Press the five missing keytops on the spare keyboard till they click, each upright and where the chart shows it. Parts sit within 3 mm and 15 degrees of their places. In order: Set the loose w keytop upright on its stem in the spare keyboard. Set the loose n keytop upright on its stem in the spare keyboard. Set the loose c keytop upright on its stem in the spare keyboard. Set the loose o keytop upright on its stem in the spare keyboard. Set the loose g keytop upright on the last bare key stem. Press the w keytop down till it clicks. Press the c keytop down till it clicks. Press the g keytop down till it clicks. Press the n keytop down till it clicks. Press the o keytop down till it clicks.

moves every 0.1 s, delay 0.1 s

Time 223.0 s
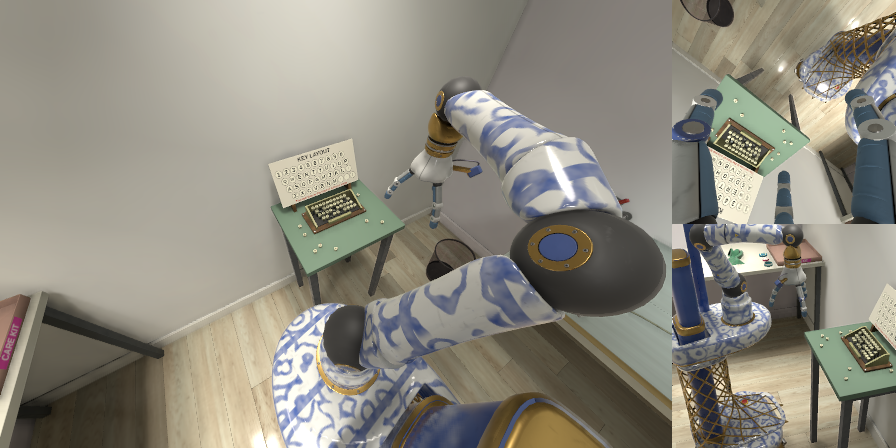C549 R554605356500600500426500432142t500418647i571541647m429541647e556547275

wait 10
R497502501t500506500i495497500m505497500
R493504501t500512500i490494500m510494500
R488508502500501500500t500511500i490494500m510494500
R483512504t500509499i491495499m509495499
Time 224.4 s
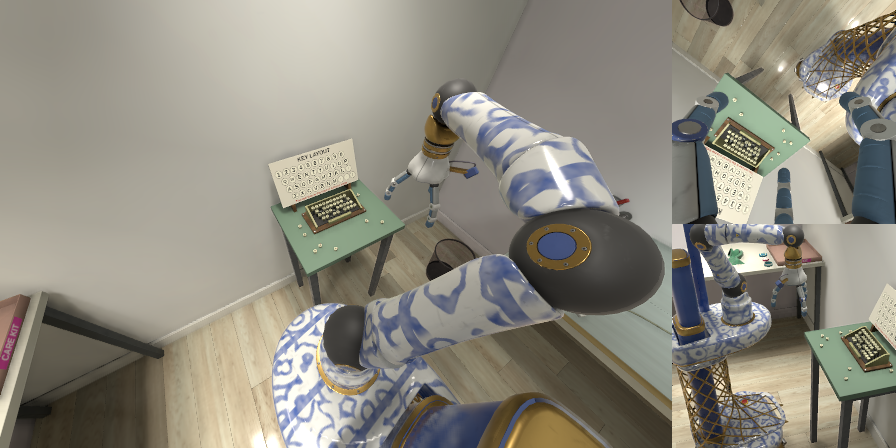C549 R552606357500600500426500433130t500427647i563536647m437536647e556547275

R478516505500502500500t500506500i491495500m509495500
R474518506500503500500t500505500i490495500m510495500
R473518506500504500500t500506500i490494500m510494500
R473518506500504500500t500507500i490494500m510494500
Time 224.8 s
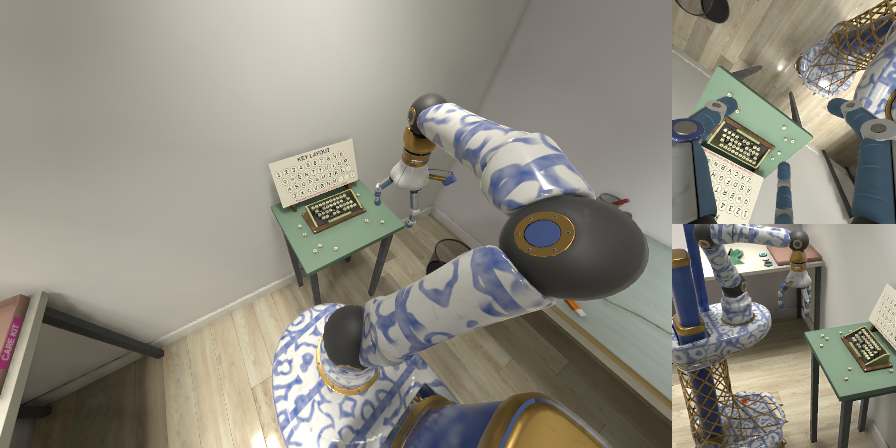C549 R541614359500600499423500436105t500436647i551529647m449529647e553545279

R474518505501504501500t500508500i490494500m510494500
R474518505501504501500t500508500i490494499m510494499
R474518505500505500500t500508500i490494495m510494495
R473518506500505500500t500508500i490494491m510494491
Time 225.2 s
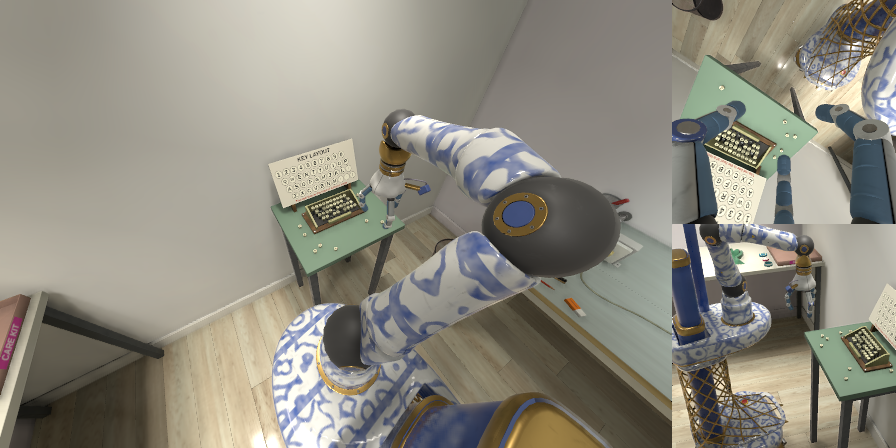C549 R530622361500600499419500441079t500446647i538522645m462522645e549543284

R473519506500505500500t500509500i489494487m511494487
R474518506500505500500t500510497i490494490m510494490
R474518505501505501500t500512492i490494494m510494494
R474518505501506501500t500512488i491495498m509495498
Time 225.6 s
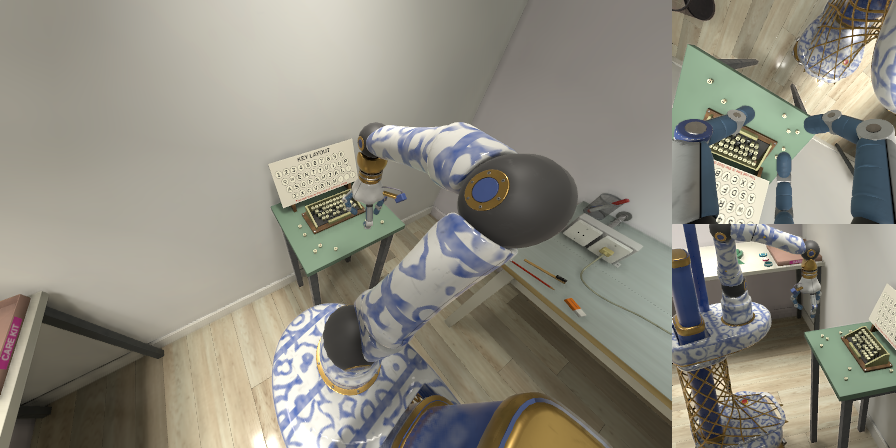C549 R518631364500600499415500448051t500459644i526515633m474515633e545542291

R473519505500506500500t500512489i495497500m505497500
R473519506500505500500t500510493i497498500m503498500
R473518506500505500500t500508497
R474518506501505500500t500506499
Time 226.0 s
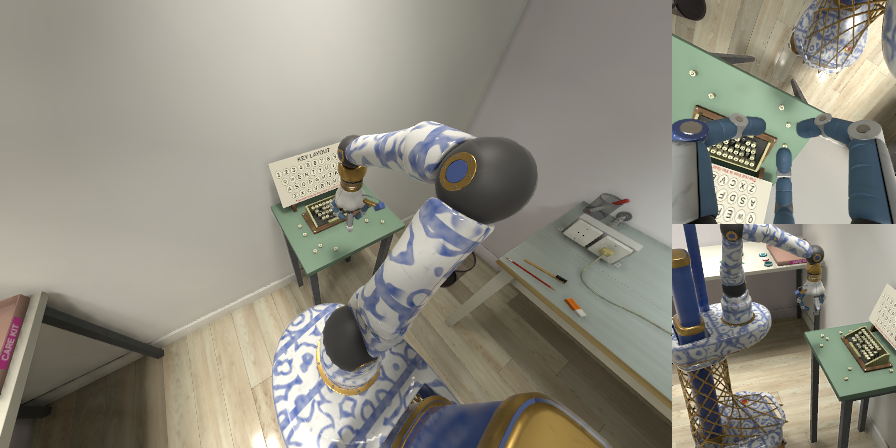C549 R508638366500600499411500454034t500471633i520512633m480512633e542542298

R474518506501505500500t500505500
R474518505500505501500t500494502i497499499m503499499
R474518505500505501500t500502500i499500500m501500500
R474519506500505500500
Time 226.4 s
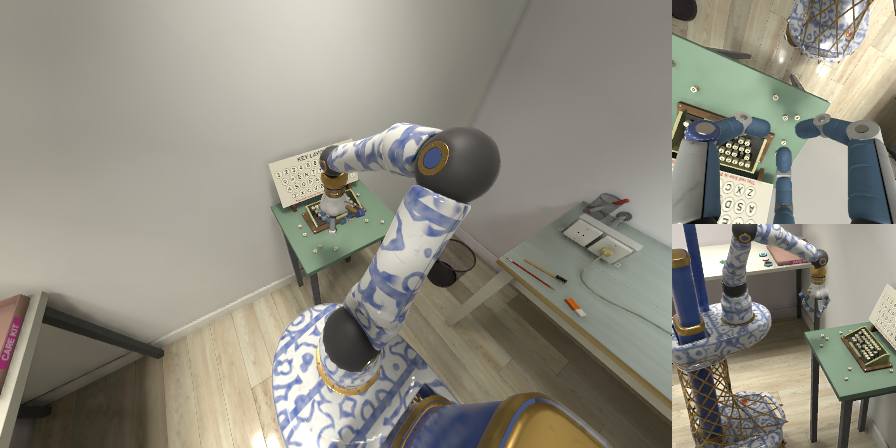C549 R497646368500600499408500461031t500473634i519511632m481511632e538544308

R473519506501505500500
R474519505501505500500i501500500
R476520505500504500500m499500500
R479523505500503500500e487511522
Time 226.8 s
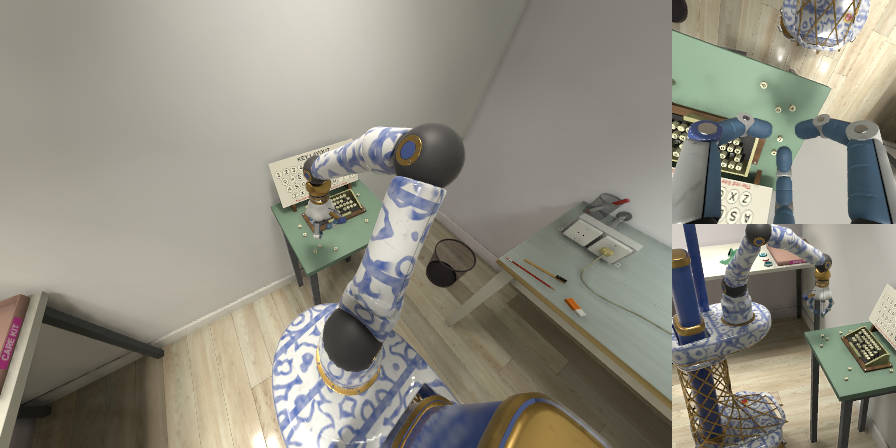C549 R485654370501600499405500468028t500477633i519511632m481511632e533548319

R483526504500503501500e488511520
R488527502501503501500
R494524501501503500500
R498520500
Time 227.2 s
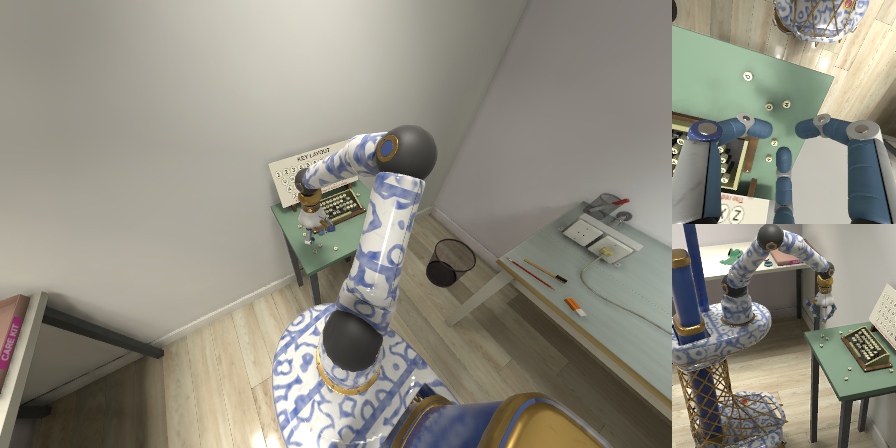C549 R479666371500600499404500472029t500477633i519511632m480511632e529553328

R500513500
R500508500
hold
R500501499
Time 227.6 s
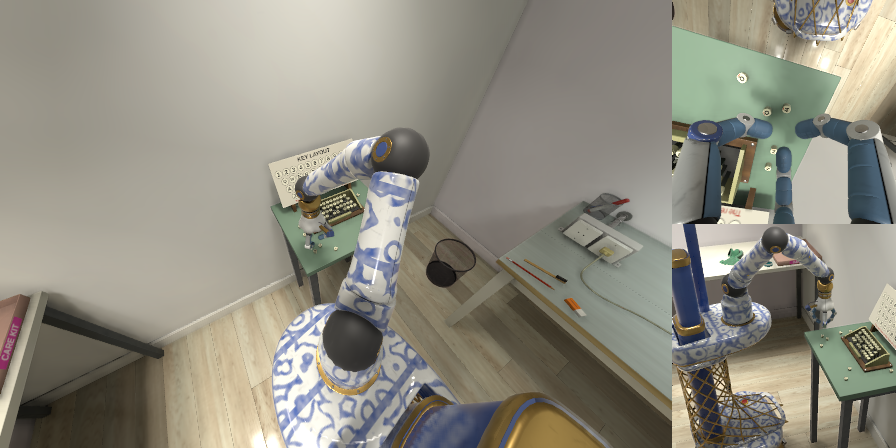C549 R479671372500600499404500473029t500477633i519511632m480511632e527556332

hold
hold
R499504500
R499509499500501500500
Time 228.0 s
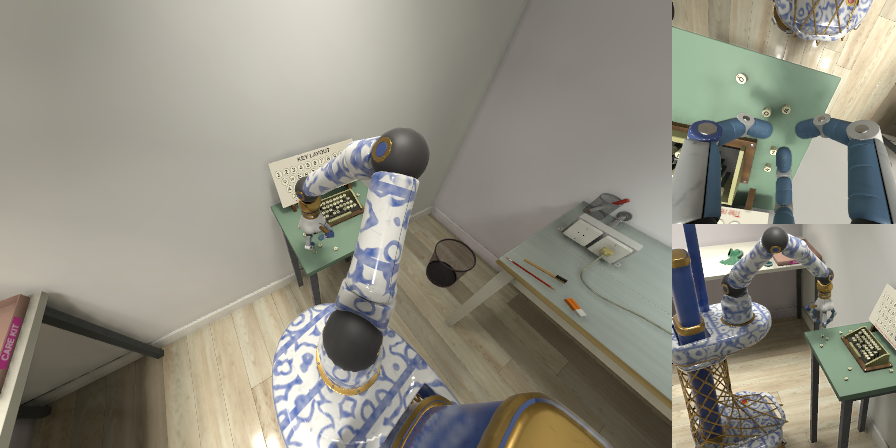C549 R479671371500600500404500473029t500477633i519511632m480511632e527556332

R499518499
R499525498500502500500e504517515
R499527498e508521517
R499524499501502501500e507520515
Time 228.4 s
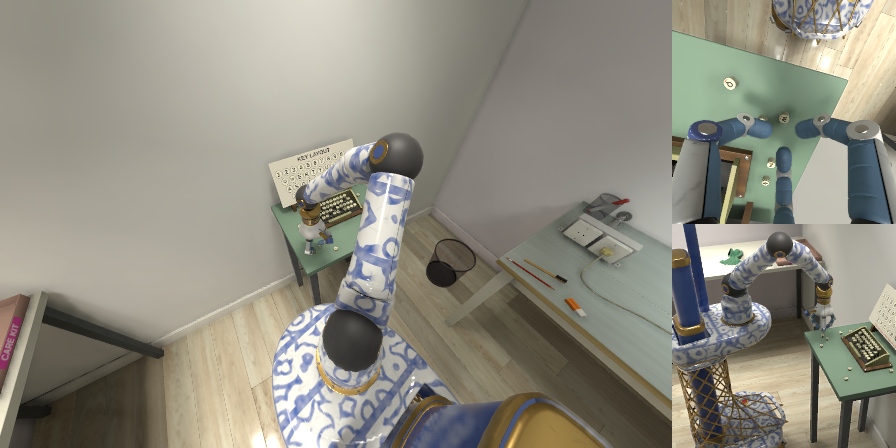C549 R478680371500600499403500476029t500477633i519511632m480511632e527560336

R499517499e503513510
R500510499
R500504500
R500502500
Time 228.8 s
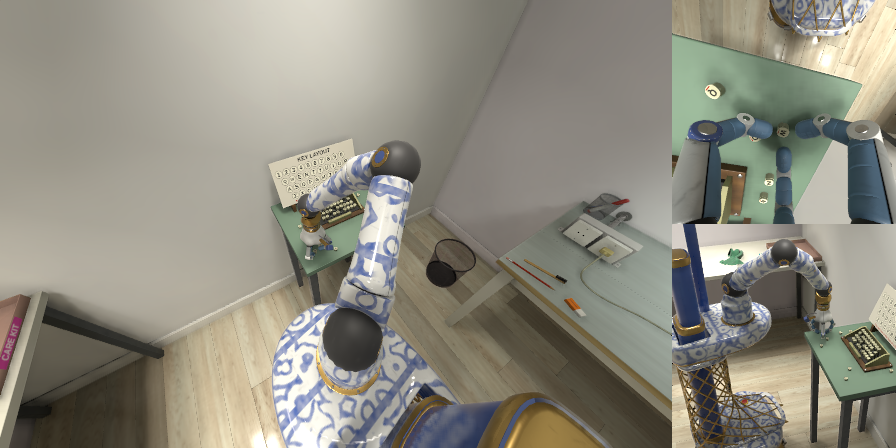C549 R478687370500600500403500477029t500477633i519511632m480511632e529567341

hold
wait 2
R501501500t500505500i496498500m504498500
R501502500e504506503
R500502500t500505500i496498500m504498500
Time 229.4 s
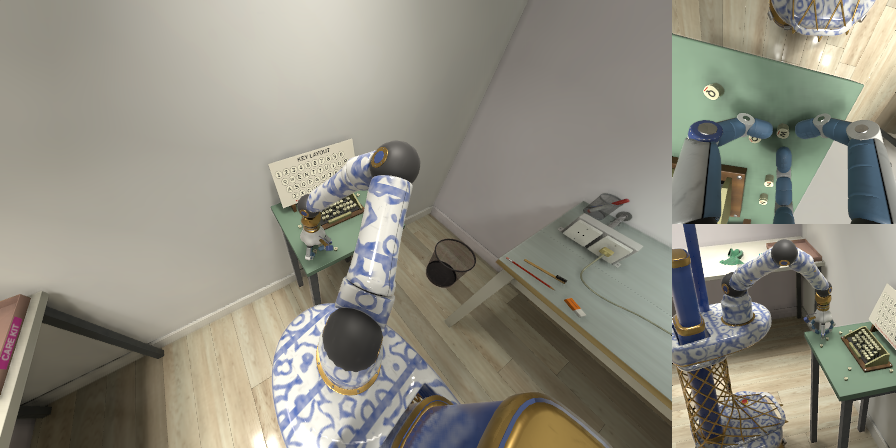C549 R478687371500600500403500477025t500480633i518510632m482510632e530568342

Rt500504500i496498500m504498500
Rt500503500i496498500m504498500
Rt500503500i496498500m504498500
Rt500504500i496498500m504498500
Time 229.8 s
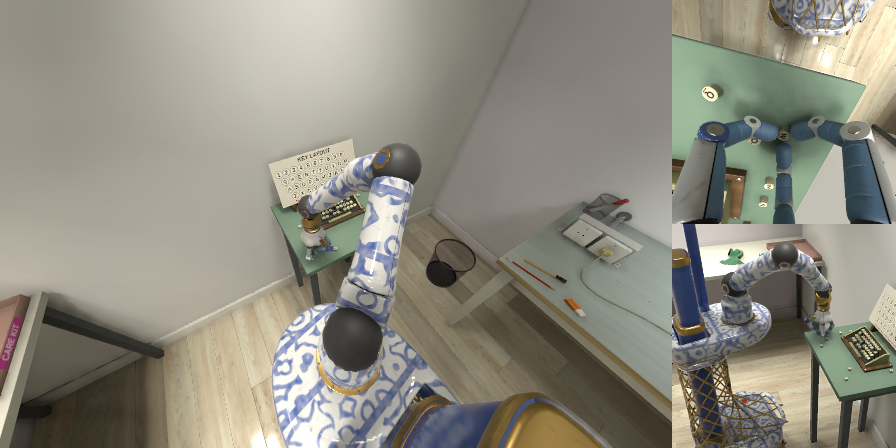C549 R478688371500600500403500477016t500484633i514508632m486508633e530569342

Rt500504500i496498500m504498500
Rt500504500i496497500m504497500
Rt500504500i496497500m502499500
Rt500501499i498498498m503498498
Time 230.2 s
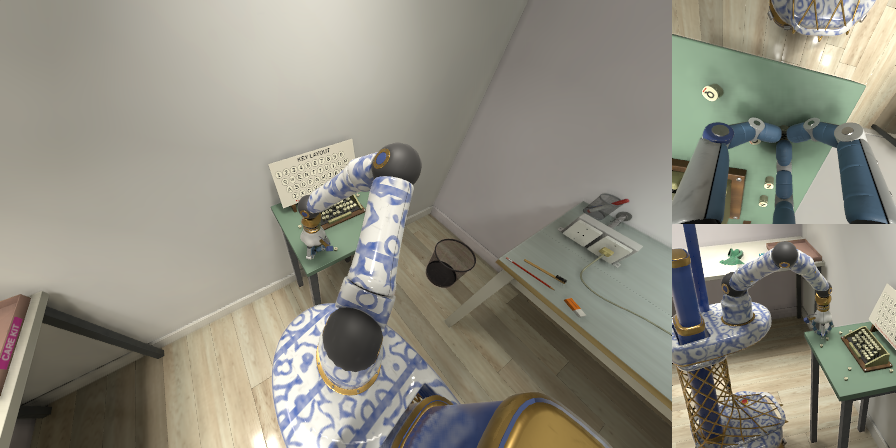C549 R478688371500600500403500477008t500488633i510506633m489506633e530568342

Rt500503496i495497495m505497495
Rt500504496i494496495m506496495
hold
Ri494497496m506497496
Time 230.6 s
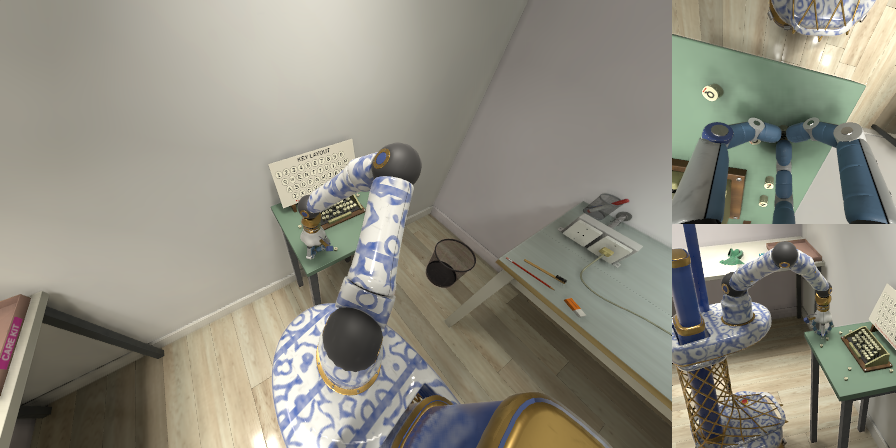C549 R478688371500600500403500477008t500488633i510506633m489506633e530569342

hold
R500496500500501499500
R500490500500502499500
R500479500501507501500
R501469501501514502500
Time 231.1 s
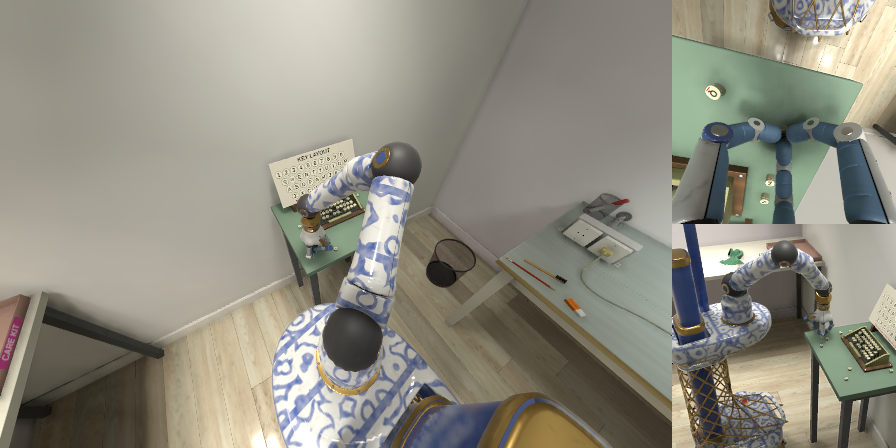C549 R478686371500600500402500478008t500488633i510506633m489506633e530567341

R502464507502521502500
R502465517503527503500
R502476527503531504500
R503488534503532504500
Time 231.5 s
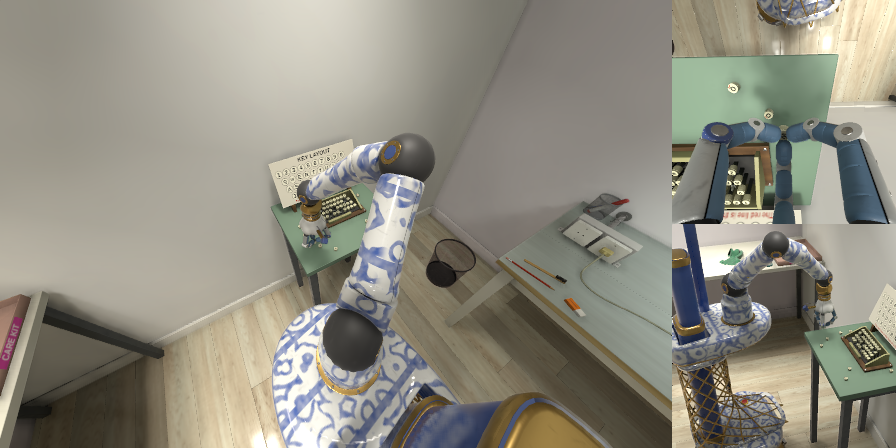C549 R479670376497600505401496513008t500488633i510506633m489506633e531558332

R503496538502532504500e493504506
R504499538502532505500e495508509
R504500537503532506500e502513511
R504500538503532506500e508517513
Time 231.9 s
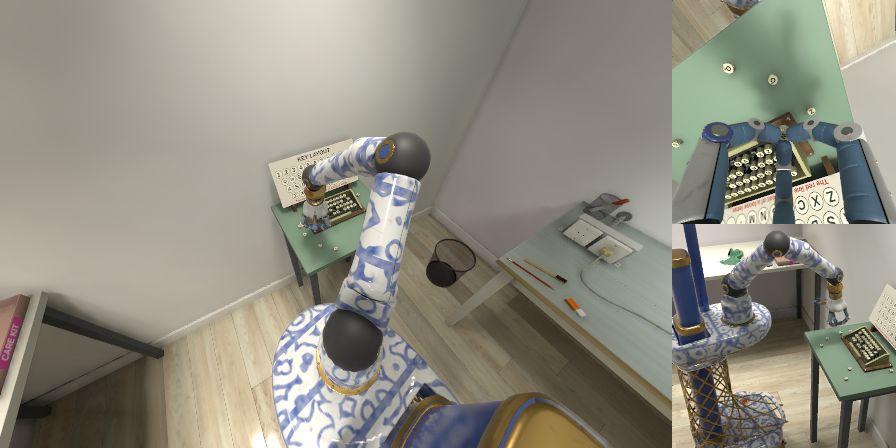C549 R480668392494599510419489558008t500488633i510506633m489506633e530561336

R504501540502530506500e505519514
R504501542502529507500e501519514
R504503538502524506500e503521514
R504505532502518504500e501520514
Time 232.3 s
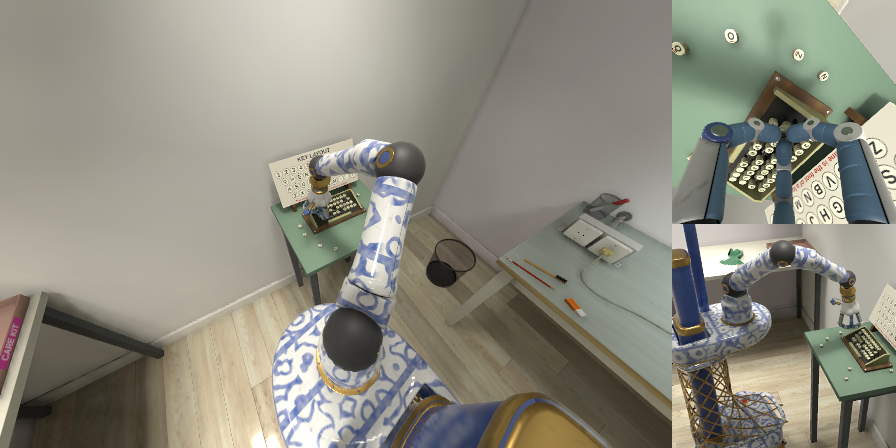C549 R481669409490598515453482587008t500488633i510506633m489506633e532571343

R502508522502511502500e500515510
R500509510501505501500e501511506
R500507503e503508503
Re505505501
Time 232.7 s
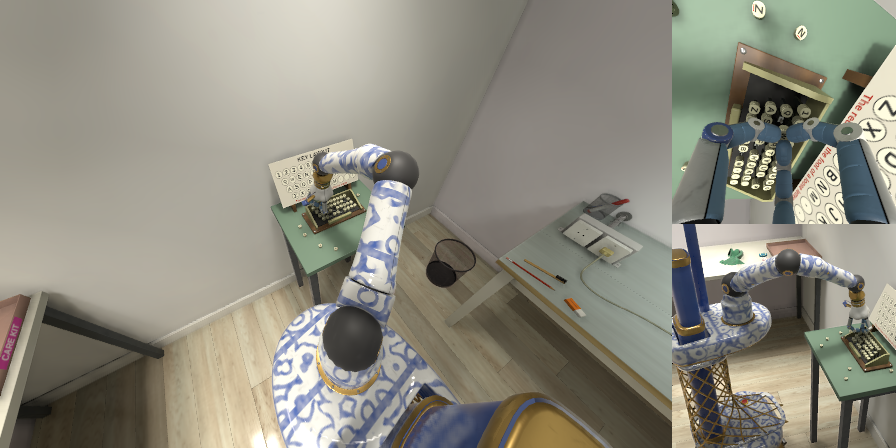C549 R482672417489598518467480592008t500488633i510506633m489506633e532576346

R500501500501500500500
hold
hold
hold
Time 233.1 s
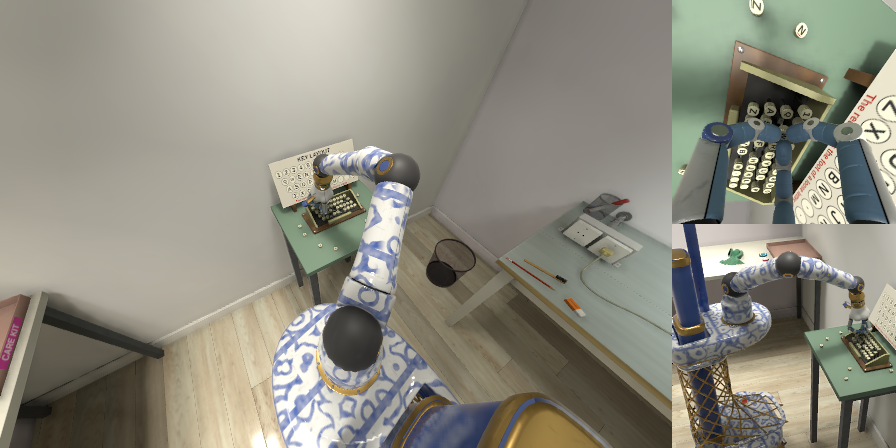C549 R482673417489598518467479592008t500488633i510506633m489506633e533577346

R500501500
R500503499
R500505499
R500504499
R499503500
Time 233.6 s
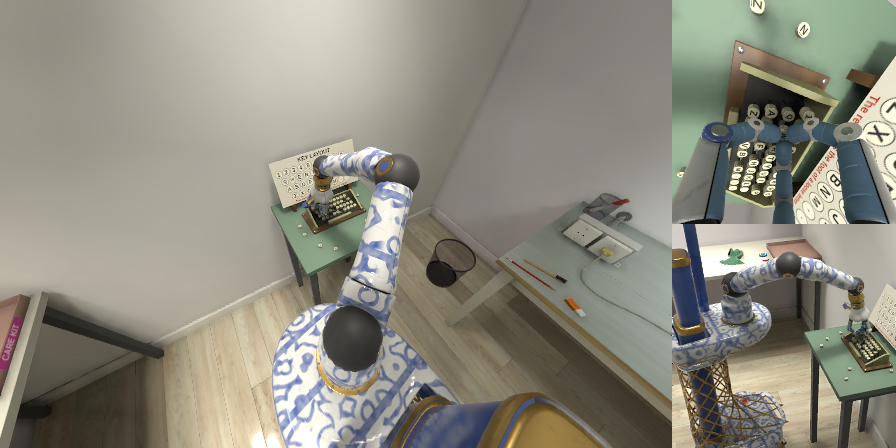C549 R482674417489598519467479592008t500488633i510506633m489506633e533578346

R499502500500500501500
hold
R500501500
R500501500
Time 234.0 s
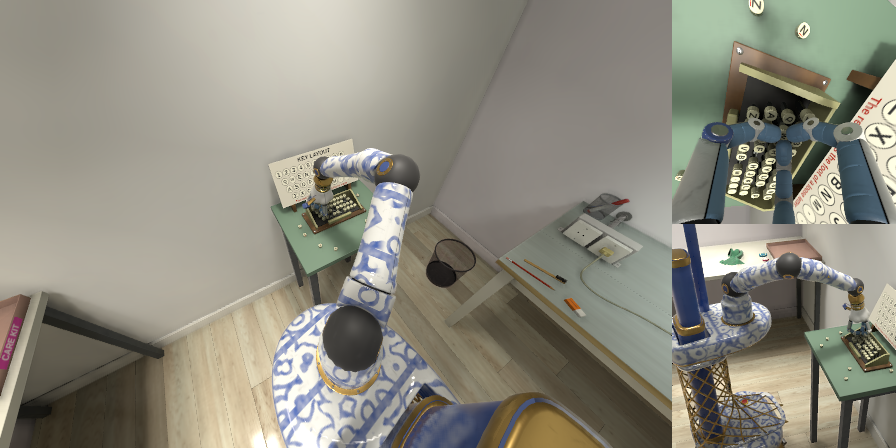C549 R482675417489598518467479592008t500488633i510506633m489506633e533578347

R500501500
R500501499
R500502500
R500501500
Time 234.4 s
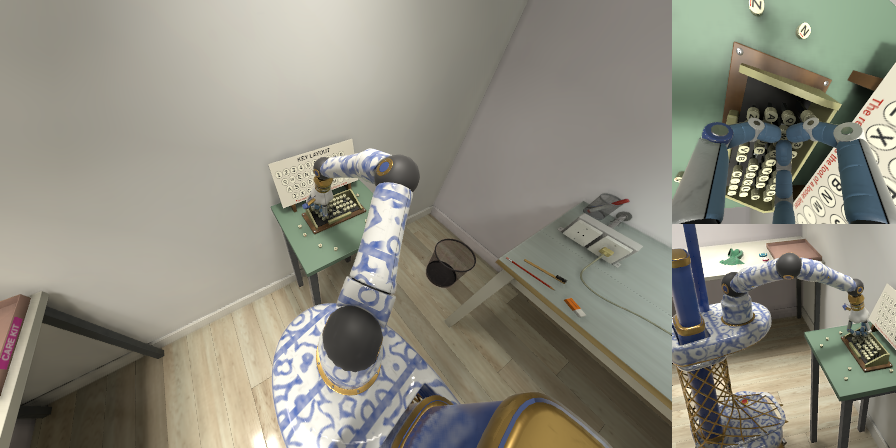C549 R482676417489598519467479592008t500488633i510506633m489506633e533578347

hold
hold
Rt500502499i496498498m504498498
Rt500501500i499500500m501500500
Rt500499500i501500500m499500500
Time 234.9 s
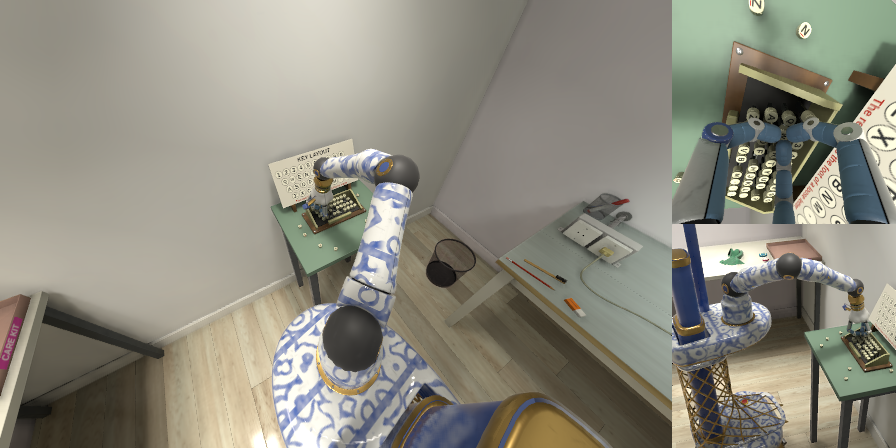C549 R482676417489598519467479592008t500488633i510506633m489506633e533578347

Rt500498500i502501500m498501500
Rt500497500i503501500m497501500
Rt500496500i504502500m496502500
Ri503503500
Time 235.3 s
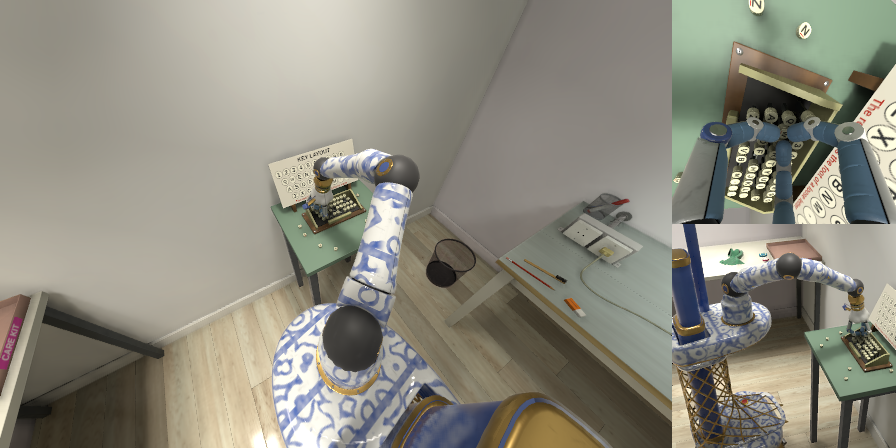C549 R482676417489598518467479592013t500485633i512506633m487507633e533578347

Ri503503500
hold
hold
Ri502503501
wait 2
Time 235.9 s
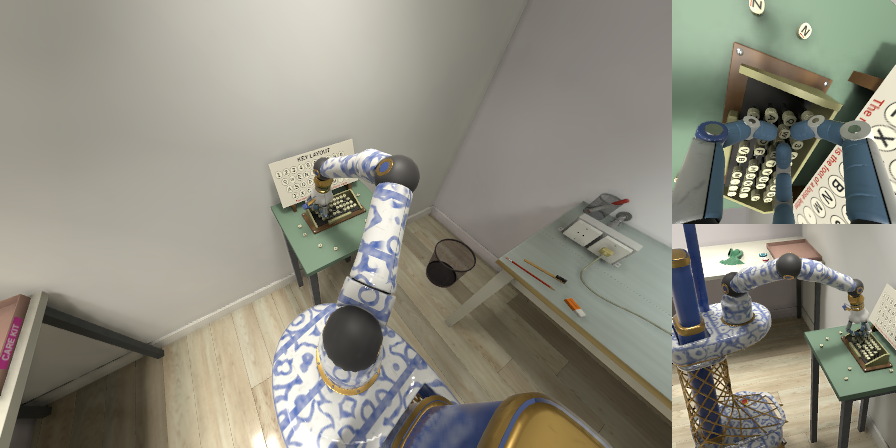C549 R482676417488598519467479592019t500483633i516508632m485508633e533578347

R499495500t500496500i504505501m496503500
R497489498500498499500t500495500i506506501
R488487492499490497500i504503500
R478489487498483495500i501500500
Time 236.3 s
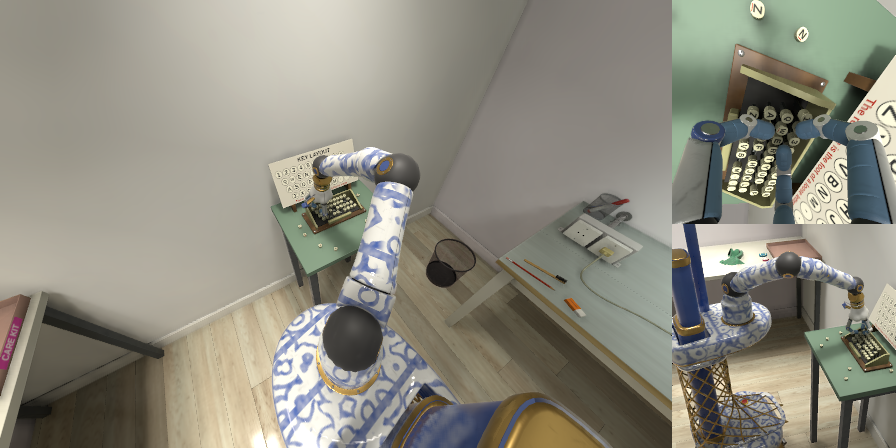C549 R479672415489598517461480590029t500479633i520513633m482511633e532577346

R471494484497476493500t500499500
R468498482497471493500
R469502481496469493500
R472506483496469493500
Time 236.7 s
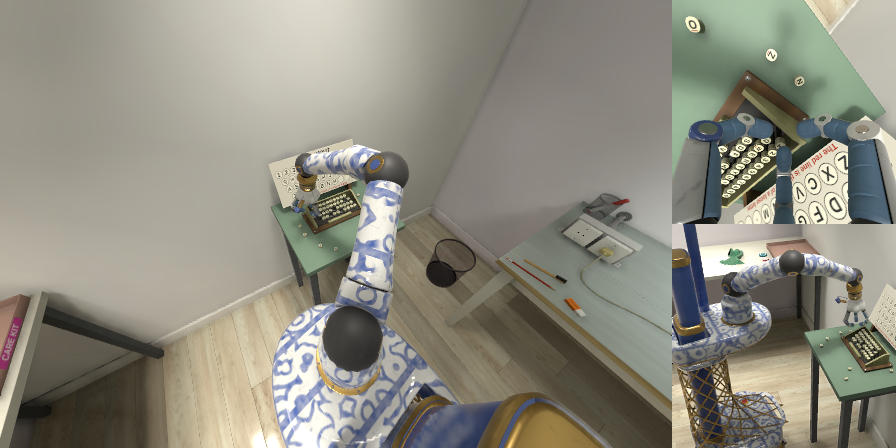C549 R468671409493599511431487571029t500478633i520512633m481511633e528577348

R477517486495470494500
R483525490495471495500
R491529495496476496500
R496527498497483498500
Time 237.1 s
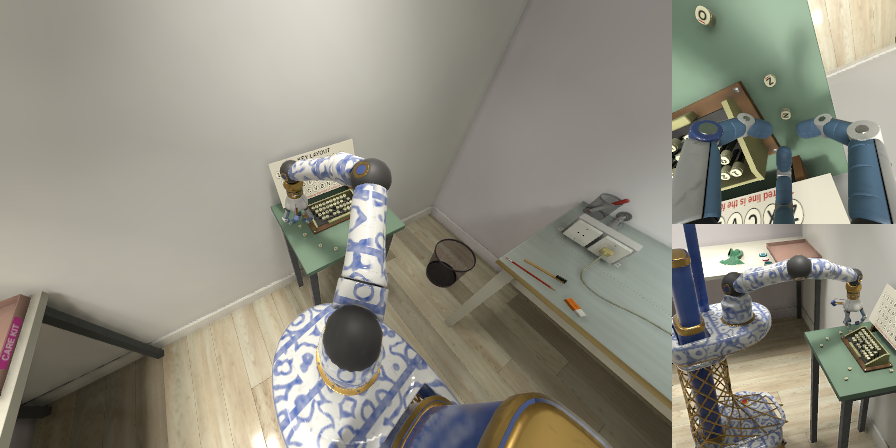C549 R460680403499600502405499532029t500478633i520512633m481511633e519587354

R499521500498490499500
R500513500
R501506500500499500500
hold
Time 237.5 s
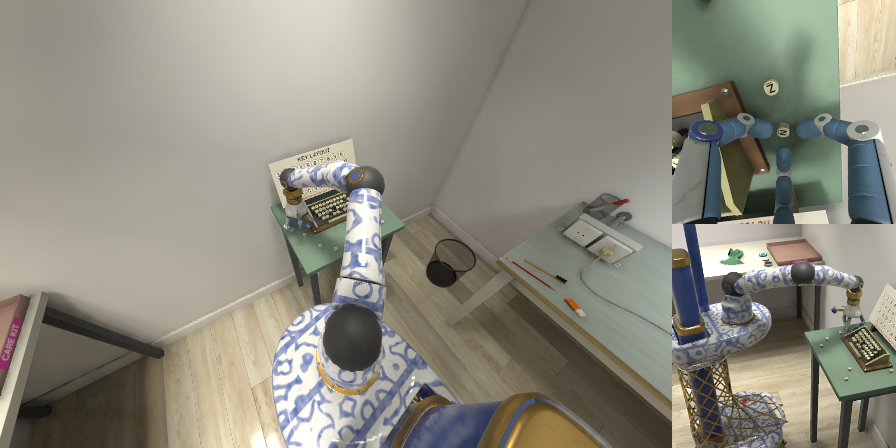C549 R459687402500600500403500523029t500478633i520512633m481511633e518592356

hold
hold
R499501500500499500500t500505500i495497500m505497500
R499503500500498500500
Rt500505500i495497500
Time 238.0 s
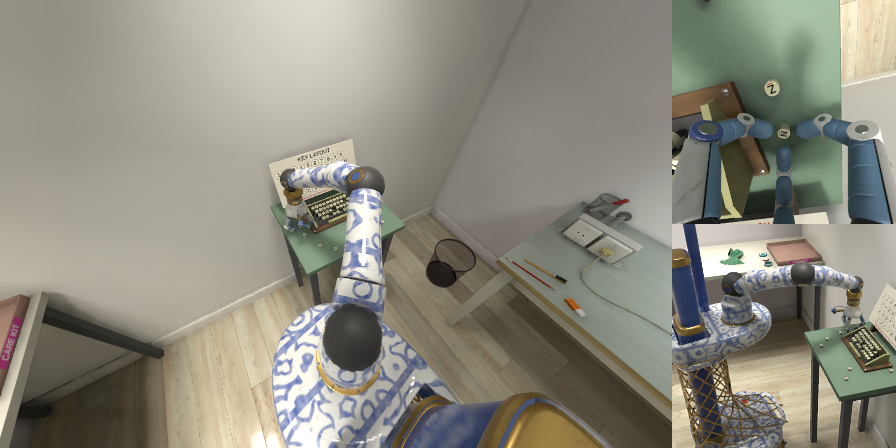C549 R459687403500600500403500522027t500479633i519512633m482511633e518592356

Rt500504500i495497499m505497499
Rt500504500i495497499m505497499
Rt500504500i495497500m505497500
Rt500504500i496497500m504498500
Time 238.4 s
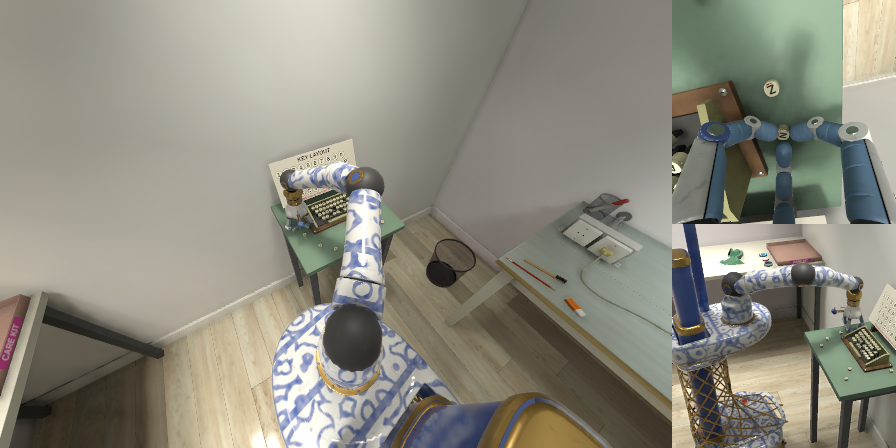C549 R459688403500600500402500521012t500485633i512507633m489506632e518593356

Rt500505500i496497500m504498500
Rt500501499i499499499m502499499
R500501500t500503497i496497496m504497496
Ri495496495m505497495
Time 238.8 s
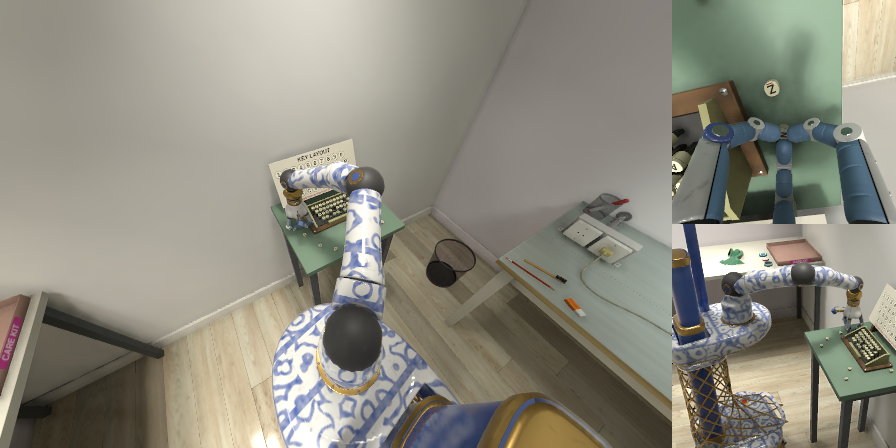C549 R459688403500600500402500521008t500487634i510506634m490506634e518592356

hold
Rt500504497i494497496m506497496
hold
hold
R500495500
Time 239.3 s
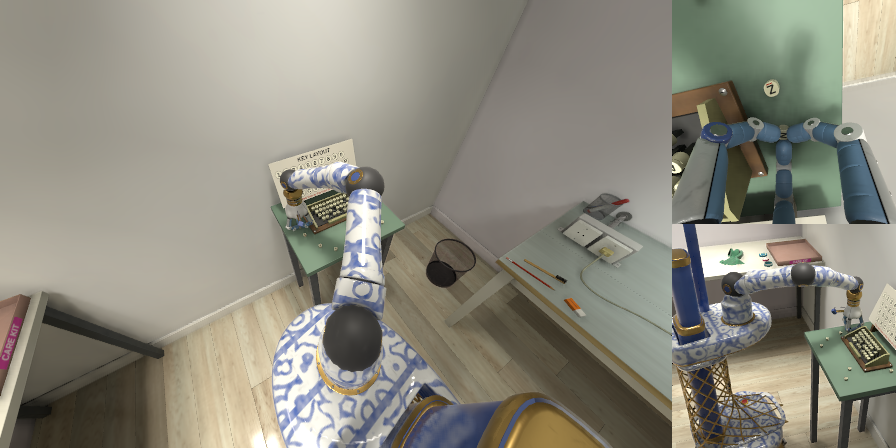C549 R459688403500600500402500521008t500487633i510506633m490506633e518593356

R500487500500501500500
R501475500501507501500
R503466501503513502500
R512464503503518502500
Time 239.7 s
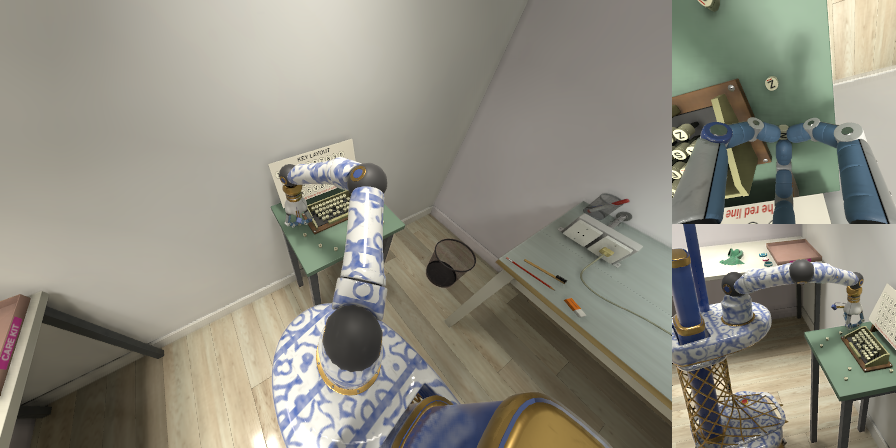C549 R460678403499600502405498531008t500487633i510506633m490506633e520586354

R523467507503523503500
R533479511504526504500
R539491514504527505500
R541498515503527506500e523490487
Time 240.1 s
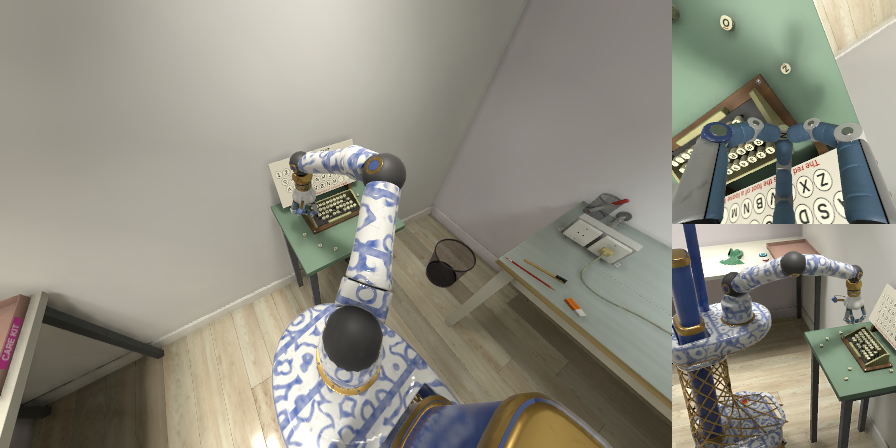C549 R472669408495600509423491563008t500487633i510506633m490506633e530578348

R541500515503528506500
R541500514503527506500
R542500514503526507500
R543502515502525507500
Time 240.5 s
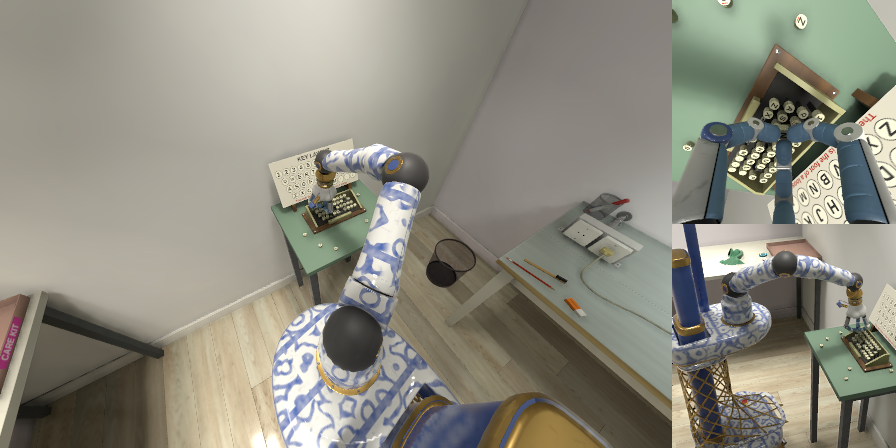C549 R488669413491598515451483585008t500487633i510506633m490506633e536575344

R541505514502523506500
R532512511502518505500
R521518507501512504500
R510517504500506502500
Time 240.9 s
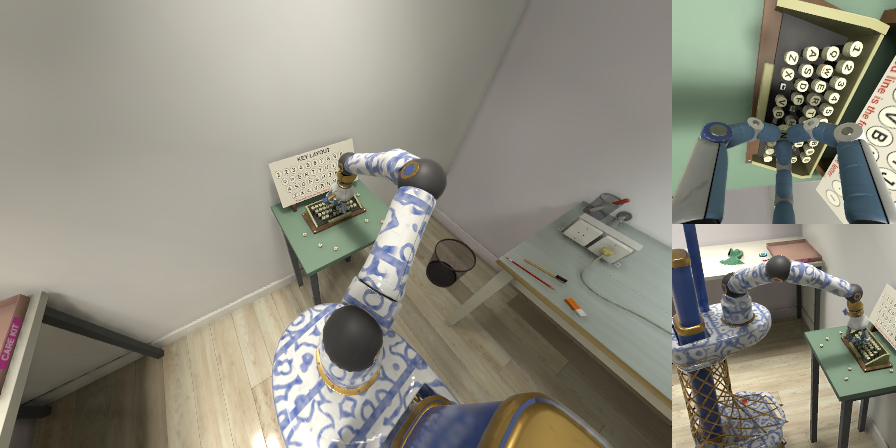C549 R504673419487597521482477596008t500487633i510506633m490506633e546578341

R503512501500503500500
R500506500
R500502500501500500500
hold
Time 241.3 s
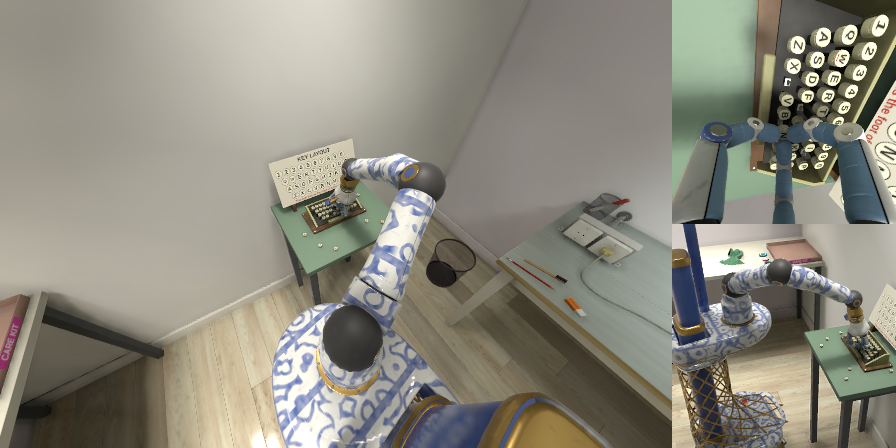C549 R505677420487597521485477596008t500487633i510506633m490506633e546579341

hold
hold
R499501500
R499502500
R500503500
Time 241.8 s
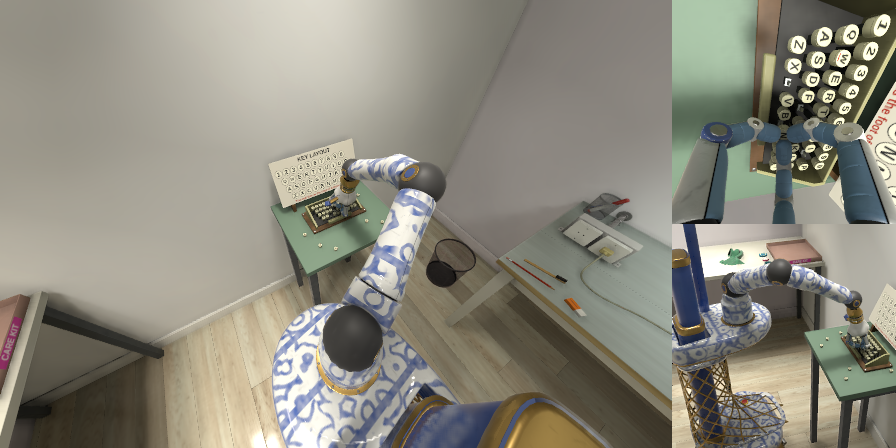C549 R505677420487597521485477596008t500487633i510506633m490506633e546579341

R500503500
R500502500
R500501500
R500501500
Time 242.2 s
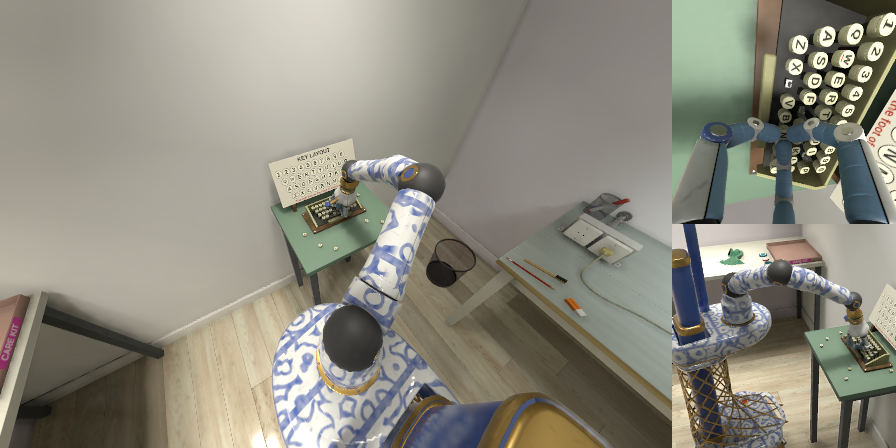C549 R505678420487597521485477596008t500487633i510506633m490506633e546580342

R500501500
R500501500
R500501499
R500502499
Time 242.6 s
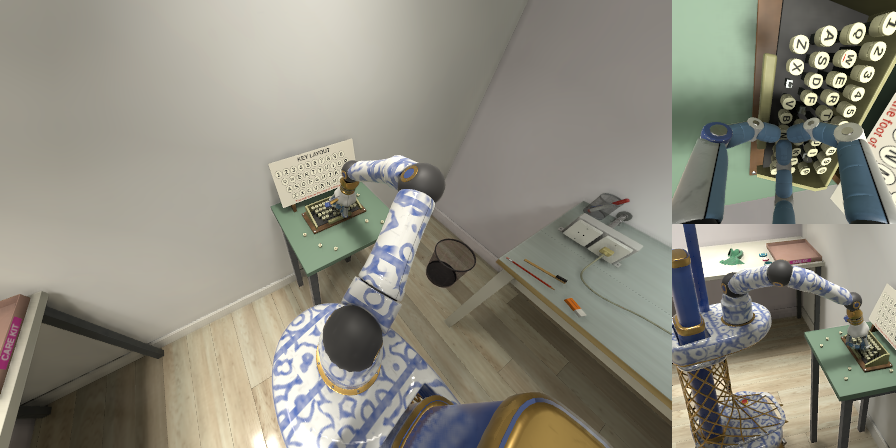C549 R505679420487597521485477596008t500487633i510506633m490506633e546580342

hold
R500501500
R500500500
hold
hold
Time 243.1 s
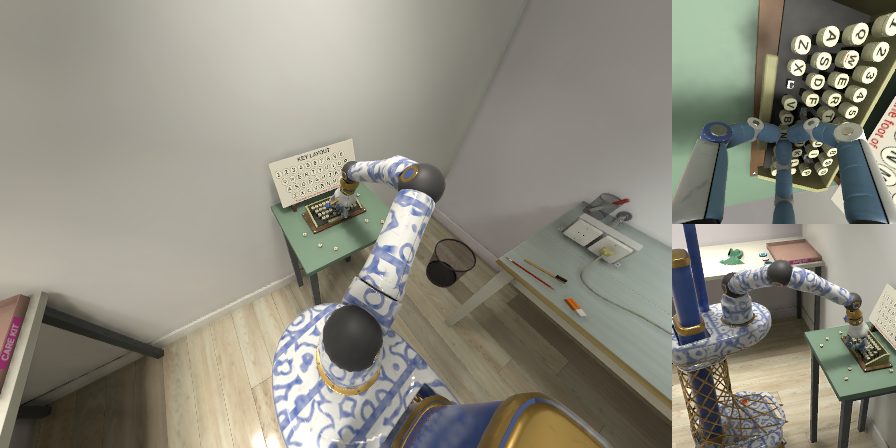C549 R505679420487597521485477596008t500487633i510506633m490506633e546580342

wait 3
Rt500502499i496498497m504498497
Rt500501500i499500500m501500500
Rt500499500i501500500m499500500
Rt500498500i502501500m498501500
Rt500497500
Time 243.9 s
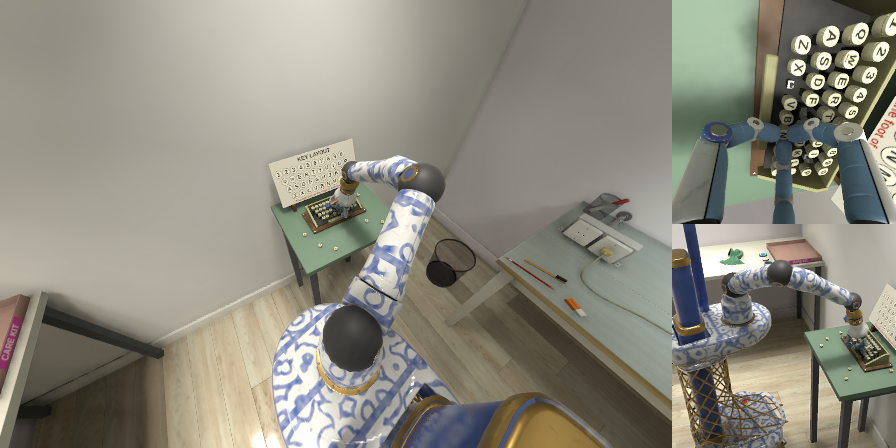C549 R505679420487597521485477596010t500486633i511506633m490506633e546580342

Rt500497500i503502500m497502500
Ri504502500m497502500
Ri504502500
Ri503502501
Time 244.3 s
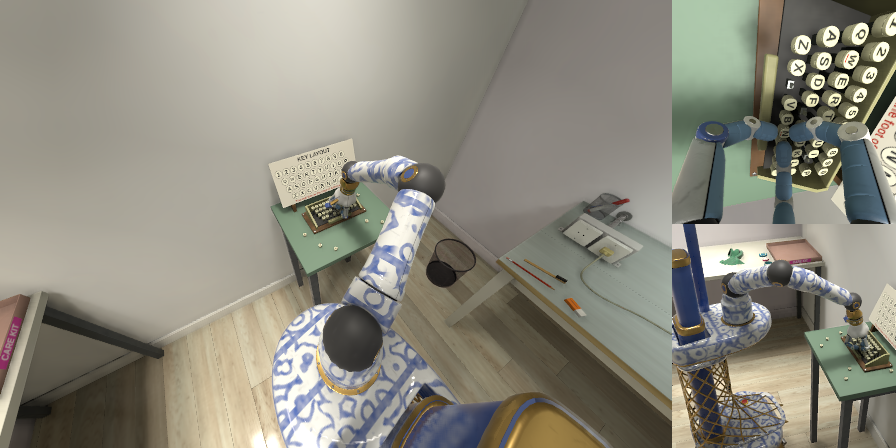C549 R505679420487597521485477596016t500483633i513508632m487507633e546580342

hold
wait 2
R500494500t500496500i505504501m496503500
R504488500t500494500i507505501m495503500
R517485497498499499500t500495500i505503500m495503500
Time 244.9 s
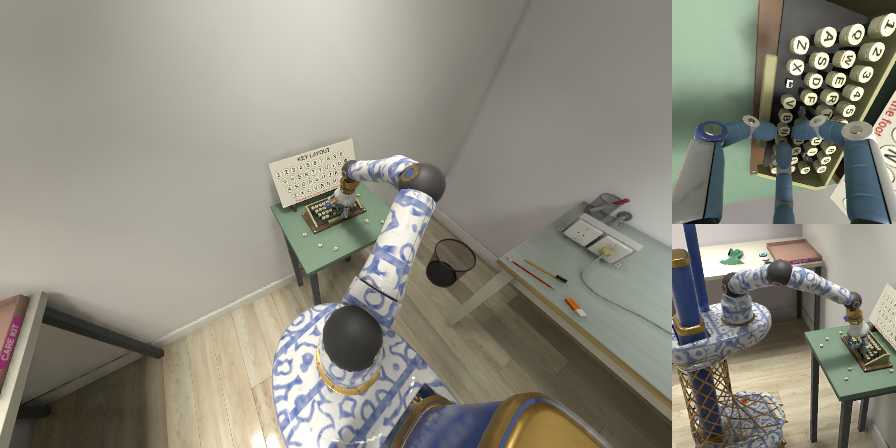C549 R505678420487597521485477596022t500481633i517511633m484509633e546580342

R532486493497497497500i501500500
R545492490495495496500i499499499
R553497489494495495500
R556499489493494495500
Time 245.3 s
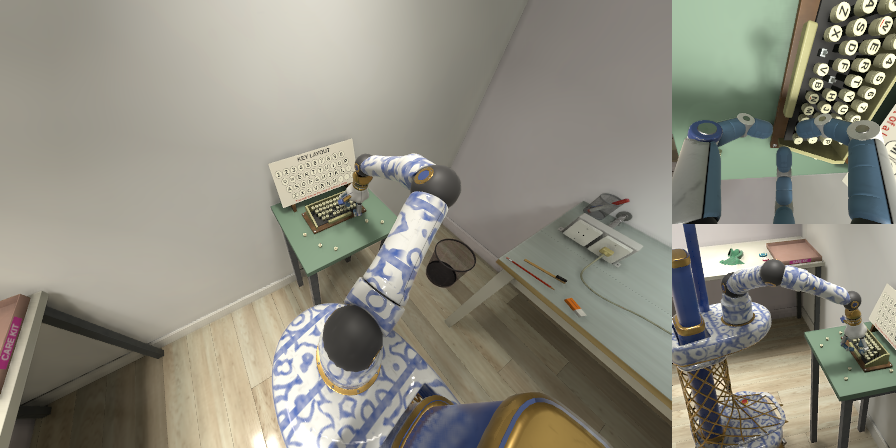C549 R523673416491599515478484596029t500477633i520512633m481511633e554579336

R555501488492494495500
R552508489492494495500
R546516490493495495500
R530525494495496496500
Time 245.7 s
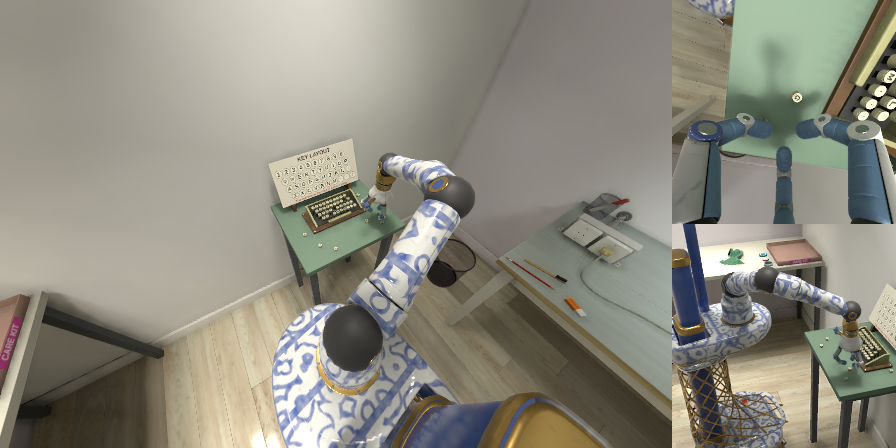C549 R543675412496600505469495595029t500477633i519512632m480511633e559582334

R513529497497497497500
R504524499498498498500
R501514500
R500506500
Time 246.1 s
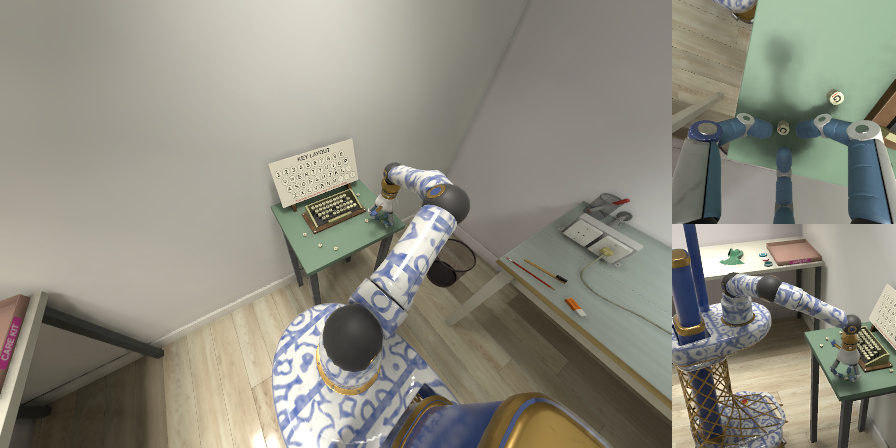C549 R550686410499600500466500594029t500477633i519512632m480511633e561589336

R499502500
hold
hold
hold
R500502500t500505500i496497500m505497500
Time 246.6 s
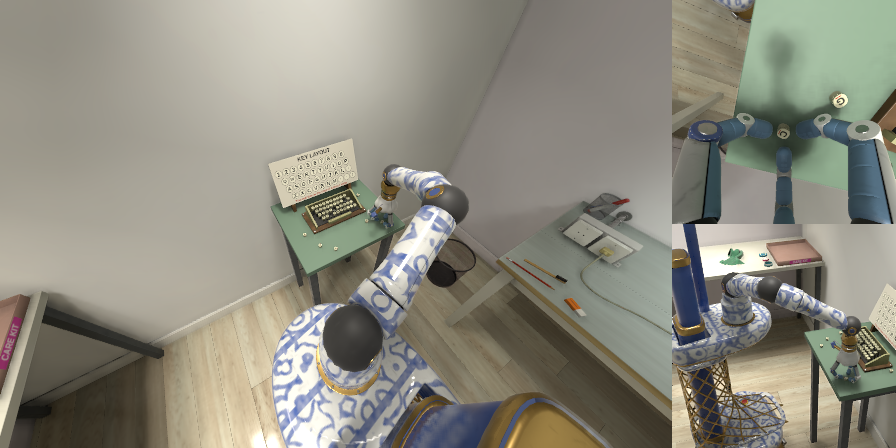C549 R549687410500600500466500594029t500477633i519512632m480511633e561590336

R500503500500499500500
Rt500505500i496497500
Rt500504500i496497500m505497500
Rt500504500i496498500m505497500
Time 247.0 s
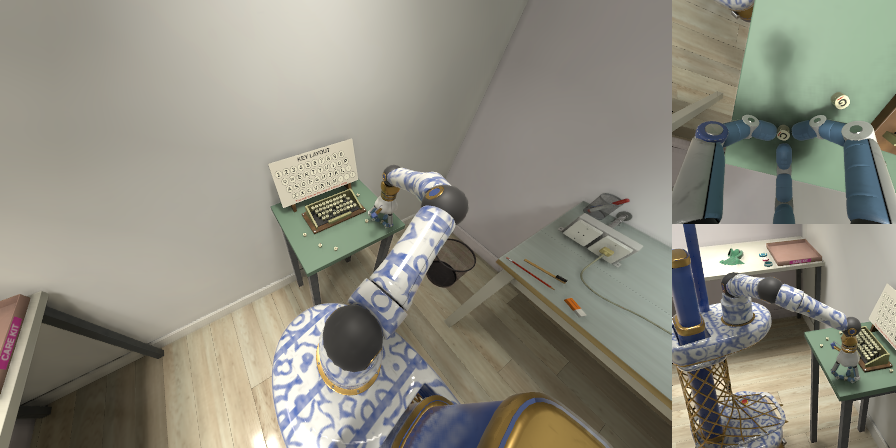C549 R549688410500600500465500594019t500483633i516509632m485509633e561591337

Rt500504500i496498500m505497500
Rt500504500i496498500m505497500
R500500500t500504500i496498500m505497500
Rt500499500i496498500m501500499
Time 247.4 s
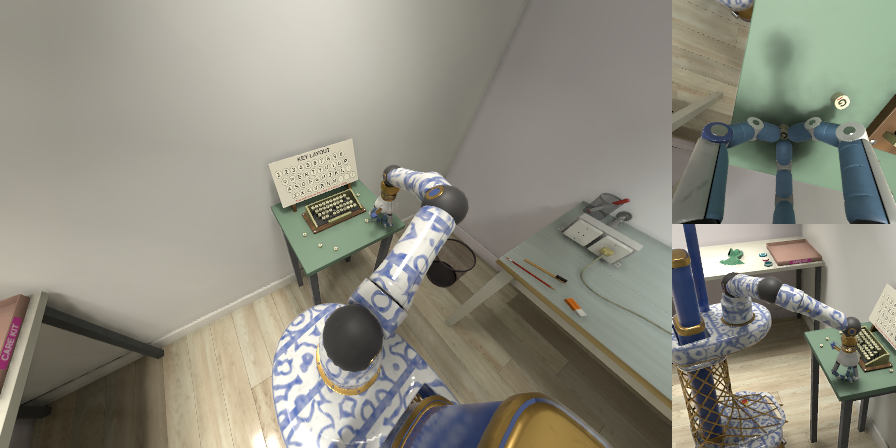C549 R549688410500600500465500594009t500487633i511507633m490506633e561591337

Rt500501498i497499498m503498497
Rt500503497i495497496m505497495
hold
Ri496498497m505497497
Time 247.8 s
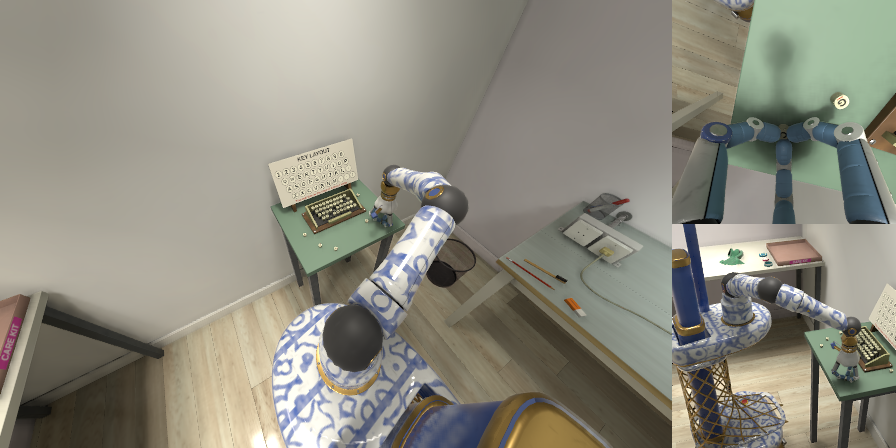C549 R549687410500600500465500594008t500487633i511506633m491505633e561591337

hold
hold
R500495500
R499487500
R497473500501499501500
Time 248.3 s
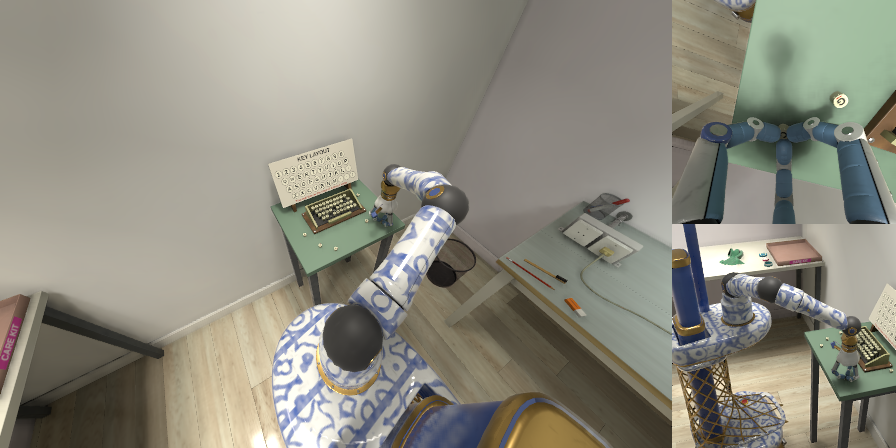C549 R549686410500600500465500594008t500487633i511506633m491505633e561590336

R493463500502498501500
R476467501503497502500m505497496
R458477502504496502500t500504498m506497496e488479498
R447488503505496503500i495498496e485483503
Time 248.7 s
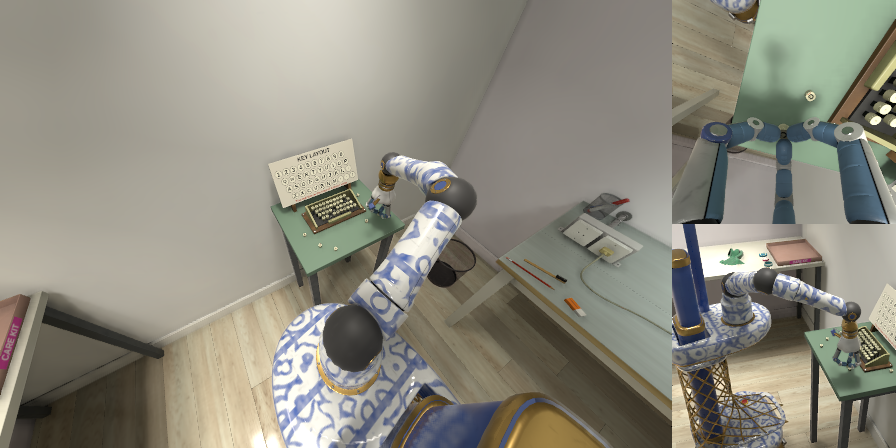C549 R542673411497600504462495592008t500487633i511506633m491505633e560583333

R443496503505496503500
R441500503506495503500t500504497m506496495
R442500503506495503500
R443500503505495503500
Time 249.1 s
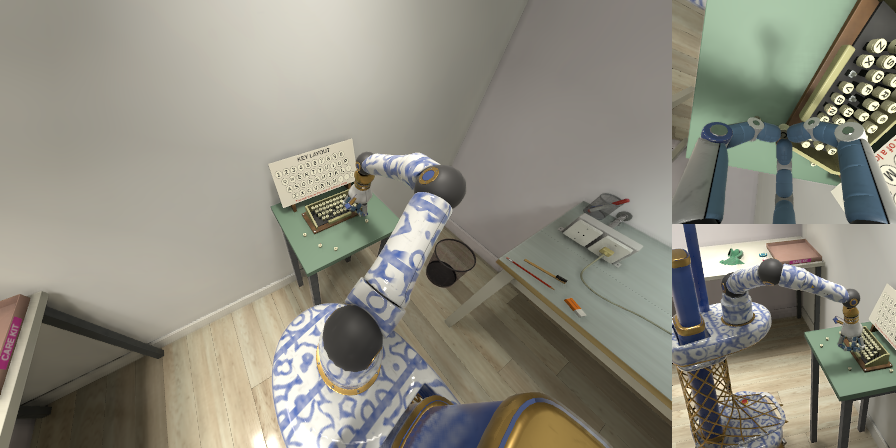C549 R514671412493599513455486588008t500487633i511506633m491506633e551576336

R446501503504496503500
R456506503504497502500
R467511501
R482513500501499501500
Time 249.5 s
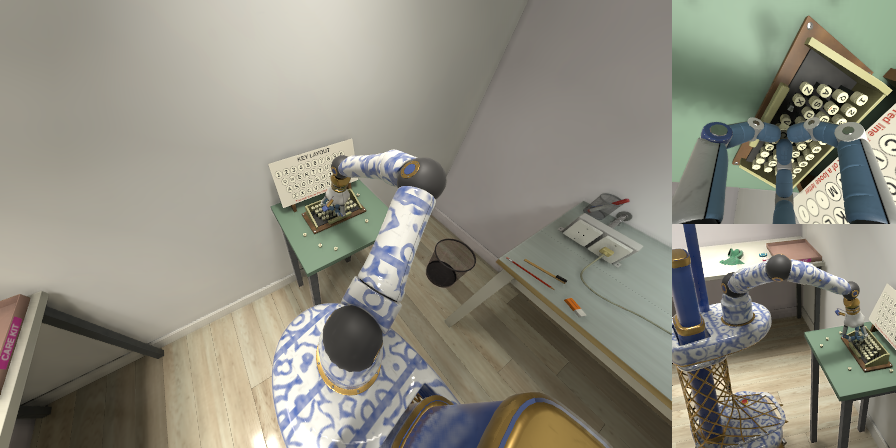C549 R495674413490598517452480585008t500487633i511506633m491506633e543576342

R493511500
R500506500
hold
hold
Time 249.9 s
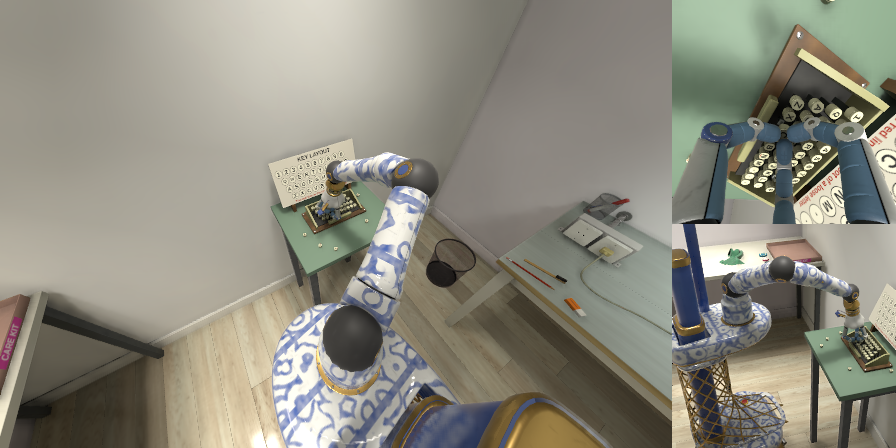C549 R493677413489598517451480585008t500487633i511506633m491506633e542578343

R500500500
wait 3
R501502500
R502503501
R501503501
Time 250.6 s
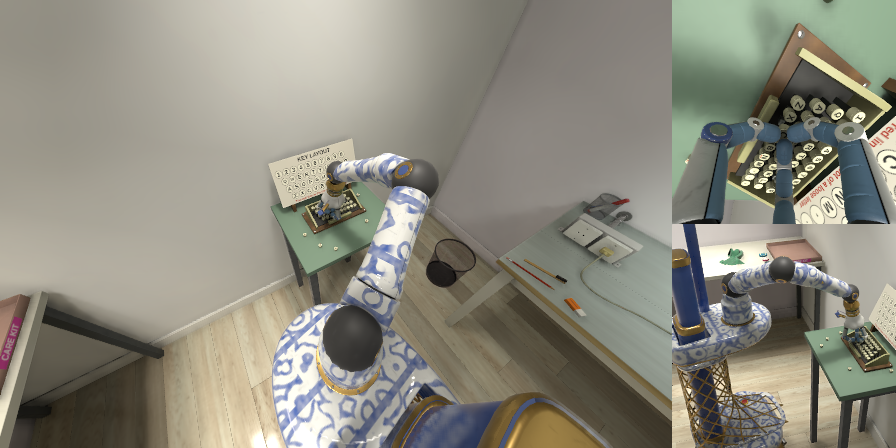C549 R493678413489598517451480585008t500487633i511506633m491506633e542579343

R500502500
R500502500
R500502500
hold
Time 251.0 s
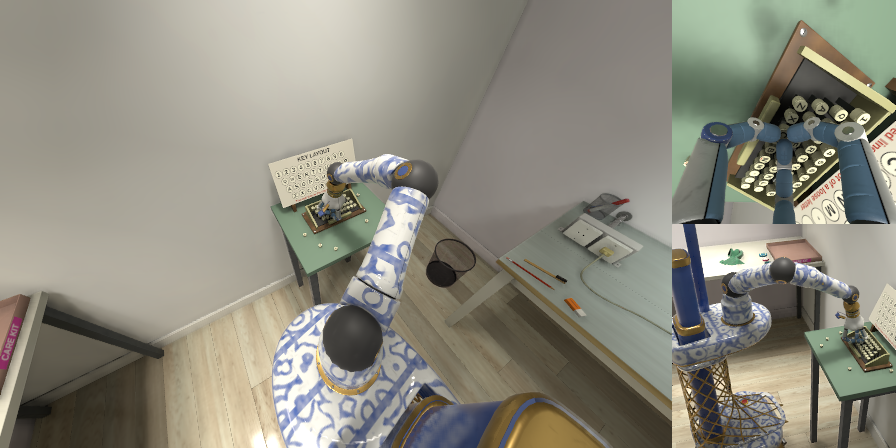C549 R493679413489598517451480585008t500487633i511506633m491506633e542579343

R500501500
hold
R500501500
hold
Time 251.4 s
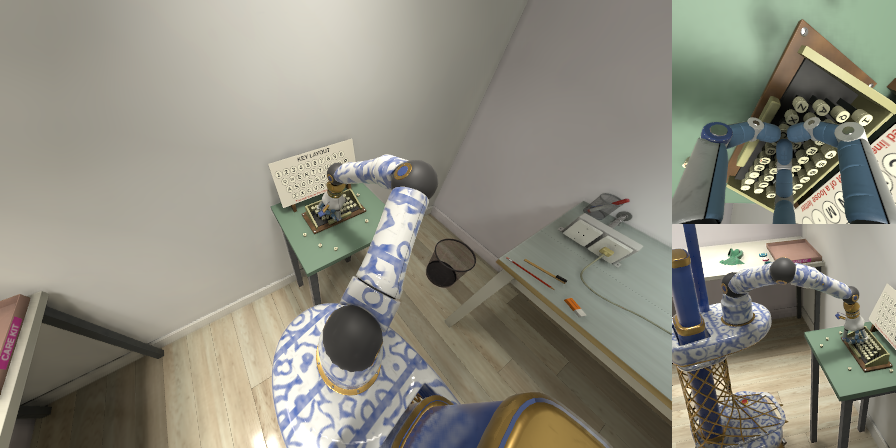C549 R493679413489598517451480585008t500487633i511506633m491506633e542579343

R500501500
hold
hold
hold
Rt500502499i497499499m503498498
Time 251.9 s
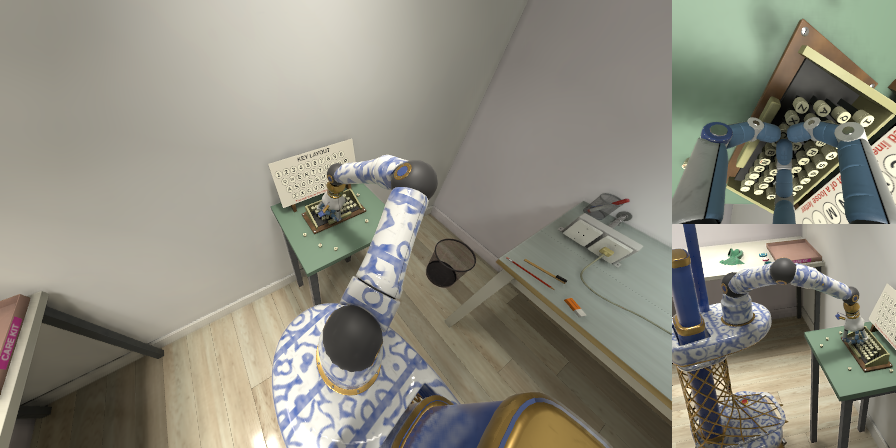C549 R493680413489598517451480585008t500487633i511506633m491506633e542580344

Rt500500501i499500500m501500500
Rt500499500i501501500m499501500
Rt500498500i502501500m498501500
Rt500497500i503501500m497501500
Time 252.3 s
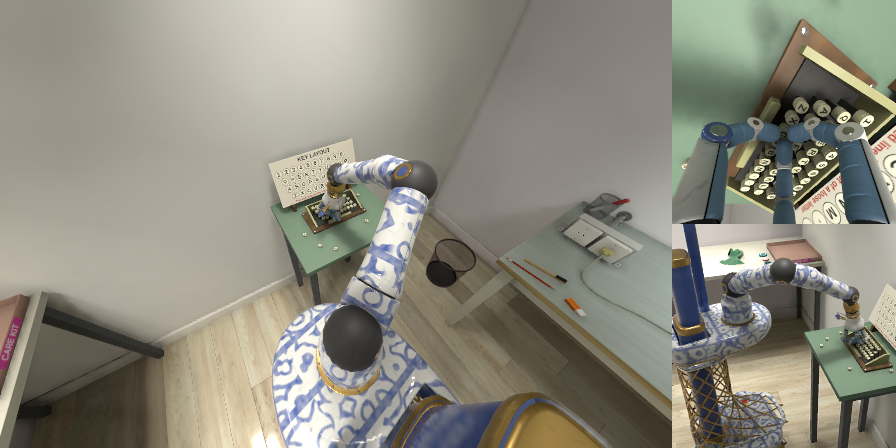C549 R493679413489598517451479585010t500487633i512507633m490506633e542580344

Rt500497500i503501500m495502500
hold
Ri501501500
hold
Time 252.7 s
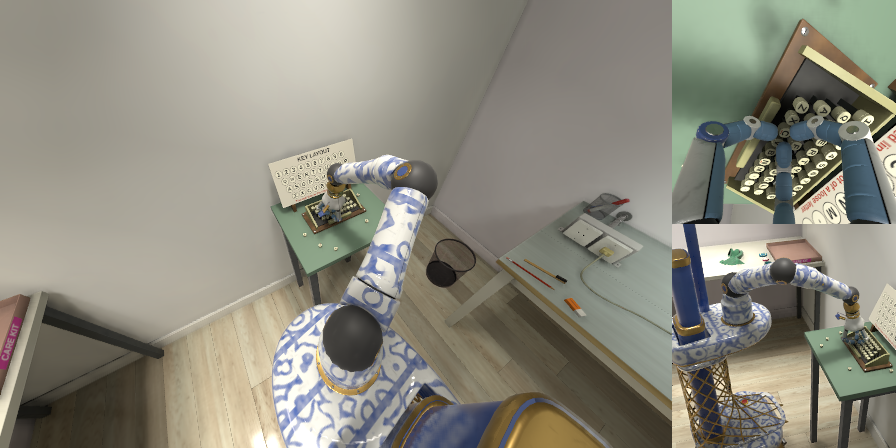C549 R493680413489598517451480585017t500483633i514508633m485508633e542580344

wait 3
R500495499t500495500i504503500m496502500
R499489497t500494500i505503500m495503500
R496485487499499499500
R492485475497497498500
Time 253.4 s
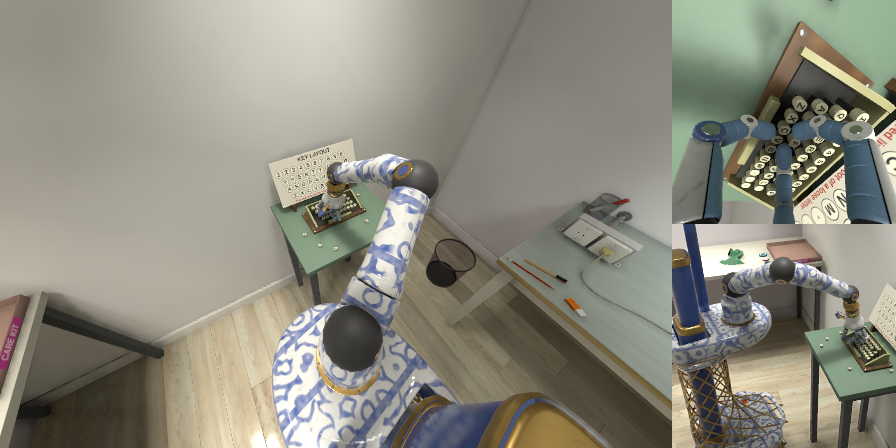C549 R493676412489598517451480585026t500479633i518510633m482510633e542576342

R488490464496496497500
R486496457495495496500
R485499454494494495500
R485501454493493496500
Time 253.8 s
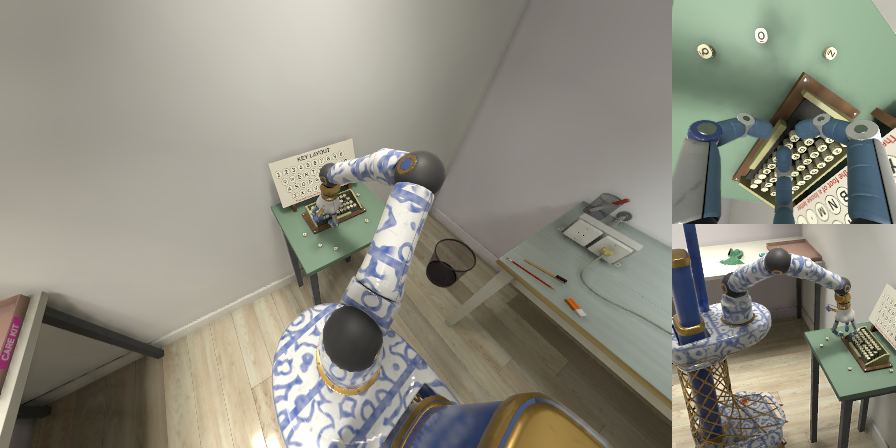C549 R488673396494599511445487582029t500477633i519511633m480511633e540568337

R486510457493494496500
R488520464493495496500e488500506
R492527478495496497500e489509512
R497527491496497499500e493514514
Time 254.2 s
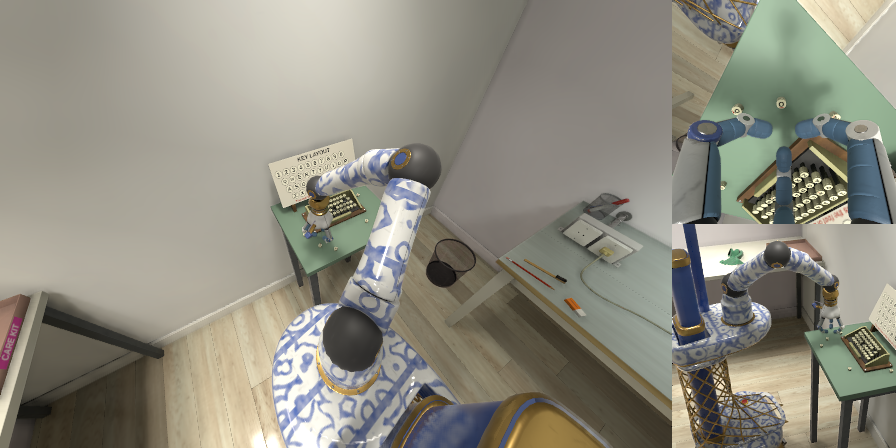C549 R483679379499600502438498578029t500477633i519511633m480511633e536567339

R499521498e497513511
R500512499
R500505499
R500502500
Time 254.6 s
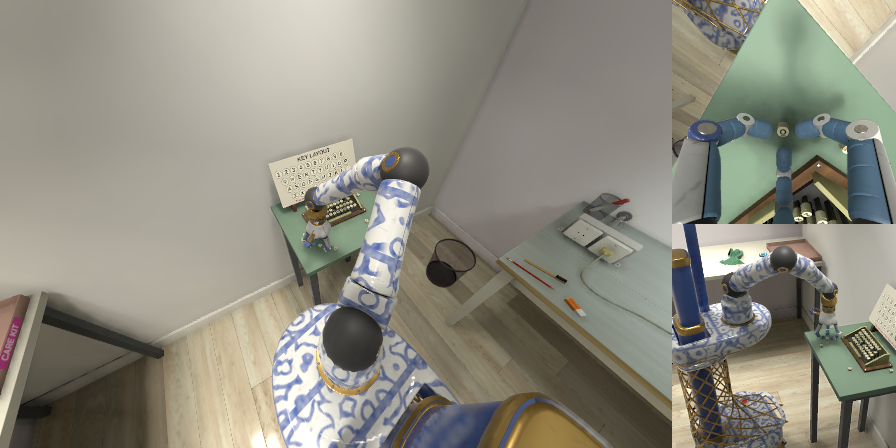C549 R483686378500600500436500577029t500477633i519511633m480511633e535571342

hold
hold
hold
R500502500500499499500t500506500i495497500m505497500
R501503500
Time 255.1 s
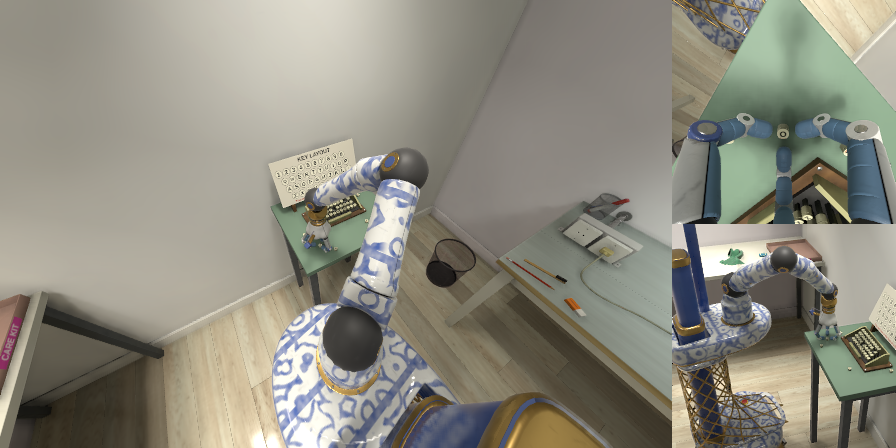C549 R483687378499600500436500577029t500477633i519511633m480511633e535571342

Rt500506500
Rt500504500i495497500m505497500
Rt500503500i495497500m505497500
Rt500504500i495497500m505497500
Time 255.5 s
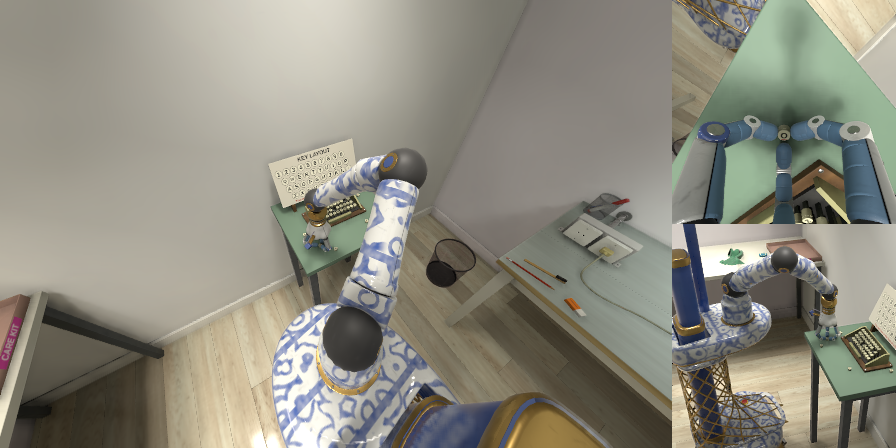C549 R483688378500600500436500577015t500485633i513508633m486508633e534572343

Rt500504499i495497499m505497499
Rt500505499i495497499m505497499
Rt500501499i497498498m503498498
Rt500503497i495497495m505497495
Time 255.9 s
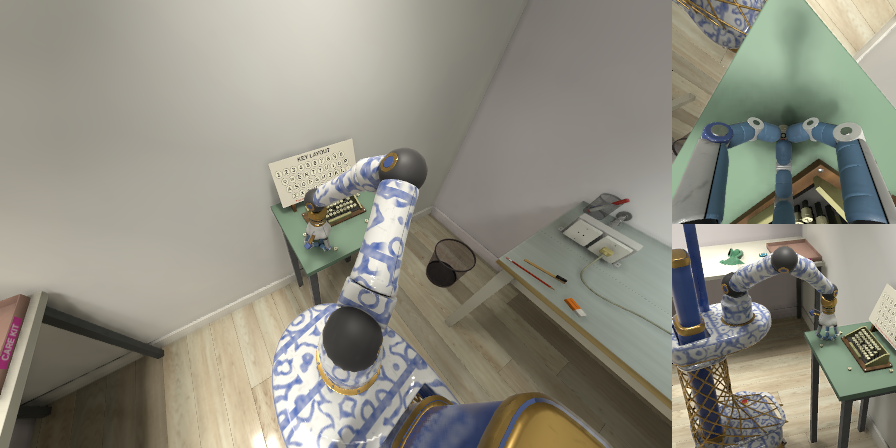C549 R483687378500600500436500577008t500487633i510506634m490506634e534572343

Ri494497495m506497495
R500501500t500504497
hold
hold
R500495500
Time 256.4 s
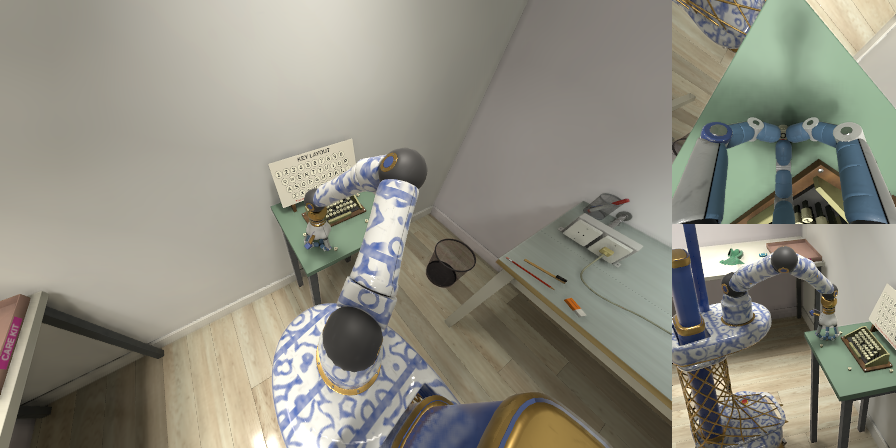C549 R483688378500600500436500577008t500487633i510505633m490505633e534572343

R500488500500503500500
R500477500501510501500
R500468501501518501500
R504465507502525502500
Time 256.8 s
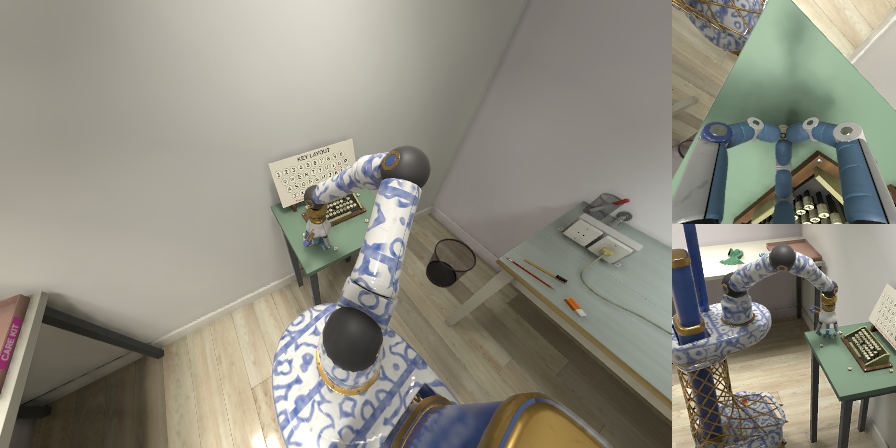C549 R483681378500600501444499583008t500487633i510505633m490505633e535566338

R507468514502530502500
R511478522502532503500
R513488527502533503500
R514496529501533503500
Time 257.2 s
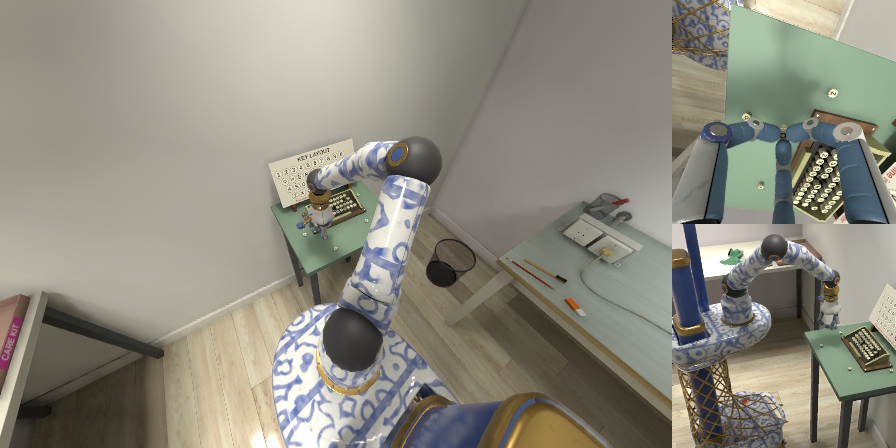C549 R486669384498600504479496598008t500487633i510505633m490505633e535561333

R514499529501533503500
R514500529502533504500e505510506
R514500528502533504500e511514507
R514501527501533505500e510514507
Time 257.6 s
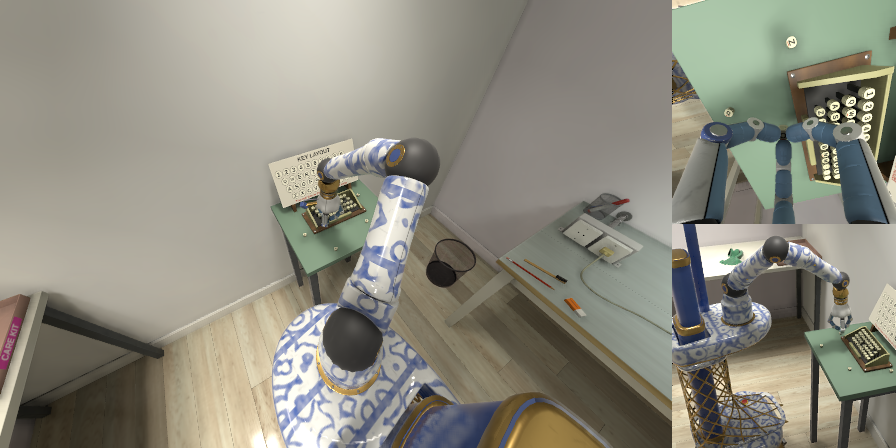C549 R491668396495600507529494596008t500487633i510505633m490505633e536563335

R514500528501533505500e505511507
R514500528501533505500e506513507
R514500528501533505500e506514508
R515500530501533505500e507517509
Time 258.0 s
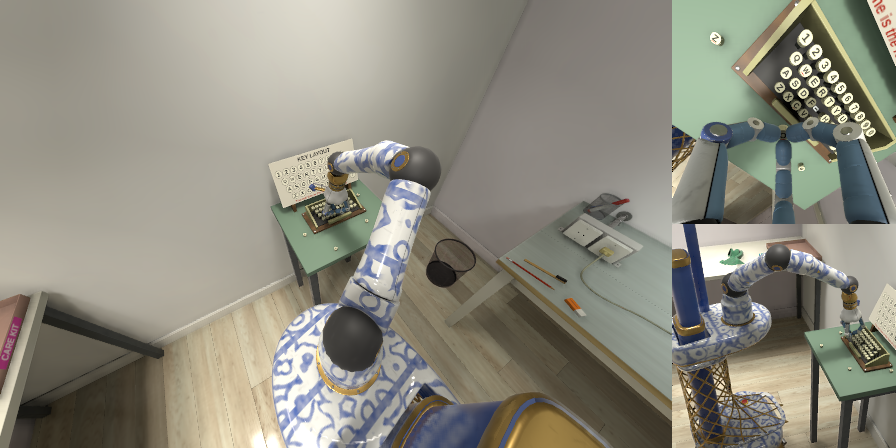C549 R498668410492599511575499566008t500487633i510505633m490505633e540571340

R515500532501532506500e504517509
R516501533501531506500e503520510
R516501533501529505500e502522511
R515505529500524505500
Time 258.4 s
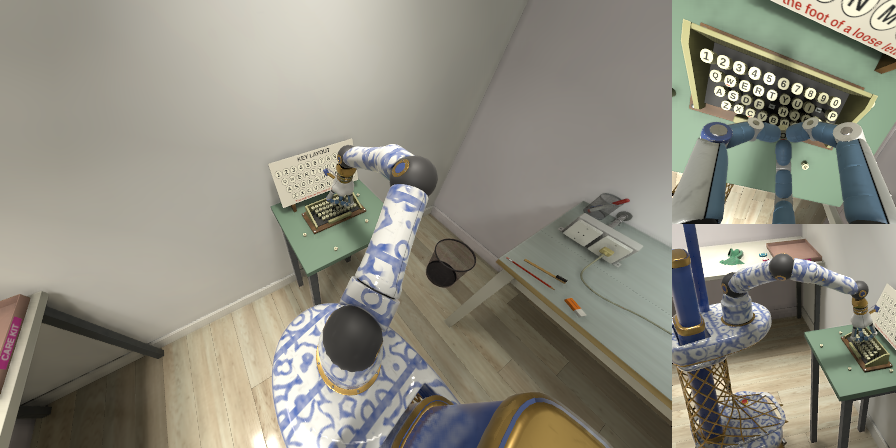C549 R504668422490598515596505529008t500487633i510505633m490505633e541577343

R512508524500518504500
R507509515501510502500
R502509506501504500500
R500506501
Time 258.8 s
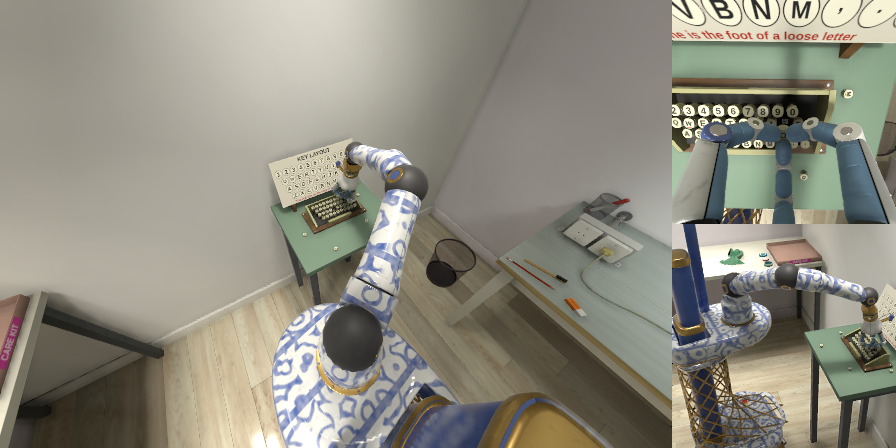C549 R509672433489598517599511501008t500487633i510505633m490505633e540586348

hold
hold
hold
R500501500
R500503500
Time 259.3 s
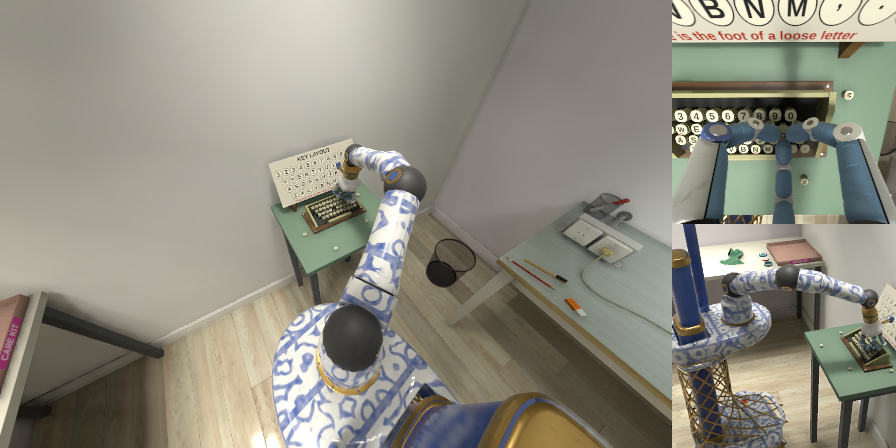C549 R509673433489598518599511501008t500487633i510505633m490505633e540586348

R500503499
R500502499
R500502500
R500502500m506498496
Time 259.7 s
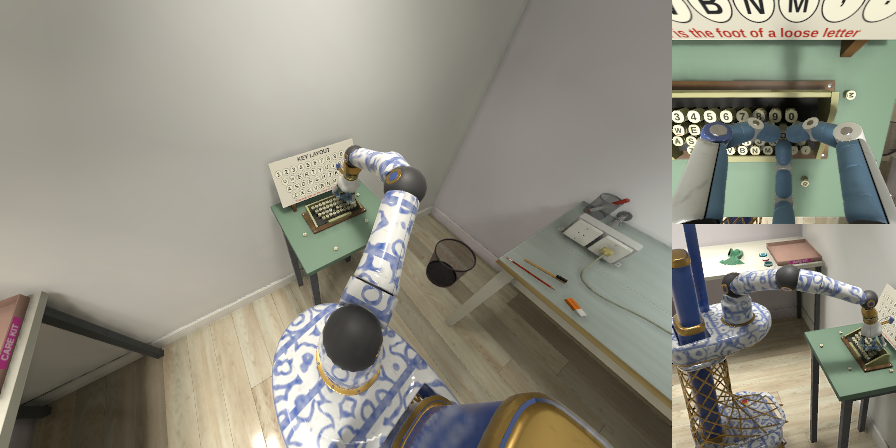C549 R509674433489598518599511501008t500487633i510505633m490505633e540587348

R500501500
R500501500
R500501500
R500501500
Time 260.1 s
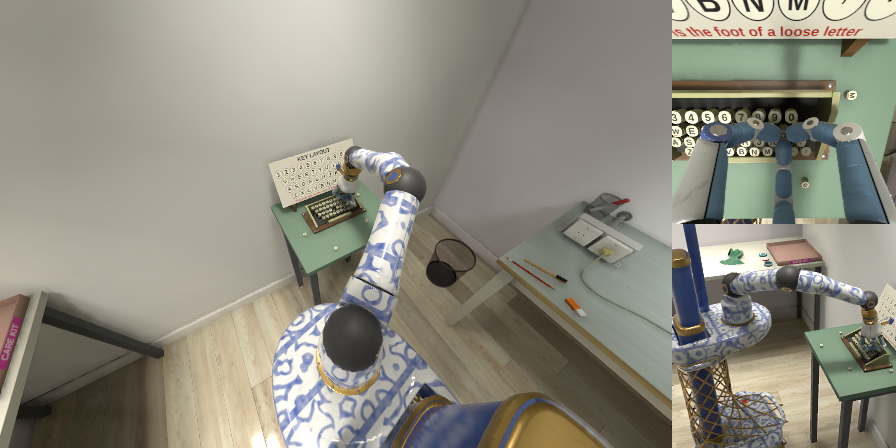C549 R509675433489598518599511501008t500487633i510505633m490506633e540587348

R500501500
R500501500
R500501500
hold
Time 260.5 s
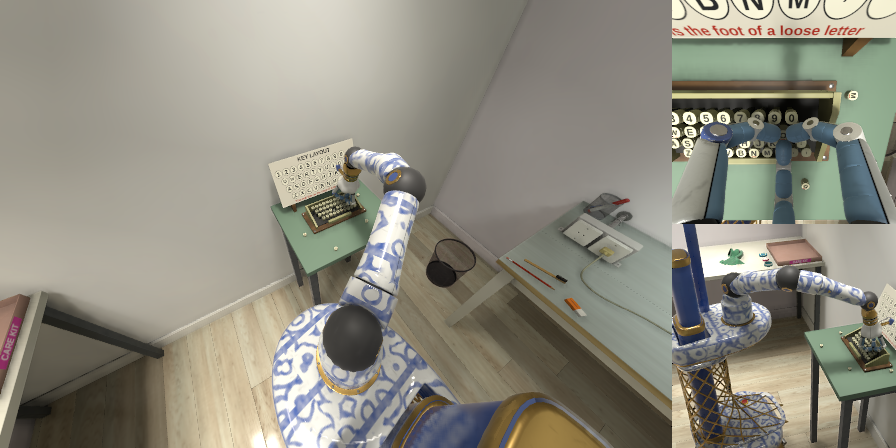C549 R509676433489598518599511501008t500487633i510505633m490506633e540587348

hold
Rt500502499i496499498m503499499
Rt500500501i499500500m500499500
Rt500499500i501500500m499500500
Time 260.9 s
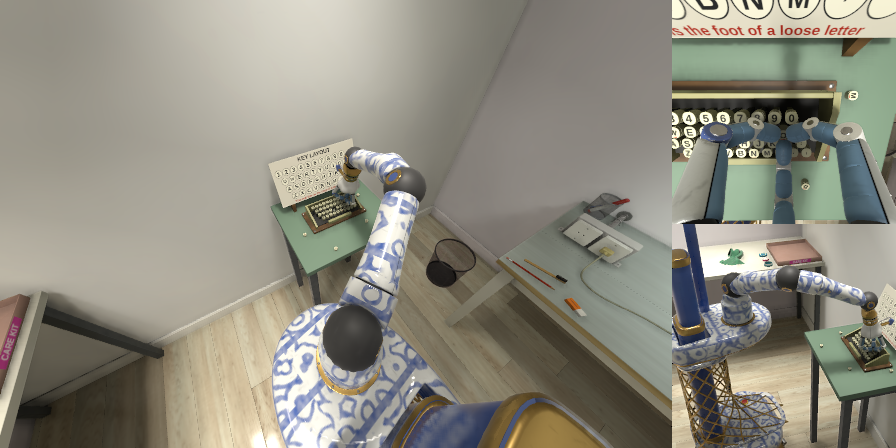C549 R509676433489598518599511501008t500487633i510505633m490506633e540587348

Rt500498500i502501500m498501500
Rt500497500i503502500m497502500
Rt500497500i504503500m496503500
hold
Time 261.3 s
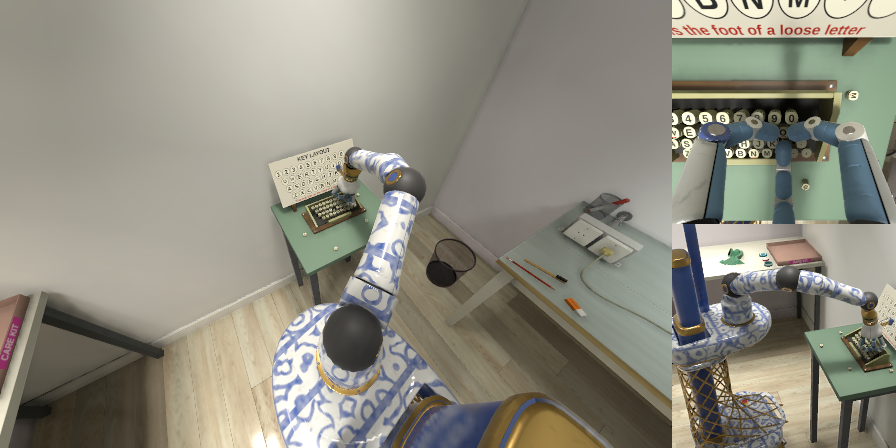C549 R509676433489598518599511501013t500485633i512507633m488507633e540587348

hold
hold
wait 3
R501494499t500495500i504502500m496502500
R503489497500497500500m495503500
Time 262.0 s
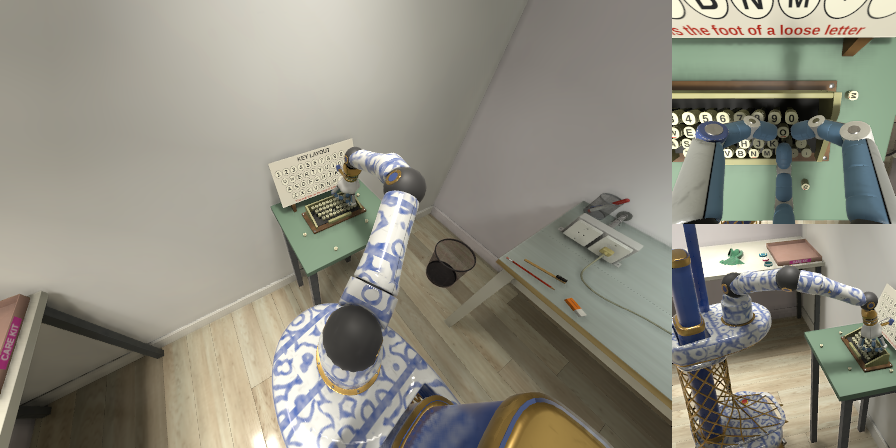C549 R509676433489598518599511501018t500483633i515509633m485508633e540587348

R509487492500490498500
R516489486499482496500t500498500i502501500
R520493481499474494500
R521497480499470493500
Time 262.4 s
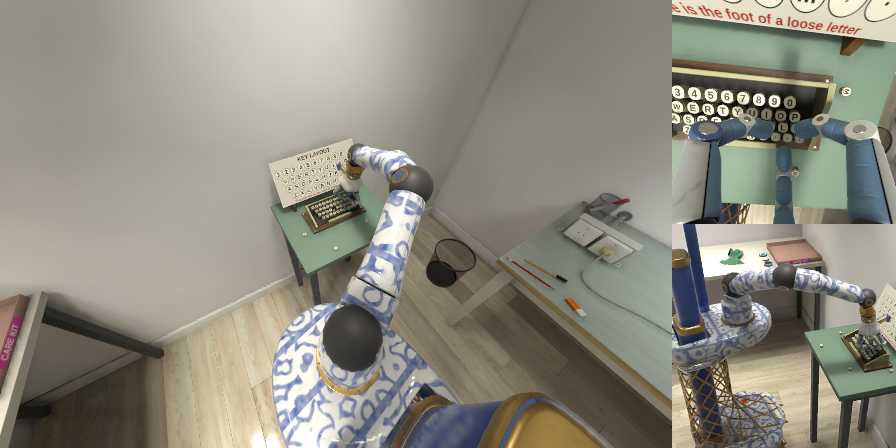C549 R513671429490598516599508515028t500478633i519510633m481511633e544584345

R521499480498468493500
R520500482498468494500
R520501482498468495500
R519502483497468495500
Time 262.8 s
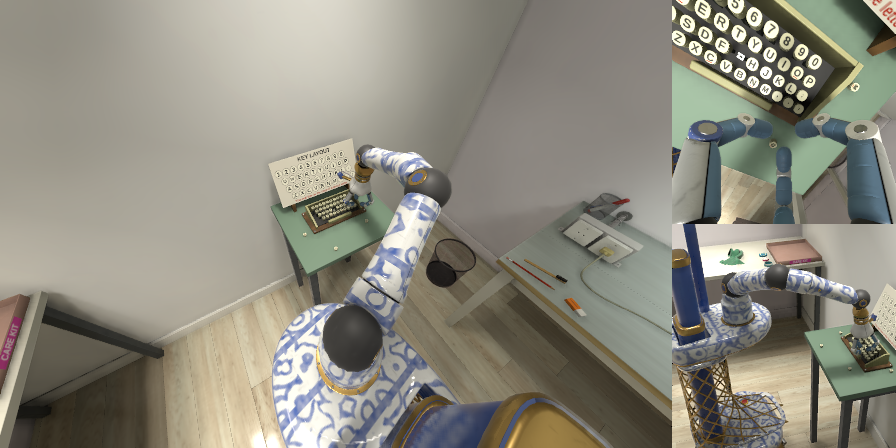C549 R523670420494599510578498563029t500478633i519511633m480511633e553583339

R518505483497467495500
R517511485497467495500
R513518488497468496500
R508524492496470497500
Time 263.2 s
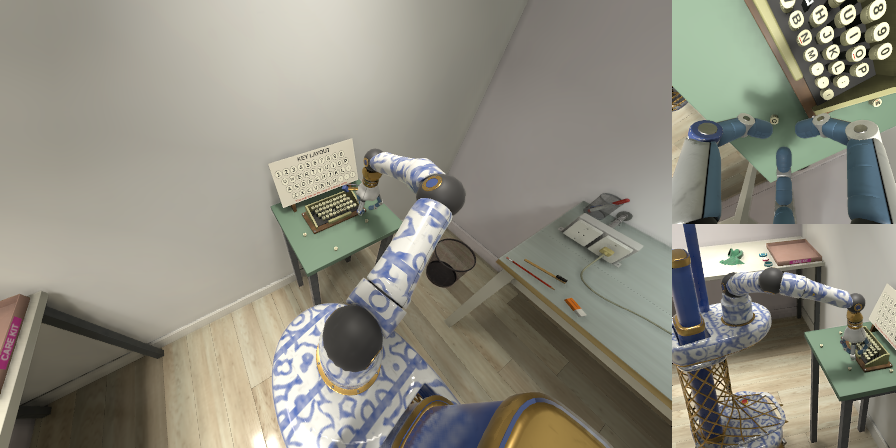C549 R530673414497600505545497589029t500478633i519511633m480511633e557584337

R504526496497475497500
R501525499498481498500
R500519500499489499500
R500512500499495500500
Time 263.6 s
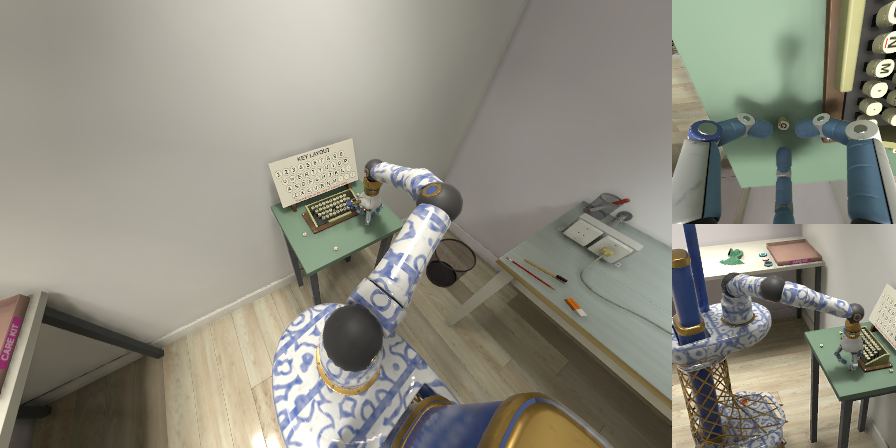C549 R532685411500600500506500600029t500478633i519511633m480511633e558593339

R500505500
R500502500
hold
hold
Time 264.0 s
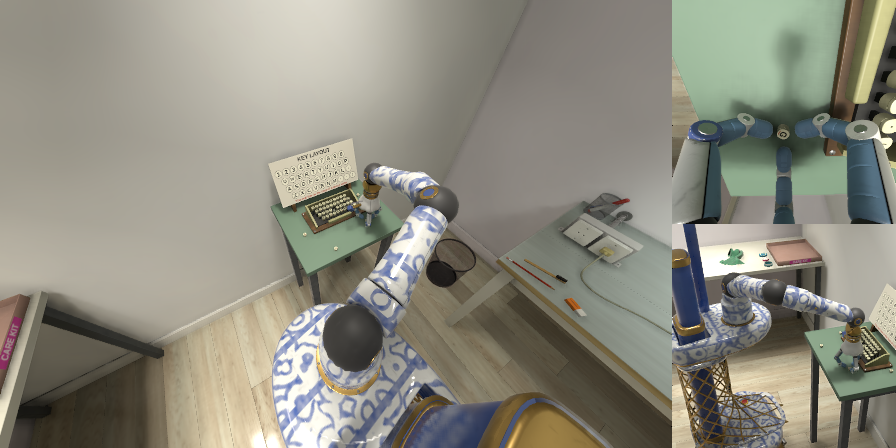C549 R532687411499600499504501600029t500478633i519511633m480511633e558594340

hold
R500501500t500506500i495497500m505497500
R501502500
Ri495497499m505497499
Rt500504499i495497499m505497499
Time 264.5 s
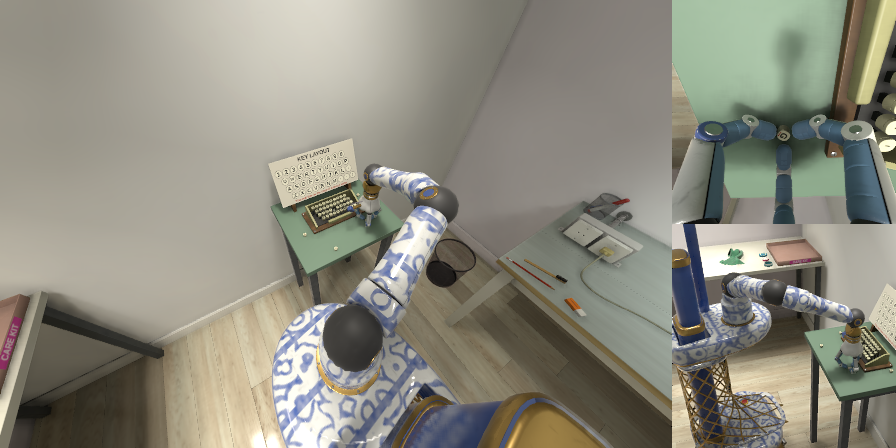C549 R533688411499600499504501600019t500483633i515508633m484509633e558594340

Rt500504500i495497500m505497500
Rt500504500i495498500
Rt500504500i495498500m504498500
Rt500504500i495497500m505497500
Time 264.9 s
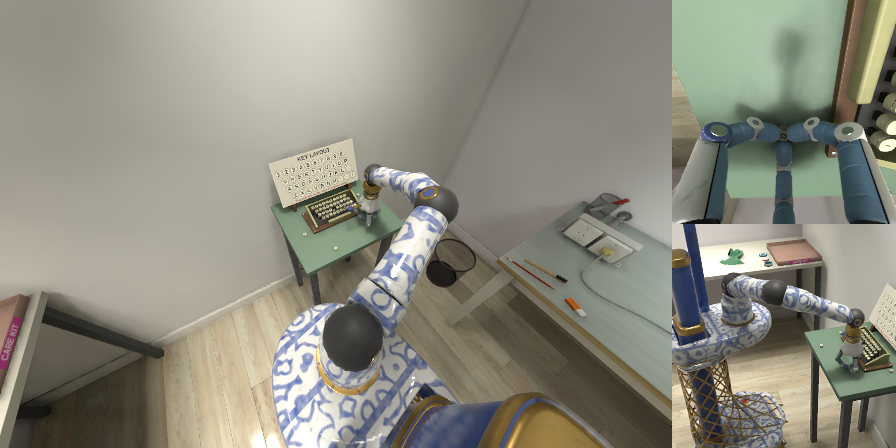C549 R533687411499600499504501600009t500487633i510506633m489506633e558594340

Rt500501499i497498498m503498498
Rt500503497i495497495m506497495
hold
hold
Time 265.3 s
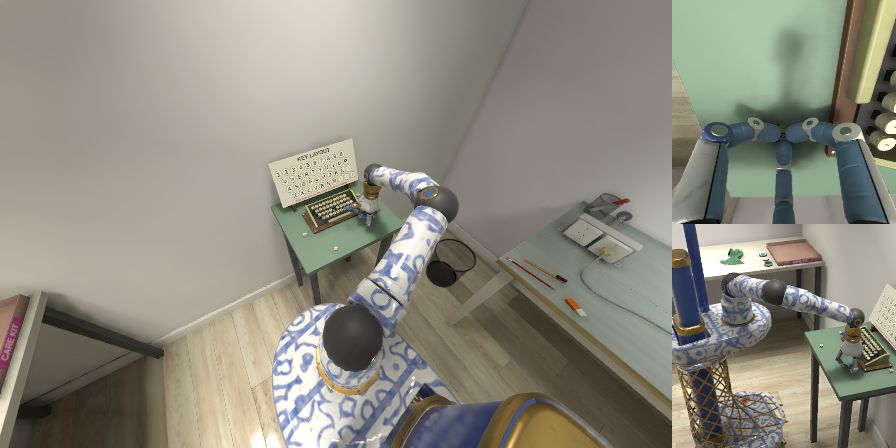C549 R533687411499600499504501600008t500487633i510505633m489506633e558594340

Rt500504497
hold
hold
R500494500
R500487500501499500500
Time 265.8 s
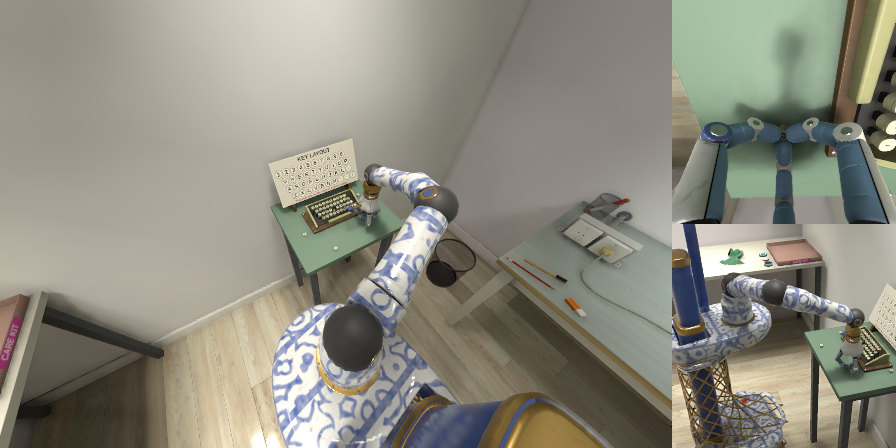C549 R533687411499600499504501600008t500487633i510505633m490506633e558594340

R499475500502495500500
R496465501503491501500
R483464504504487502500
R469470507506483503500
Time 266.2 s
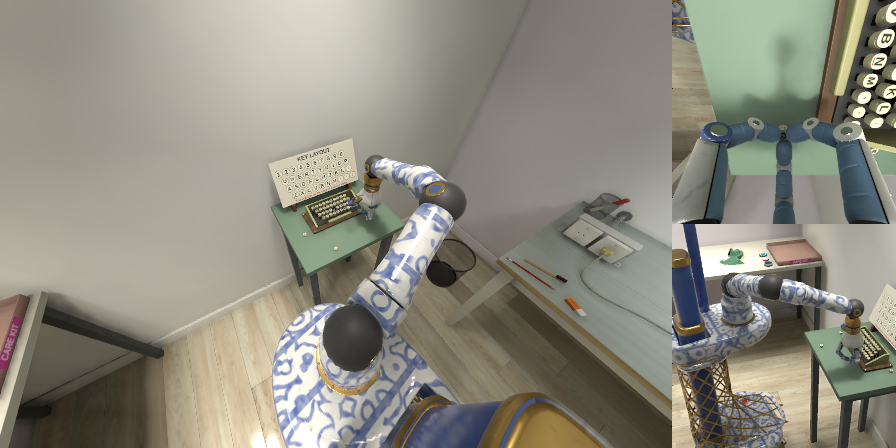C549 R529674412498600504492496600008t500487633i510505633m490506633e559587337

R458482511507481502500
R452494512507480502500
R451500513507481502500
R453502512507483501500
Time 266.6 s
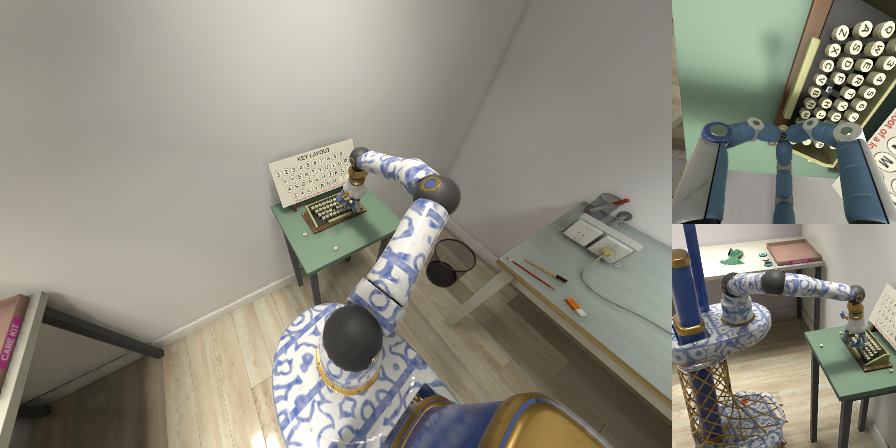C549 R510669417492599513464485592008t500487633i510505633m490506633e554586340

R460506510506487501500
R470511507504491501500
R484512504
R494510501501498500500m505496496
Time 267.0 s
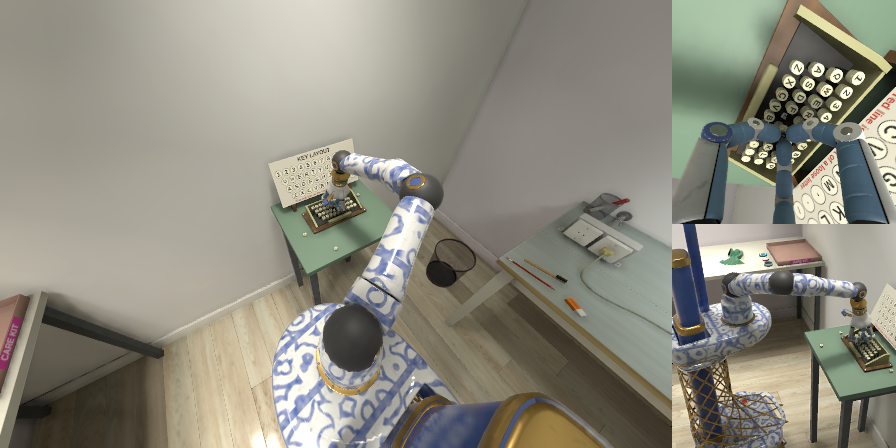C549 R497673420490598517451480585008t500487633i510505633m490506633e548589345

R499506500
hold
hold
hold
R501500500500499500500
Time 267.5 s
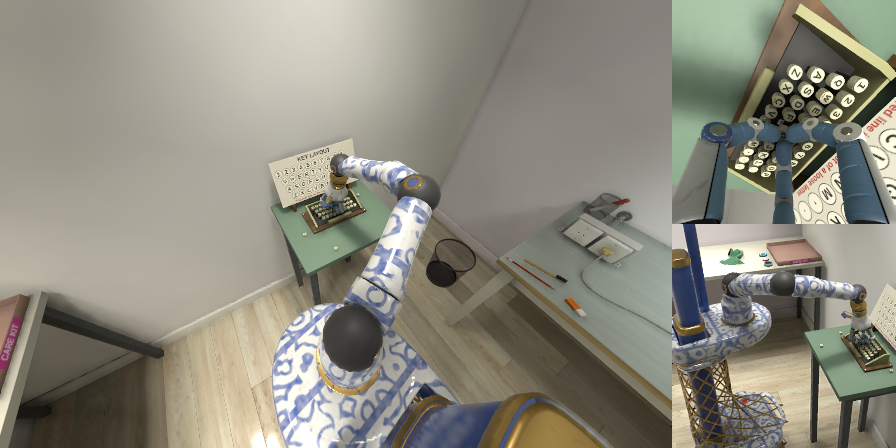C549 R496675420490598518451480585008t500487633i510505633m489506633e548590345

R501501500500497500500
R500502500501496499500
R500502499501496499500
R500502499500496499500
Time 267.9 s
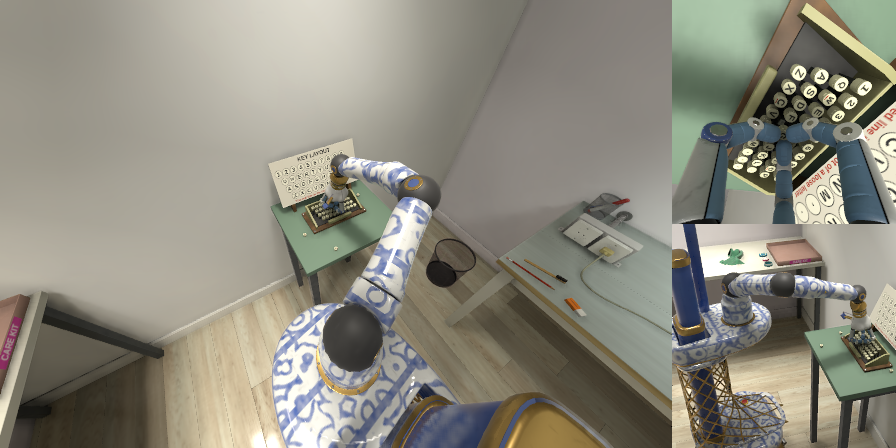C549 R496676420490598518446479582008t500487633i510505633m489506633e549590345

R500502500500498500500
R500502501
R500502500
hold
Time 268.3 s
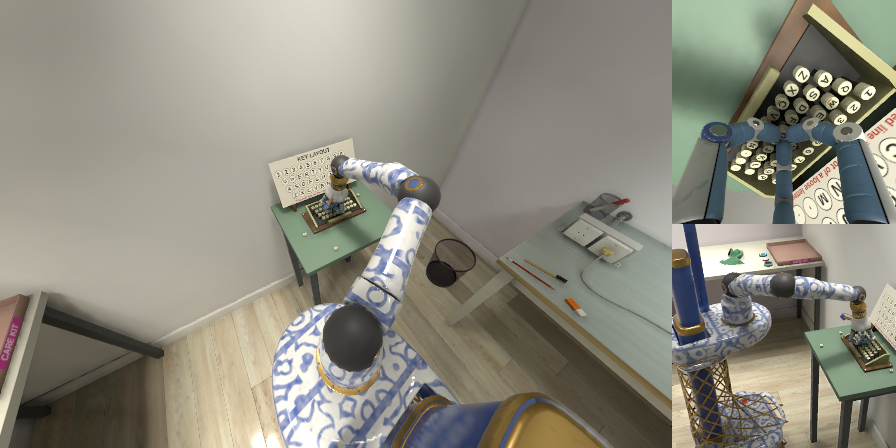C549 R497676420489598518445479581008t500487633i510505633m489506633e549591345

R500501500
R500501500
R500502500
hold
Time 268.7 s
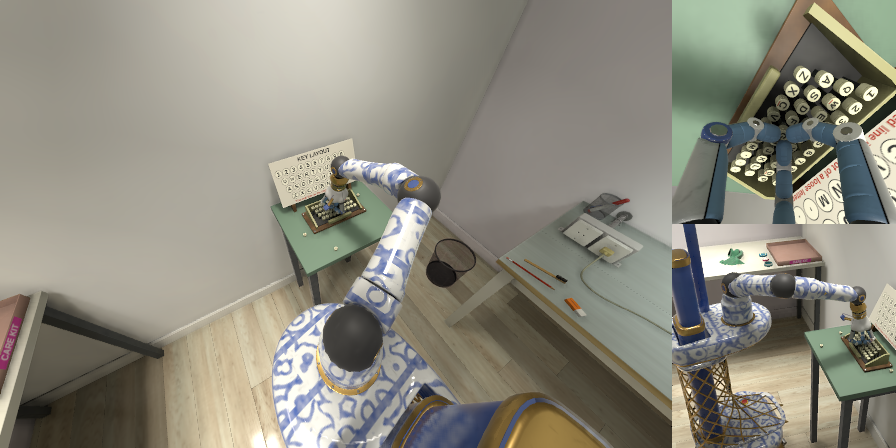C549 R496677420489598518445479581008t500487633i510505633m489506633e549591345

R500501500
hold
hold
Ri495497497m504496497
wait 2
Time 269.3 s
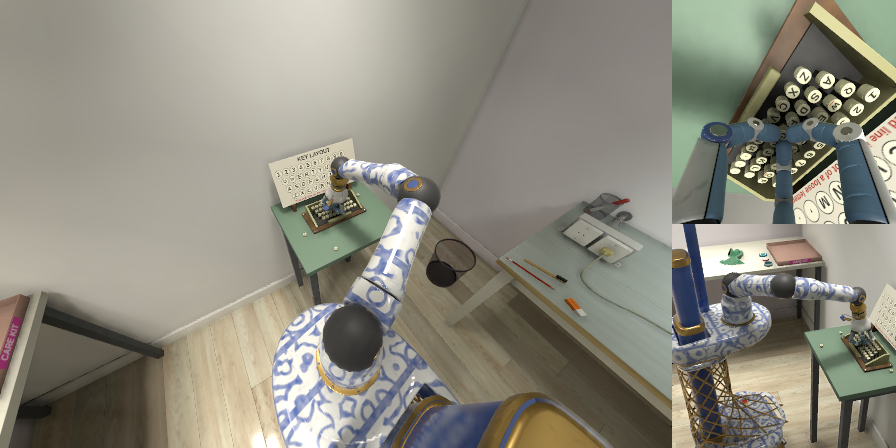C549 R496677420489598518445479581008t500487633i510505633m489506633e549592345

Rt500502498i498498498m502498498
Rt500501500i500500499m501500500
Rt500499500i501501500m499501500
Rt500498500i502501500m498501500
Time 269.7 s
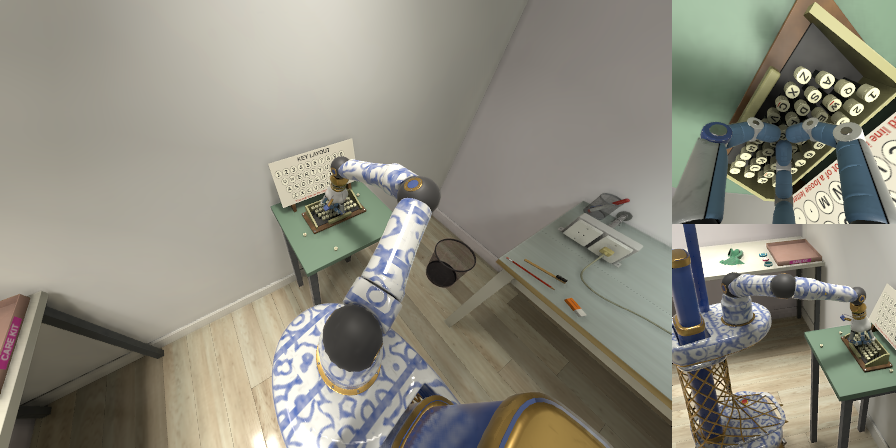C549 R497677420489598518445479581009t500487633i510505632m489506633e549592345

Rt500497500i503502500m497502500
Rt500496500i503502500m497502500
Rt500498500m497502500
hold
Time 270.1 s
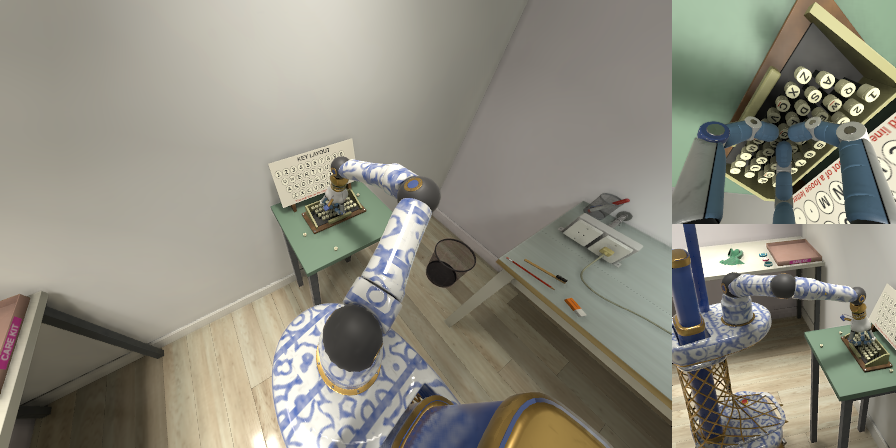C549 R497677420489598518445479581014t500484633i513507632m487507632e549592345

R500500500
Rm498502501
Rm498502501
hold
Rm497502502
R500497500
R500492500
R499486500500496498500i501500500m498502501
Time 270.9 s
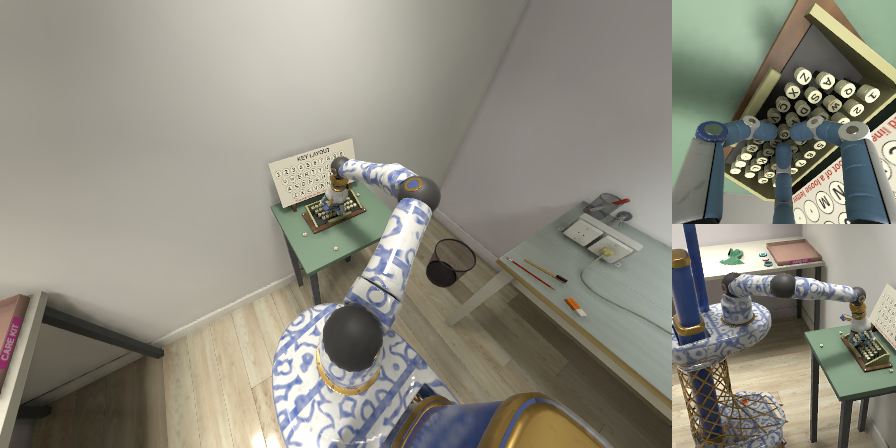C549 R497677420489598518445479581018t500483633i514508633m484508633e549591345

R497481500501489495500m501500500
R495481499501482492500i501501500
R493485499501475489500m502499499
R492488499500470487500
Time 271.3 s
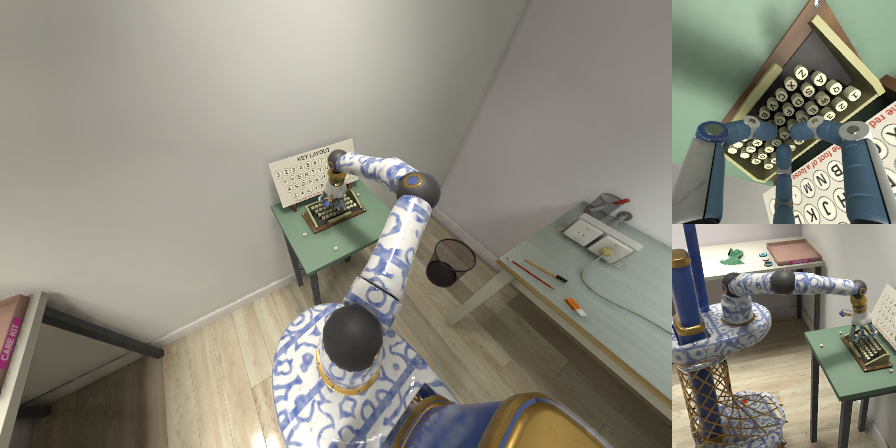C549 R495669420494598517429484568018t500483633i515508633m485509633e545587346

R490491498499469486500
R489493498498469487500
R489495498498469487500
R489496498497470487500
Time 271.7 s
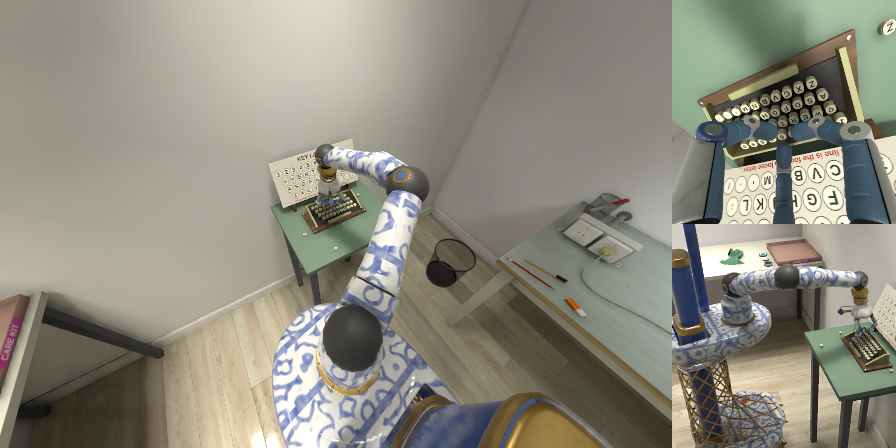C549 R492666419506599516404501528018t500483633i515509633m485508633e539586348

R488498498496470487500
R487499498495470487500
R487500498494471488500
R487500497494474489500
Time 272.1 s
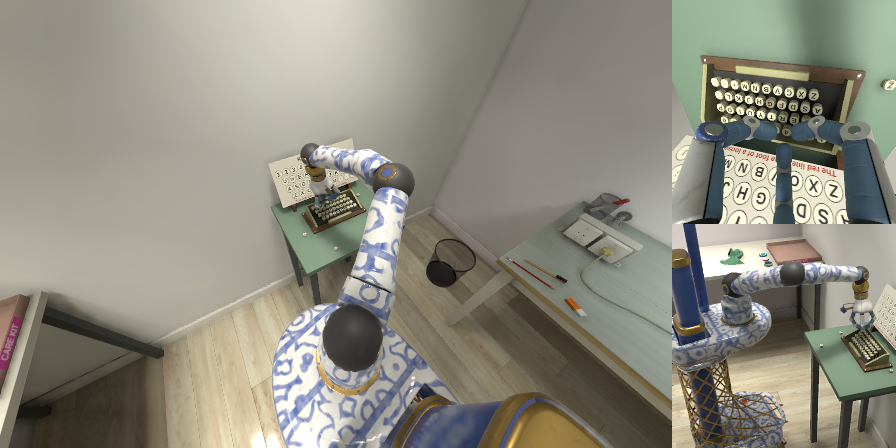C549 R487665418516597516402518488018t500483633i515509633m485508633e532586351

R488500497495478490500
R490500498496484493500
R491500498498491496500
R494500499499496499500
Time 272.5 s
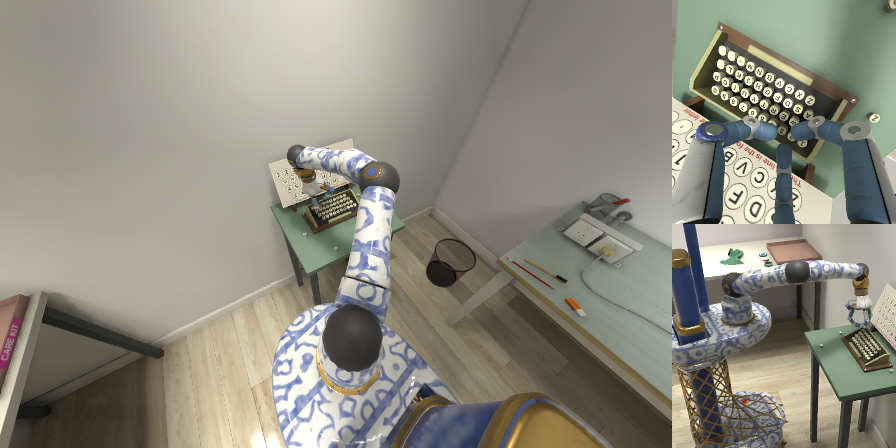C549 R482665417525596515416529454018t500483633i515509633m485508633e524587353

R498499499
hold
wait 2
Rt500503501i499500502m500500502
Rt500514505i502502511m497501511
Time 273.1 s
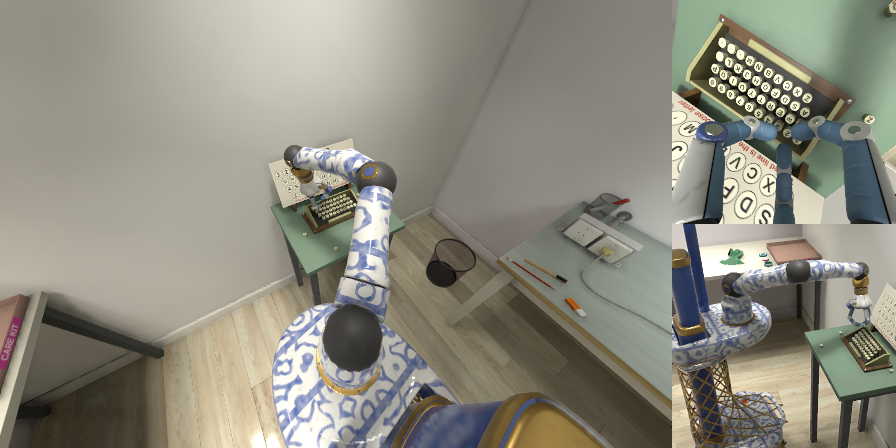C549 R481665417525596515417529452018t500483633i515509633m485508633e524587353

Rt500530506i502504518m497501518
Rt500542498i501505519m499500519
Rt500536492i495501511m499500513
Rt500522491i494499504m504497504
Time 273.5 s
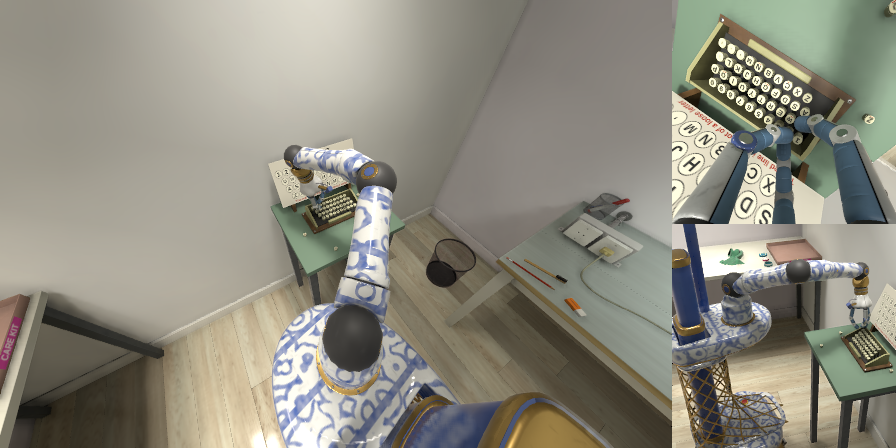C549 R481665417525596515417529452027t500518638i519515653m480511654e524587353

Rm505497500
Rt500502499i497498499m505497498
Rt500492505i491493490m511494490
Rt500483511i496494477m504498476
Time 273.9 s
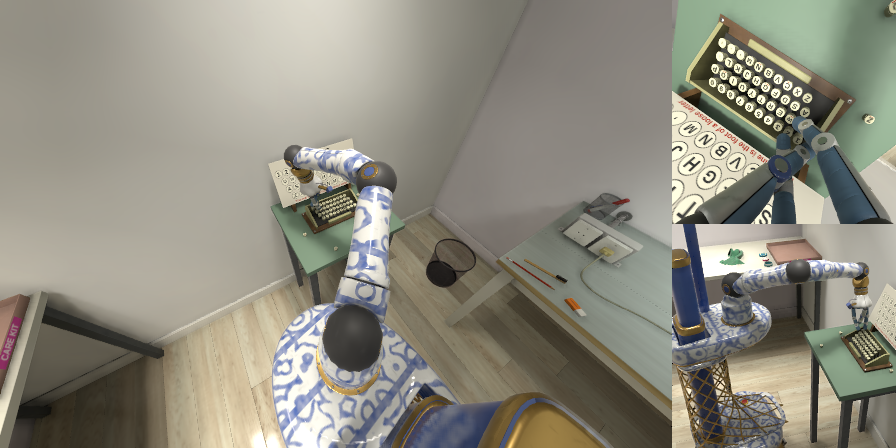C549 R481665417525596515417529452028t500532632i512512654m485508655e524587353

Rt500476513i504498461m497502460
Rt500476511i511503464m492506466
Rt500479509i507505474
Rt500485506i501503490m499503487
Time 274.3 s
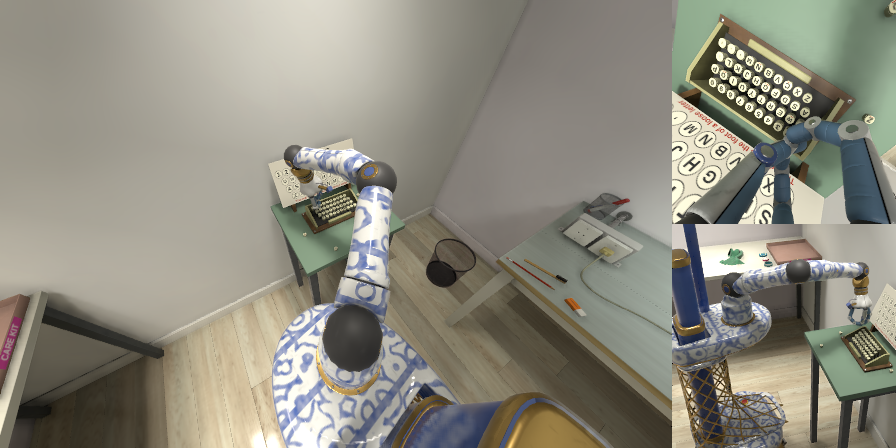C549 R481665417525596515417529452012t500509644i514507616m486507617e524587353

Rt500495501i502502496m498502494
Rt500498501i501501498
R500502500
R500506500
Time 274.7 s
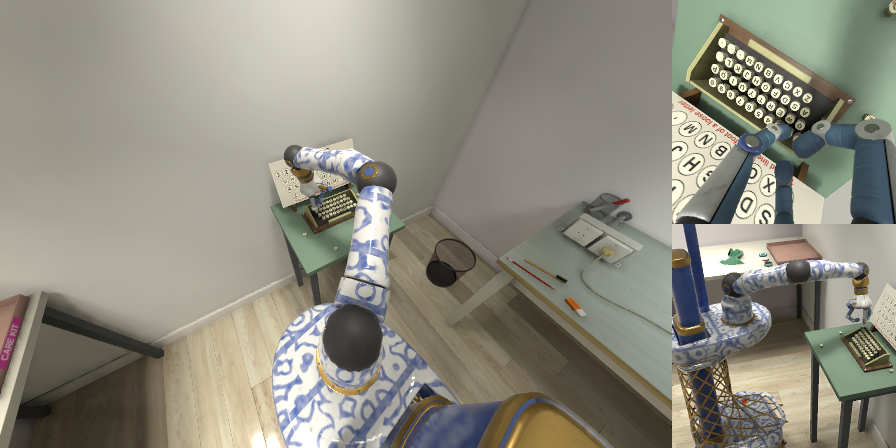C549 R481665417525596515417529452009t500501646i516509609m484509608e524587353

R500510500
R500513500
R500512500
R499508500
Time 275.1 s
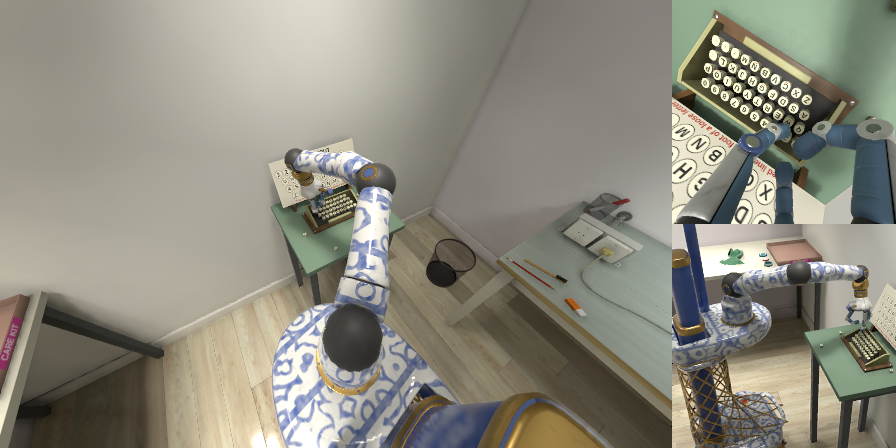C549 R481670417525596515417529452010t500500647i516510608m484510608e524589354

R499505500
R500504500
R500504500
R500504500
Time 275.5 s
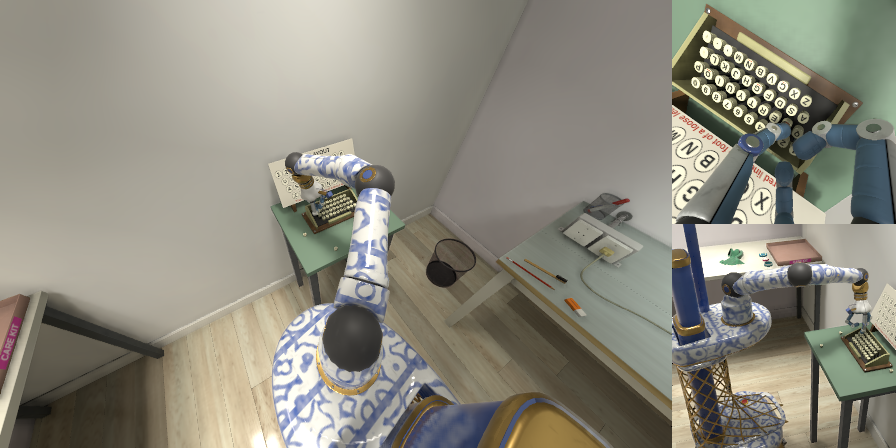C549 R481672417525596515417529452010t500500647i516510608m484510608e524590354

R500505500
R500507500
R500508500t500499500
R500510500
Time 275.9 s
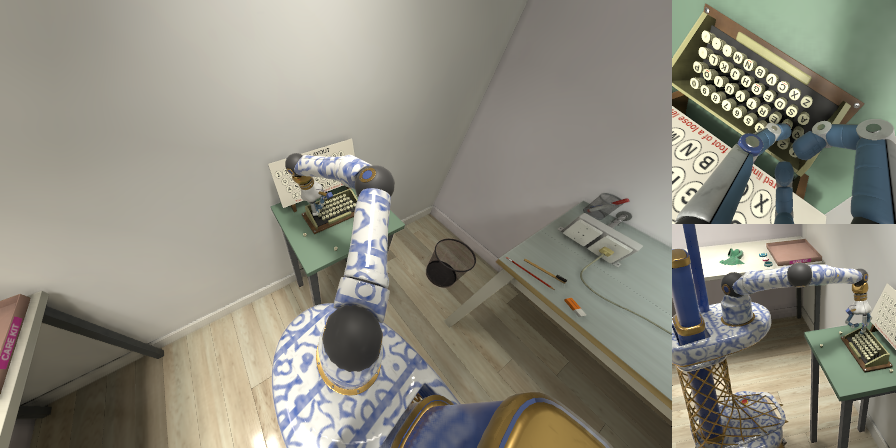C549 R481672417525596515417529453010t500501646i516510608m484510608e524591355

R500511500
hold
hold
R499509499
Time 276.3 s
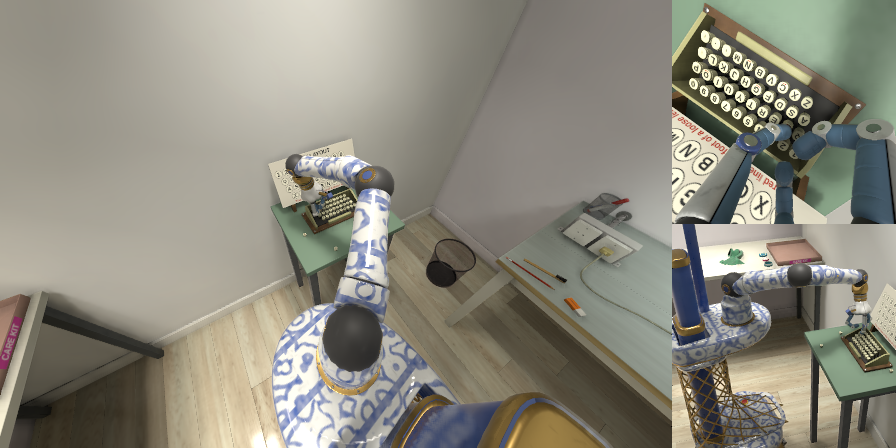C549 R481673418525596515417530453010t500501645i516510608m484510608e523591355

Rt500499502
R499506499
R500500499
R505496498t500499502
R513492495
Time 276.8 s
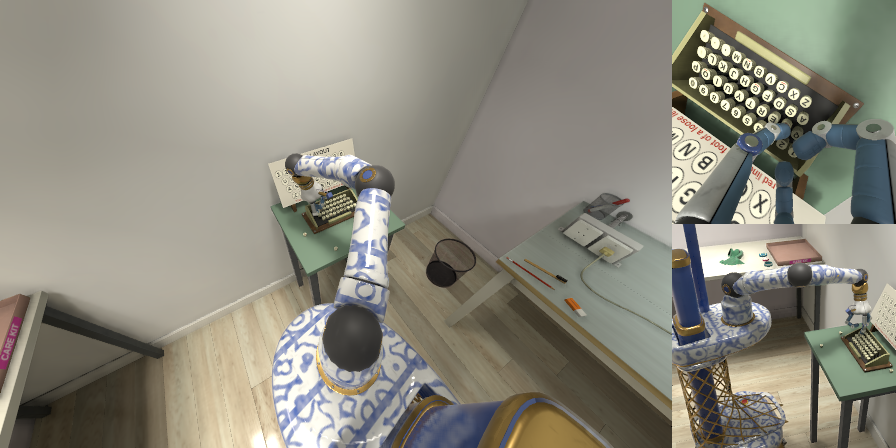C549 R481672417525596515417529452009t500500647i516510608m484510608e524590354

R521493492
R528501490t500501499
R525509492
R512512495
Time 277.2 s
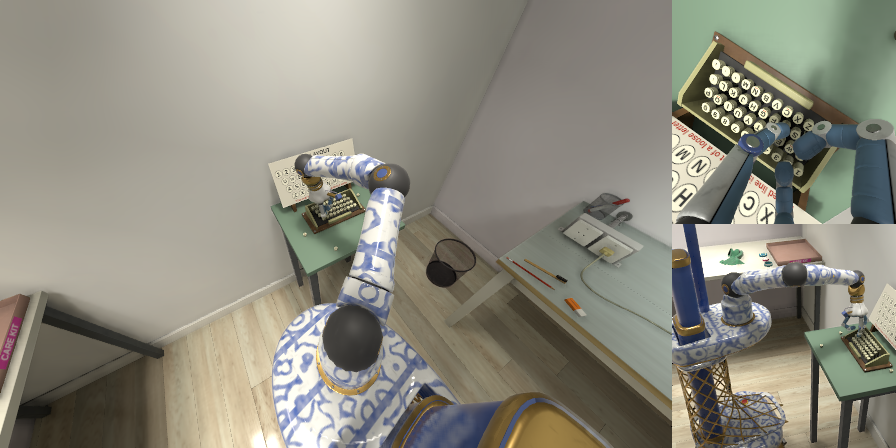C549 R491671413525596515417529452010t500500647i516510608m484510608e531587351

R502511499
R500508500
R500505500
R500504500
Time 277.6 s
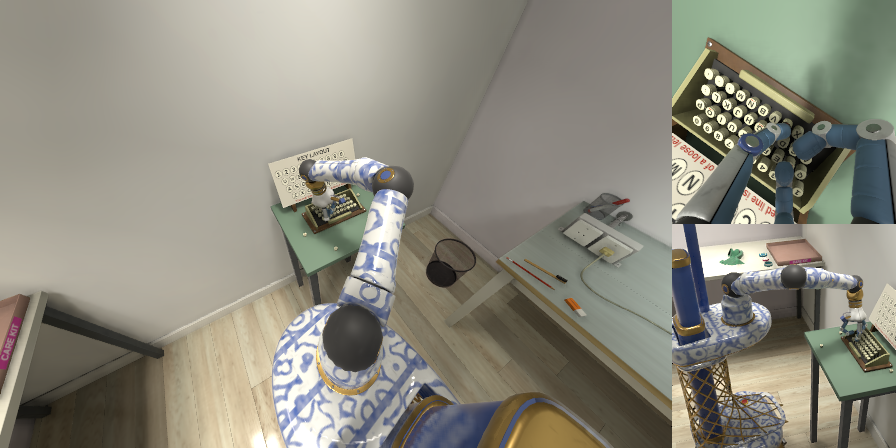C549 R492676413525596515417529452010t500500647i516510608m484510608e534588351

R500505500
R500506500
R499507500
R499509500t500499501
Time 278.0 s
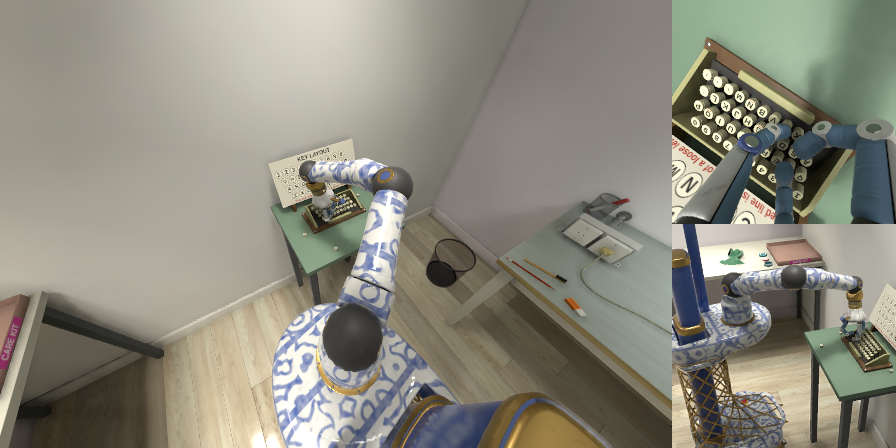C549 R492676413525596515417529453010t500501646i516510608m484510608e534589352

R499510500
hold
hold
R500504500
R500497500
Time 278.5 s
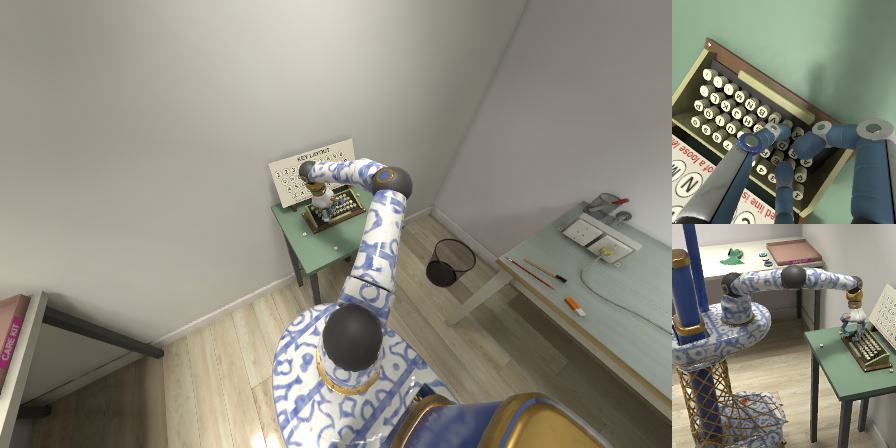C549 R492676413525596515417529453009t500500646i516510608m484510608e533589352

R501490502500500500500t500499501
R502484505
R506488513t500501500
R509495520
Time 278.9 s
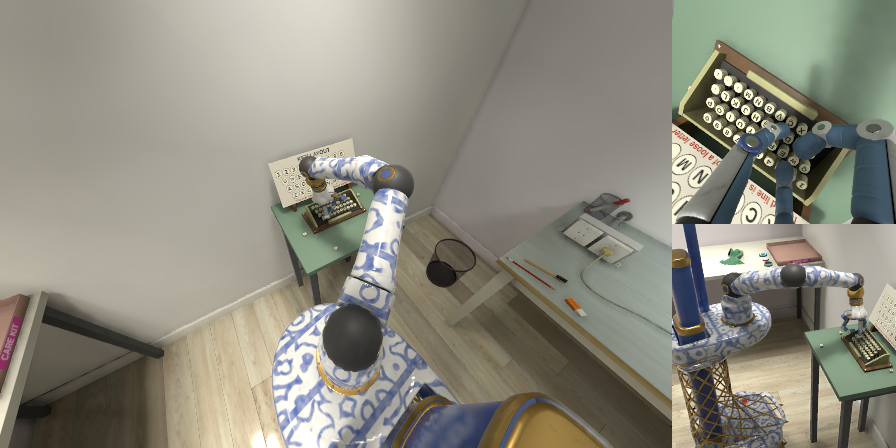C549 R493672415525596515417529453010t500499647i516510608m484510608e534587351

R507502516
R504506508
R502506503
R501505501
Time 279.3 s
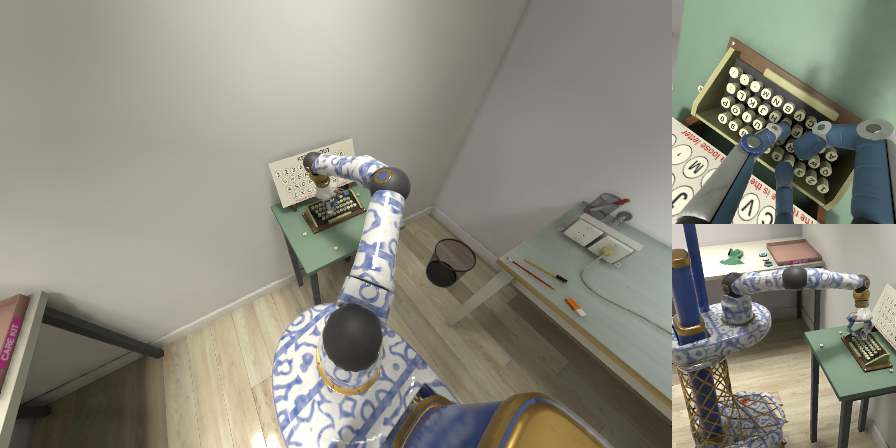C549 R496673420525596515417529453010t500500647i516510608m484510608e533590352

R500505500
R500505500
R500506500t500499500
R499507500
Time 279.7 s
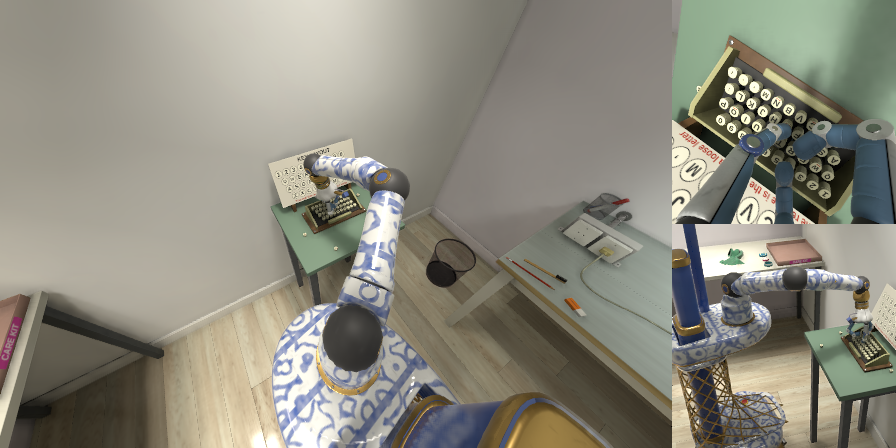C549 R496674421525595515417530453010t500501647i516510608m484510608e532591353

R499509500
R499510500
Rt500499501
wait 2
R499504500
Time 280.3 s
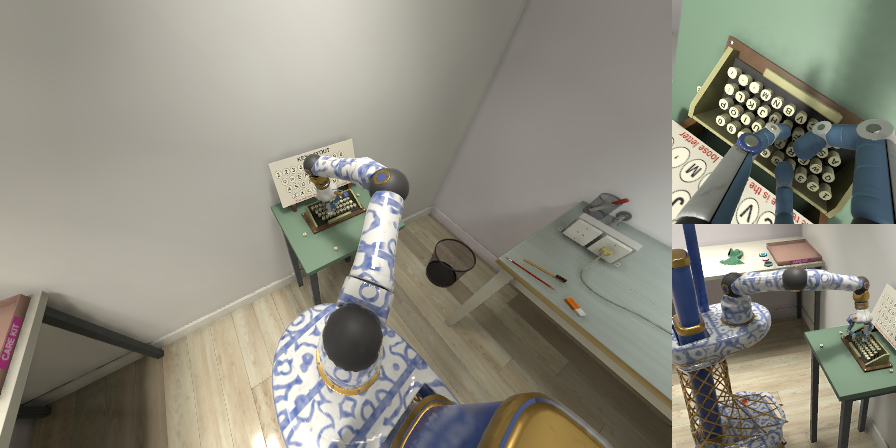C549 R496675421526595516417530453010t500500646i516510608m484510608e532591353

R500498500t500499501
R505493500t500499501
R511491499
R518496498t500501500
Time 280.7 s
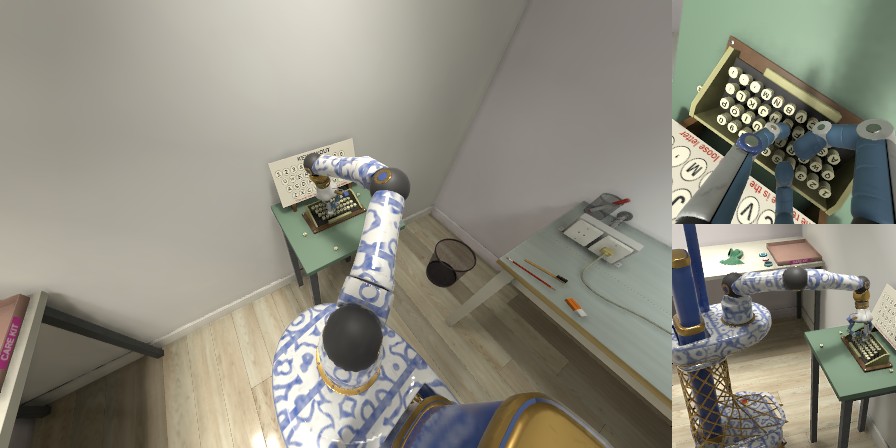C549 R497673420525596515417530453010t500499647i516510608m484510608e533590352

R520503498
R514507498
R505508499
R501507500
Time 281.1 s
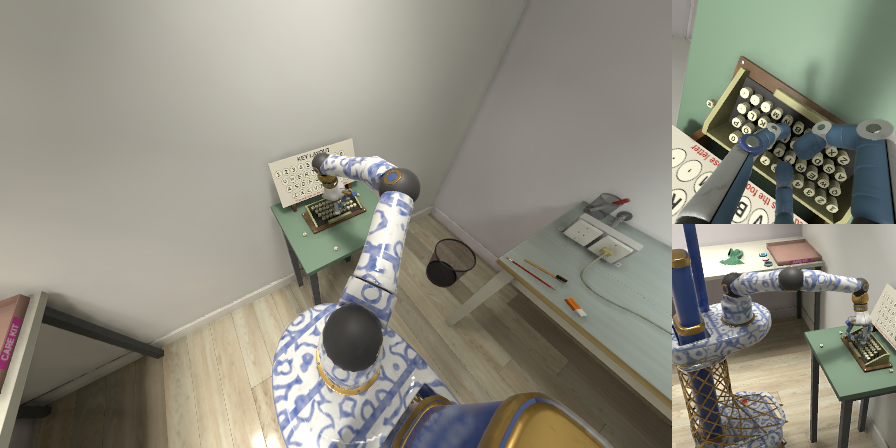C549 R504674420525596515417529453010t500500647i516510608m484510608e538590350

R500505500
R500504500
R500504500
R500506500
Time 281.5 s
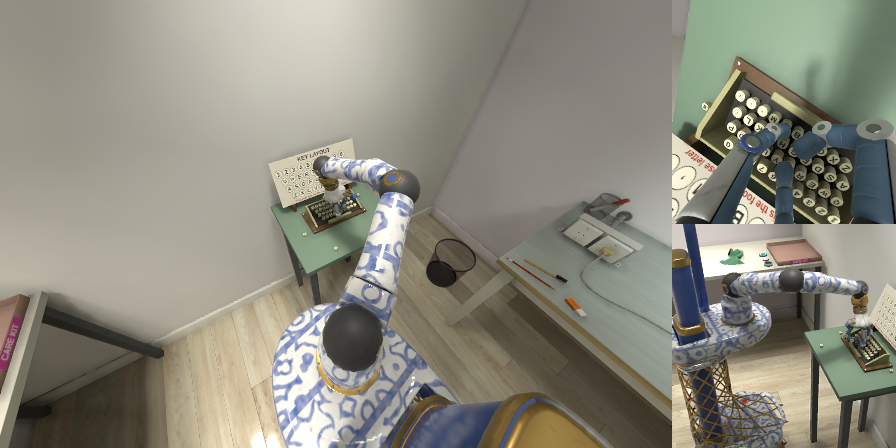C549 R504676420525596515417529453010t500501647i516510608m484510608e538590350

R500507500t500499500
R499508500
R499510500
hold
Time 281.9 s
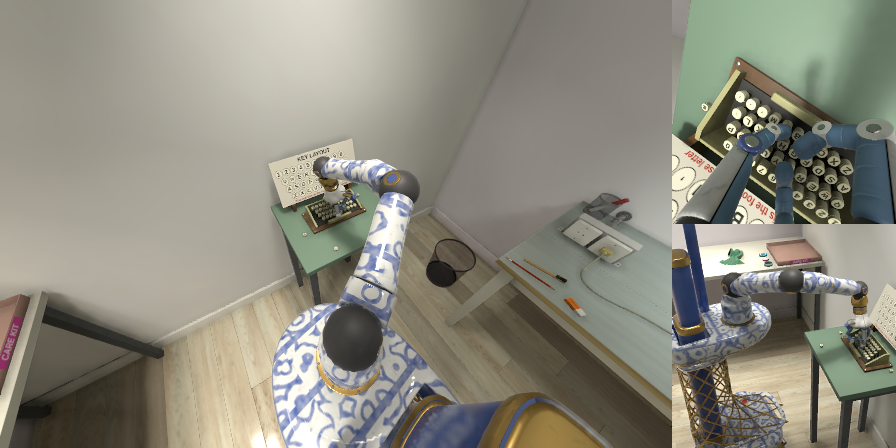C549 R504676420525595516417530453010t500501646i516510608m484510608e538591351

hold
R499503500t500499502
R499497500
R500489500t500499502
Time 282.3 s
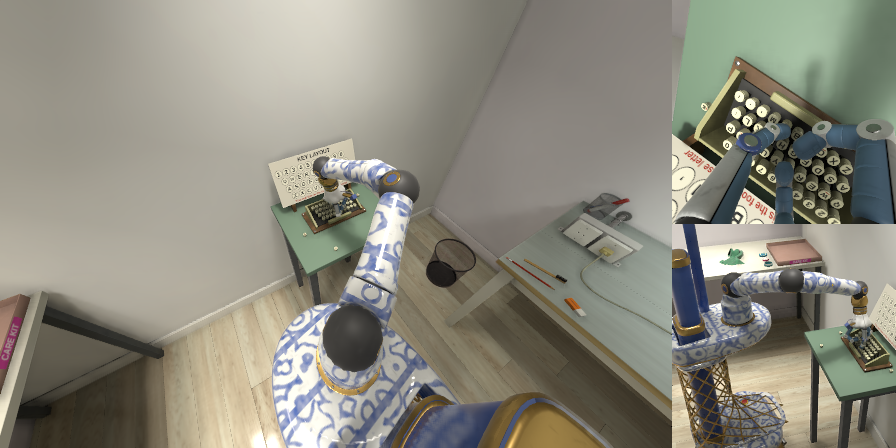C549 R504676420525596515417530453010t500500647i516510608m484510608e538590350

R501482502
R504483512t500500499
R507489523t500501499
R508495528
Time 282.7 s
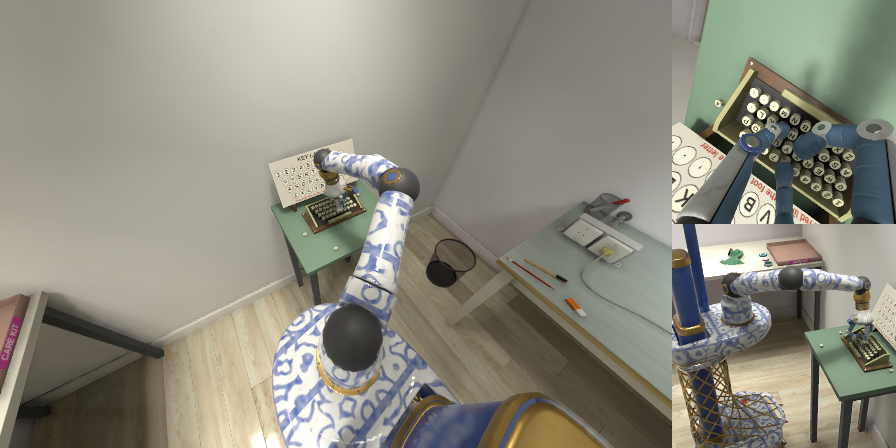C549 R505670425525596515417529453010t500500647i516510608m484510608e536590351

R507500526
R505504517
R503506509
R502506503
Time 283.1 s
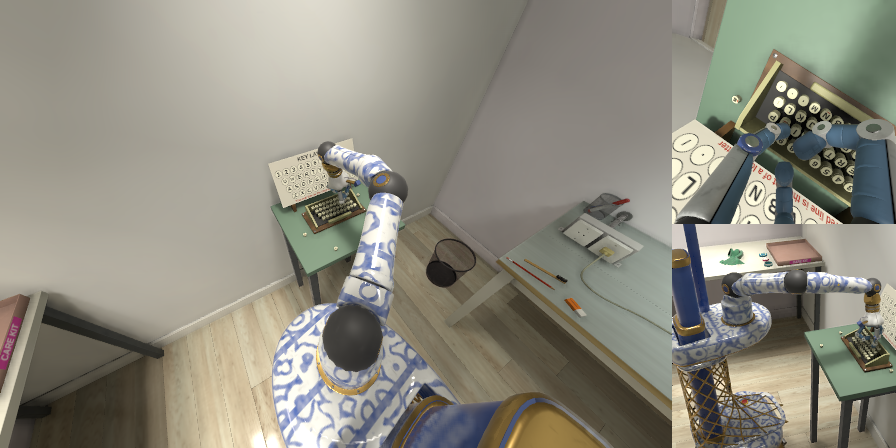C549 R507671432525596515417529453009t500500647i516510608m484510608e532595354

R500505501
R499504500
R500504500
R500506500
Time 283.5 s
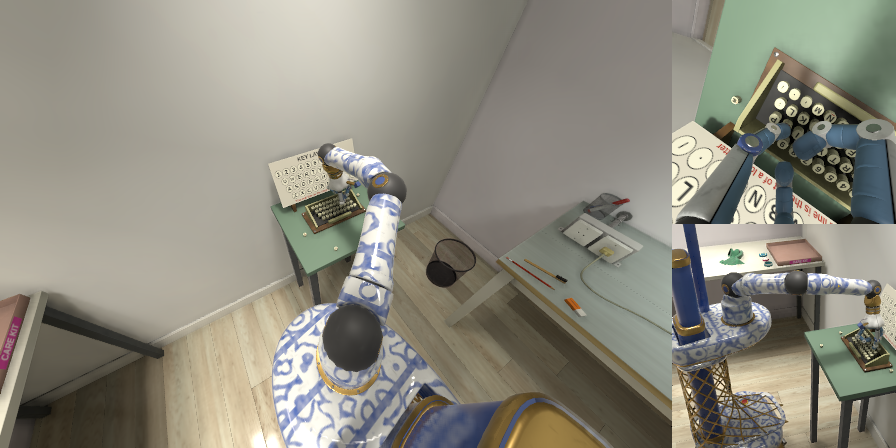C549 R508672433525596515417529453009t500500647i516510608m484510608e532595354

R500507500
R499509500
R499510499
Rt500499501
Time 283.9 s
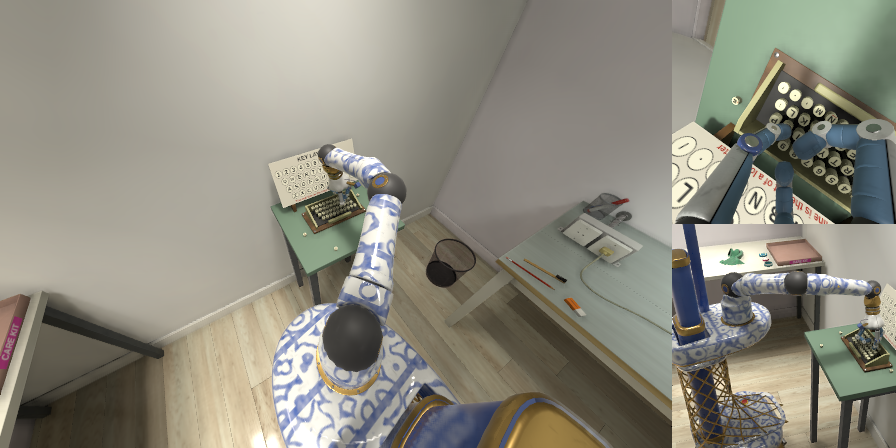C549 R508673433526595516417530453010t500501646i516510608m484510608e532596355

Rt500499501
R499510500
hold
R499509500
R499504500t500499502
R500496499498500502500
R502483496496500506500
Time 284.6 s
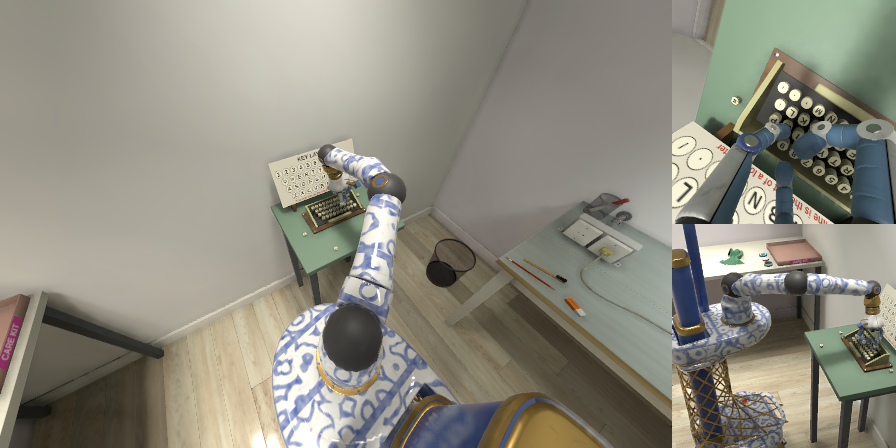C549 R508672433525596515417529453010t500500647i516510608m484510608e532595354

R506470493494500511500
R509469490492500515500t500501499
R510475489491499516500
R508483490493499511500
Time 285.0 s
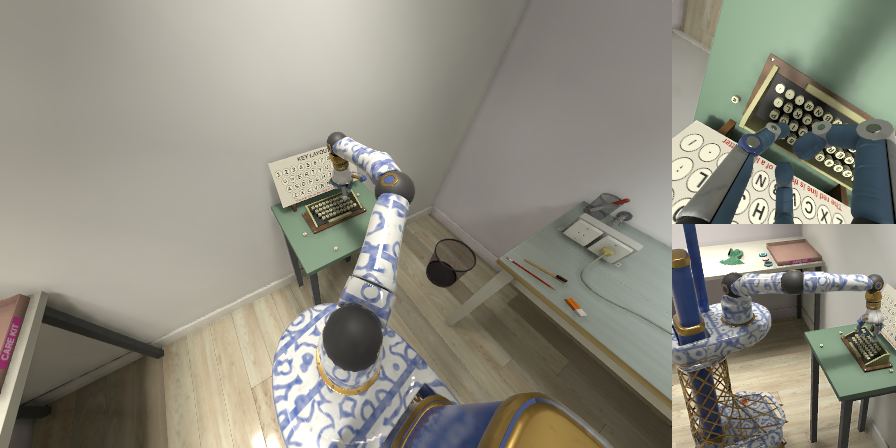C549 R510661429509599506414510450009t500500647i516510608m484510608e539593351

R505490492495500506500
R502495496
R501499499499500501500
hold
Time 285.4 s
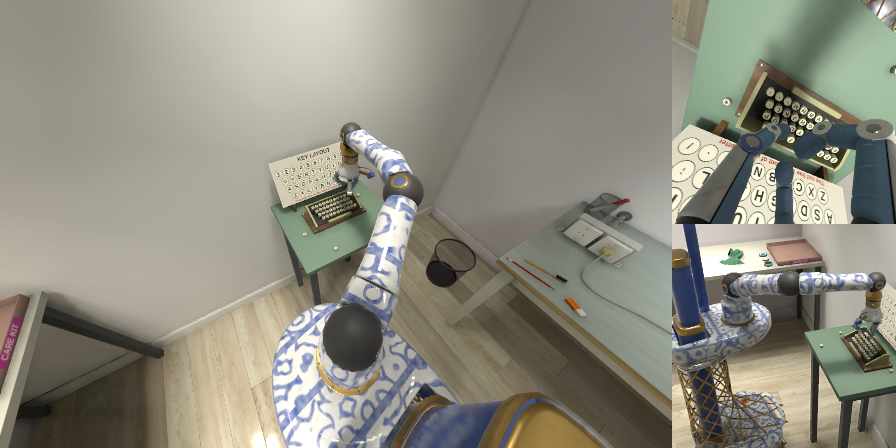C549 R512658426500600500414500450010t500500647i516510608m484510608e541592350

hold
Rt500499500i500500501m500500501
Rt500488504i503502511m497502511
Rt500461509i517510531m483510531
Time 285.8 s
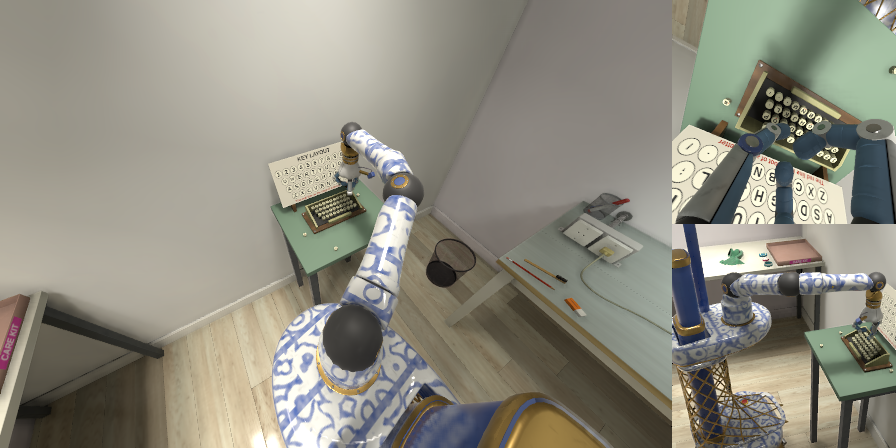C549 R512658426500600500414500450012t500498648i517510611m483510611e541593350

Rt500439505i540523537m460523537
Rt500435496i549528526m451528526
Ri536520510m464520510
Rt500476493i518510500m482510500
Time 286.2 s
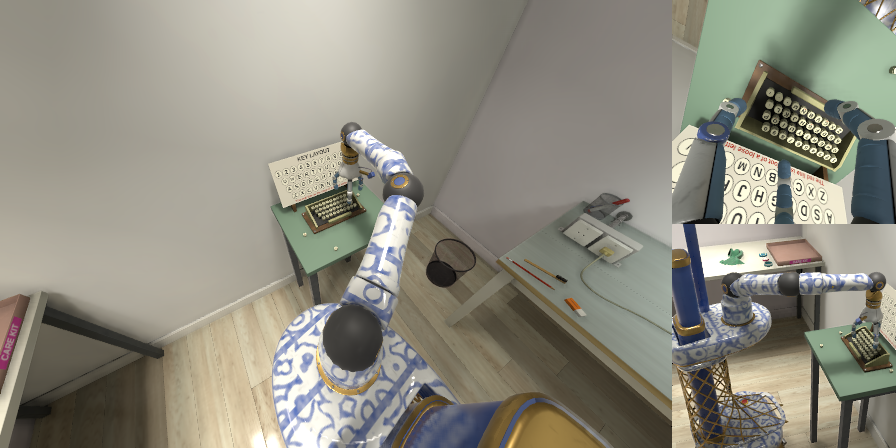C549 R512658426500600500414500450119t500434652i559534648m442534648e541593350

Ri507504498m493504498
Rm496502499
hold
hold
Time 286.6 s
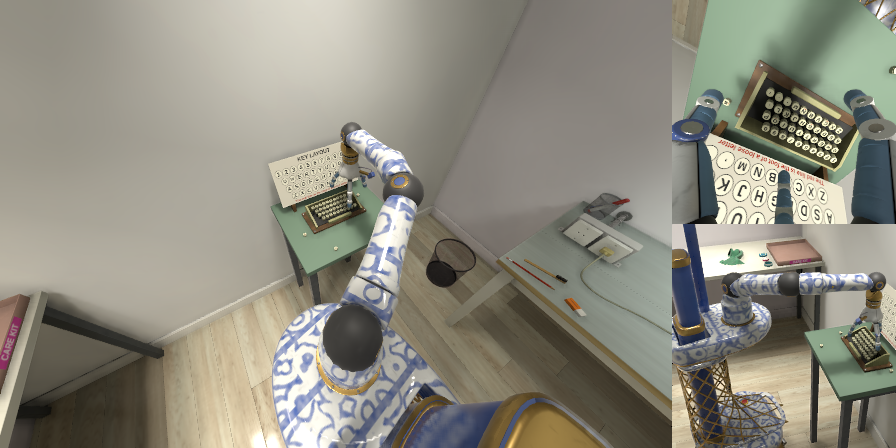C549 R512658426500600500414500450142t500419647i570540647m430541647e541593350

hold
hold
hold
hold
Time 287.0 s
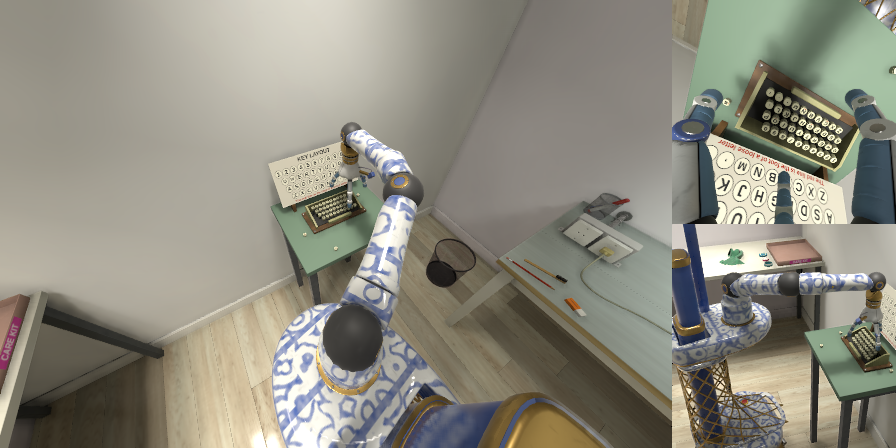C549 R512658426500600500414500450142t500418647i571541646m429541647e541593350

hold
hold
hold
hold
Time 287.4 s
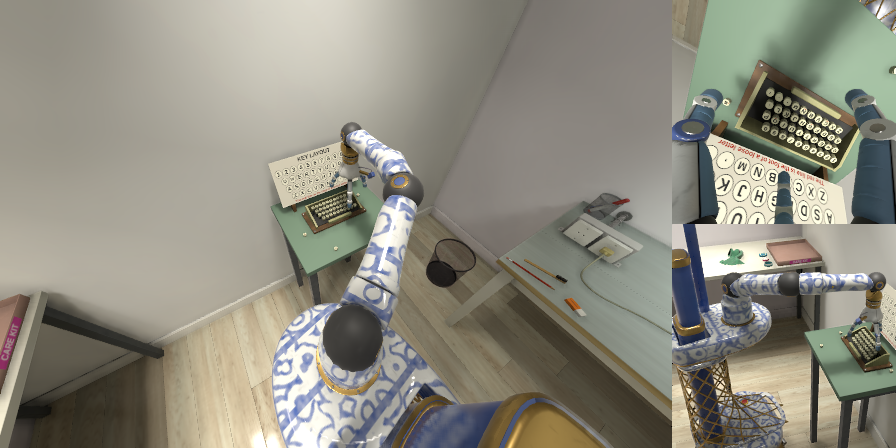C549 R512658426500600500414500450142t500418647i571541646m429541647e541593350

done
